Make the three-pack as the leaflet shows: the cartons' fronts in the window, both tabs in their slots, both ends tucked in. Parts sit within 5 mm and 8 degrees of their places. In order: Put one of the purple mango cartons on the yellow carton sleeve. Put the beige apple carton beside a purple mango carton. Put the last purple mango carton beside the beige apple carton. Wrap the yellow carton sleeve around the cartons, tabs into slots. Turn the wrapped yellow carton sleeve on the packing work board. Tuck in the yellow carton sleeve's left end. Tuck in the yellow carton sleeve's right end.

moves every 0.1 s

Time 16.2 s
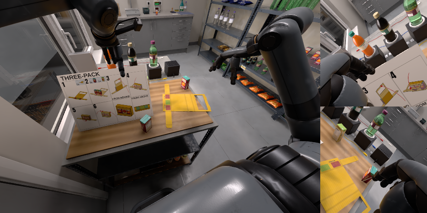C547 R570566359500600501460499591096t517487622i529606624m506607625r482607621e612580281 L458557357499600500541500409096t517513622i529394623m506393625r482393621e409512268

hold
B497500496
B490500486
B481500472
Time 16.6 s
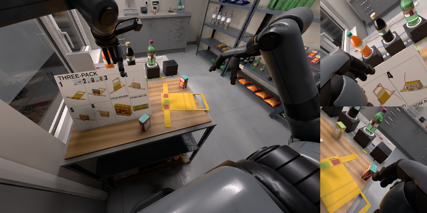C548 R570567359500600500460500591096t517487622i529606623m506607625r482607621e612580282 L459557357500600499541500409096t517513622i529394623m506393625r482393621e409512267

R503499496 B472501457
R505498496 L505497496 B464502445
B458503437
R502499498 B453503433
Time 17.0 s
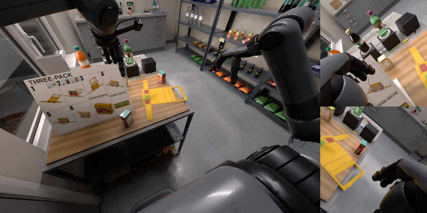C547 R570567359500600501460499591096t517487622i529606623m506607625r482607621e609580286 L459557357499600500541500409096t517513622i529394623m506393625r482393621e406512267

L499500499 B449503429
L499499499 B448504427
B450504427
B452503431
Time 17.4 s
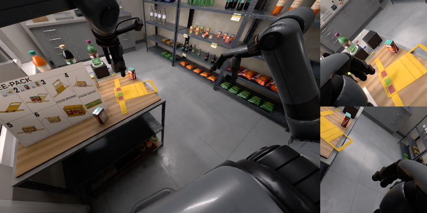C547 R570566359499600501460499591096t517487622i529606623m506607625r482607621e609581286 L459557357499600500541500409096t517513622i529394623m506393625r482393621e406512268

B456503440
B462502447
R497499500 B470502457
R497500501 L497501501 B478501471
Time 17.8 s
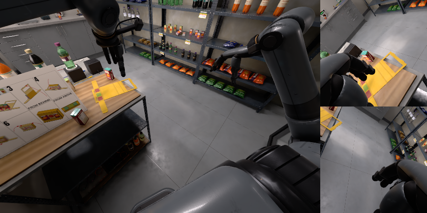C547 R570566359499600501460499591096t517487622i529606623m506607625r482607621e610581284 L459556357499600500541500409096t517513622i529394623m506393625r482393621e408512269

L497502502 B487501484
R496501503 L496502502 B497501494
B506501490
B513500477
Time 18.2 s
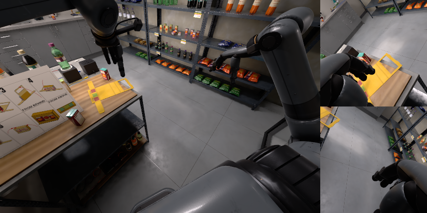C547 R570566359500600501460499591096t517487622i529606623m506607625r482607621e612581281 L458557357499600500541500409096t517513622i529394623m506393625r482393621e409512267

R501501502 B519500460
L504500502 B525499447
R503501500 B531499438
B535498430
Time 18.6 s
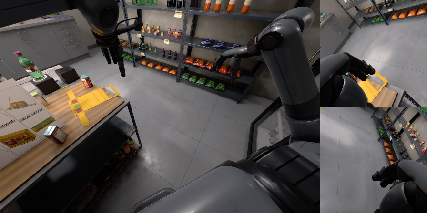C547 R570566359500600501460499591096t517487622i529606623m506607625r482607621e612581281 L459557357499600500541500409096t517513622i529394623m506393625r482393621e409512268

L499501501 B539498425
R500500500 B541497420
B541497420
B541497420
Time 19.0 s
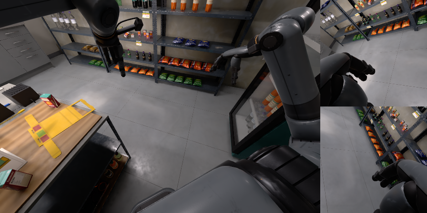C547 R571566359500600501460499591096t517487622i529606623m506607625r482607621e612581281 L459557357499600500541500409096t517513622i529394623m506393625r482393621e409512263

B539497426
B536497430
B532497440
R500499499 B527498451
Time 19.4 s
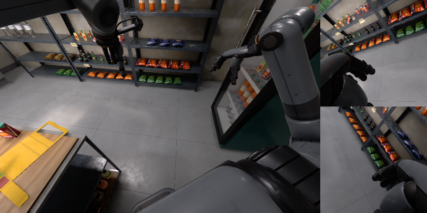C547 R570566359500600501460499591096t517487622i529606623m506607625r482607621e612581281 L459557357499600500541500409096t517513622i529394623m506393625r482393621e409512264

B521498463
L499499498 B513499476
R499499498 B507499489
R498498498 L498499497 B503499502
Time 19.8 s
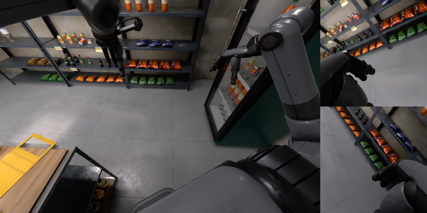C547 R570567359499600501460499591096t517487622i529606623m506607625r482607621e612581280 L459557357499600500541500409096t517513622i529394623m506393625r482393621e409512267

B503499511
B505499520
B508499529
R498501502 L498501501 B511499538
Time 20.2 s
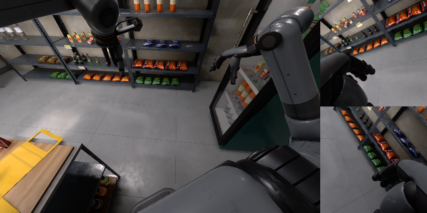C547 R570566359499600501460499591096t517487622i529606623m506607625r482607621e613580279 L458557357499600500541500409096t517513622i529394623m506393625r482393621e409512269

B514500547
B516500554
L498500500 B518500561
R499500500 B520500567
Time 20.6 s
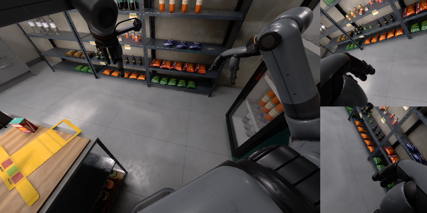C547 R570566360500600501460499591096t517487622i529606623m506607625r482607621e614580278 L458557357499600500541500409096t517513622i529394623m506393625r482393621e410512269

L499500500 B522501574
B523501580
R498499500 B524501584
L498499499 B525502585
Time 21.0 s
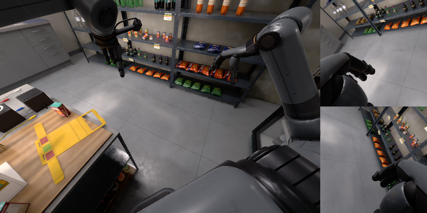C547 R569566360500600501460499591096t517487622i529606623m506607625r482607621e615580276 L458557357499600500541500409096t517513622i529394623m506393625r482393621e411512269

B526502587
R499500500 B526502588
B526502587
B525502585
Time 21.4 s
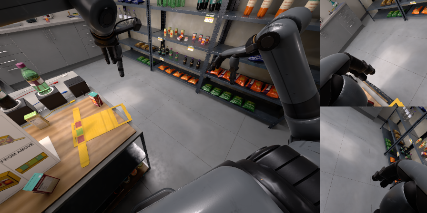C547 R569567360500600501460499591096t517487622i529606623m506607625r482607621e615580276 L458557357499600500541500409096t517513622i529394623m506393625r482393621e410512269

L499500499 B524502582
B523502579
B522502574
B520502567
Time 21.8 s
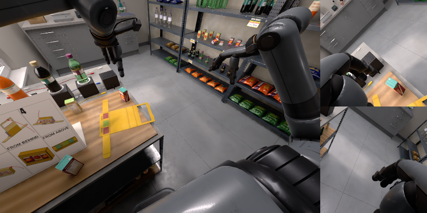C547 R569566360500600501460499591096t517487622i529606623m506607625r482607621e614580277 L458557357499600500541500409096t517513622i529394623m506393625r482393621e410512269

R501500499 B519502560
L501499499 B517502552
R501499498 L502499499 B514501544
B511501535
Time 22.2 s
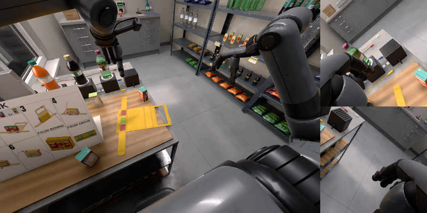C547 R570566359500600501460499591096t517487622i529606623m506607625r482607621e614580279 L458557357500600500541500409096t517513622i529394623m506393625r482393621e410512268

R502499498 L502499499 B509501527
B506501519
B503501509
R502500499 L502500499
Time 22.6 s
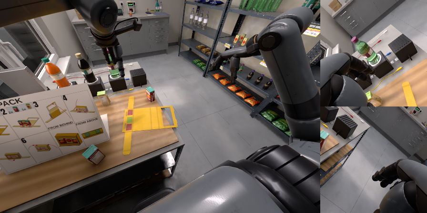C547 R570566359500600501460499591096t517487622i529606623m506607625r482607621e613580281 L458557357500600500541500409096t517513622i529394623m506393625r482393621e409512267

L502499499
hold
hold
hold
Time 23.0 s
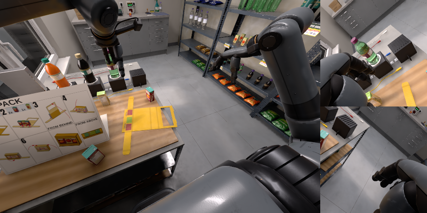C547 R570566359500600501460499591096t517487622i529606623m506607625r482607621e612581281 L458557357499600500541500409096t517513622i529394623m506393625r482393621e409512268

B500500500
Lm500507500r500502500
Lm500533495r502520501
Lm500555474r504551488
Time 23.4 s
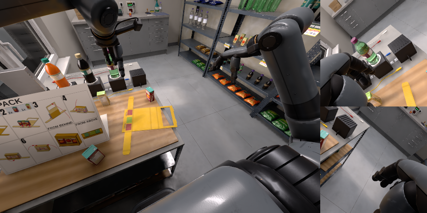C547 R570566359500600501460499591096t517487622i529606623m506607625r482607621e612581281 L458557357499600500541500409096t517513622i529394623m506406624r483400622e409512268

Li500501500m500550458r505561459
Lm500526462r503541450
Lm500508480
Lm500502493
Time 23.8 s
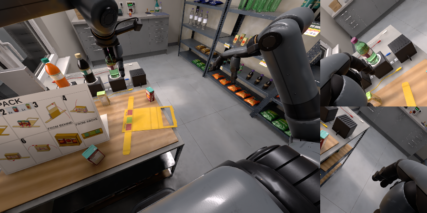C547 R570566359500600501460499591096t517487622i529606623m506607625r482607621e612581281 L458557357499600500541500409071t517513622i529395624m506456580r487460572e409512268

Lm500501495r500500494
Lm500500496r500499496
Rr500499500
Rr502480501
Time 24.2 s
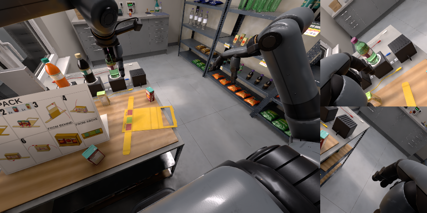C547 R570566359500600501460499591096t517487622i529606623m506607625r482605621e612581281 L458557357499600500541500409071t517513622i529395624m506456575r487460567e409512268

Rr504449488
Rr505439458
Rr503460449
Rr500487462
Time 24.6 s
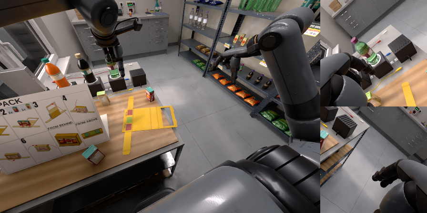C547 R570566359500600501460499591096t517487622i529606623m506607625r487540576e612581281 L458557357499600500541500409071t517513622i529395624m506456575r487459567e409512268

hold
Rr500500495
hold
L502501499500500499500
L506502498499500496500
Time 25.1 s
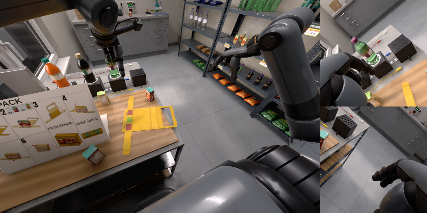C547 R570566359500600501460499591096t517487622i529606623m506607625r487540567e612581281 L459557357500600500541500409071t517513622i529395624m506456575r487459567e409513268

L511504497499500492500
L516507496498500488500e496505500
L522509494497499484500e496506500
L528508492497498480500e494508500
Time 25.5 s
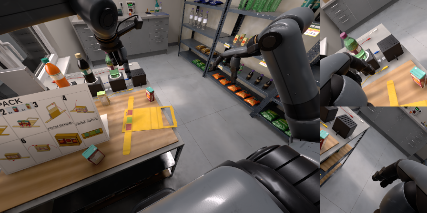C547 R570566359500600501460499591096t517487622i529606623m506607625r487540567e612581281 L465559356513599497541492409071t517513622i529395624m506456575r487459567e408515268

L533506490495497476500e492511500
L536503489494496472500e491514501
L538498488492494468500e490515500
L539492487489492464500e489517499
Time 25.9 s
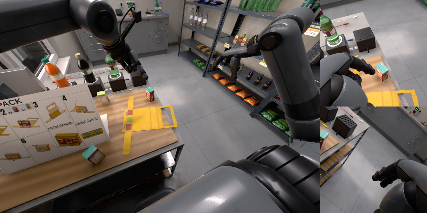C547 R570566359500600501460499591096t517487622i529606623m506607625r487540567e612581281 L481561351549587492538470413071t517513622i529395624m506456575r487459567e404520268

L539485487487490461500e489519499
L534478490484487459500e488520498
L528471494480485456500e488522498
L520465499477482454500e487524497
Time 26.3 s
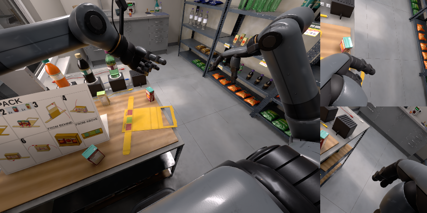C547 R570566359500600501460499591096t517487622i529606623m506607625r487540567e612580281 L500550346594534492520429432071t517513622i529395624m506456575r487459567e399528268

L509462506473480453500e487526496
L497463513469479452500e487526494
L485465519466479452500e488525493
L478469521466480456500e488519491
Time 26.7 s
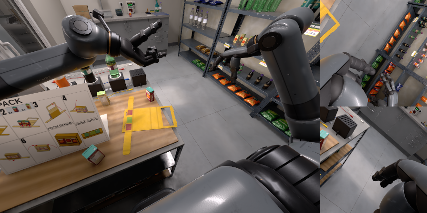C547 R570566359500600501460499591096t517487622i529606623m506607625r487540567e612581281 L500532352592468524475408471071t517513622i529395624m506456575r487460567e394538265

L475473520467481460500e489512490
L473481518468483464500e489508489
L471492517466483466500e490506489
L469505517464483468500e490504488
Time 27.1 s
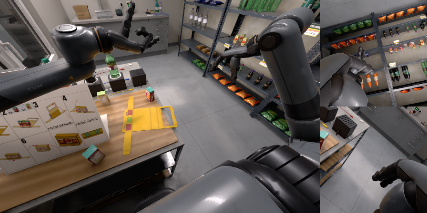C547 R570567359500600501460499591096t517487622i529606623m506607625r487540567e612581281 L487523362554449567431428501071t517513622i529395624m506456575r487460567e390542261

L469519516462483470500e490504488
L470531513461483473500
L473541506460484476500
L477549498459485478500e492501488
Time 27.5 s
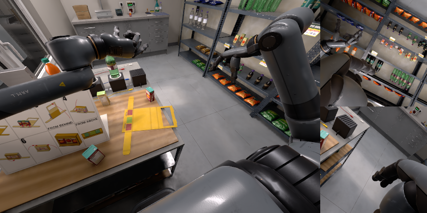C547 R570566359500600501460499591096t517487622i529606623m506607625r487540567e612581281 L473537368517485597406467511071t517513622i529395624m506456575r487459567e386542256

L482554490459486480500e493503489
L488559481459487483500e494502490
L491559474460487486500e494500490
L494559466460488488500e495501491
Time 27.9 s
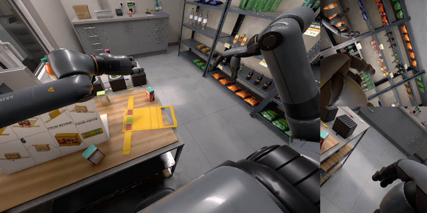C547 R570566359500600501460499591096t517487622i529606623m506607625r487540567e612580281 L466564361500543590400498501071t517513622i529395624m506456575r487460567e383543251

L498554460462490490500e495500491
L501548455464492492500e496499492
L502543453466493494500e496498492
L503537452468494495500
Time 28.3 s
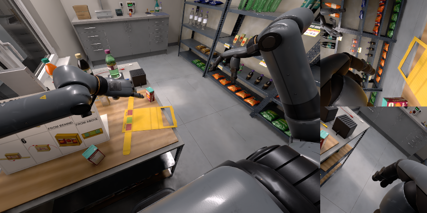C547 R570567359500600501460499591096t517487622i529606623m506607625r487540567e612581281 L465587340498584555401507485071t517513622i529395624m506456575r487459567e381543247

L504530454472495496500
L504524456475496498500
L503519460478497499500
L503514465481498499500
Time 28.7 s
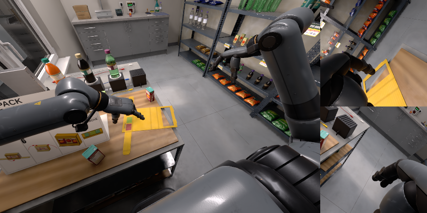C547 R570566359500600501460499591096t517487622i529606623m506607625r487540567e612581281 L467599319499598520403504476071t517513622i529395624m506456575r487459567e380543244

L502510472484499499500
L501507479488499499500
L501504485492499500500
L501501492
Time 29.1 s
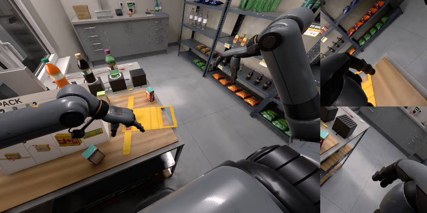C547 R570566359500600501460499591096t517487622i529606623m506607625r487540567e612581281 L468603308500600501404500473071t517513622i529395624m506456575r487459567e379544243

L501500498499500500500
hold
hold
R488505506t500501500i500499500m500499500 L499503500t500499500i500503501
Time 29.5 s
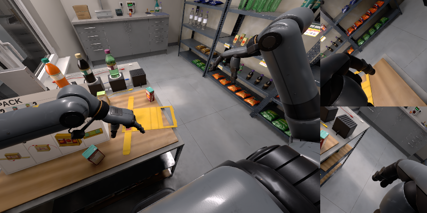C547 R570567359500600501460499591096t517487622i529606623m506607625r487540567e612581281 L468603308500600500404500473071t517513622i529395624m506456575r487459567e379544243

R476510511500499500500t500506502i499494501m500493500 L498505500t500494502i499512502
R472512513500492499500t500512502i499489501m500488500 L497508500t500488502i499516499
R472512514501485499500t500514501i499486501m500488500 L496510500t500486501i499513496
R473511514501481499500t500511500i499488500m500488500 L497510500t500490499i499510490
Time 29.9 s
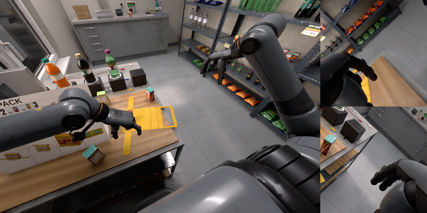C547 R561571364501600501452500588084t517496624i528596625m506598625r487540567e612578285 L467605308500600500404500473055t517504624i528410624m506456575r487459567e379545243

R473511513501481499500t500509499i499489500m500488500 L497510500t500492494i499511486
R473511513501481500500t500503500i500501500m500497500 L497510500t500489486i500504493
R473512513501481500500t500511500i500495500m500495500r500500499 L497510499t500489485i500503494e499501498
R473512513501481500500t500503500i500498500m500498500r500500499 L497510499t500492497i500505498m500500499r500500499e499500498
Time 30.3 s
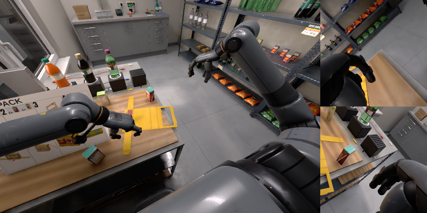C547 R547576371502600502427500568063t517508624i527587625m506587625r487540567e609575293 L465610308500600500404500473032t517487612i527421611m506456575r487459567e379547242

R473511513502481500500t500504500i500496500m500495500r500499500 L497510500t500503502i500501498
R474511513502481500500t500507500i500497500m500496500r500499500 L497509500t500500499i500501500
R474511513501481500500t501519497i499491499m500491498r500500497 L497510499t501490494i500508497m500500498r500500498
R473511513501481500500t500502500i500498500m500498500r500501500 L496510500t500500497i500500499m500500501r500500501
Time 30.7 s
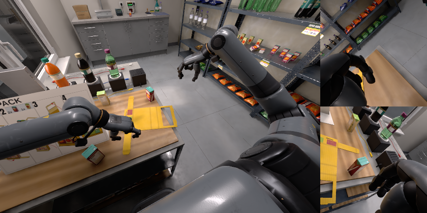C547 R535581377502600505410500544045t517519623i527580625m506580624r487540566e603573302 L464614307500600500404500473026t518483610i526426609m506456574r487459566e379548242

R473511513502481500500t500493500i500502500m500502500 L496510500t500501497i500497500m500500501r500500501
R473511513502481500500m500504501r500500502 L497510500t499504499
R474511513502481500500 L497510500t500501499
R474511513502481500500 L497510499
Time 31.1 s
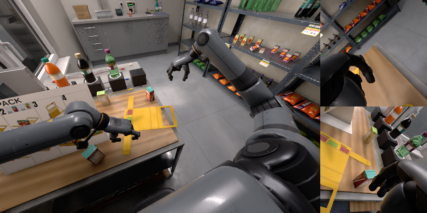C547 R523586383501600507401500515053t517512623i527582625m506582625r487540567e593574312 L463619308500600500404500473029t517484608i527423609m506456575r487459567e378550241

R473511513502481500500 L497510499
R473511513502481500500 L497510500
R473511513502481500500 L497510500
R474510513502481501500 L497510500
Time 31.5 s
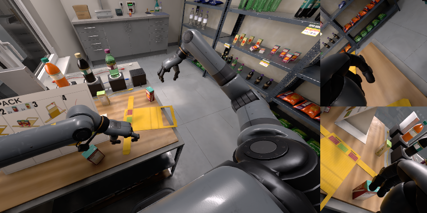C547 R511591389499600510401500486053t517512623i527582625m506582625r487540567e580574321 L461623307500600500404500473029t517484608i527423609m506456575r487459567e378552241

R474510513502481501500 L497509499
R474511513502482500500 L497508499
R474511514502482500500 L497506500
R474511514502481501500 L499503500
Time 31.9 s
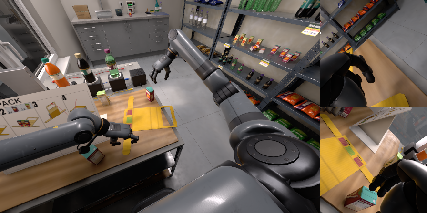C547 R499596395495599511409500459053t517512623i527582625m506582625r487540567e563571328 L460627307500600500404500473029t517484608i527423609m506456575r487459567e378553240

R474510514502482501500 L500501500
R474510513501488500500
R477509512501494500500
R487505507
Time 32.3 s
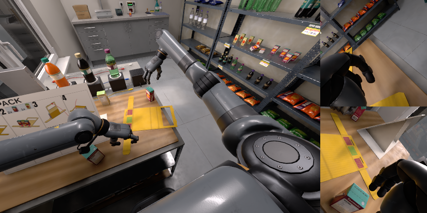C547 R488600400492599511419500442053t517512623i527582625m506582625r487540567e543562332 L460627307500600500404500473029t517484608i527423609m506456575r487459567e378554240

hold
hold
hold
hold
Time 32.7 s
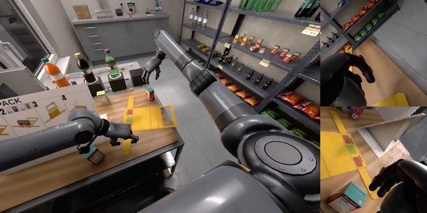C547 R487601401492599511419500441053t517512623i527582625m506582625r487540567e542562332 L460627307500600500404500473029t517484608i527423609m506456575r487459567e378554241

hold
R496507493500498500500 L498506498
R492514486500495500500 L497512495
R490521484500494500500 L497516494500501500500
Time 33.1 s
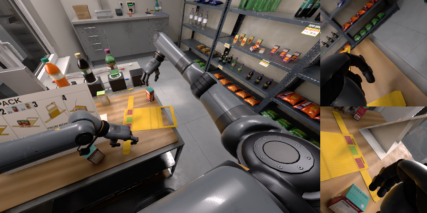C547 R486603399492599511420500440053t517512623i527582625m506582625r487540567e543565332 L460629307500600500404500473029t517484608i527423609m506456575r487459567e378555240

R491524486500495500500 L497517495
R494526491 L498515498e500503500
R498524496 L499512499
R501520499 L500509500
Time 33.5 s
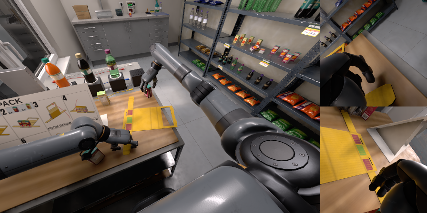C547 R483615394491599511424500435053t517512623i527582625m506582625r487540567e544571330 L458637305500600500403500474029t517484608i527423609m506456575r487459567e378557240

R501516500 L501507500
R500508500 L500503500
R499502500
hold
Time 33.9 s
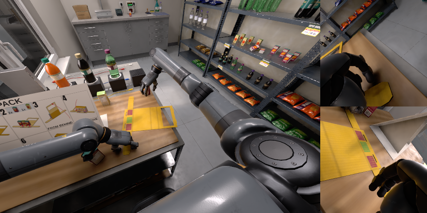C547 R483619394491599511424500435053t517512623i527582625m506582625r487540567e543573329 L459638305500600500403500474029t517484608i527423609m506456575r487459567e379558240

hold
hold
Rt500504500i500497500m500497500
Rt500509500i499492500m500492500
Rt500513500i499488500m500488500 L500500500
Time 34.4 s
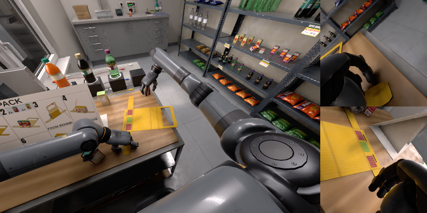C547 R483619394491599511424500435046t517516623i526578625m506578625r487540567e543573329 L458638305500600500403500474029t517484608i527423609m506456575r487459567e379558240

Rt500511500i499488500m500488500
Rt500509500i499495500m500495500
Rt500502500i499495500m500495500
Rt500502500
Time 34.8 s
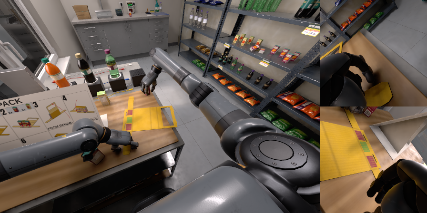C547 R483619394491599511424500435024t517527623i525568625m506568625r487540567e543573329 L458638305500600500403500474029t517484608i527423609m506456575r487459567e379558240

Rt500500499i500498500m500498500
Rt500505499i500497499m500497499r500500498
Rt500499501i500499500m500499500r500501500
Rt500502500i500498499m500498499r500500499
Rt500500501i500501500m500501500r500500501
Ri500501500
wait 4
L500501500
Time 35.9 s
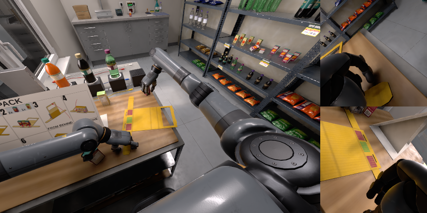C547 R483619394491599511424500435019t517529624i525565624m506565624r487540567e543573329 L458638305500600500403500474029t517484608i527423609m506456575r487459567e379558240

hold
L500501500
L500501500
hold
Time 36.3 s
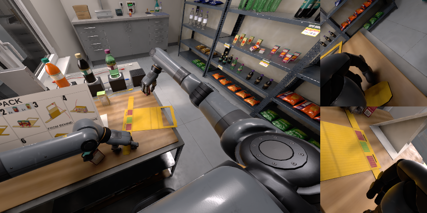C547 R483619394491599511424500435019t517529624i525565624m506565624r487540567e543573329 L458639305500600500403500474029t517484608i527423609m506456575r487459567e379559240

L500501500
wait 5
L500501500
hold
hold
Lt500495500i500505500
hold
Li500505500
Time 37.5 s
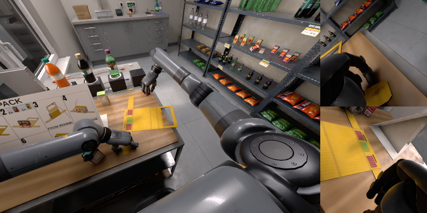C547 R483619394491599511424500435019t517529624i525565624m506565624r487540567e543573330 L458639305500600500403500474024t517482608i526426609m506456575r487459567e379559240

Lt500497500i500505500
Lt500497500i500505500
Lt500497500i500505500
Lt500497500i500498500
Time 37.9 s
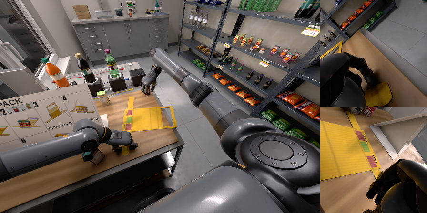C547 R483619394491599511424500435019t517529624i525565624m506565624r487540567e543573330 L458639305500600500403500474019t517478607i526431609m506456575r487459567e379559240

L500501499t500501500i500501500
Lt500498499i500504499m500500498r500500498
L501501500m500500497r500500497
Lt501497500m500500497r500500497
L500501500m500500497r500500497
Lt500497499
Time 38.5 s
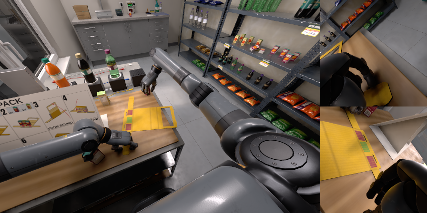C547 R483619394491599511424500435019t517529624i525565624m506565624r487540567e543573330 L459639305500600500403500474018t517478607i526432609m506456572r487459564e379559240

Li500504499
hold
R501498501500500501500t500494499i500505500m500505500
R501494502502500502500t500489499i501511500m500511500
R501489503504500503500t500484500i501515500m500515500
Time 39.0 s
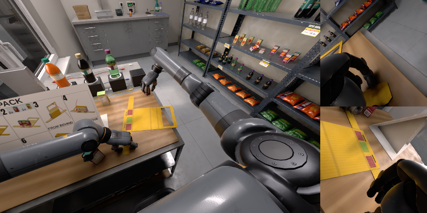C547 R483618394490599512424500435030t517524623i526570624m506570624r487540567e544573330 L459639305500600500403500474018t517478608i526431609m506456570r487459562e379559240

R500485503505500504500i501512500m500512500
R501483504505500505500
R501483505505500505500
R500486507506500505500
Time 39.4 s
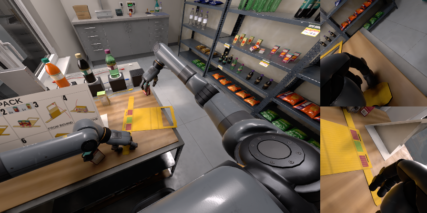C547 R483611397483597520424500435053t517512624i527582624m506582624r487540567e549574329 L458639305500600500403500474018t517478608i526431609m506456570r487459562e379559240

R501490511507500506500t500499500
R501492514507500506500
R501493516507500506500
R500493515506500505500
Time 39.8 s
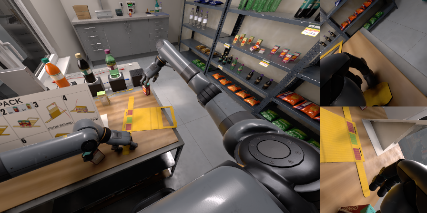C547 R483606403475592530424500435054t517512624i527582624m506582624r487540567e551573329 L458639305500600500403500474018t517478608i526431609m506456570r487459562e379559240

R500495511505500504500
R500497507504500503500
R501499504
hold
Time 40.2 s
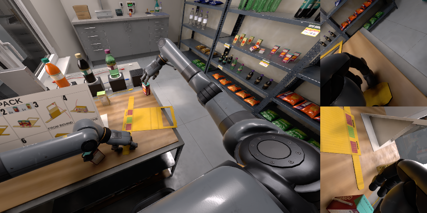C547 R483605406471589535424500435054t517511624i527582624m506582624r487540567e551573330 L458639305500600500403500474018t517478608i526431609m506456570r487459562e379559240

R500500500
hold
R495505501
R486514503501501501500
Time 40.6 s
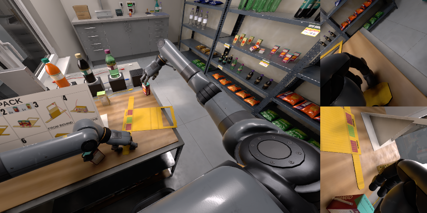C547 R481606407471589535424500436054t517511624i527582624m506582624r487540567e550573330 L458639305500600500403500474018t517478608i526431609m506456570r487459562e379559240

R482521504
R487522505
R492520506
R495520507
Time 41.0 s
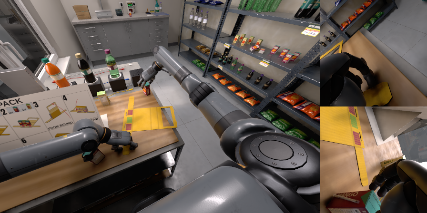C547 R476616409470589536423500436054t517511624i527582624m506582624r487540567e543573330 L458639305500600500403500474018t517478608i526431609m506456570r487459562e379559240

R497515506
R498508502
hold
hold
hold
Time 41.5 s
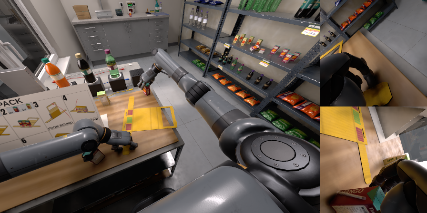C547 R475619410470589536423500436054t517511624i527582624m506582624r487540567e539571330 L458639305500600500403500474018t517478608i526431609m506456570r487459562e379559240

Rt500506500i499494500m500495500
Rt500511500i499489500m500489500
Rt500512500i499488500m500488500
Rt500511500i499489500m500488500
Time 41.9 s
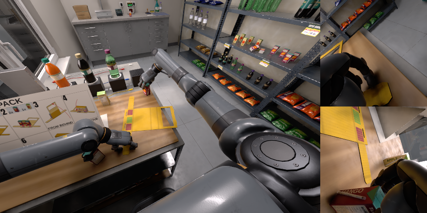C547 R475619410470589536423500436032t517522624i526570625m506571624r487540567e539571330 L458639305500600500403500474018t517478608i526431609m506456570r487459562e379559240

Rt500501499i500499500m500499500
Rt500506498i500497499m500497499r500500498
Rt500508498i500496499m500496499r500500497
Rr500500497
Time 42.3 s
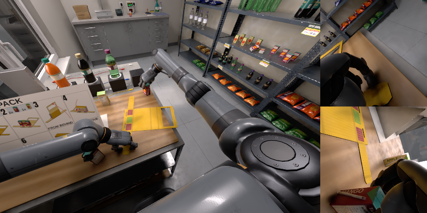C547 R475619410470589536423500436026t517525623i525568624m506568624r487541564e539572330 L458639305500600500403500474018t517478608i526431609m506456570r487459562e379559240

Rr500500497
Rr500500497
Rr500500497
Rr500500497
R503492497500500501500r500501498 L500501500
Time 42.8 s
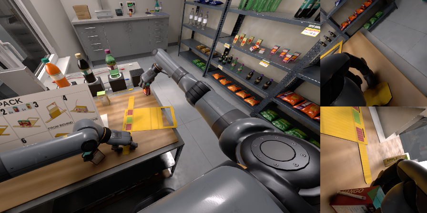C547 R475619410470589536423500436025t517526623i525567624m506567624r487541560e539572330 L458639305500600500403500474018t517478608i526431609m506456570r487459562e379559240

R506481492r500501498e525508499 L500500500
R507478482500502500500e538515495
R504481471500506500500r500501499 L500499499
R502484464500508500500
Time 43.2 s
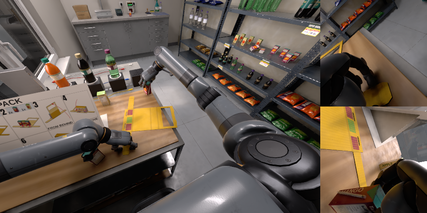C547 R478611402472588538420500440025t517526623i525567624m506567624r487542558e554578327 L458639305500600500403500474018t517477608i526431609m506456570r487459562e378559240

R501484457500510500500 L502499500
R501485452500511500500 L507498501t501497499i500506498m500500499r500499499
R501486449500511501500 L516498502t501495499i500508498m500500498r500499498
R501488450500511501500 L524499502
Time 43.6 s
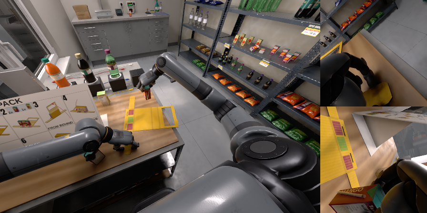C547 R479605383478588542411500454025t517526623i525567624m506567624r487542558e571587319 L462638305500600500403500474018t517478608i526432609m506456569r487459561e380560242

R501491450499512500500 L527500502t500494498i499509497m500500498r500500498
R500493450499512500500 L527499502
R500497449500511500500 L526499503t501492497i499509496m500499498r500499498
R500501449500511500500e514514480 L525499503
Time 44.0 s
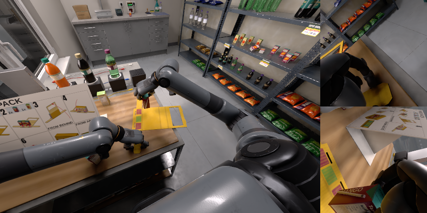C547 R480602361486588546404500471025t517526623i525567624m506567624r487542558e581591310 L474638307500600500403500474018t517478608i526432610m506456567r487458559e384564249

R500508451499512500500 L522500502t501491497i499510495m500500498r500499498
R499514455499511500500 L516500501
R499518466500509500500 L508500500i499511495m500500498
R499520479500506500500 L502500500501500499500
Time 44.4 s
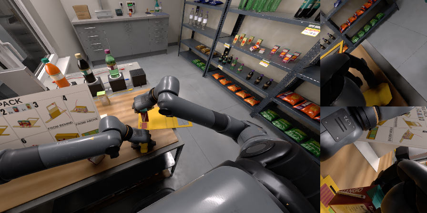C547 R480607344493588547401500485025t517526623i525567624m506567624r487542558e585598302 L480638307500600500403500474018t517478608i526432610m506456565r486457557e387566254

R499519489 L500500500
R500515495
R500508499
hold
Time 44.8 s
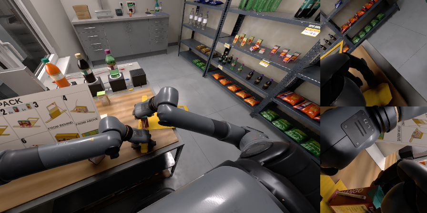C547 R480614340495588547401500489025t517526623i525567624m506567624r487542558e586601298 L481638307500600501403500474018t517478608i526432610m506455564r486457557e386567253

hold
hold
Lt501492497i499509496
Lt501497499i500504499
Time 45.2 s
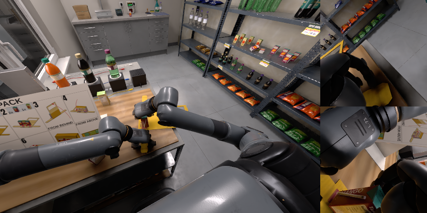C547 R480614340495588547401500489025t517526623i525567624m506567624r487542558e586601298 L481638307500600501403501474018t517478608i526432610m506455564r486457557e387567253

Lt500501500i500499500
hold
Lt500503500i500498500
Lt500505500i500493500m500501504r500501503
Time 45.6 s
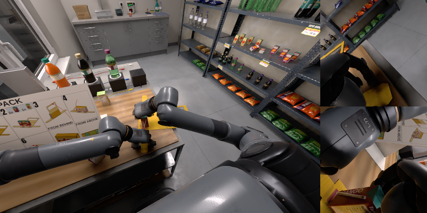C547 R480614340495588547401500489025t517526623i525567624m506567624r487542558e586601298 L481638307500600501403501474019t517479608i526431610m506455564r486457557e386567253

Lt501506500i501492500m500501507r500501505
Li501494499m500501507r500501505
Lm500500506r500501505
Lr500501505
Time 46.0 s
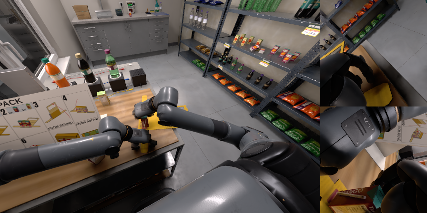C547 R480614340495588547401500489025t517526623i525567624m506567624r487542558e586601298 L481638307500600501403501474029t517485608i527423609m506457572r487459563e386567253

Lm500499503
hold
Lm500500501
hold
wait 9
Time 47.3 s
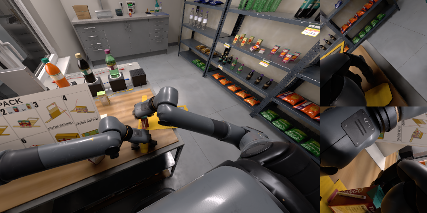C547 R480614340495588547401500489025t517526623i525567624m506567624r487542558e586601298 L481638307500600501403501474029t518485608i527423609m506456575r487459566e386567253

hold
hold
hold
hold
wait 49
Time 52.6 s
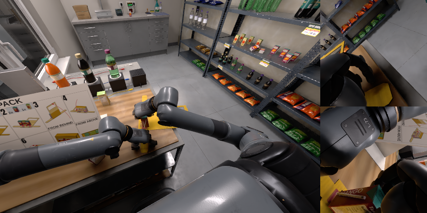C547 R480614340495588547401500489025t517526623i525567624m506567624r487542558e586601298 L481638307500600501403501474029t518485608i527423609m506456575r487459566e386567253

hold
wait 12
R498501499498501500500
R495502500496501500500
R494503500496501500500
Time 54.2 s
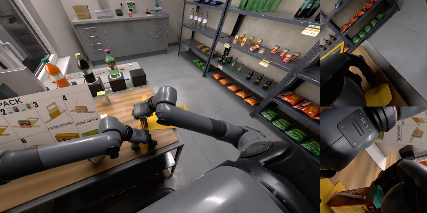C547 R479615340495589544401500490025t517526623i525567624m506567624r487542558e585601299 L481638307500600501403501474029t518485608i527423609m506456575r487459566e386567253

R495503500496501500500
R497503500
R499504500
R500504500
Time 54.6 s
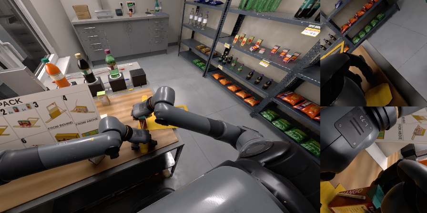C547 R477617340495591541400499491025t517526623i525567624m506567624r487542558e583602299 L481638307500600501403501474029t518485608i527423609m506456575r487459566e386567253

hold
hold
hold
hold
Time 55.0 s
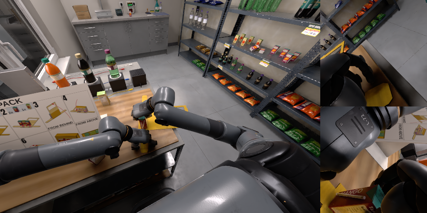C547 R477617340495591541400499491025t517526623i525567624m506567624r487542558e583602299 L481638307500600501403501474029t518485608i527423609m506456575r487459566e386567253

Rt500504500i500499500m500499500r500500501
Rt500497500i500505500m500505500r500499504
Rt500490500i501511500m500511500r500499505
Rt500489500i501511500m500512500r500499506
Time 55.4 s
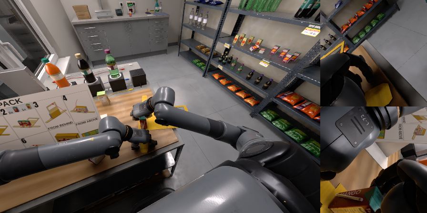C547 R477617340495591541400499491039t517520623i526575624m506575624r487541562e583602299 L481638307500600501403501474029t518485608i527423609m506456575r487459566e386567253

Rt500491500m500508500r500499505
hold
hold
hold
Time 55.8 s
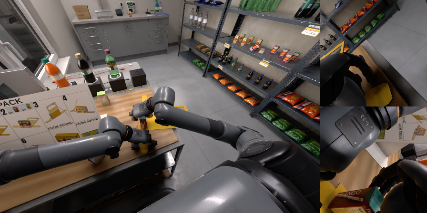C547 R477617340495591541400499491050t517513623i527580624m506580624r487540566e583602299 L481638307500600501403501474029t518485608i527423609m506456575r487459566e386567253

hold
hold
hold
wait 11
R500486499t500498500i500502500m500502500 L499487500
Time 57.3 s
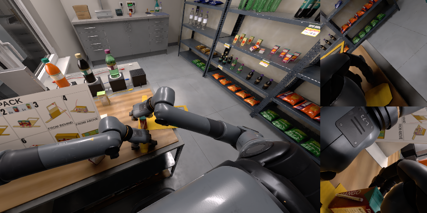C547 R477617340495591541400499491050t517513623i527580624m506580624r487540566e583602299 L481638307500600501403501474029t518485608i527423609m506456575r487459566e386567253

R499472499499501500500 L497472501
R497467500495506500500 L492460501
R494466502491512500500 L487454500499502500500e491468493
R490467505490515500500 L477456499
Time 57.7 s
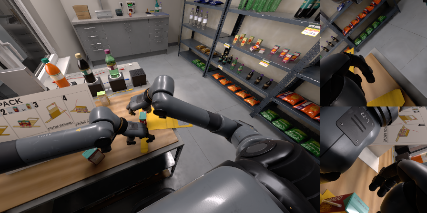C547 R476604340499594535400499500054t516512623i527581624m506582624r487540566e578599306 L477623308500600501403501475029t518485608i527423609m506456575r487459566e383557251

R486470506489516500500 L468460500500502500500
R483473509489516501500 L463464499500503500500
R480475512490516502500 L460465499499503501500
R477479514490515502500 L459467498499502501500
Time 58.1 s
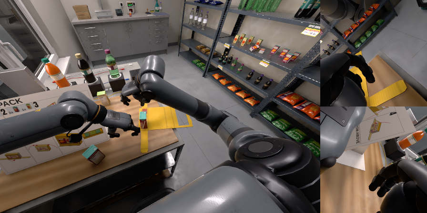C547 R469592343503598518403499524054t516512623i527581624m506582624r487540566e564596315 L462606307500600501402500479029t518485608i527423609m506456575r487459566e378546240

R476483516490515503500 L458470496499502500500t500499499
R475487517491515504500 L455475493499502500500e494483468
R474490518491516504500 L453480489499503500500
R474493519491516505500 L451486486
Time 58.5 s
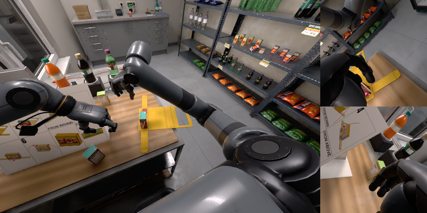C547 R458586350501600502411500546054t516512623i527581624m506582624r487540566e550591321 L443594304500600501402501482028t518484607i527423609m506456575r487459566e375539226

R474495519492515506500 L451491484499502501500
R474498519492515506500 L451494482499503501500
R474500519492516507500 L450495481
R474502519493516508500 L450495481499502500500
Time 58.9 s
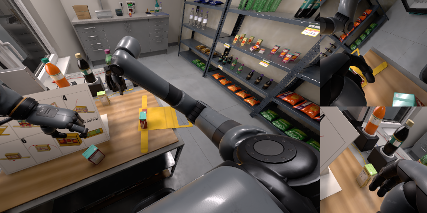C547 R446585358491599489424500565054t516512623i527581624m506582624r487540566e539589322 L422591296500600500401500485028t518484607i527423609m506456575r487459566e376536211

R474503518493515508500 L451496481499502500500
R475506518493516508500 L450496482500503501500
R476507519494516509500 L451496482
R476509518495516509500 L459496484499501500500
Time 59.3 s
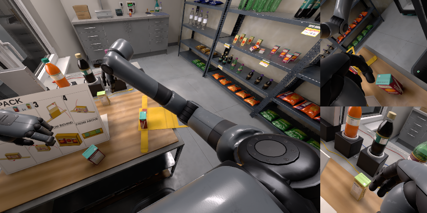C547 R435587366476595482442501581054t516512623i527581624m506582624r487540566e531588320 L401589288500600501401500489028t518484607i527423609m506456575r487459566e378532202

R476511518496516510500 L469497488499501500500
R476512517496515510500 L483498494
R477514516496515510500e489502495
R478515516497516511500e493501497 L500500500
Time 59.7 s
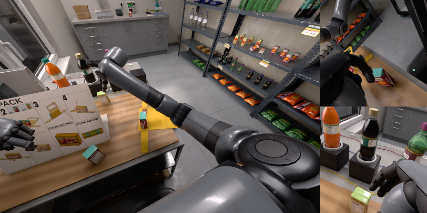C547 R423592373459589482462501592054t516512623i527581624m506582624r487540566e524589318 L392588285500600500401500490028t518484607i527423609m506456575r487459566e378532200

R479517516498515510500e495499499
R480517514499510507500e494494501
R482516512500506504500e493490503
R489510507e496493502
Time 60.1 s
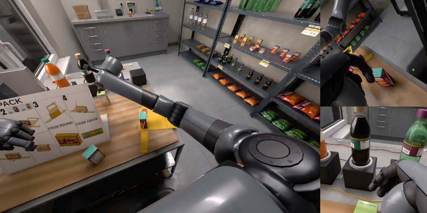C547 R415598379448584487476500597054t516511623i527581624m506582624r487540566e521586318 L392588285500600500401500490028t518484607i527423609m506456575r487459566e378532200

hold
hold
R501500500
hold
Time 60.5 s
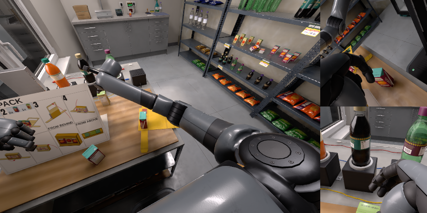C547 R413600380447584488478500598054t516511623i527581624m506582624r487540566e520586318 L392588285500600500401500490028t518484607i527423609m506456575r487459566e378532200

R499501500500499501500
R497505502499497502500
R495510505498495503500
R494517506498493504500
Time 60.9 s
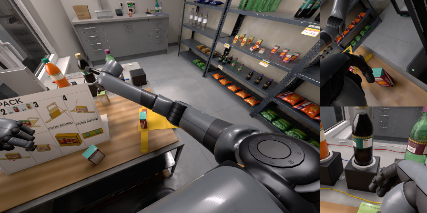C547 R412601381446583486475500597054t516511623i527581624m506582624r487540566e520585318 L392588285500600500401500490028t518484607i527423609m506456575r487459566e378532200

R494522506499493505500e501499501
R496525504500496503500e504499503
R500525502e503502500
R501521500e500505497
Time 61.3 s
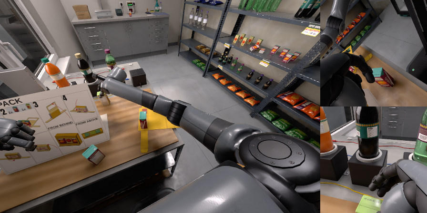C547 R410612382443580480467500594054t516511623i527581624m506582624r487540566e521585318 L392588285500600500401500490028t518484607i527423609m506456575r487459566e378532200

R500516499
R500510499
hold
hold
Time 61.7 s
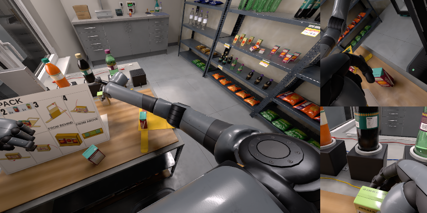C547 R410617382443580480467500594054t516511623i527581624m506582624r487540566e520587317 L392588285500600500401500490028t518484607i527423609m506456575r487459566e378532200

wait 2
Rt500504500i500497500m500497500
Rt500509500i499492500m500492500
Rt500512500i499488500m500488500
Rt500511500i499488500m500488500
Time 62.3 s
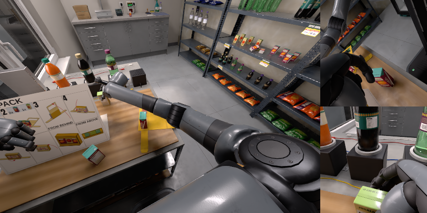C547 R410617382443580480467500595038t516519623i526574625m506574625r487540566e520587317 L392588285500600500401500490028t518484607i527423609m506456575r487459566e378532200

Rt500510500i499493500m500493500
Rt500502500i500495500m500495500
Rt501504500m500496500
Rt501502499i500498499m500499499
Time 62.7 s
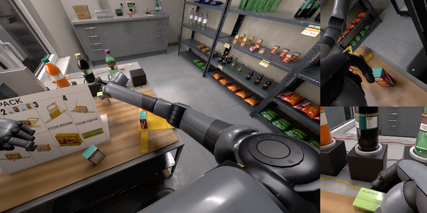C547 R410617382443580480467500595027t516524624i525567625m506567625r487540566e520587317 L392588285500600500401500490028t518484607i527423609m506456575r487459566e378532200

Rt501507499i500496499m500497499r500500499
Rt501508498m500496498r500500497
Rm500496499
Ri500496499r500500497
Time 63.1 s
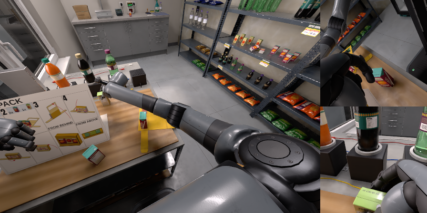C547 R410617382443580480467500595024t517526623i525567625m506566624r487540564e520587317 L392588285500600500401500490028t518484607i527423609m506456575r487459566e378532200

Rr500500497
Rr500500497
Rr500500497
Rr500501498
R501496501r500501498
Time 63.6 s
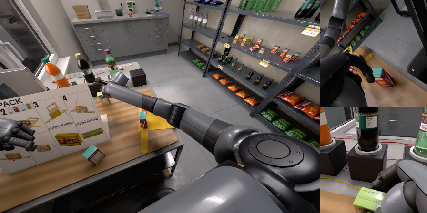C547 R410617382443580480467500595023t517527623i525566624m506566624r487541560e520587317 L392588285500600500401500490028t518484607i527423609m506456575r487459566e378532200

R503484503
R507472505499497500500r500501499
R515469507499491500500
R523472508500485500500
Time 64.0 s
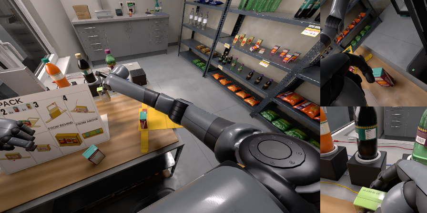C547 R412609384444580478464501593023t517527623i525566624m506566624r487542558e523583320 L392588285500600500401500490028t518484607i527423609m506456575r487459566e378532200

R530477506500482500500
R533483501500481500500
R534488495500481500500
R535492491499482500500
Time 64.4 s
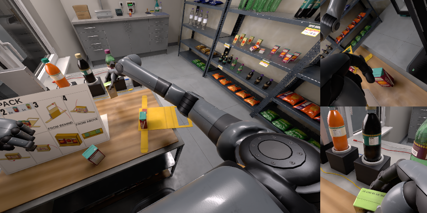C547 R427600384453580463438500579023t517527623i525566624m506566624r487542558e533580325 L392588285500600500401500490028t518484607i527423609m506456575r487459566e378532200

R535494489499482500500
R535496487499481500500
R534499485500481500500
R533500484500481500500
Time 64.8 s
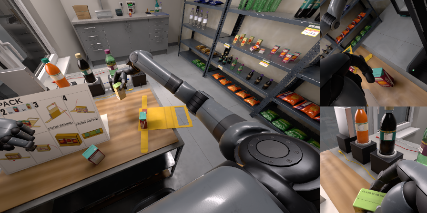C547 R442598378464580452419499559023t517527623i525566624m506566624r487542558e542581326 L392588285500600500401500490028t518484607i527423609m506456575r487459566e378532200

R532501482499481499500
R532502482499481499500
R532504481499481500500
R531505480499481500500
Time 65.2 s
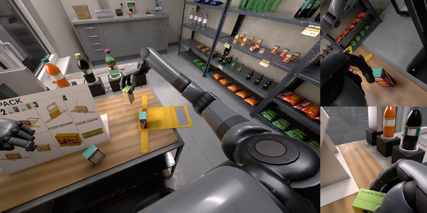C547 R455599371477580445407500538023t517527623i525566624m506566624r487542558e548582326 L392588285500600500401500490028t518484607i527423609m506456575r487459566e378532200

R530507481499482499500
R529509480499482499500e512501499
R529511480499481500500
R527514481499482500500
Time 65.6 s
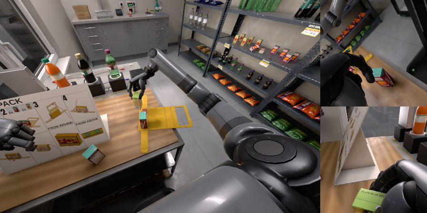C547 R470603362495580440400500507023t517527623i525566624m506566624r487542558e554583325 L392588285500600500401500490028t518484607i527423609m506456575r487459566e378532200

R523517483499485499500
R518518487499489499500
R511517493
R505514496500498500500
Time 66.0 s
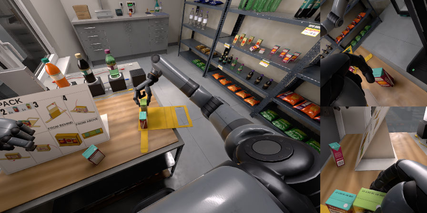C547 R478610356505580440400500491023t517527623i525566624m506566624r487542558e557586323 L392588285500600500401500490028t518484607i527423609m506456575r487459566e378532200

R502507498
hold
hold
hold
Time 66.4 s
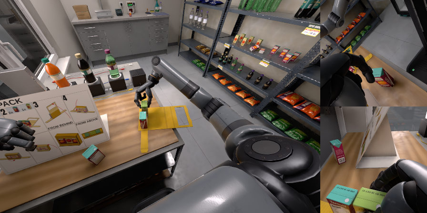C547 R478612356506580440400500490023t517527623i525566624m506566624r487542558e557587323 L392588285500600500401500490028t518484607i527423609m506456575r487459566e378532200

hold
hold
hold
hold
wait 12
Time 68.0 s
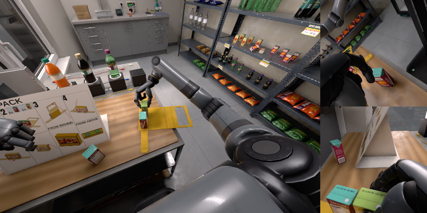C547 R478612356506580440400500490023t517527623i525566624m506566624r487542558e557587323 L392588285500600500401500490028t518484607i527423609m506456575r487459566e378532200

hold
hold
hold
hold
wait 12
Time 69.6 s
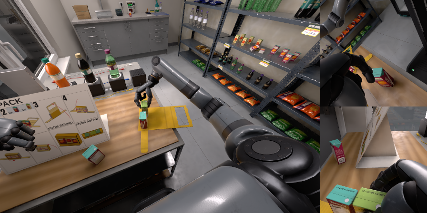C547 R478612356506580440400500491023t517527623i525566624m506566624r487542558e557587323 L392588285500600500401500490028t518484607i527423609m506456575r487459566e378532200

R497503497499499499500
R494506493497498497500
R493506492497497497500
R494505493497497498500
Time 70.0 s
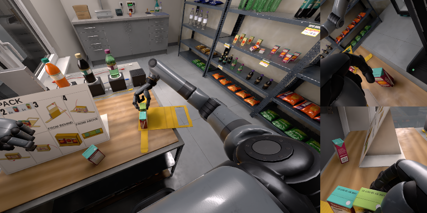C547 R476615353510577437401503487023t517527623i525566624m506566624r487542558e555587323 L392588285500600500401500490028t518484607i527423609m506456575r487459566e378532200

R497506496
R499506498
R500504499
R500501500
hold
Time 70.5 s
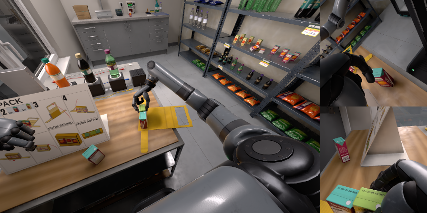C547 R476617352511576436401503486022t517527623i525566624m506566624r487542558e553587323 L392588285500600500401500490028t518484607i527423609m506456575r487459566e378532200

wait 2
Ri500498499m500498499
Rt500499500i500503500m500503500r500499503
Rt500491501i501510501m500510501r500498506
Rt500487501i501513501m500513501r500498507
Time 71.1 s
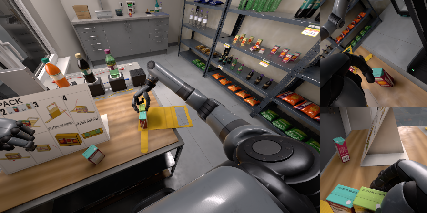C547 R476617352511576436401503486034t517522624i526573625m506572625r487540562e553587323 L392588285500600500401500490028t518484607i527423609m506456575r487459566e378532200

Rt500488500i501510500m500510500r500499506
Rt500494500r500500503
hold
Rm500501500
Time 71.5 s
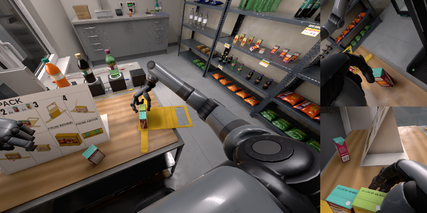C547 R476617352511576436401503486050t517513624i527580625m506580625r487540567e553587323 L392588285500600500401500490028t518484607i527423609m506456575r487459566e378532200

hold
hold
hold
hold
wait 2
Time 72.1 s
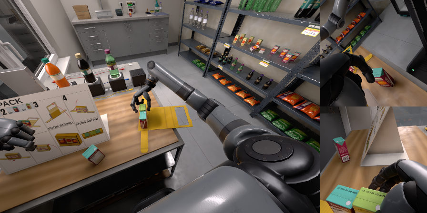C547 R476617352511576436401503486050t517513624i527580625m506580625r487540567e553587323 L392588285500600500401500490028t518484607i527423609m506456575r487459566e378532200

R499487500t500498500i500502500m500502500
R498472501501501500500
R495458499504505500500
R491452494507509500500
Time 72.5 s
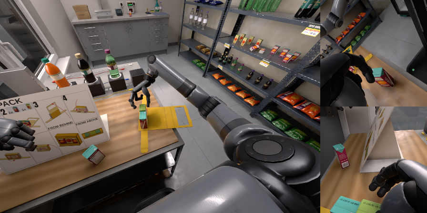C547 R475609353510577437401504488053t517512624i527581625m506581625r487540567e555585324 L392588285500600500401500490028t518484607i527423609m506456575r487459566e378532200

R485453484509510501500
R479459474510511501500
R475470465509512501500e512498499
R473481459509511500500e509500498
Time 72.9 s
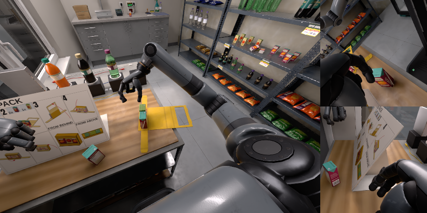C547 R467590345500586448400503505054t517512624i527582625m506582625r487540567e560583324 L392588285500600500401500490028t518484607i527423609m506456575r487459566e378532200

R473490455509511499500e503503498
R473497453509511499500
R474503452509511499500
R474507453510511499500
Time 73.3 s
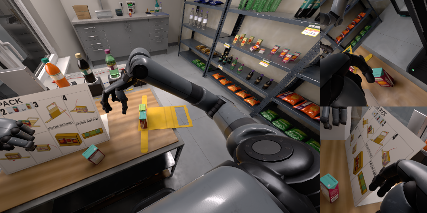C547 R454587323494593463403503524054t517512624i527582625m506582625r487540567e560584324 L392588285500600500401500490028t518484607i527423609m506456575r487459566e378532200

R474512454510512499500
R475516455509512498500
R475519456509511497500
R477522460509511497500
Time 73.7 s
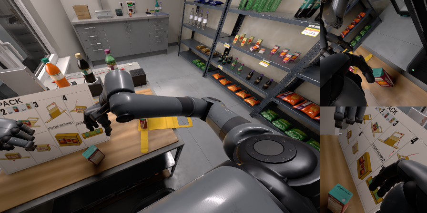C547 R442593304492597478409501541054t517512624i527582625m506582625r487540567e549586324 L392588285500600500401500490028t518484607i527423609m506456575r487459566e378532200

R480522466506508498500
R485518476503504500500
R493510488501501500500
R499503497
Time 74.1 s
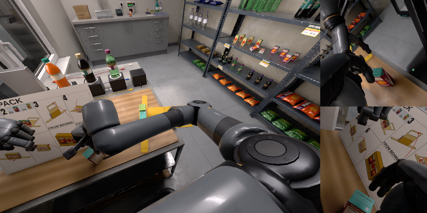C547 R436601293492599485412500548054t517512624i527582625m506582625r487540567e540588322 L392588285500600500401500490028t518484607i527423609m506456575r487459566e378532200

hold
R500500500
R498501500
R493507501
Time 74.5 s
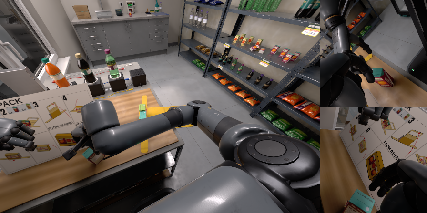C547 R435601293492598485412500548054t517512624i527582625m506582625r487540567e539588322 L392588285500600500401500490028t518484607i527423609m506456575r487459566e378532200

R487513503500501500500
R484519503
R485525503500501501500
R491526501
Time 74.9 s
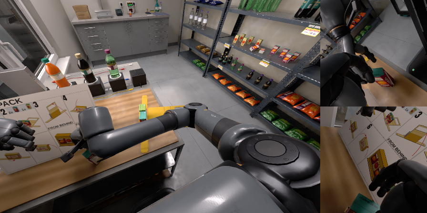C547 R429609294492598485413500549054t517512624i527582625m506582625r487540567e536591320 L392588285500600500401500490028t518484607i527423609m506456575r487459566e378532200

R498524500
R501519500
R501515500
R500509500
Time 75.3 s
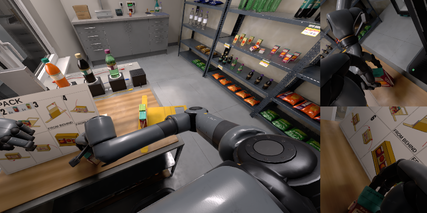C547 R428618294491598485413500549054t517512624i527582625m506582625r487540567e538594318 L392588285500600500401500490028t518484607i527423609m506456575r487459566e378532200

hold
hold
hold
Rt500506500i499494500m500494500
Rt500512500i499489500m500489500
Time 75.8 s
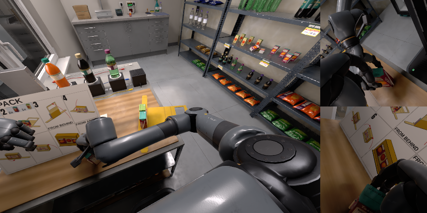C547 R428619294491598485413500549047t517515624i526578625m506578625r487540567e538594318 L392588285500600500401500490028t518484607i527423609m506456575r487459566e378532200

Rt500512500i499488500m500488500
Rt500511500i499489500m500489500
Rt500501500i500499500m500499500
Rt500507498i500496499m500497498r500500498
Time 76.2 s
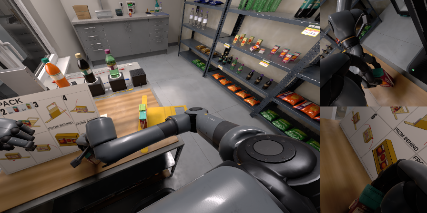C547 R428619294491598485413500549030t517523624i526569625m506569625r487540567e538594318 L392588285500600500401500490028t518484607i527423609m506456575r487459566e378532200

Rt501508498i500495499m500496498r500500497
Rm500495499r500500497
Rr500500497
Rr500500497
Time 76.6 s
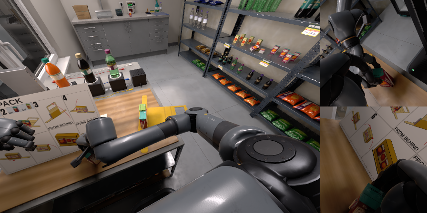C547 R428619294491598485413500549025t517525623i525567624m506567624r487540563e538594318 L392588285500600500401500490028t518484607i527423609m506456575r487459566e378532200

Rr500500497
Rt500506499r500500497
R502489503r500501498
R504476506
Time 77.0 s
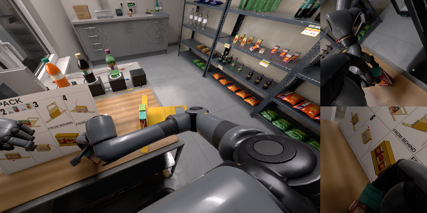C547 R429616295491598485413500549025t516526623i525567624m506567624r487541559e539594318 L392588285500600500401500490028t518484607i527423609m506456575r487459566e378532200

R508465515500498499500t501506499m500497499r500501499
R513459525500494499500r500501499
R517460534500492500500
R519464539500492500500t501506499
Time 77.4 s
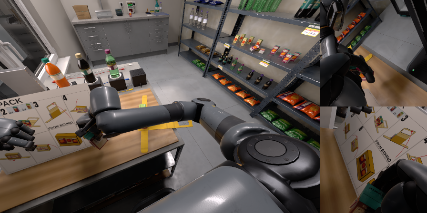C547 R435600307493599484409500541024t517526623i525567624m506567624r487542558e543586323 L392588285500600500401500490028t518484607i527423609m506456575r487459566e378532200

R520470543500492500500
R520473545500492500500i500497499
R521478546500492500500
R522481547500492500500
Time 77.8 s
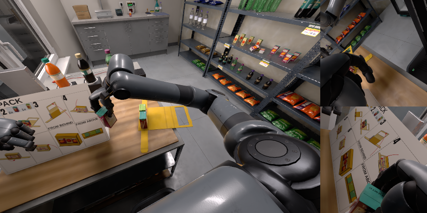C547 R444589326495599484404500530024t517526623i525566624m506567624r487542558e552579327 L392588285500600500401500490028t518484607i527423609m506456575r487459566e378532200

R523485548500492500500
R524487549500491500500
R524491550500491500500
R524495549500492500500
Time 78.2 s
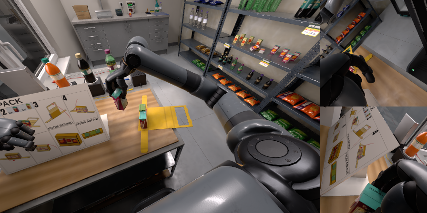C547 R455584348497598483401500517024t517526623i525566624m506567624r487542558e558574328 L392588285500600500401500490028t518484607i527423609m506456575r487459566e378532200

R526500548500492499500
R528505547500492499500
R529513543500492500500
R530522539501492500500
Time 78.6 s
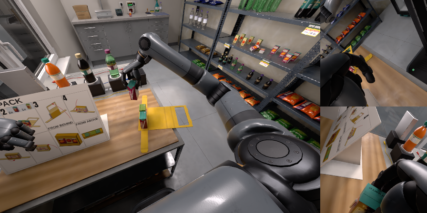C547 R467588368499598482400500505024t517526623i525566624m506567624r487542558e560571329 L392588285500600500401500490028t518484607i527423609m506456575r487459566e378532200

R528534527501492500500
R524543511500492500500
R517543499500493500500
R511537493501494500500e510512493
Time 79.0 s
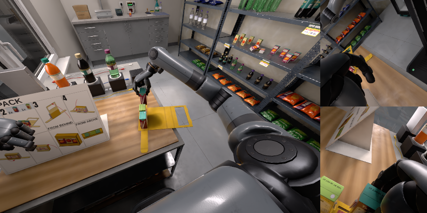C547 R476604372501598482400500495024t517526623i525566624m506567624r487542558e563577326 L392588285500600500401500490028t518484607i527423609m506456575r487459566e378532200

R505528492
R502520494
R500511496
hold
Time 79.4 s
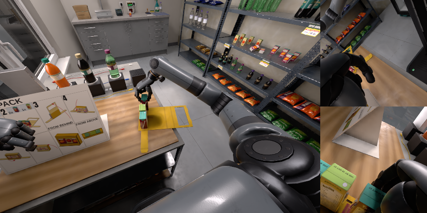C547 R477614370501599483400500492024t517526623i525566624m506567624r487542558e566580324 L392588285500600500401500490028t518484607i527423609m506456575r487459566e378532200

R500500500
hold
hold
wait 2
R498501497498498500500
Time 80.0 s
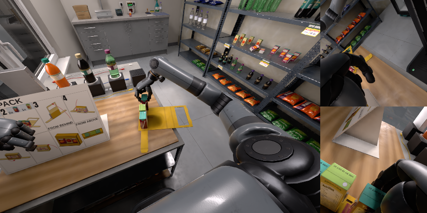C547 R477614370501599483400500492024t517526623i525566624m506567624r487542558e566580324 L392588285500600500401500490028t518484607i527423609m506456575r487459566e378532200

R495504494497496499500
R494505493497496499500
R495505494497496500500
R497505496
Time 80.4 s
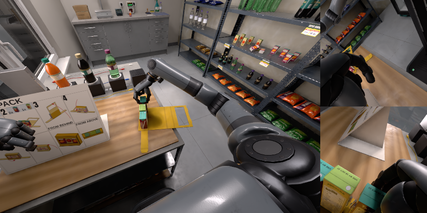C547 R475616367503598479401500486024t517526623i525566624m506567624r487542558e562581325 L392588285500600500401500490028t518484607i527423609m506456575r487459566e378532200

R499505498
hold
hold
R500500500
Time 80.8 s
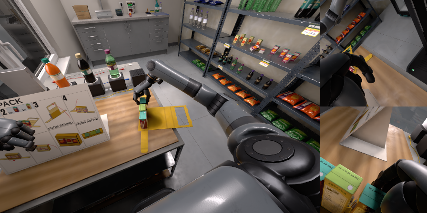C547 R475618367503598479401500485024t517526623i525566624m506566624r487542558e562582324 L392588285500600500401500490028t518484607i527423609m506456575r487459566e378532200

hold
hold
Rt500505499i500498500
R500500500t500499500i500503501m500503500r500499503
Rt500491500i501510500m500510500r500498506
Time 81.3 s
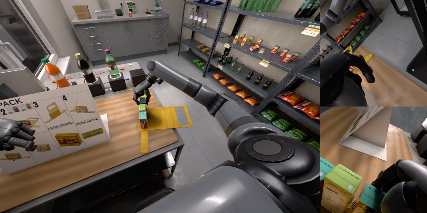C547 R475618367503598479401500485025t517526623i525567625m506568624r487541559e562582324 L392588285500600500401500490028t518484607i527423609m506456575r487459566e378532200

Rt500488500i501513500m500512500r500498507
Rt500489500m500510500r500500506
Rt500494500m500505500
Rt500498500
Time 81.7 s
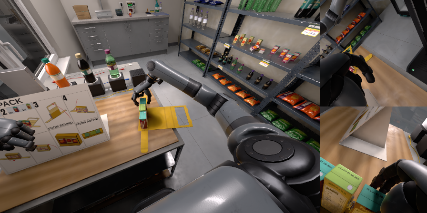C547 R475618367503598479401500485050t517514623i527580625m506580624r487540567e562582324 L392588285500600500401500490028t518484607i527423609m506456575r487459566e378532200

hold
hold
hold
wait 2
R501484500
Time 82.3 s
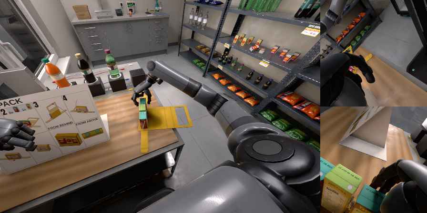C547 R475618367503598479401500485051t517513623i527580625m506580624r487541567e562582324 L392588285500600500401500490028t518484607i527423609m506456575r487459566e378532200

R501468500
R505462500
R510466500
R518470502
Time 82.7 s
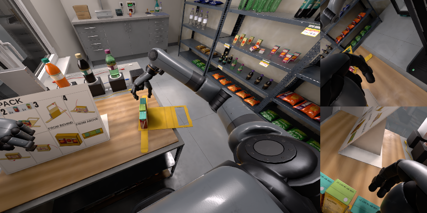C547 R477603367503598479401500485051t517513623i527580625m506580624r487541567e564577326 L392588285500600500401500490028t518484607i527423609m506456575r487459566e378532200

R523475502
R517485502
hold
hold
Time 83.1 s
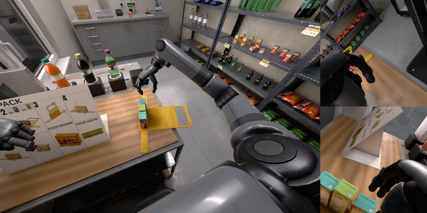C547 R483596368503598479401500485051t517513623i527580625m506580624r487541567e567574326 L392588285500600500401500490028t518484607i527423609m506456575r487459566e378532200

hold
hold
hold
Rt500497501i500504501m500495498
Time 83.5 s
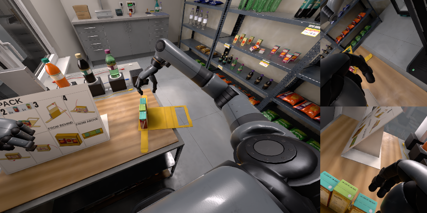C547 R483597368503598479401500485051t517513623i527580625m506580624r487541567e568574326 L392588285500600500401500490028t518484607i527423609m506456575r487459566e378532200

Rt500490501i501512501m500483489
Rt500481500i502518500m500470472
Rt500479498i501517499m500471460
Rt500485497i501513498m500485467
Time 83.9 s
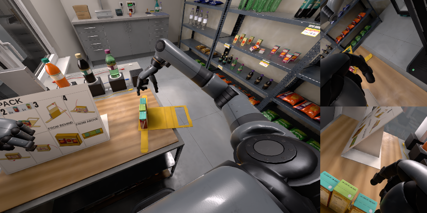C547 R483597368503598479401500485060t517498624i528596626m506554603r487541567e568574326 L392588285500600500401500490028t518484607i527423609m506456575r487459566e378532200

Rm500495481
Rm500499492
hold
hold
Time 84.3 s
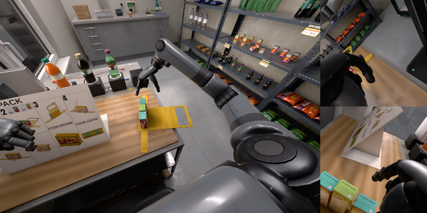C547 R483597368503598479401500485071t516488622i529605624m506544575r487541567e568574326 L392588285500600500401500490028t518484607i527423609m506456575r487459566e378532200

B500500499
B497500494
B491500485
B485500473
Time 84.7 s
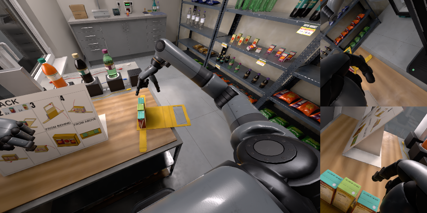C547 R484597368503598478401500485071t516488622i529605624m506544575r487541567e567574327 L392588285500600500401500490028t518484607i527423609m506456575r487459566e379532199

R503498498 B480501462
L503498499 B476501453
R503500500 L502499501 B471502446
B467502440
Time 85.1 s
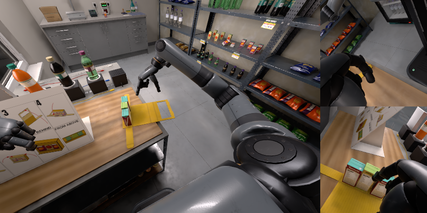C547 R484597368503598479401500485071t516488622i529605624m506544575r487541567e564574329 L392588285500600500401500490028t518484607i527423609m506456575r487459566e378532198

B463502433
B461503429
L501499499 B459503425
B457503422
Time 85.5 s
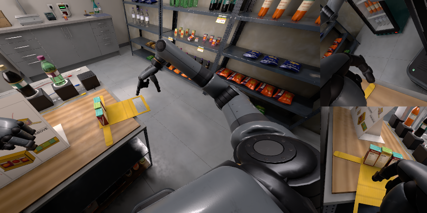C547 R484597368503598479401500485071t516488622i529605624m506544575r487541567e563574330 L392588285500600500401500490028t518484607i527423609m506456575r487459566e377532199

B456503422
B457503421
R500499499 B458503423
B459503426
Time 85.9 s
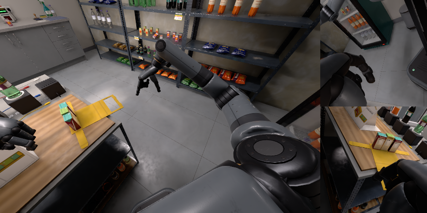C547 R484597368503598479401500485071t516488622i529605624m506544575r487541567e568574326 L392588285500600500401500490028t518484607i527423609m506456575r487459566e378532200

B461503431
B464503436
B468502443
B473502452
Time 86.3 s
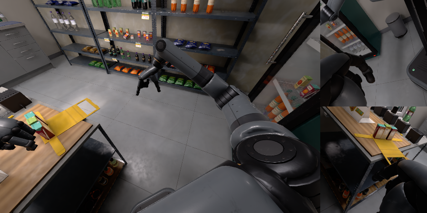C547 R484596368503598479401500485071t516488622i529605624m506544575r487541567e565574329 L392588285500600500401500490028t518484607i527423609m506456575r487459566e377532200

R498501500500500499500 L498501500 B477502461
B482501469
R498500500 B488501479
B493501488
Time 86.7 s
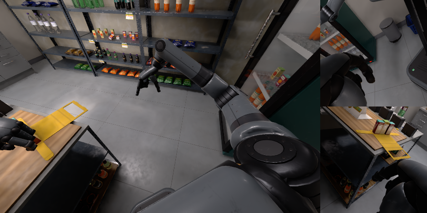C547 R484597368503598479401500485071t516488622i529605624m506544575r487541567e567574326 L392588285500600500401500490028t518484607i527423609m506456575r487459566e378532201

R498501501 L498501500 B500501491
R498501501 B509501486
B516500475
R500502503 L500501503 B515500471
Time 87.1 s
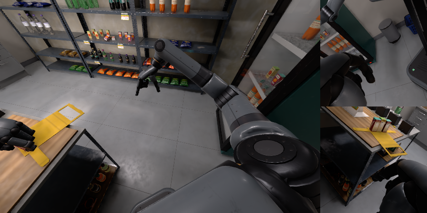C547 R483596368504598479401501485071t516488622i529605624m506544575r487541567e567574327 L392588285500600500401500490028t518484607i527423609m506456575r487459566e379532198

hold
R502499499 B505501502
B508501522
B514501536
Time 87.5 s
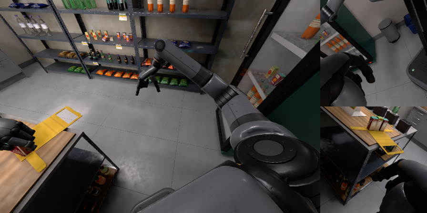C547 R483596368503598479401500485071t516488622i529605624m506544575r487541567e568574326 L392587285500600500401500490028t518484607i527423609m506456575r487459566e377532203

R495502502 L495503501 B520501545
R497503504 B526502551
B529502557
L500499499 B532502562
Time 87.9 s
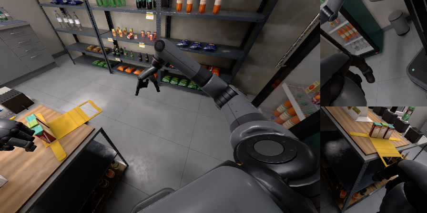C547 R483597368504598479401500485071t516488622i529605624m506544575r487541567e570574323 L392588285500600500401500490028t518484607i527423609m506456575r487459566e378532201

R499499498 B534502568
R498500499 L498500499 B535503572
B535503574
B535503573
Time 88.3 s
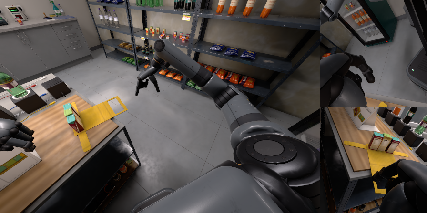C547 R483597367504598479401500485071t516488622i529605624m506544575r487541567e567574326 L392588284500600500401500490028t518484607i527423609m506456575r487459566e378532199

B533503568
B530502562
B526502554
B522501544
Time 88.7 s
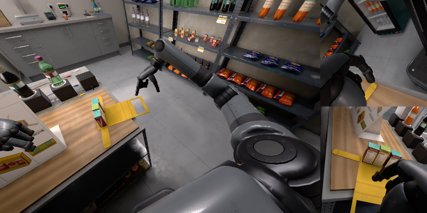C547 R483597368504598479401501485071t516488622i529605624m506544575r487541567e570574323 L392588284500600500401500490028t518484607i527423609m506456575r487459566e379532201

R502499499 L502499500 B517501534
B511501522
R503499500 B505501511
L502499500
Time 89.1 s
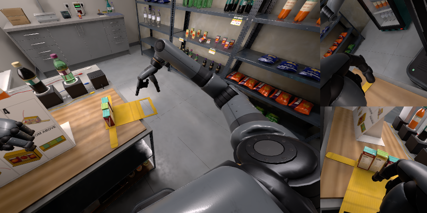C547 R483597368504598479401501485071t516488622i529605624m506544575r487541567e568574326 L392588285500600500401500490028t518484607i527423609m506456575r487459566e379532199

R502499499
hold
hold
hold
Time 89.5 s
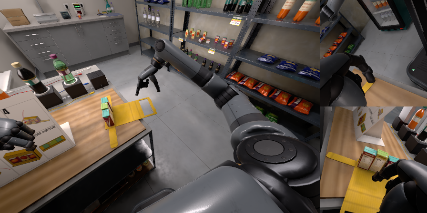C547 R483597368504598479401501485071t516488622i529605624m506544575r487541567e568574326 L392588285500600500401500490028t518484607i527423609m506456575r487459566e378532200

R500500500
hold
hold
hold
B500500500
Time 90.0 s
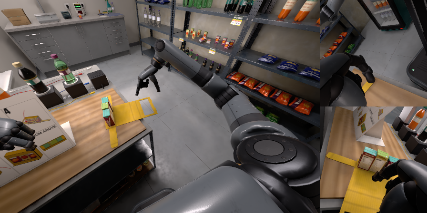C547 R483597368504598479401501485071t516488622i529605624m506544575r487541567e567574326 L392588285500600500401500490028t518484607i527423609m506456575r487459566e378532200

hold
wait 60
R498501499t500502501
R490508495t500512502i499496501 Lt500499500
R482514491500501500500t500511502 L500500502t500497500i500503499m500500499r500500499
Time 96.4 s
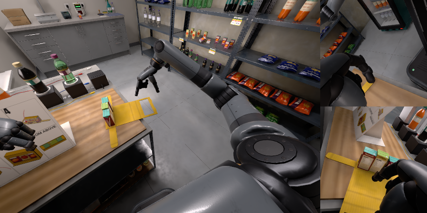C547 R481598367504598479401501485067t516491623i529604624m506544575r487541567e566575326 L392588285500600500401500490028t518484607i527423609m506456575r487459566e378532200

R483514491501507502500i499496501 L502500514t500498500i500502500m500500501r500500501
R488510493501514504500t500504500i499494500 L505500528i500501500m500500501r500500501
R492508495502517505500t500503500 L509500541500498501500t500497500i500503500m500500498r500500499
R493508495502518506500t500503500i499496500 L511499550501495503500t500501500i500500501m500500499r500501500
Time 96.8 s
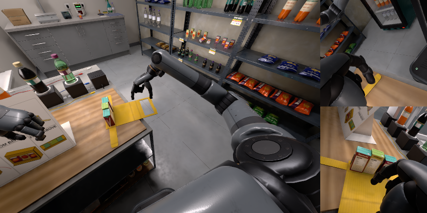C547 R475603364496598481400496502053t517500624i528596625m506544575r487541567e570580323 L394588296500600500401500488024t518481607i527425609m506456575r487459567e376537210

R492508494502518506500t500504497i499495500 L512499553501494503500t500498500i500502500m500500499r500500499
R492507494503518505500t500504496 L511500553501495503500t500499500m500500501r500500501
R492507494504518504500t500505493i499496499 L512501554501495503500i500502499r500499500e506507547
R492508494504517504500t500505493i500495496 L514501554501494504500i500501500r500500501e510504548
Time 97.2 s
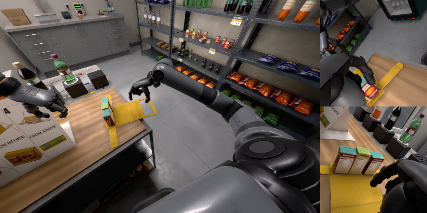C547 R471606362484598488405488529045t517506620i528590625m506544575r487541567e577585317 L399588319496600500402496481022t518480607i526427609m506456575r487460567e376543231

R492508494503517504500t500504493i499494493 L517501553501494504500
R491507494504518504500t500504493i500495493 L520503551501494503500
R490507494505518504500t500505493i500496493 L523504550501494503500
R491508494504517503500t500505495i500496493 L526505548501494504500
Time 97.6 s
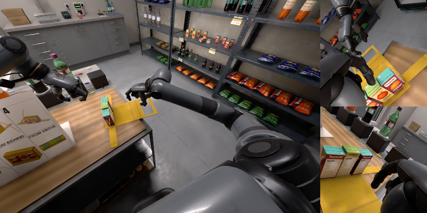C547 R467609360476597499417480552034t517513610i527583616m506544575r487541567e579591312 L407589342491600499404491472022t518480607i526428609m506456575r487460567e383545251

R491507494504517503500t500505497i500496493 L530506545501494504500
R491507494505518503500t500505499i500496495 L534508543501495503500e529500537
R491507493506518502500t500505500i500495498 L537510541501495503500e533498537
R491507494506517502500t500504500i499495499 L538510539501494504500e536498534
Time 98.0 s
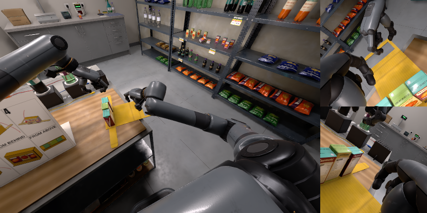C547 R463612357473596512435473571025t517519607i527577609m506544575r487541567e574601306 L421592361486599498408486465022t518480607i526428609m506456575r487460567e397545269

R490508494506517502500t500503500i499495500 L539510538501494504500
R490507495506518501500i499495500 L540510537501494503500
R490508494506518500500i499495500 L543514534500494503500
R490506494506518500500t500502500i500495500 L544515530500494503500
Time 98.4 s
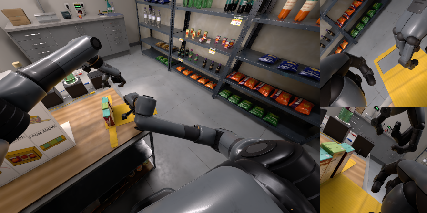C547 R460615356476594524453467582019t517522607i526571609m506544575r487541567e564610301 L436597375482598496411482457022t518480607i526428609m506456575r487460567e418546283

R490506494506518500500t500502500i500495500 L547518521500495504500
R490507494506518500500t500503500i500495500 L549521513501495504500
R490507494506517500500t500503500i500495500 L547523502501494503500e517507503
R489508494506516499500t500503500i500495500e472504494 L546525492500494503500e498507500
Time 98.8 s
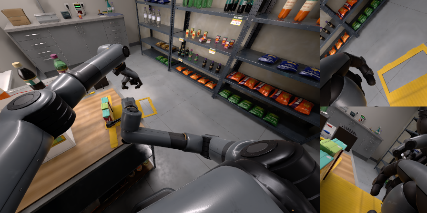C547 R455619353484591538477459588013t517525608i526565609m506544575r487541567e552613297 L457605382477597494416477450022t518480607i526428609m506456575r487460567e435549288

R485511492504511499500t500503500i500495500e474507497 L544527484500495503500e489507498
R484513492502506499500t500503500i500495500 L542529479499495503500
R490506496t500503500i500495500 L542526478499494502500
R497502498t500504500i500495500 L541526477499495502500
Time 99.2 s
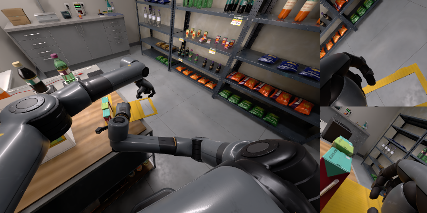C547 R450623350491589544489455589006t518529608i525558609m506544575r487541567e544615295 L476617375473596491422473444022t518480607i526428609m506456575r487460567e433552287

Ri500495500 L536522480500496502500
Rt500504500i500495500 L527517485
Rt500504500i500496500 L514510491
Rt500505500 L504503497
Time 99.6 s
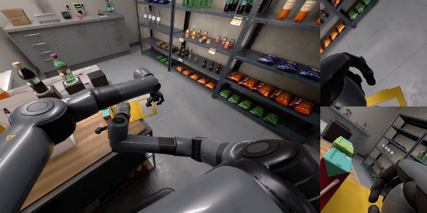C547 R449623350491589544489455589000t518533608i524552609m506544575r487541567e543615295 L489626368471595489425471440022t518480607i526428609m506456575r487460567e434555288

Rt500505500
Rt500505500
R500501500t500505500 L500501500
R501505500t500501499i500499499 L499507501
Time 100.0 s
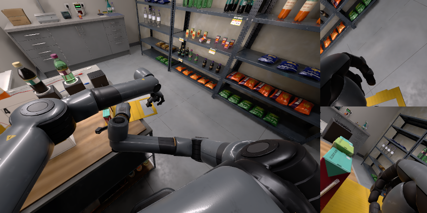C547 R450623350491589544489455589000t517539608i524551609m506544575r487541567e543615295 L490626367472595489425471440022t518480607i526428609m506456575r487460567e434555288

R501509501t500502498i500497498m500499498r500500498 L499514501
R502514501m500500497r500500497 L498521501e506508501
R502517501m500500497r500500497 L498525502499500500500
R502518501500500501500m500500497r500500497 L499527502
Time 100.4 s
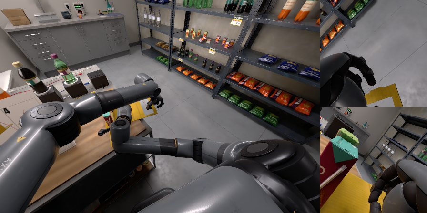C547 R450629351491589544489455589000t517539607i524550609m506544572r487541564e545616294 L489634368472595489425471441022t518480607i526428609m506456575r487460567e437559288

R502517501m500500497r500500497 L498526501
R502513500 L494515499
R500508500 L490505497
R500505499m500500499 L489500496
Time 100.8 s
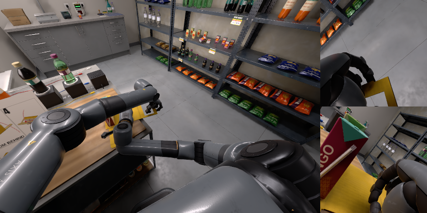C547 R451634351490589544489455589000t517539607i524550609m506544570r487541562e546617293 L487641368472595488425471441022t518480607i526428609m506456575r487460567e437563287

R500503499 L492500496
R500503500
L498500500500499500500
L498500500
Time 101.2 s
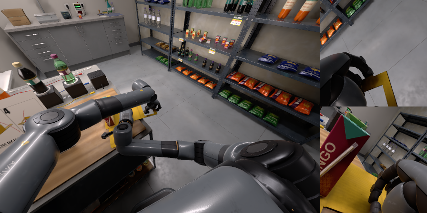C547 R451635351490589544489455589000t517539607i524550609m506544569r487541561e546617293 L485641367472595489425471441023t518480607i526426609m506456575r487460567e434563287

hold
Li500502499
L498499500i500503499
L498495500500500499500
R499502501500500499500i500499499r500501500 L498489500501500497500
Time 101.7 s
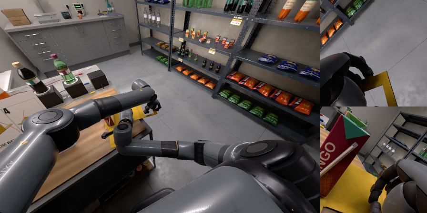C547 R451635351490589544489455589000t517539607i524550609m506544569r487541561e546617293 L485641367472595489425471440023t518480607i526426609m506456575r487460567e433562287

R499503501 L497481499501500496500
L496476499502500495500i500503499e480486496
L494473499502500494500e478485495
L493473498502500493500
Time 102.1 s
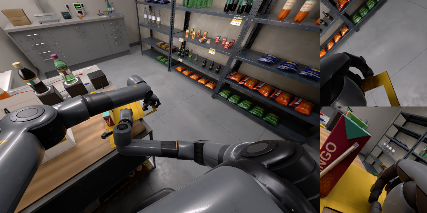C547 R450635351491589544489455589000t517539607i524551608m506544569r487541561e546617293 L484631367479597492423479440022t518480607i526427609m506456575r487460567e426558285

Rt501501500 L492474497502500493500i500504498
Ri500498499 L490474497502500493500
L489475496502500494500
L487475495502500495500
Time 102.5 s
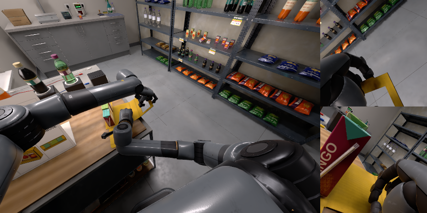C547 R450635351491589544489455589000t516540607i524550608m506544569r487541561e546617293 L480621365489599496422488439021t518480607i526428609m506456575r487460567e415555282

L484476494
L482477493m500500501e482486490
L480479493i500501499e483486490
L480482493e484491490
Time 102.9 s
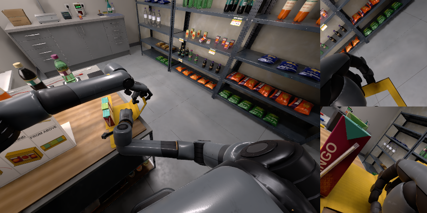C547 R450636351491589544489455589000t516540607i524550608m506544569r487541561e546617293 L474612363491600497422491439021t518480607i526429608m506456575r487460567e407550277

L485489495i500501500e489496492
L494496498i500500501e496497497
L507507503e506501505
L516514507
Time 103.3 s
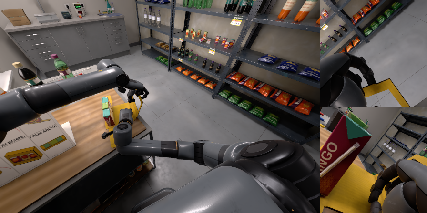C547 R451635351491589544489455589000t517540607i524550608m506544569r487541561e546617293 L470608361491600496422491439021t518480607i526428609m506456575r487460567e405548276

R500500501 L517514506500498498500i500500499
R500497499 L512510503501496496500
R501494494499499499500 L504502498503494494500
R503492486498496499500e508500500 L499496495503493494500
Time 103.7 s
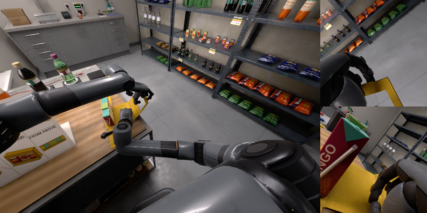C547 R451634350491590543488456589000t517539607i524550608m506544569r487541561e546617292 L476612362496600498425496434022t518480607i526428608m506456575r487460567e406551276

R507493473497491498500e518501497 L498495496502496496500i500500501m500500499
R509497463496488497500e523503493
R504501463496487497500
R493502469496486496500
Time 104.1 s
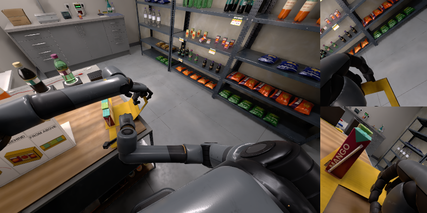C547 R453633336488592537472461588000t517539607i524550608m506544569r487541561e554618290 L476611362500600499427499432022t518480607i526427609m506456575r487460567e404551275

R476502478496486495500t500501499
R464503485496487495500
R466505490496489496500i500499499e476496509
R475506493497492498500e483496508
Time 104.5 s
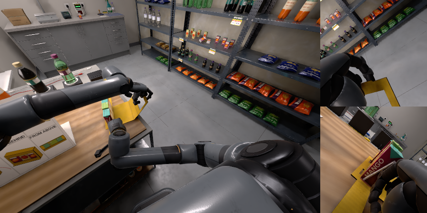C547 R441634328488595529453469583000t517539607i524550608m506544569r487541561e547617293 L476611362500600499427499432022t518480607i526427609m506456575r487460567e404551275

R488506497 L500500499i500501499
R497506499
R500504500500500500500
Lm500500501
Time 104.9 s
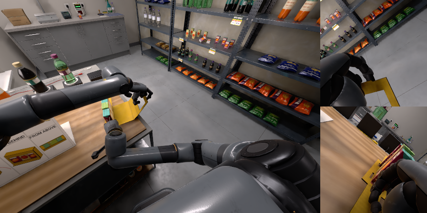C547 R437636327488595527450470581000t516540606i524551608m506544569r487541561e544616293 L475611361500600500427499432022t518480607i526427609m506456575r487460567e404551275

hold
R501502500500500500500
Rt501501500i500498499
Lm500499500
R501504501 Li500502500
R500505501
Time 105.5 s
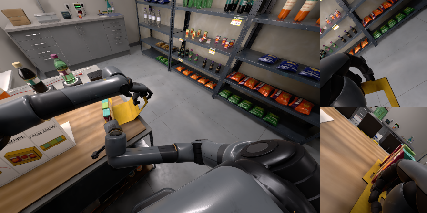C547 R437636327488595527450470581000t516540607i524551608m506544569r487541561e544616294 L475611361500600500427499432022t518480607i526427609m506456575r487460567e404551275

hold
R501506501
hold
hold
hold
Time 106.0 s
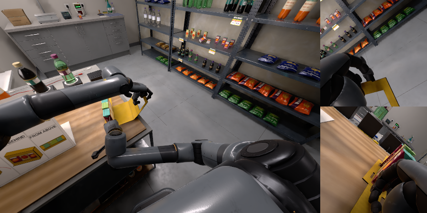C547 R437636327488596527450471581000t516540606i524551608m506544569r487541561e544616294 L475611361500600500427499432022t518480607i526428609m506456575r487460567e404551275

Li500501499m500501500
hold
L495497499500499499500
L489491495501497497500
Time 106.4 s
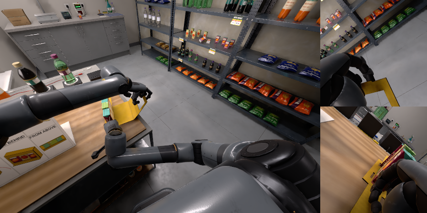C547 R437636327488596527450471581000t516540606i524551608m506544569r487541561e544616293 L474610361501600500428500431022t518480607i526428609m506456575r487460567e403551275

L482484490502494495500
L475478486502493494500
L473474484502492492500
L473473484502490491500e472489467
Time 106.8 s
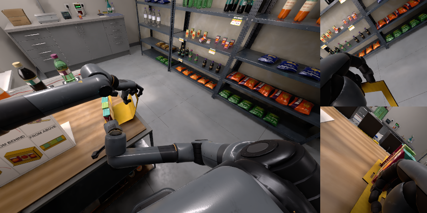C547 R437636327488596527450471581000t516540606i524551608m506544569r487541561e544616294 L465600355511599504437510423022t518480607i526427609m506457575r487460567e392549264

L472475484502490491500
L470478484501491491500i500501500
Ri500498499 L469481484500492492500
L468484483499492495500
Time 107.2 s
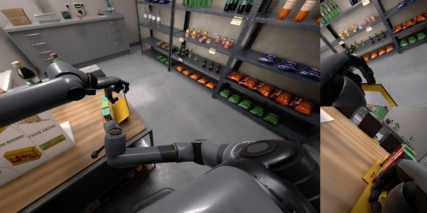C547 R437635327488596527450471581000t516540606i524551608m506544569r487541561e544616294 L452590348522597509450519415022t518480607i526427609m506457575r487460567e382544249

L467486484498491498500
L467488484497491501500e490485471
L467491483497491503500
L466495483496491504500
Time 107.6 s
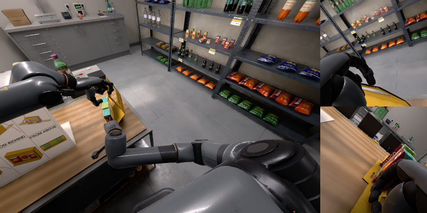C547 R437637327488596527450471581000t516540606i524551608m506544569r487541561e544616294 L438586340519598508462515408022t518480607i526427609m506457575r487460567e377540236

R501506501 L468499484496492503500
L473499487497493502500
L482499492498495502500
hold
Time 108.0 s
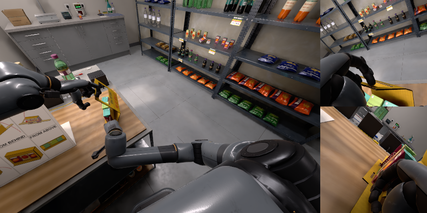C547 R437636327488596527450471581000t516540606i524551608m506544569r487541561e544616294 L428585335515599506471510405022t518480607i526427609m506457575r487460567e376537227

hold
L499501501
hold
hold
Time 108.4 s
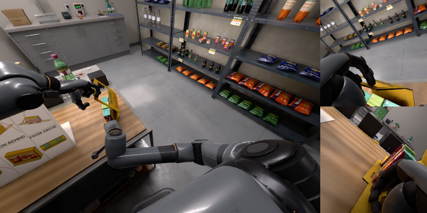C547 R437636327488596527450471581000t516540606i524551608m506544569r487541561e544616294 L428585335515599506471510405021t518480607i526428609m506457575r487460567e376537227

Ri500497499
hold
hold
L492503496499498501500
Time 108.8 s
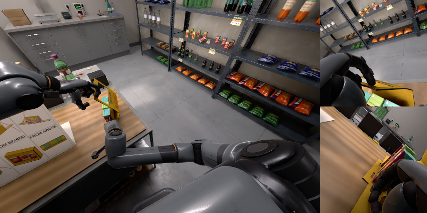C547 R437636327488596527450471581000t516540606i524551609m506544569r487541561e544616294 L428585335515599506471510405021t518480607i526428609m506457575r487460567e376537227

L482506491498495502500
Ri500498499 L474509486497493502500
L469512483497491503500
L468515482497489504500
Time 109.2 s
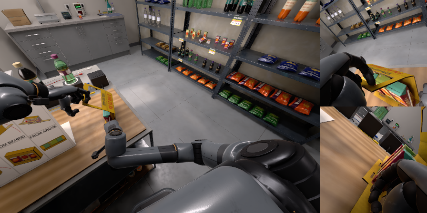C547 R437636327488596527450471581000t516540606i524551609m506544569r487541561e544616294 L416589328510599504482506402021t518480607i526428609m506457575r487460567e375536219

L470517484496488505500
L476519488495489506500
L481522491494490508500
L486523494494490509500e499503504
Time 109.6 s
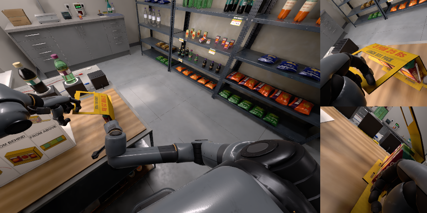C547 R437636327488596527450471581000t516540606i524551609m506544569r487541561e544616294 L405598322500600497498497400021t518480607i526428609m506457575r487460567e375537214

L489525496495491509500i500500501
L492526497495491508500
L494528497494490508500i500499501
L497529498494490509500
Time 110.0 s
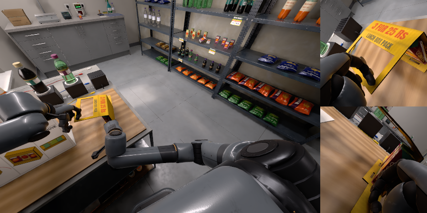C547 R437636327488596527450471581000t516540606i524551609m506544569r487541561e544616294 L402609320488599488514490401021t518480607i526428609m506457575r487460567e374540219

L500528500495491508500
L501523501497493507500i500499500
L501518501498494506500
L501511501
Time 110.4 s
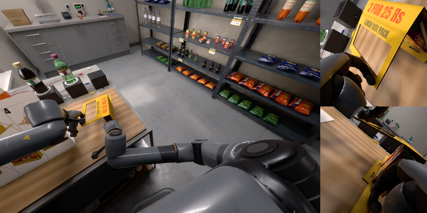C547 R437636327488596527450471581000t516540606i524551609m506544569r487541561e544616294 L402617320480596482525488404022t518480607i526427609m506457575r487460567e375546226

L501504501499499501500
hold
hold
hold
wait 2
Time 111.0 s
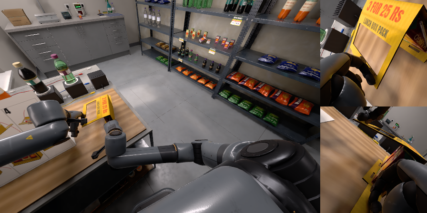C547 R437636327488596527450471581000t516540606i524551609m506544569r487541561e544616294 L403618320480596482525487404022t518480607i526427609m506457575r487460567e375547228

hold
R504497501498500504500
R507489501495499508500
R511481503492499511500
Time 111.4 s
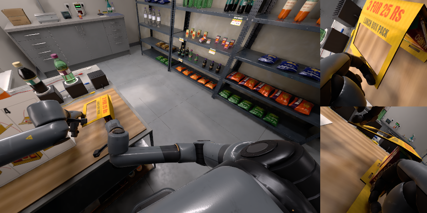C547 R438635327484596524451471582000t517539607i524550609m506544569r487541561e548617293 L403618320480596482525487404022t518480607i526427609m506457575r487460567e375547227

R515479505490499513500
R517479507489499515500 L500500500
R517481510489499515500
R511482516489499514500e521497500
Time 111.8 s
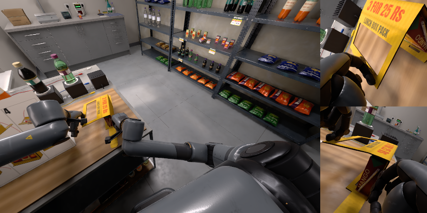C547 R444626329465593509455474585000t517539607i524550609m506544569r487541561e559617290 L403618320480596482525487404022t518480607i526427609m506457575r487460567e375547227

R503484522490499514500e512495505
R497486525490500514500
R494488525489500513500
R493492519491500511500
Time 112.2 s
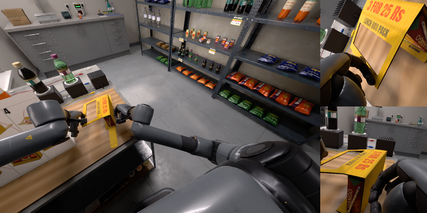C547 R444619338446584495458479588000t517539607i524550609m506544569r487541561e561616292 L402618320480596482525487404022t518480607i526427609m506457575r487460567e375547227

R491497513493501509500 L500501500
R490500507496501505500 L501503500500500499500
R491499504 L502508500501499497500
R495500502 L507520501504498492500
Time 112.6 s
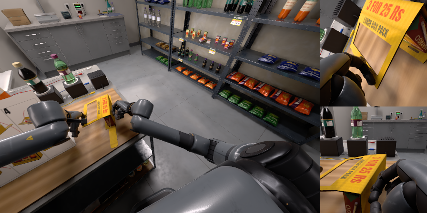C547 R440617343437577487461483590000t517539607i524550609m506544569r487541561e558616293 L403618320481596482525487404022t518480607i526427609m506457575r487460567e375548227

L512531502507497487500e498512495
R501501500 L515528503508496484500
R503501501 L517519504508496484500
R505501502 L517512505507496484500
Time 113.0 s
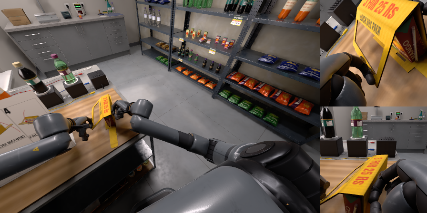C547 R440618343437577488461482590000t517539607i524550609m506544569r487541561e559616293 L409629322501600491528492404022t518480607i526427609m506457575r487460567e375553224

R505501502 L515509505507497484500i500501500
R504501502 L512506505506497486500
R503501501 L509504503504497489500
L506502502502499494500
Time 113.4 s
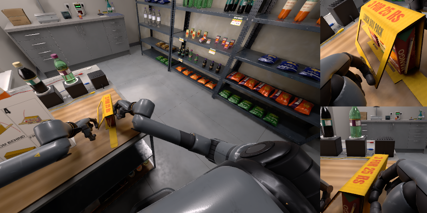C547 R441618344437577488461482590000t517539607i524550609m506544569r487541561e560616293 L415633324522597501532494405021t518480607i526428609m506457575r487460567e375557222

R501500500 L503501501501500498500
hold
hold
Li500499500
Ri500499499
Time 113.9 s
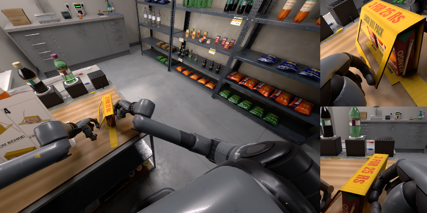C547 R442618344437577488461482590000t517539607i524550609m506544569r487541561e560616293 L416633324526597503532494406021t518480607i526428609m506457575r487460567e375557221

hold
Li500499501
L501499500
R501500499 L506499501501500499500
R501500499500499500500 L511498503502499497500
L514498504502498494500
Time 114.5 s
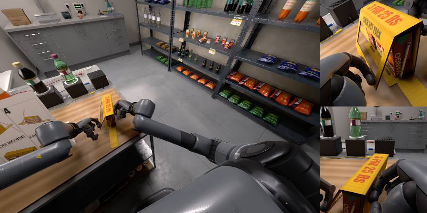C547 R442618344437577488460482590000t517539607i524550608m506544569r487541561e561616293 L419632325528596504533495406022t518480607i526427609m506457575r487460567e375558222

R501500500 L513497504502498493500
R501500500 L512496504502499495500
L511494504
L510493503
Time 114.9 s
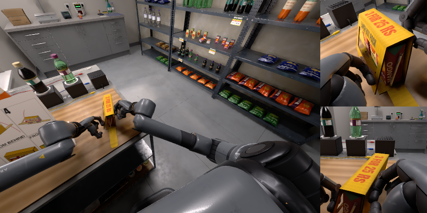C547 R442618344437577487460483590000t517539607i524550608m506544569r487541561e561615293 L424631327534594507535495406022t518480607i526427609m506457575r487460567e375560222

L509491503
L507492502
L505493502
Li500499500
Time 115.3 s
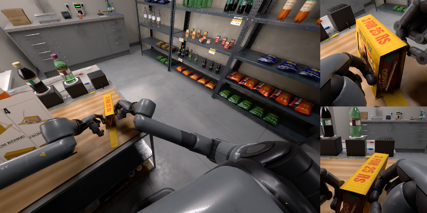C547 R442618344437577487460483590000t517539607i524550608m506544569r487541561e561615293 L426628328534594507535495406022t518480607i526427609m506457575r487460567e375559224

hold
hold
hold
hold
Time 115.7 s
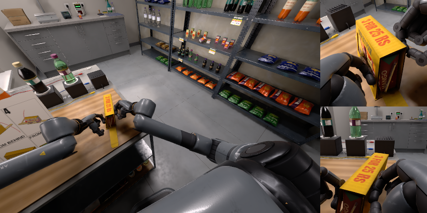C547 R443618344437577487460483590000t517539607i524550608m506544569r487541561e561615293 L426627328534594507535495406022t518480607i526427609m506457575r487460567e375559224

hold
hold
L502498501
L503497501
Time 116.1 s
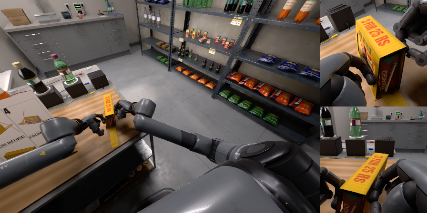C547 R443618344437577487460483590000t517539607i524550608m506544569r487541561e561615293 L426627328534594507535495406022t518480607i526427609m506457575r487460567e375559224

L503496501
L503496502
hold
hold
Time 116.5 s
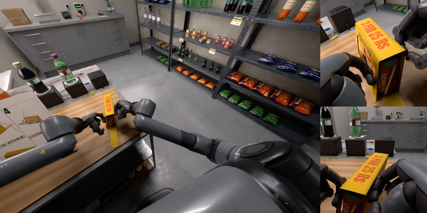C547 R443618344437577487460483590000t517539607i524550608m506544569r487541561e561615293 L427626328534594507535495407022t518480607i526428609m506457575r487460567e375559224

L502499500i500499500
hold
hold
hold
hold
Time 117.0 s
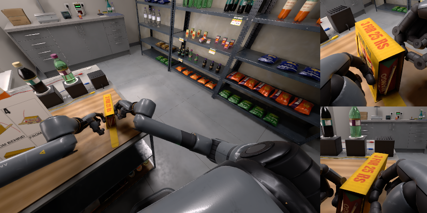C547 R443618344437577487460483590000t517539607i524550608m506544569r487541561e561615293 L427626328534594507535495407022t518480607i526427609m506457575r487460567e375559224

hold
R497500498500499501500 L499508499500500500500
R496500497 L497515499500499499500e501505501
R494500496500498500500i500498499 L496517498i500499501
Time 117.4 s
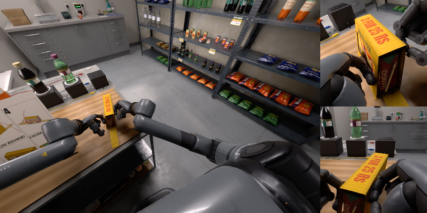C547 R442618344437576487460482590000t517539607i524551608m506544569r487541561e561616293 L426629328535593508536495407021t518480607i526428608m506457575r487460567e375560224

R493500496 L497514498i500499502
R494501496 L499511498
R495502496 L500507498i500498502
R496502497 L501505499
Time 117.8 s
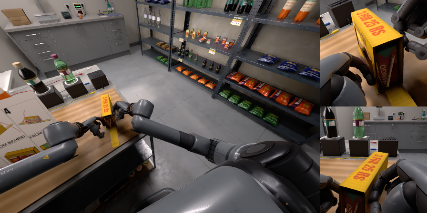C547 R440618343437576486459482590000t517539607i524550608m506544569r487541561e560616293 L425633327535593508536495407021t518480607i526428609m506457575r487460567e375561223

hold
hold
hold
hold
R498503500501499500500 L501502500499500500500
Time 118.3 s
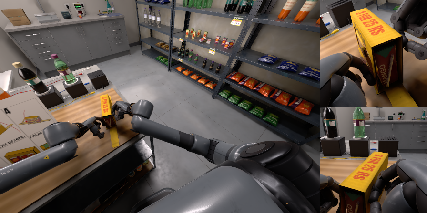C547 R440618343437576486459482589000t517539607i524550608m506544569r487541561e559616293 L425633327535593509536495407021t518480607i526428609m506457575r487460567e375562223

R497504501501498499500 L502502500499499500500
R497504500 L503501501i500498501
R498503500i500499500 L504501502i500498501
R499503499 L505501502
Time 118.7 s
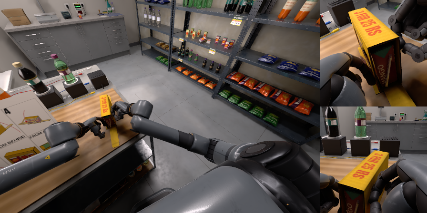C547 R439619343437577486458482589000t517539607i524550608m506544569r487541561e559615294 L425633328535593508538494408022t518480607i526427609m506457575r487460567e375562224

R499503499 L504502502
Rt501501499
hold
hold
hold
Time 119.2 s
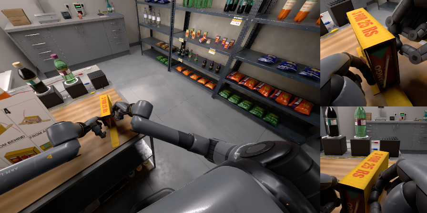C547 R439620343437577486458482589000t517539607i524550608m506544569r487541561e559616293 L426633328535593508538494408022t518480607i526427609m506457575r487460567e375563225

Li500499500
hold
R500500500t500501500i500500499 L500499500t499503500i500496500
R507490504500500500500t500494503i501508503m500500501r500499501 L493494496t500505500i501493500
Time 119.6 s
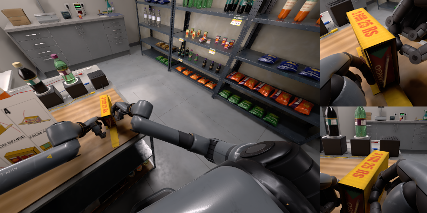C547 R439620343438577486458482589000t517539607i524550608m506544569r487541561e559616293 L426633328535593508538494408023t518480607i526427609m506457575r487460567e375563225

R512480509500499500500t500483507i502523508m500500504r500499503 L484488492500500501500t500504500i501493500
R510480510501494497500t501474507i503532508m500500505r500499505 L478481489500495502500i500498500
R504485507502487494500t500476505i502525504m500500505 L478476487500490502500i500501500
R501490506503484492500i501513501 L479474486499487502500i500502500
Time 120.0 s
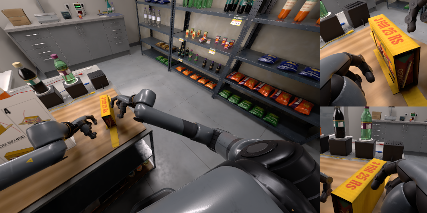C547 R442612346444580480446483582035t517512615i527582617m506544575r487540566e562610302 L417624323532594512547495412029t518484607i527422609m506457575r487460567e374556217

R499491506503484492500m500500501 L479474486498486502500
R498491505504484493500i500501500 L479474486499486502500
R497490505504484493500 L480476485499486502500
R496491505504484493500e493473525 L482478487499491501500
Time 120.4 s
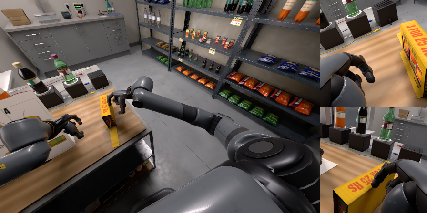C547 R442609348457587474428485568039t517508615i527584617m506544575r487540567e562598314 L409614317527595516563495422029t518484607i527422609m506457575r487460567e374547209

R495491505505483493500 L485482490499496501500
R494492505505483494500 L492490495
R493492504505484495500
R493493504506484495500 L500500500
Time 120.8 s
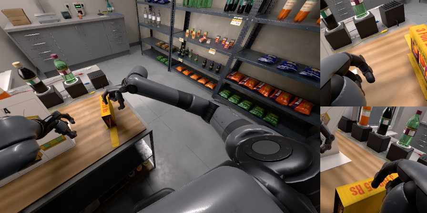C547 R440605350474593472411488543039t517508615i527584617m506544575r487540567e556588322 L405609315526595516566495425029t518484607i527422609m506457575r487460567e375542205

R492493504507484495500
R491494503507484495500
R492495503507484495500
R491496503507484496500
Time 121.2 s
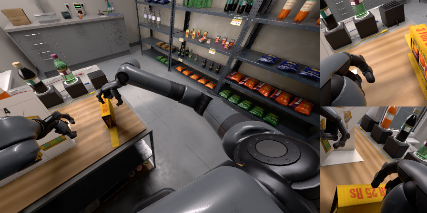C547 R436602351488597478402492519039t517508615i527584617m506544575r487540567e548581326 L405609315526595516565495425029t518484607i527422609m506457575r487460567e375542205

R491496504507484497500
R491496504507483497500
R491497503508483497500
R491499502508484498500
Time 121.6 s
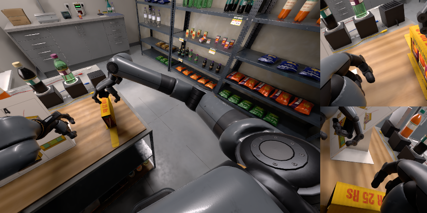C547 R433601353496599486400496496039t517508615i527584617m506544575r487540567e539575328 L405609315526595516565495425029t518484607i527422609m506457575r487460567e375542205

R491499503508484499500
R491499503508484499500
R490501503508485499500
R487505506506490500500
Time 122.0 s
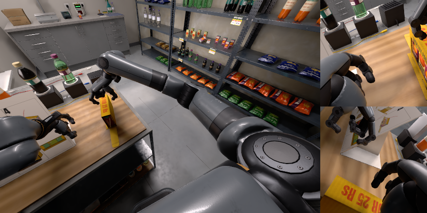C547 R428602355500600498405500470039t517508615i527584617m506544575r487540567e530571328 L405609315526595516565495425029t518484607i527422609m506457575r487460567e375542205

R485507508503495500500
R489505506501498500500
hold
hold
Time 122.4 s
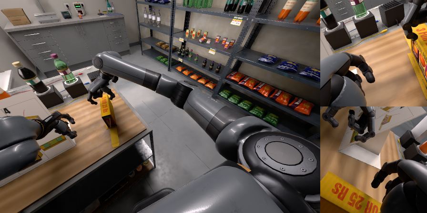C547 R425604357500600500406500467039t517508615i527584617m506544575r487540567e524569327 L405609315526595516565495425029t518484607i527422609m506457575r487460567e375542205

hold
hold
hold
R499505500
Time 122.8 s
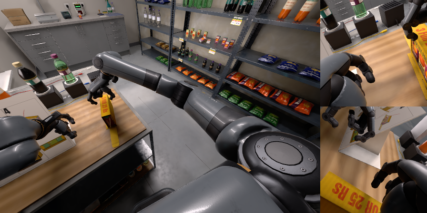C547 R425604357500600500405500467039t517508615i527584617m506544575r487540567e524569327 L405609315526595516565495425029t518484607i527422609m506457575r487460567e375542205

R498511500
R497515500
R497517500
R498516500
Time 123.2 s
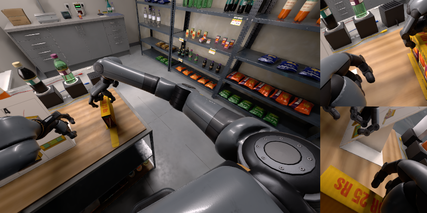C547 R423610357500600500405500467039t517508615i527584617m506544575r487540567e523571326 L405609315526595516565495425029t518484607i527422609m506457575r487460567e375542205

R499514500
R500511500
R501508500
hold
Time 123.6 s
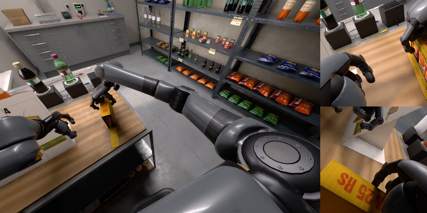C547 R423614357500600500405500468039t517508615i527584617m506544574r487540567e522573325 L405609315526595516565495425029t518484607i527422609m506457575r487460567e375542205

R501504500
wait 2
Rt501506493i500494493
Rt501512492i499488492
Rt500503500i500498500
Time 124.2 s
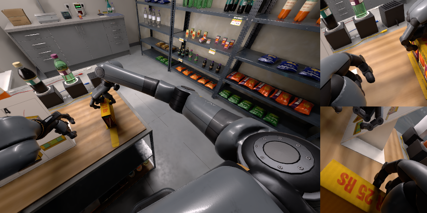C547 R423614357499600500405499468028t517515609i527576610m506544574r487540567e522573325 L405609315526595516565495425029t518484607i527422609m506457575r487460567e375542205

Rt500504500i500497500m500500498r500500498
Rt501507499i500495498m500500497r500500497
Rt501509497i500491496m500500497r500500497
Rt501510496i500493496m500500497r500500497
Rt501512495i500493496m500500497r500500497
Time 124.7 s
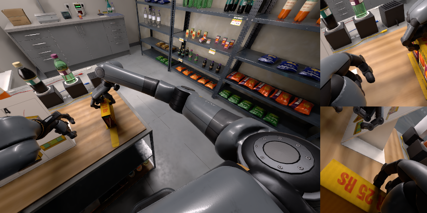C547 R423614357499600500405499467026t517516610i526572610m506546571r487540563e522573325 L405609315526595516565495425029t518484607i527422609m506457575r487460567e375542205

Rm500500497r500500497
R501503500m500500497r500500497
R501503500500501499500t501511497i500495498m500500497
Rt501510497i500496498r500501497
hold
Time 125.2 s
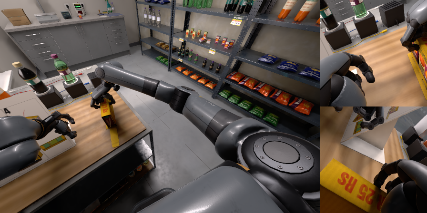C547 R423614357499600501405499468027t517516609i526572609m506548568r487541559e523573325 L405609315526595516565495425029t518484607i527422609m506457575r487460567e375542205

Rt501509497
Rr500501499
R501500500500500500500
R500496500r500501499
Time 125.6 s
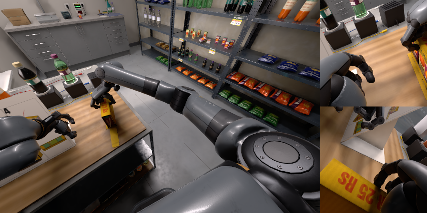C547 R423614357499600501405499468027t517517609i526573609m506548568r487542557e523573325 L405609315526595516565495425029t518484607i527422609m506457575r487460567e375542205

R501492498500504500500
R505490494500510500500t501509497m500499498e517500506
R509491491500514500500t501511497i499491497
R511492490500517500500m500499498
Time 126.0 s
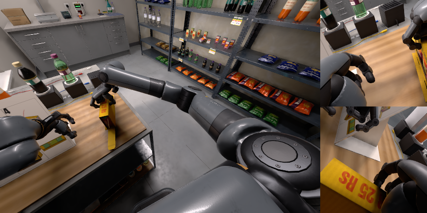C547 R425612354499600501401499483026t517518608i526574609m506547566r486543556e530574327 L405609315526595516565495424029t518484607i527422609m506457575r487460567e375542205

R512494489500518500500
R511497489500518500500m500499498
R511499489500518500500
R511498489500518500500
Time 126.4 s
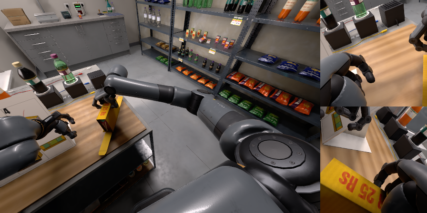C547 R430611350499600502401499511025t516518608i526573609m506546564r486543556e540579327 L405609315526595516565495425029t518484607i527422609m506457575r487460567e375542205

R512498488500518500500
R512498489500518500500
R511498489499518499500
R511498489499518500500t502510498m500499499
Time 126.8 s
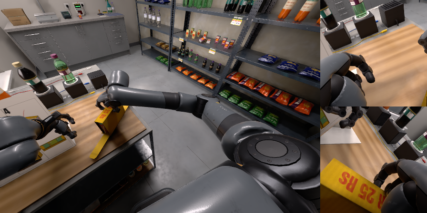C547 R435611345500600501407499537025t516518608i526573609m506546564r486543556e546583325 L405609315526595516565495425029t518484607i527422609m506457575r487460567e375542205

R511498489500518500500i499492497
R512498489500518500500
R511498488500518500500
R511499488500518499500
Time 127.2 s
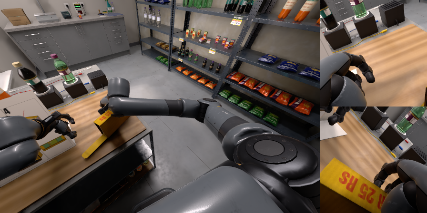C547 R440611341499600501419499559025t517518608i526573609m506545564r486543556e548587323 L405609315526595516565495425029t518484607i527422609m506457575r487460567e375542205

R510499489500516499500
R508498492500513500500
R505498495500509500500
hold
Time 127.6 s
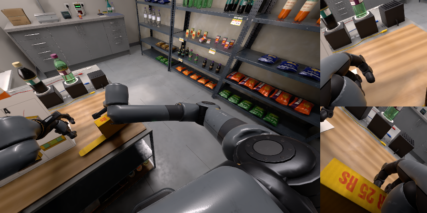C547 R443611338500600501433499574025t517518608i526573609m506545564r486543556e548589322 L405609315526595516565495425029t518484607i527422609m506457575r487460567e375542205

hold
hold
hold
Rt502509498
hold
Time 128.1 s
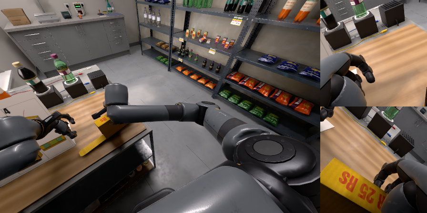C547 R443611338500600501433499574025t517518608i526573609m506545564r486543556e548589322 L405609315526595516565495425029t518484607i527422609m506457575r487460567e375542205

hold
hold
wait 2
B499500504
B495500515
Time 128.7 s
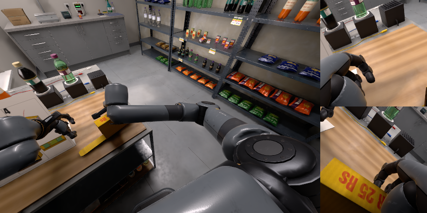C547 R443611338500600501433499574025t517518608i526573609m506545564r486543556e548589322 L405609315526595516565495425029t518484607i527422609m506457575r487460567e375542205

B489500533
R500497497 L499498497 B483499551
R499496495 B480499563
L499499496 B479499565
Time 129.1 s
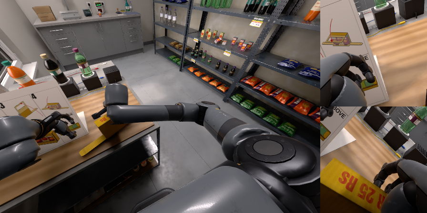C547 R443611338500600501433499574025t517518609i526573609m506545564r486543556e548589322 L405609315526595516565495425029t518484607i527422609m506457575r487460567e375542205

R500498499 B479499562
B482499553
B487499540
B493500522
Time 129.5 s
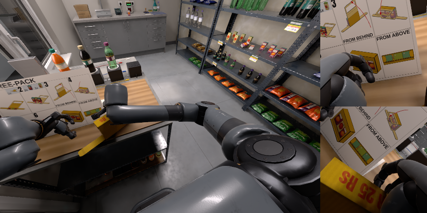C547 R443611338500600501433499574025t517518609i526573609m506545564r486543556e547590322 L404609315526595516565495424029t518484607i527422609m506457575r487460567e375542205

R501499502 L501500502
R502499503 L502500503
hold
hold
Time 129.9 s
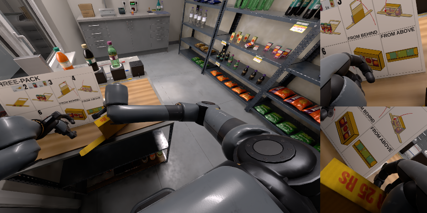C547 R443611338500600501433499574025t517518609i526574609m506545563r486543556e548589321 L405609315526595516565495425029t518484607i527422609m506457575r487460567e375542204

hold
hold
hold
hold
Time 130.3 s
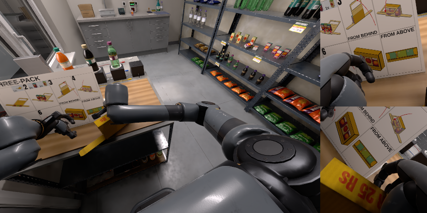C547 R443611338500600501433499574025t517518609i526574609m506545563r486543556e548589322 L405609315526595516565495425029t518484607i527422609m506457575r487460567e375542205

hold
hold
hold
hold
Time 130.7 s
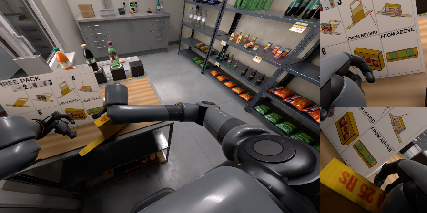C547 R443611338500600501433499574025t517518609i526574609m506545563r486543556e548589322 L405609315526595516565495425029t518484607i527422609m506457575r487460567e375542205

R500498501500504500500 L499503502500501500500
R499498503500509500500 L498508503500502500500
R497499505500514500500 L497512505500503500500
R497499506500516500500 L496513506501504500500
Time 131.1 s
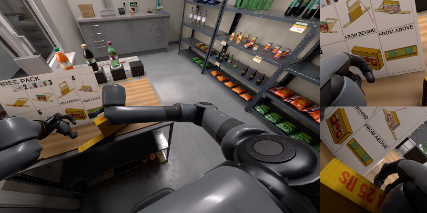C547 R443611339500600501440499580025t517518609i526573609m506545563r486543556e544590321 L404612316526595515564495423029t518484607i527422609m506457575r487460567e375544206

R497498506500517500500 L495514506501504500500
R497499506500516500500 L496514506500503499500
R498502504500510500500 L497511505500502500500
R500505501 L499508504
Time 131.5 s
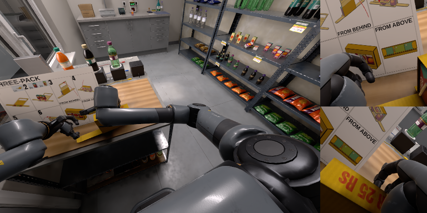C547 R442612341500600500461500592025t517518609i526573609m506545563r486543556e539591320 L402618319527595514559495420029t518484607i527422609m506457575r487460567e375548209

R502505500 L499505503
R502504499 L499504502
hold
hold
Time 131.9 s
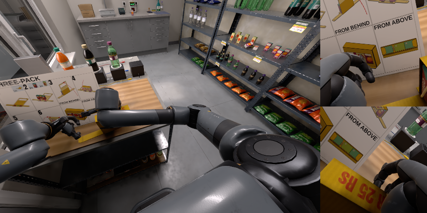C547 R442614342500600501461499592025t517518609i526573609m506545563r486543556e539592320 L402620320527595514559495420029t518484607i527422609m506457575r487460567e374549210

R499500500
hold
hold
hold
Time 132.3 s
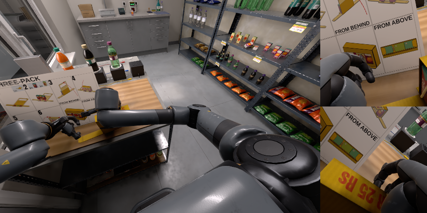C547 R442614342500600501461499592025t517518609i526573609m506545563r486543556e539592320 L402620320527595515559495420029t518484607i527422609m506457575r487460567e374549210

hold
Le499503498
Re500500500 Le500512495
Le501521494
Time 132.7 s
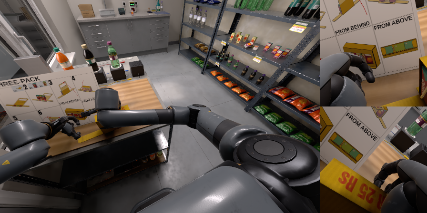C547 R442614342500600501461499592025t517518609i526573609m506545563r486543556e539592320 L402620320527595515559495420029t518484607i527422609m506457575r487460567e374552209

Le502525494
Le503527494
L499500500e504529493
Le506533495
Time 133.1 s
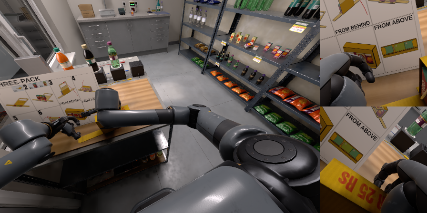C547 R442614342500600501461499592025t517518609i526573609m506545563r486543556e539592320 L402620320527595514559495420029t518484607i527422609m506457575r487460567e375563206

Le508535494
Le511538496
L500500500e514540497
Le518542499
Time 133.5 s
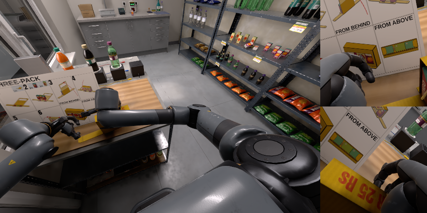C547 R442614342500600501461499592025t517518609i526573609m506545563r486543556e539592320 L402620320527595514559495419029t518484607i527422609m506457575r487460567e380580204

L499500499e521543501
Le525543503
Le528542506
Le525532507
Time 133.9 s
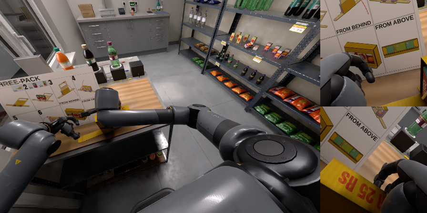C547 R442614342500600501461499592025t517518609i526573609m506545563r486543556e539592320 L402620320528595514559495419029t518484607i527422609m506457575r487460567e391598206

L500500500
hold
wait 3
R500498500500500500500
hold
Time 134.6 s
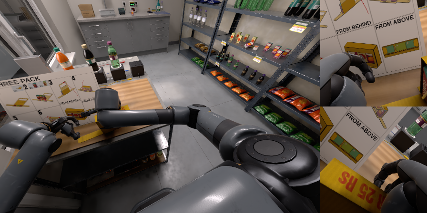C547 R442614342501600501461499592025t517518609i526573609m506545563r486543556e539592320 L402620320527595514559495419029t518484607i527422609m506457575r487460567e394602206

L500500500
hold
R500500500t501506499i499494498 L502504501
Rt501502500i500498500 L507519505
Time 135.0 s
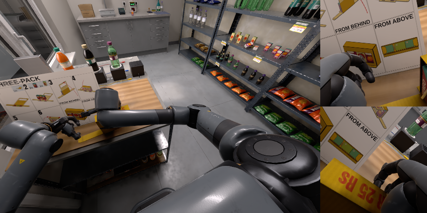C547 R442614342501600501461499592025t517517609i526574609m506545563r486543556e539592320 L402622320527595514559495419029t518484607i527422609m506457575r487460567e394602207

Rt500499500i500501500 L512529508
Rt500499500i500501500 L509521505
Rt500498500i500502500
Rt500498500i500503500 L500501500
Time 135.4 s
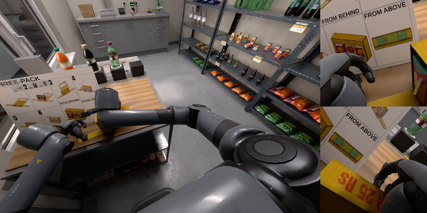C547 R442614342500600501461499592029t517515609i527575610m506545563r486543556e539592320 L405629322527595514559495419029t518484607i527422609m506457575r487460567e397605207

R501498500t500494504i500506504m500500502r500499502
R505488502t500494504i500506505m500500506r500499505
R513477506499500501500r500500506
R526474513497501504500t500500501m500500506r500499506
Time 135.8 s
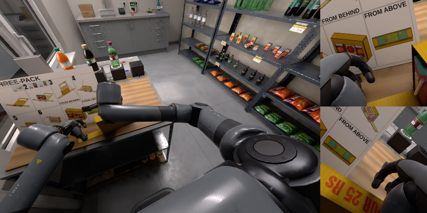C547 R446607343499600500461499592038t517509613i527582614m506545569r487542562e541591321 L405629322527595514559495419029t518484607i527422609m506457575r487460567e397605207

R538478519495502507500m500500505r500499505
R544491523495502508500m500499505r500499504
R545506524495502508500
R541521522494502508500e549510482
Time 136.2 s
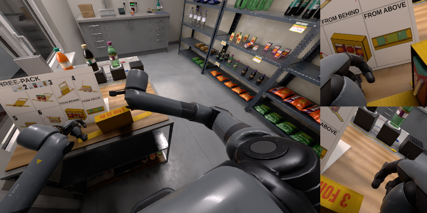C547 R462605352488599494464502593036t517510613i527582615m506544574r487540566e559593318 L405629322527595514559495419029t518484607i527422609m506457575r487460567e397605207

R535533519494502509500e545512477
R528542515495503509500e538515473
R522545510496503508500
R515539506497502506500
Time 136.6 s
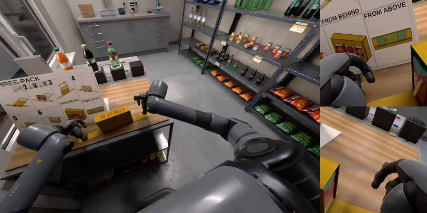C547 R475623359474596486467505594036t517510613i527582615m506544575r487540566e575599307 L405629322527595514559495419029t518484607i527422609m506457575r487460567e397605207

R509531503
R504517501
R501506499500500500500
hold
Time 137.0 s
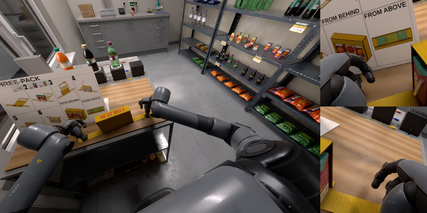C547 R477630359472595485467505594036t517510613i527582615m506544575r487540566e579601303 L405629322527595514559495419029t518484607i527422609m506457575r487460567e397605207

R500499500
hold
hold
R502503502501500499500t500501499i500499499 L497504497500500501500
R506507503501500497500t500505494i500495494 L494509494499500502500
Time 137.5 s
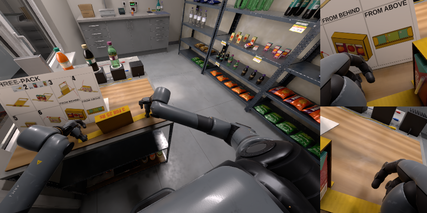C547 R477630360473595486467505594036t517511613i527582614m506544575r487540566e579601303 L405630322527595514559496419029t518484607i527422609m506457575r487460567e397605207

R509511505502500496500 L491513492498500503500
R509513506502500496500t500502500i500499500 L490515491498500504500
R507512504502500497500t500505499i500496499m500500498r500500498 L492514493
R504510502t500501499i500499499m500500501r500500501 L495511496499500501500
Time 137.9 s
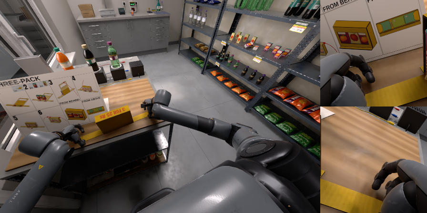C547 R481635362478597489468504595028t517516610i527577611m506544574r487541566e580601303 L401636318522597512559496419029t518484607i527422609m506457575r487460567e397605203

R502508500t500500498m500500501r500500501 L498508499
R501506500 L499505500
hold
hold
L500500500
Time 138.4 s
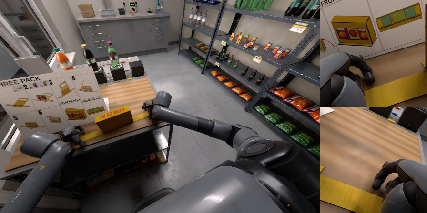C547 R481638362478597489468503595028t517516608i527576609m506544575r487540567e580602302 L400638318522597511559496419029t518484607i527422609m506457575r487460567e397605203

hold
Ri500501501
hold
R500501500
L500501500
Ri500501500
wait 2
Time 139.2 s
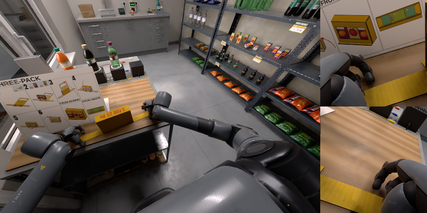C547 R481638362478597489468503595028t517516608i527577609m506544575r487540567e580602302 L400639318522597511559496419029t518484607i527422609m506457575r487460567e398605203

Ri500501501 L500501500
hold
Ri500501501
hold
R500502500
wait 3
L500501501
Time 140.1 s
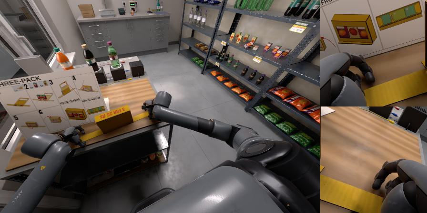C547 R481638362478597489468503595028t517516608i527577609m506544575r487540567e580602302 L400639318522597511559496419029t518484607i527422609m506457575r487460567e398605203

hold
Ri500501501 L500501500
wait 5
L500501500
hold
L500502500
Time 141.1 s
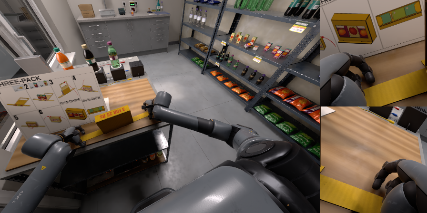C547 R481638362478597489468503595028t517516608i527577609m506544575r487540567e580602302 L400639318522597512559496419028t518484607i527423609m506457575r487460567e398605203

Li500501500
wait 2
Rt500501500i500500501 Lt500499500i500501500
Rt500505500i499495500 Lt500495500i500505500
hold
R500501500t500504500 Lt500496500i500505500
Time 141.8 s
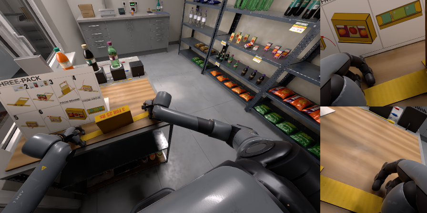C547 R481638362478597489468503595023t517520608i526574609m506544575r487540567e580602302 L400640318522597512559496419023t518480608i526426609m506457575r487460567e398605202

R500501499t500503500i499495500 Lt500497500i500505500
Rt500497500 Li500505500
Rt500497500i499495500 Li500505500
Ri499495500 Lt500498500i500505500
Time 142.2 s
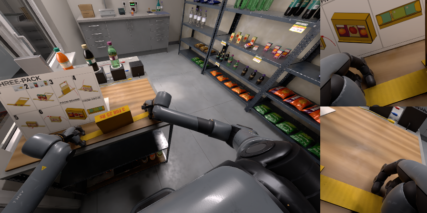C547 R481638362478597489468503595021t517518608i526569609m506544575r487540567e580602302 L400640318522597512559496419018t518478607i526431609m506457575r487460567e398605202

Lt499497500i500499500
Ri499495500 Lt500499500i500501500r500500499
R500501500t500502500i500499500 Lt500497499i500504499m500500498r500500498
Rt501504499i500497498m500500498r500500498 Lt500498499m500500497r500500497
Rt500504499m500500497r500500497 Lt500497499i499505498m500500497r500500497
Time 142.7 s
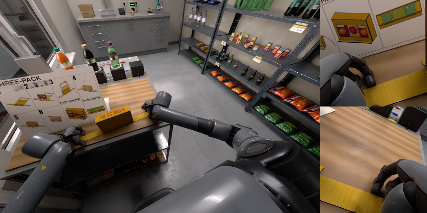C547 R481638362478597489468504595019t517520608i526566609m506544574r487541566e580602302 L400640318522597512559496419018t517477608i526431609m506457573r487460565e398605203

Rt500504499i500496499m500500497r500500497 Lt500496499m500500497r500500497
Rm500500497r500500497 Li499506498m500500497r500500497
R500502501m500500497 Lt500495499i499507498m500500497r500500497
Rt500502499 L500501501
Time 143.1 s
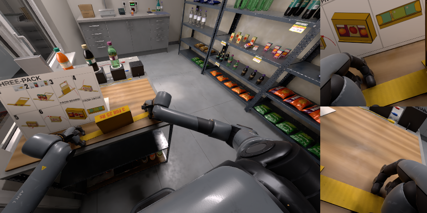C547 R481638362478597489468503595018t517521608i526567609m506544570r487541562e580602302 L400640318522597512559496419017t517477608i526431609m506456569r487460561e398605203

Lt500494498i499508497m500500497r500499498
hold
Lt501493498m500500497r500499498
hold
Li499509497m500499498r500499498
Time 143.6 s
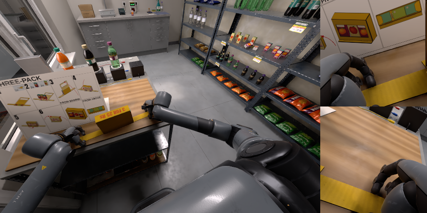C547 R481638362478597489468503595018t517521608i526567609m506544569r487541562e580602302 L400639318522597511559496419018t517477608i526431609m506456565r487458558e398605203

R500502500
R500500500500500499500 L500500501500500501500
R500497500501500497500 L500498501499500503500
R499492499503500494500m500500499r500501499 L501493501497500506500
R498487499505500491500t500503499i499494498m500500498r500501498 L503487501495500509500t501495498i500506497m500499499r500499499
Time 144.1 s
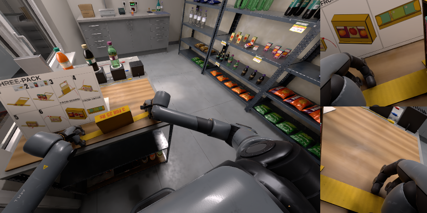C547 R481637362482598490468503595018t517521608i526567609m506544569r487541562e579601303 L400639318519598510559497420018t517477608i526431609m506455564r486458557e397605204

R495482498507500488500i499493497m500500497r500501497 L505482502493500512500i500505498
R493478497508499485500t500504498 L508478504492500515500i500506497m500500499
R490476495508499483500i500492496m500501498r500501498 L511477506492500516500t501494498i499507497
R487477494508500483500t501505498i499491496 L513477507492500516500t501493498i499508497
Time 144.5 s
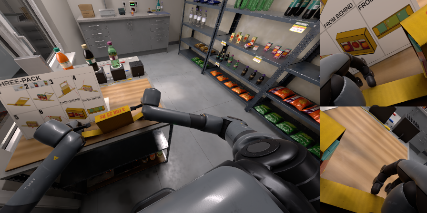C547 R479628361505600502468499595018t517521608i526567610m506544566r487542559e571598311 L402630319496600498560501420018t517477608i526431609m506455563r486457556e394603215

R487481494508500486500m500501498r500500498 L514480507492500514500
R488485494506499489500t501506497 L512485507493500512500t502493498
R493491496503499493500 L508491504496500507500
hold
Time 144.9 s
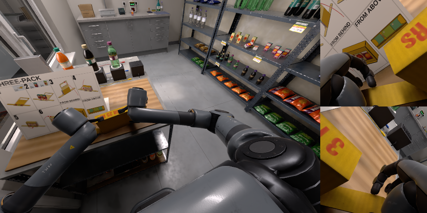C547 R476621359521597511467496594018t517522609i526567610m506545564r487542557e561596316 L405623321479597489560504420018t516477608i526432609m506455563r486457556e394601227

R499500500
R500500500500500500500 Lt502496499i500505498
R500500500 Lt502497498i500504498m500500501r500501501
Lt502497499
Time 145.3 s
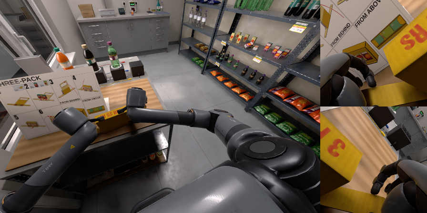C547 R475621359522597511467496594018t517522609i526567610m506545564r487542557e561596316 L406622321479597489560504420018t517477608i526431609m506455564r486457557e394601227

Lt502499502i500501504m500500502
Lt501506510i501489513m500501503r500501502
Lt500521515i502473515m500501507r500501504
Lt500528512i503468509m500501508r500502506
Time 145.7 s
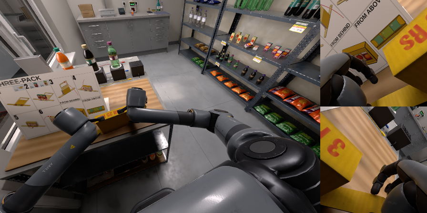C547 R475621359522597511467496594018t517522609i526567610m506545564r487542557e561596316 L406622321479597489560504420041t517491622i527411625m506456569r487459560e394601227

Lt500525504i502480502m500500507r500502507
Lt500515499r500501505
Lt499507498i500497499r500500503
Lt499504499i500497499m500500501
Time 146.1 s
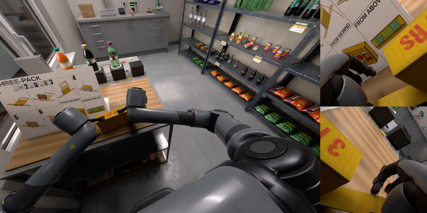C547 R475621359522597511467496594018t517522609i526567610m506545564r487542557e561596316 L406622321479597489560504420068t517511622i529398625m506456574r487460566e394601227

hold
Rt501504499i499492497m500500499r500501499
Rt502502502i500496503
Rt501495510i501510513m500499503r500500501
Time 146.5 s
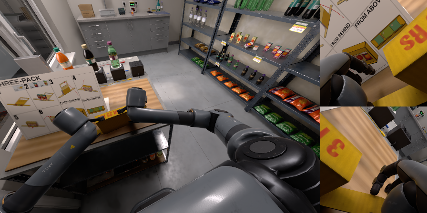C547 R475621359522597511467496594018t517521610i526566613m506545564r486543556e561595316 L406622321479597489560504420071t517513622i529395624m506456575r487460566e394601227

Rt500481514i502529515m500498507r500499505 L500500500
Rt499470510i503536508m500500508
Rt500474503m500500506r500498507
Rt500484499m500500505r500498507
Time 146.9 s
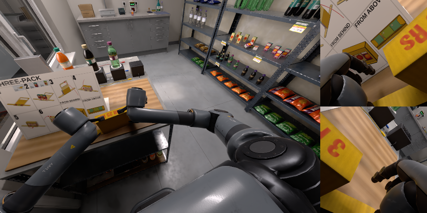C547 R475621359522597511467496594065t517492623i529603624m506544572r487541563e561596316 L406622321479597489560504420071t517513622i529395624m506456575r487460566e394601227

Ri500503499m500500503r500499505
hold
hold
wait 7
R502500501499498502500t500503501i499492501 L498500499501503498500t500495502i500503501
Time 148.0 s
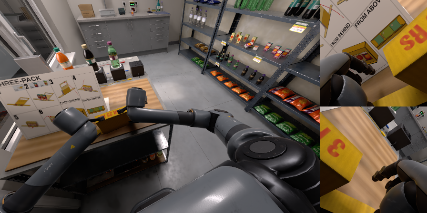C547 R475621359522597511467496594071t517487622i529605624m506544575r487540567e561596316 L406622321479597489560504420071t517513622i529395624m506456575r487460566e394601227

R504499503497495504500t500508501i499487501 L495499498501506496500t500489502i499509501
R506498504496492506500t500511502i499486501 L493497497502508493500t500487501i499511501
R507497505495490508500t500511501i499488500 L492497497503510492500t500488500i499511500
R509497505494490508500t500512500i499488500e525494495 L491497496503511492500t500490500i499511500
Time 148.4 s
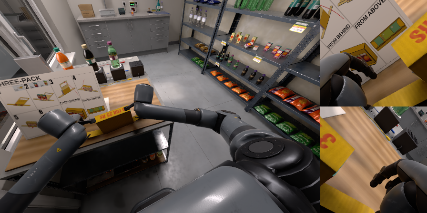C547 R477620361513599508457499590051t517498624i527588625m506544575r487540567e568595314 L404622320487599494550501413051t517499624i528407625m506456575r487460566e392600220

R508497505494490508500t500510500i499489500 L491497496503511492500t500489500i499512500
R507498505495489508500t500510500i499488500 L492498497504511492500t500486500i499511500
R507499504496488508500t500510500i499488500 L492499497504512492500t500488500i499511500
R506500504496488508500t500509500i500495500 L493499497504512493500t500491500i499512500
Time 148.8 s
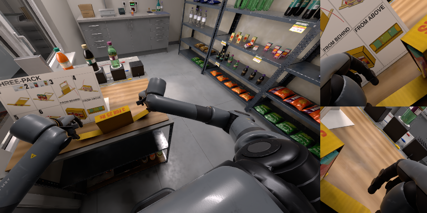C547 R480619362502600502445500583033t517510624i526575625m506544575r487540567e578593312 L401621319497600499537500407031t517486624i527420625m506456575r487460566e390598210

R505500503497488508500t500508500i500495500 L495499497505512493500t500493500i499507500e496493482
R505500503497488508500t500508500 L495500498505513493500t500494500i500506500
R505500503497487508500t500499500 L495500498505513494500t500500499i500505499
R505500503497487508500t500504499i499493499m500500499r500500499 L495500498505513494500t500495499i499510498m500500498r500500498
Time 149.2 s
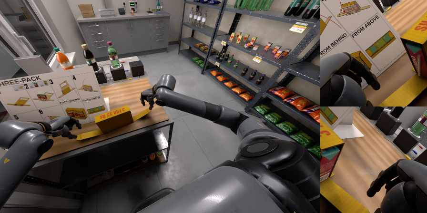C547 R482619364489599495428495570020t517520624i525568625m506544575r487540567e584591309 L398621318510599506516505401017t517477624i525431625m506456575r487460566e389595204

R505501503497487508500t500505500i500499500m500500501r500500499 L495501497505513493500t500499500i500501500m500500499r500499500
R505501503498488508500t500505499i500498499m500499500 L495501498505512494500t500495499i500503499m500500499r500500499
R505503503499489508500t500503500i500503500m500500501r500500501 L495503498505511495500t500501500i500496501m500500501r500500501
R504505502500489508500r500500501 L496505498506511495500
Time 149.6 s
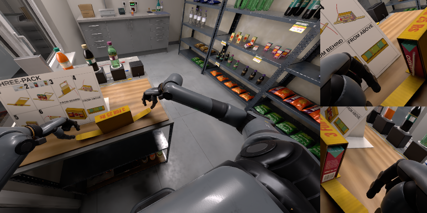C547 R484620365480597490419489557014t517524623i525565624m506543575r487540566e589589307 L397621318519598511500511401012t517474623i525436624m506456574r487460566e388593200

R503506502500490507500 L496506498506510496500t500502501
R503507502500490506500 L496507499506510497500
R503507502500490507500 L496507499506510497500
R503507502500490507500 L496508499506510496500
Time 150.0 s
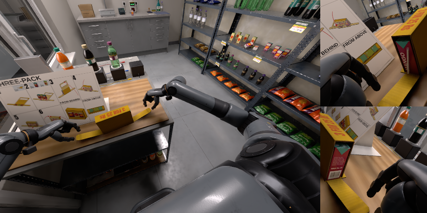C547 R485623365470594486412478542015t517525624i525568625m506544575r487540567e589590306 L395625317528595516483521404016t517476624i525432625m506456575r487460566e389594198

R503507502501490507500 L496507498506510497500
R503507502501490506500 L496507498505510497500
R504507502500490506500 L496507498505510497500
R503506502500491506500 L497506499505509497500
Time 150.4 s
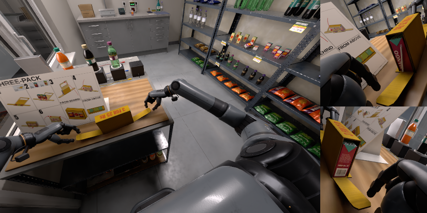C547 R486626366463591482409469528015t517525624i525568625m506544575r487540567e587592306 L394628316535591520470531410015t517476624i525432625m506456575r487460566e390596200

R502505501500493504500 L498505499504507498500
R501502501500496502500
hold
L500500500
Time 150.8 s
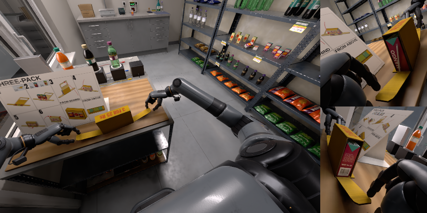C547 R486627367461590479409465522015t517525624i525568625m506544575r487540567e585594306 L393629316538590521466535413015t517476624i525432625m506456575r487460566e391597202

hold
hold
hold
R498500497502500498500 L502501499
R496500495503500496500 L505503499499500500500
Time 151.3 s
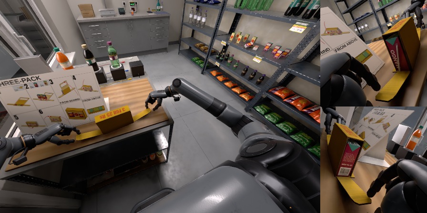C547 R486627366462590480408466521015t517525624i525568625m506544575r487540567e585593306 L394629316538590521466535413015t517476624i525432625m506456575r487460566e391597202

R493501494 L508504502
R489502494501501498500 L510503505499500501500
R489503495502500495500 L511503506498500505500
R491502495505500492500 L510502505496500509500
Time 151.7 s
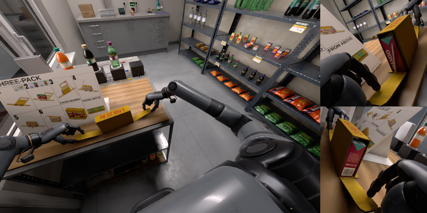C547 R482628364468593483407471521015t517525624i525568625m506544575r487540567e585593307 L398631318535592518465531412016t517476624i525432625m506456575r487460566e391598203

R494500496507500488500 L507500503493500512500
R495499497508500485500 L505498502492500515500
R496498498508500484500 L505498502492500516500
R497498498508500483500 L505498502491499516500t501498500
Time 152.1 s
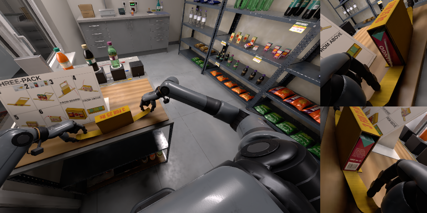C547 R481628363487599494402489519016t516523624i525568625m506544575r487540567e583589312 L399630319515598508460514410017t516477624i525432625m506456575r487460566e387593206

R496499498509500483500t501502500 L505499502491499517500t501497499
R495499497509500483500 L506499503491500517500
R494499497508500484500i500500501 L507499503491500516500i500499500
R493499497507500486500t501503500 L508499503492500514500
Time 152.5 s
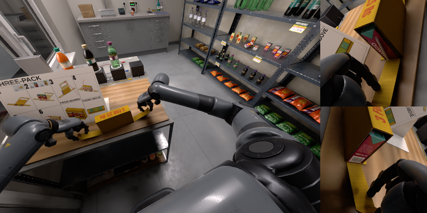C547 R479627362512599507402511519016t516523624i525567625m506544575r487540567e577585317 L400630319491599495460492409015t516476623i525433625m506456575r487460566e384589212

R493499496506500488500i500501501 L508500503493500512500
R493500496505500490500t501503499i500502500 L507500504495500509500t501497500
R495501498503500493500 L506500503497500506500t502497500i500497501
R497501499502499496500i500503500 L504501502498500503500t502496500
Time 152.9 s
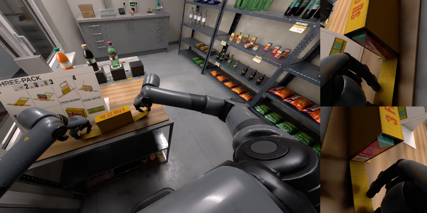C547 R478627361527595514405524520015t517524624i525566625m506544575r487540567e571584320 L402629320476596488462479410016t516477624i525433625m506456575r487460566e384588219

hold
R499500499500500500500 L501501500499500500500
L501500500t502496499
Li500499500
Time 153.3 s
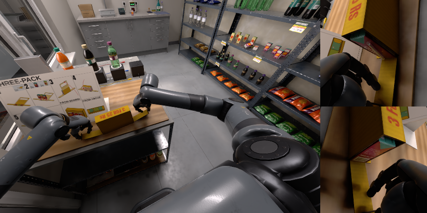C547 R477627361528595515405524520015t517524623i525568625m506544575r487540567e571584321 L403629320475596487462478410016t517476624i525431625m506456575r487460566e384588220

hold
hold
hold
Rt501502500
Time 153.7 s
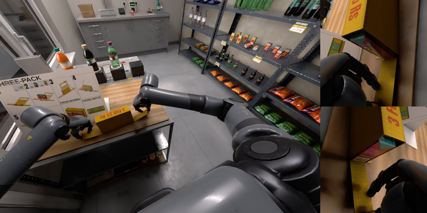C547 R477627361528595515405524520015t517524623i525568625m506544575r487540567e571584321 L403629320475596487462478410015t517475623i526431625m506456575r487460566e384588220

Lt501498500
Li500501500
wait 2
R503501502496500506500t502503500 L498500499503501494500
R506501503493500513500 L495500497506501489500
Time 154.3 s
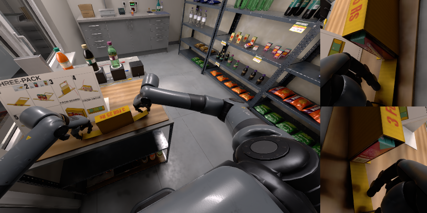C547 R477627361524596513404522519015t517525624i526569625m506544575r487540567e572584320 L403629320479597488461481410015t517475624i525432625m506456575r487460566e384588218

R508501503492500516500i500499500 L493499496508500487500t500498500
R508501504492500516500e520501489 L493499496508500486500
R507502504491500515500t500501500 L493501496508500485500t500499500
R507503504491500515500 L493503496508500485500
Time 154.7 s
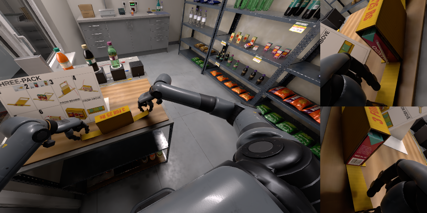C547 R480628363501600500402501518013t518527624i525568625m506544575r487540567e580586315 L401629319500600500458500409014t517474624i525432625m506456575r487460566e384590210

R507506504492501516500t499499500 L493506496508500485500
R507507504493501515500t499498500 L494507497508500486500t500501500
R503507502493500513500 L496508499507500487500
R499507500494500512500 L500507501506500489500
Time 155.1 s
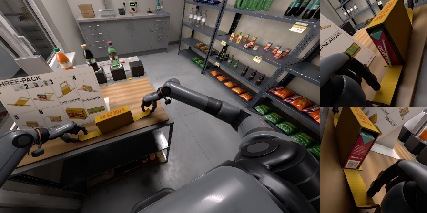C547 R481630364479597489404482519014t517525624i525568625m506544575r487540567e584589310 L399632318521597512460519410015t517475624i525432625m506456575r487460566e387593204

R495505497495500510500 L504504503505500490500
R493500496496500508500 L507500503504500492500
R492493496497500506500 L508494503503500494500
R493488496497500504500 L507488503502500495500
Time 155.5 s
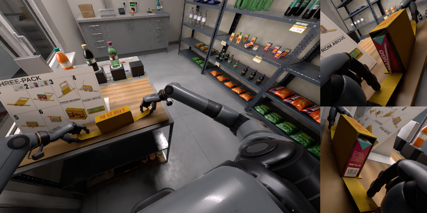C547 R479630362467593483407470521015t517525624i525568625m506544575r487540567e584593308 L402632320533593518464530412016t517476624i525432625m506456575r487460566e390597204

R494481496496500506500 L507481503503500493500
R495478497495500510500 L506477503505500490500
R494478496493500513500 L506478503506500488500
R493480495492500514500 L507481502507500486500
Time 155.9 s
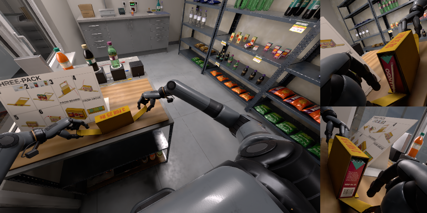C547 R475621360455586476412460523015t517525624i525568625m506544575r487540567e583594307 L405623322545586524468540414016t517476624i525432625m506456575r487460566e391598204

R493482495492500515500 L508483502508500485500
R492485495492500516500 L508484503509500484500
R491486495492500516500 L509485504509500484500
R491488495492500515500 L510488504508500485500
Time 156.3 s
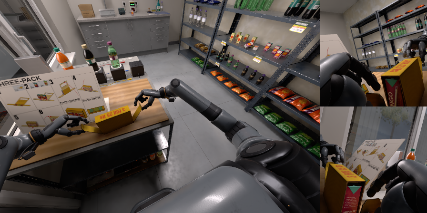C547 R471614358436570467423443529015t517524624i525568625m506544575r487540567e580601303 L409615323564569534480557421016t517476624i525432625m506456575r487460566e397605205

R489489493492500514500 L512490505507500486500
R487490491493500513500 L513491506506500487500
R487492492495500509500 L513493506505500491500t500499500
R489495493497500505500 L512495505503500495500
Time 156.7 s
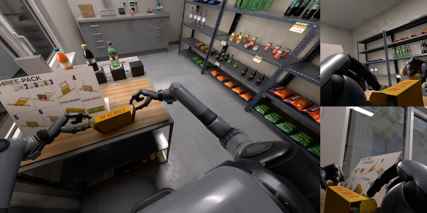C547 R467609355426554461434434535015t517525624i525568625m506544575r487540567e575607299 L415611326574554539491566426016t517476624i525432625m506456575r487460566e403610207

R494497495 L508497503
R498499498 L503499501500500499500e498499499
hold
hold
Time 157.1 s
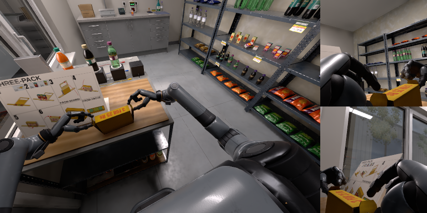C547 R464608353424552460435433536015t517525624i525568625m506544575r487540567e574607299 L417610327576551540493568427015t517475624i525432625m506456575r487460566e403610207

hold
hold
hold
hold
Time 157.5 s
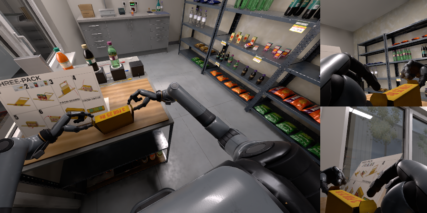C547 R464608353424552460435433536015t517525624i525568625m506544575r487540567e574607299 L417610327576551540493568427015t517475624i525432625m506456575r487460566e403610207

R500500500500500501500t500501500i500499500 L498499499501500499500t500498500i500502500
R500500501499500502500t500506499i499495499m500500499r500500499 L497499498501500498500t500494499i499506499m500500499r500500499
R501501501t501511497i499489497m500499497r500500497 L497501499t501488498i499512497m500500497r500500497
R501502501501500499500t502516496i499485495 L498502500499500500500t502485496i499514495
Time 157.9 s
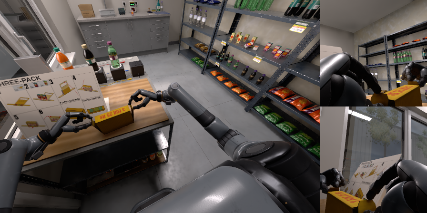C547 R464608353423550460436432536004t517532622i525561623m506543574r487540565e574608299 L416610326577550541494568427004t517468623i525440624m506456573r487460564e404611207

R501504501502500497500t501512497i499489497m500500497r500500497e504495504 L499502500499500503500t500503501i500497501m500500501r500500502
R501505501502500496500t501506499i500494498m500500497r500500497 L499504499498500504500t500507501i501494501r500500503
R501507501t501503499i500495498m500500497r500500497 L499506500498500503500t500509502i501494502
R501509502t500499500i500497499m500500497r500500497 L498507500t500503501i500498501m500500501
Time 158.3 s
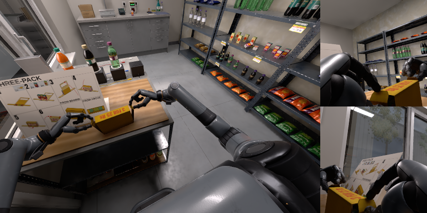C547 R465609354425554461434433534001t517536621i525563624m506543570r487540561e575606300 L416612326574554539491566426012t517473624i525434625m506456574r487460567e402610207

R501511502498500502500t500496501i500498499m500500497r500500497 L497508500501500497500
R501511502497501505500t500495502i500498500m500500497r500501498 L497508500503500495500t500499500
R500510501498501504500t501496502i500499500m500501498 L498506500502500496500i500501499
R499507500498500502500m500501501r500501501 L499504500501500498500
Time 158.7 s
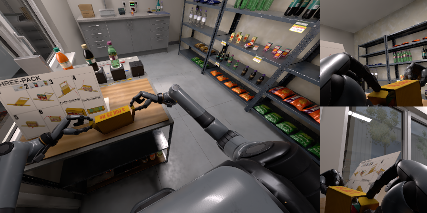C547 R466613354423549459438431536008t516530623i525565625m506544567r487541559e573609298 L415614326577549541495569428011t517473624i525434625m506456575r487460567e405612207

R500505501496500506500t501498500i500499500m500500502r500500503 L499504500503500494500
R500504501494501511500i500499500m500500503 L499505500506500489500i500501500
R500504501496501508500t500498500i500500499m500500503r500499503 L499503500504500491500
R500502500498500503500m500500503
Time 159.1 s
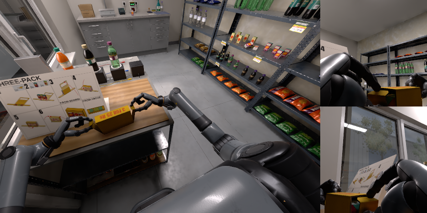C547 R466614354418538457445427541010t517528623i525566625m506544570r487541563e569612295 L415615326582537543503573432012t517473624i525434625m506456575r487460567e409615209

Rt500501500i500498499r500500502 Li500502500
Rt501505499i500494499m500499500r500501500
Rm500500499 Lt500499499
Rm500500498r500500499 Li500502499
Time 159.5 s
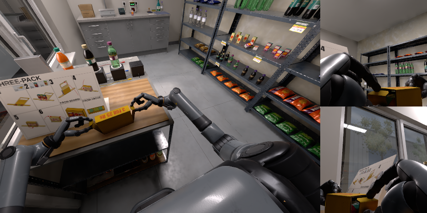C547 R466614354418537457445427541007t517531623i525564624m506544571r487541563e569612295 L415615326582537543503573432012t517473624i525434625m506456575r487460567e409615209

Ri500495499r500500499
Rr500500498
Rm500500499 Li500501500
Rt501503500m500500498 Lt501497499i500504499r500500499
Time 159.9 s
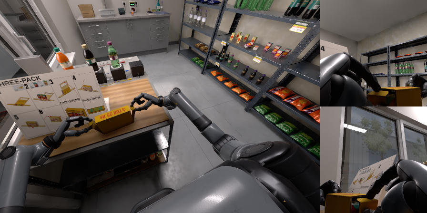C547 R466613354418537457445427541006t517531623i525563624m506544569r487541561e569612295 L415615326582538543503573432011t517473623i525434625m506456575r487460567e409615209

Rr500500499 Lt501494499i500506499m500500497r500500497
Rm500500498r500501498
Rt500502500 Lm500500497r500500497
Rt500501500i500498500r500500499 Lm500500497r500500497
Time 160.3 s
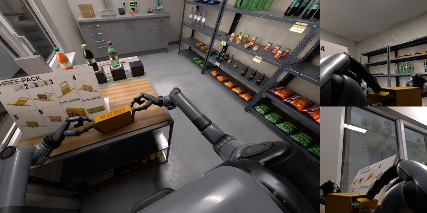C547 R466613354418537457445427541005t517532623i525563624m506544567r487542559e569612295 L415615326582538543503573432006t517469623i525437625m506456571r487460563e409615209

Rt500499500i500499500m500500501r500499502 Lt500499500i500503499m500500497r500500497
Rm500500503 Lm500500497r500499498
Ri500499500r500499503
Rt500499500m500500503 Li500502500
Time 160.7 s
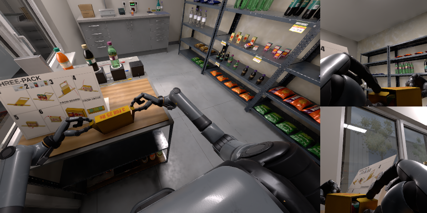C547 R466613354418537457445427541007t517531623i525564625m506544570r487541562e569612295 L415615326582538543503573432006t517469623i525437624m506456568r487459561e409615209

Rt500499500i500499500r500500502 Lt500500501i500501500m500500501r500500501
Rt500497500i500501500m500500505r500500504 Lt500501500m500500502r500500502
Ri500502500 Lt500501500i500501500m500500503
Lt500501500i500500499r500501502
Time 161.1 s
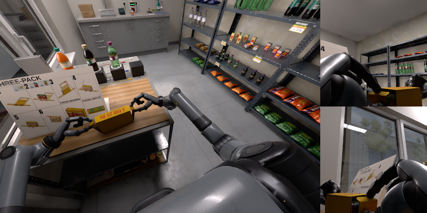C547 R466614354418537457445427541010t517528623i525566625m506544574r487541566e569612295 L415615326582538543503573432007t517470623i525437625m506456571r487459562e409615209

Rr500500501 Li500499500m500500502r500501502
hold
Ri500499500 Lt500501500m500500502r500500501
Lt500502500i500499500m500500503r500500503
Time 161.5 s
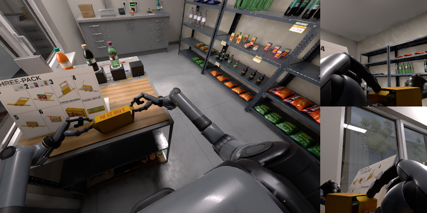C547 R466614354418537457445427541011t517528623i525566625m506544575r487540566e569612295 L415615326582537543503573432009t517471623i525435625m506456573r487460564e409615209

L500501501
hold
Ri500498500
hold
Rt500503501i500499500 Lt500496500i500499500
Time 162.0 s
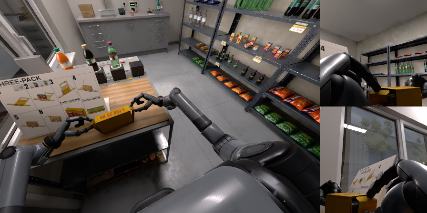C547 R466613354418537457445427541011t517528623i525566625m506544575r487540566e569612295 L415615326582537543503573432011t517472623i525434625m506456575r487460567e409615209

R501500501501500498500 L500500501499500502500
R501499502502500496500t500504500 L500499501498500504500t500496500
R500498502503500495500t500505500 L500498501498500505500t500497500
R499497500504500494500t500504499i499495499 L501498501497500506500t500497500
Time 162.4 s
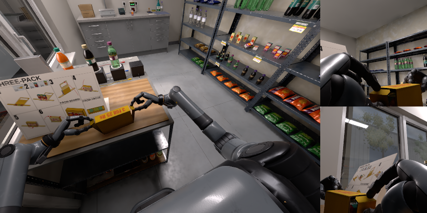C547 R466613355420543458441429539005t517533624i525566625m506544575r487540566e570611296 L415615326580543542498571430007t517467623i525433625m506456575r487460567e408614209

R499497500504500492500t500505498i499492498m500500498r500500498 L501497501496500507500t500501500i500501500
R500497500503500493500m500500497r500500497 L501496501496500507500t501497499i500506499m500500499r500500499
R500499499502500496500m500500497r500500497 Lt501496499m500500497r500500497
Rm500500497r500500497
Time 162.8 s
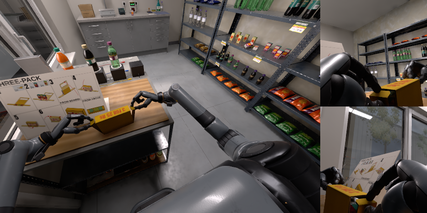C547 R466612355424551460436432536000t517537622i525560624m506544572r487541564e573608299 L415614326576551540493568427003t517465623i525436624m506456573r487460566e404611208

Rm500500497 Li500503499m500500497r500500497
Rm500500497r500501498 Lm500500497r500500497
Rr500501498 Lt500497499i500504499m500500497
Rm500500498 Lm500500497r500499498
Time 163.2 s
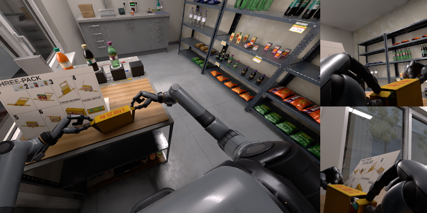C547 R466612355424551460436432536000t517537622i525560624m506544568r487541561e574608299 L415614326576551540493568427000t517463622i525438624m506456569r487460562e404611208

Rm500500499 Lr500499498
hold
Rm500500501r500500501
hold
hold
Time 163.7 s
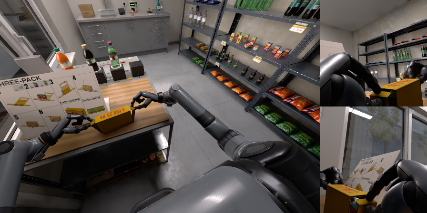C547 R466612355424551460436432536000t517537622i525560624m506544568r487542561e574608299 L415614326576551540493568427000t517462622i525438624m506456568r487459560e404611208

Rm500500501
hold
Lr500500501
Lm500500501
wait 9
Lm500500501
Lr500500501
hold
hold
hold
hold
hold
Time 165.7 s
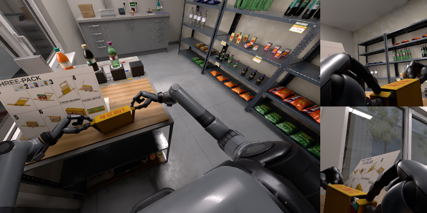C547 R466612355424551460436432536000t517537622i525560624m506544569r487542561e573608299 L415614326576551540493568427000t517462622i525439624m506456569r487459562e404611208

hold
hold
hold
hold
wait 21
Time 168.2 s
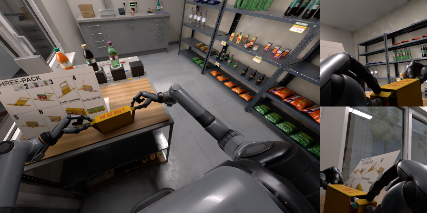C547 R466612355424551460436432536000t517537622i525560624m506544569r487542561e574608299 L415614326576551540493568427000t517462622i525439624m506456569r487459562e404611208

hold
hold
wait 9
L500501500500500501500
R498501500
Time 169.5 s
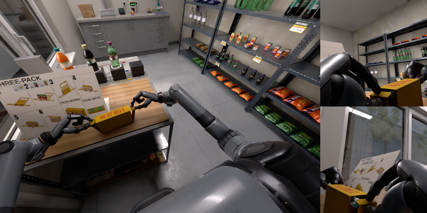C547 R466612355424551460436432536000t517537622i525560624m506544569r487542561e574608299 L415614326576551540493568427000t517462622i525439624m506456569r487459562e404611208

R496500499501500498500 L502501501498500503500
R495500498502500495500 L504500503497500505500i500503499
R495499498503500494500t501501500i500497499e507491508 L506498503497500506500
R495499497503500495500 L506499503497500505500
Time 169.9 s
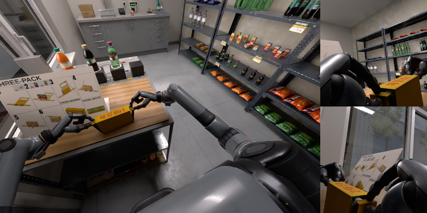C547 R464612354427557462432435534000t517537622i525559624m506544569r487542561e575606301 L416614327573557538489565425000t517462622i525439624m506456569r487459562e402610207

R497500498502500497500
Rt500501500 L501500501500500501500
Li500502500
hold
hold
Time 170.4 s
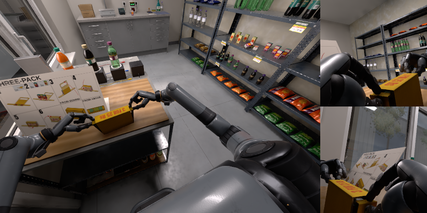C547 R464612354428559463430436533000t517537622i525559624m506544569r487542561e576605301 L417613327571559538487564424000t517462622i525440624m506456569r487459562e401609207

Lt500498500
hold
R500500501i500498500
R500498501498500503500i500499500 L500499501501500496500t500500499i500501500e501501500
R500496501496500507500t500499500i500501500 L500497501503500492500t500501500i500499500
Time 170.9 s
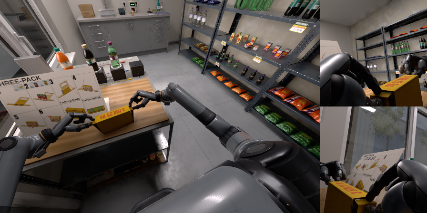C547 R464611354427556462432435534000t517537622i525559624m506544569r487542561e575605301 L417613327573556538490565425000t517462622i525440624m506456569r487459562e401609207

R500495502495500509500t500499500i500502500 L500495501505500491500t500502500i500498500
R499495501495500509500t500498500 L500495501505500492500
R497496499497500506500i500500499 L503496502503500494500i500501500
R495498497499500503500i500499500 L506498503501500496500i500501500
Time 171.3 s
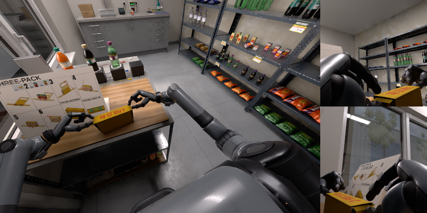C547 R463609354421546459439430538001t516535622i525561624m506544569r487542561e572609299 L418611328578546541496570428002t516465622i525439624m506456569r487459562e405612209

R494499496 L507499503t502499499
R494500496 L506499503t502498499
R495500497t501501500 L505499502
R497500498 L505499502
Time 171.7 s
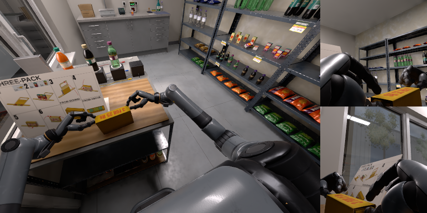C547 R461609353421545459440430538001t516535622i525560624m506544569r487542561e571609298 L420611329579545541497570428002t516466622i525439624m506456569r487459562e406613209

Lt503497499
R499500499t501501500 Lt503496499
hold
Rt502501500
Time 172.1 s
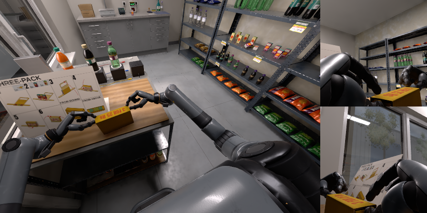C547 R460609352421545459440430538001t516535622i525560624m506544569r487542561e571609298 L420611329579545541497570428002t517466622i525439624m506456569r487459562e406613209

Lt502495499
hold
Rt501502500 Lt502495499
R501499500t501499500i500503500 L500499499t502500500i500496500
R504498501t501488500i501510500m500500502r500499502 L497498498t502512502i501489501m500500503r500501502
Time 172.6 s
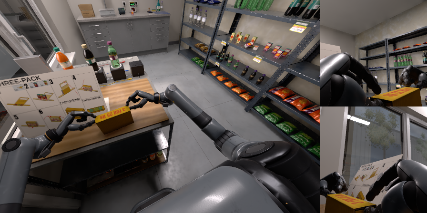C547 R461609352421545459440430538001t517535622i525561624m506544569r487542561e571609298 L420611329579545541497570429000t518464622i525439624m506456569r487459562e406613209

R507496503t501481501i502515501m500500504r500499504 L493496496500500501500t501520502i501486501m500500504r500501504
R510492505500500498500t499484501m500500504r500499504 L490492494499500503500t499517501i501489501m500500504
R513488506502500495500i501507501m500500503r500500503 L488487493498500505500t498509500
R514483506505500491500m500500502 L487483493496500508500m500500502r500500501
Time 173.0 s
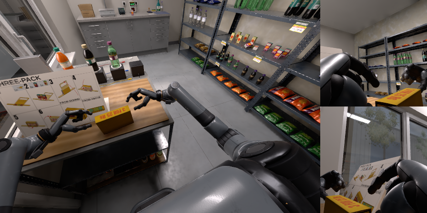C547 R464606354422547459438431538025t517518623i526575625m506544573r487540565e574607300 L417608327578548541495569428025t518482623i526425625m506456574r487460565e403610208

R514480507506500489500r500500501 L487479493494500511500r500500501
R514478508506500488500 L487478493494500512500
R513480507505500489500e516474515 L488480493495500511500e478476494
R510483506505500491500 L490483494495500509500e482479496
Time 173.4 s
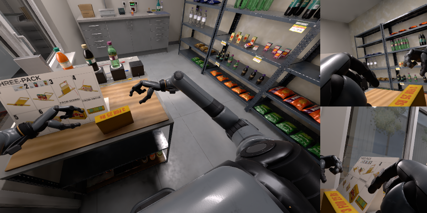C547 R471597358432564464426440532028t517516623i526576625m506544575r487540566e582597306 L410599324568564536484560422027t517484623i526424625m506456575r487460566e393601205

R507488504504500494500 L493488496496500507500e488485498
R504495502501500497500 L496494498
hold
hold
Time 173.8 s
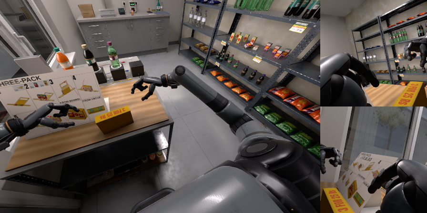C547 R473594359436569466423444530028t517516623i526576625m506544575r487540566e584593308 L407596322564570533480556420027t517484623i526424625m506456575r487460566e390597204

hold
hold
hold
hold
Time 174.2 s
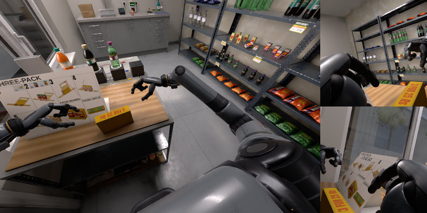C547 R473594359436569466423444530028t517516623i526576625m506544575r487540566e584593308 L407596322564570533480557420027t517484623i526424625m506456575r487460566e390597204

hold
hold
hold
hold
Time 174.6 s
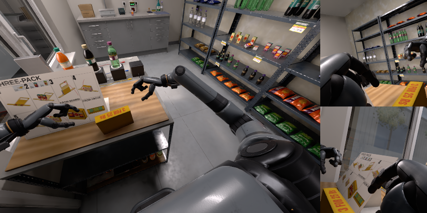C547 R473595359436569466423443530028t517516623i526576625m506544575r487540566e584593308 L407596322564570533480557420027t517484623i526424625m506456575r487460566e390597204

done
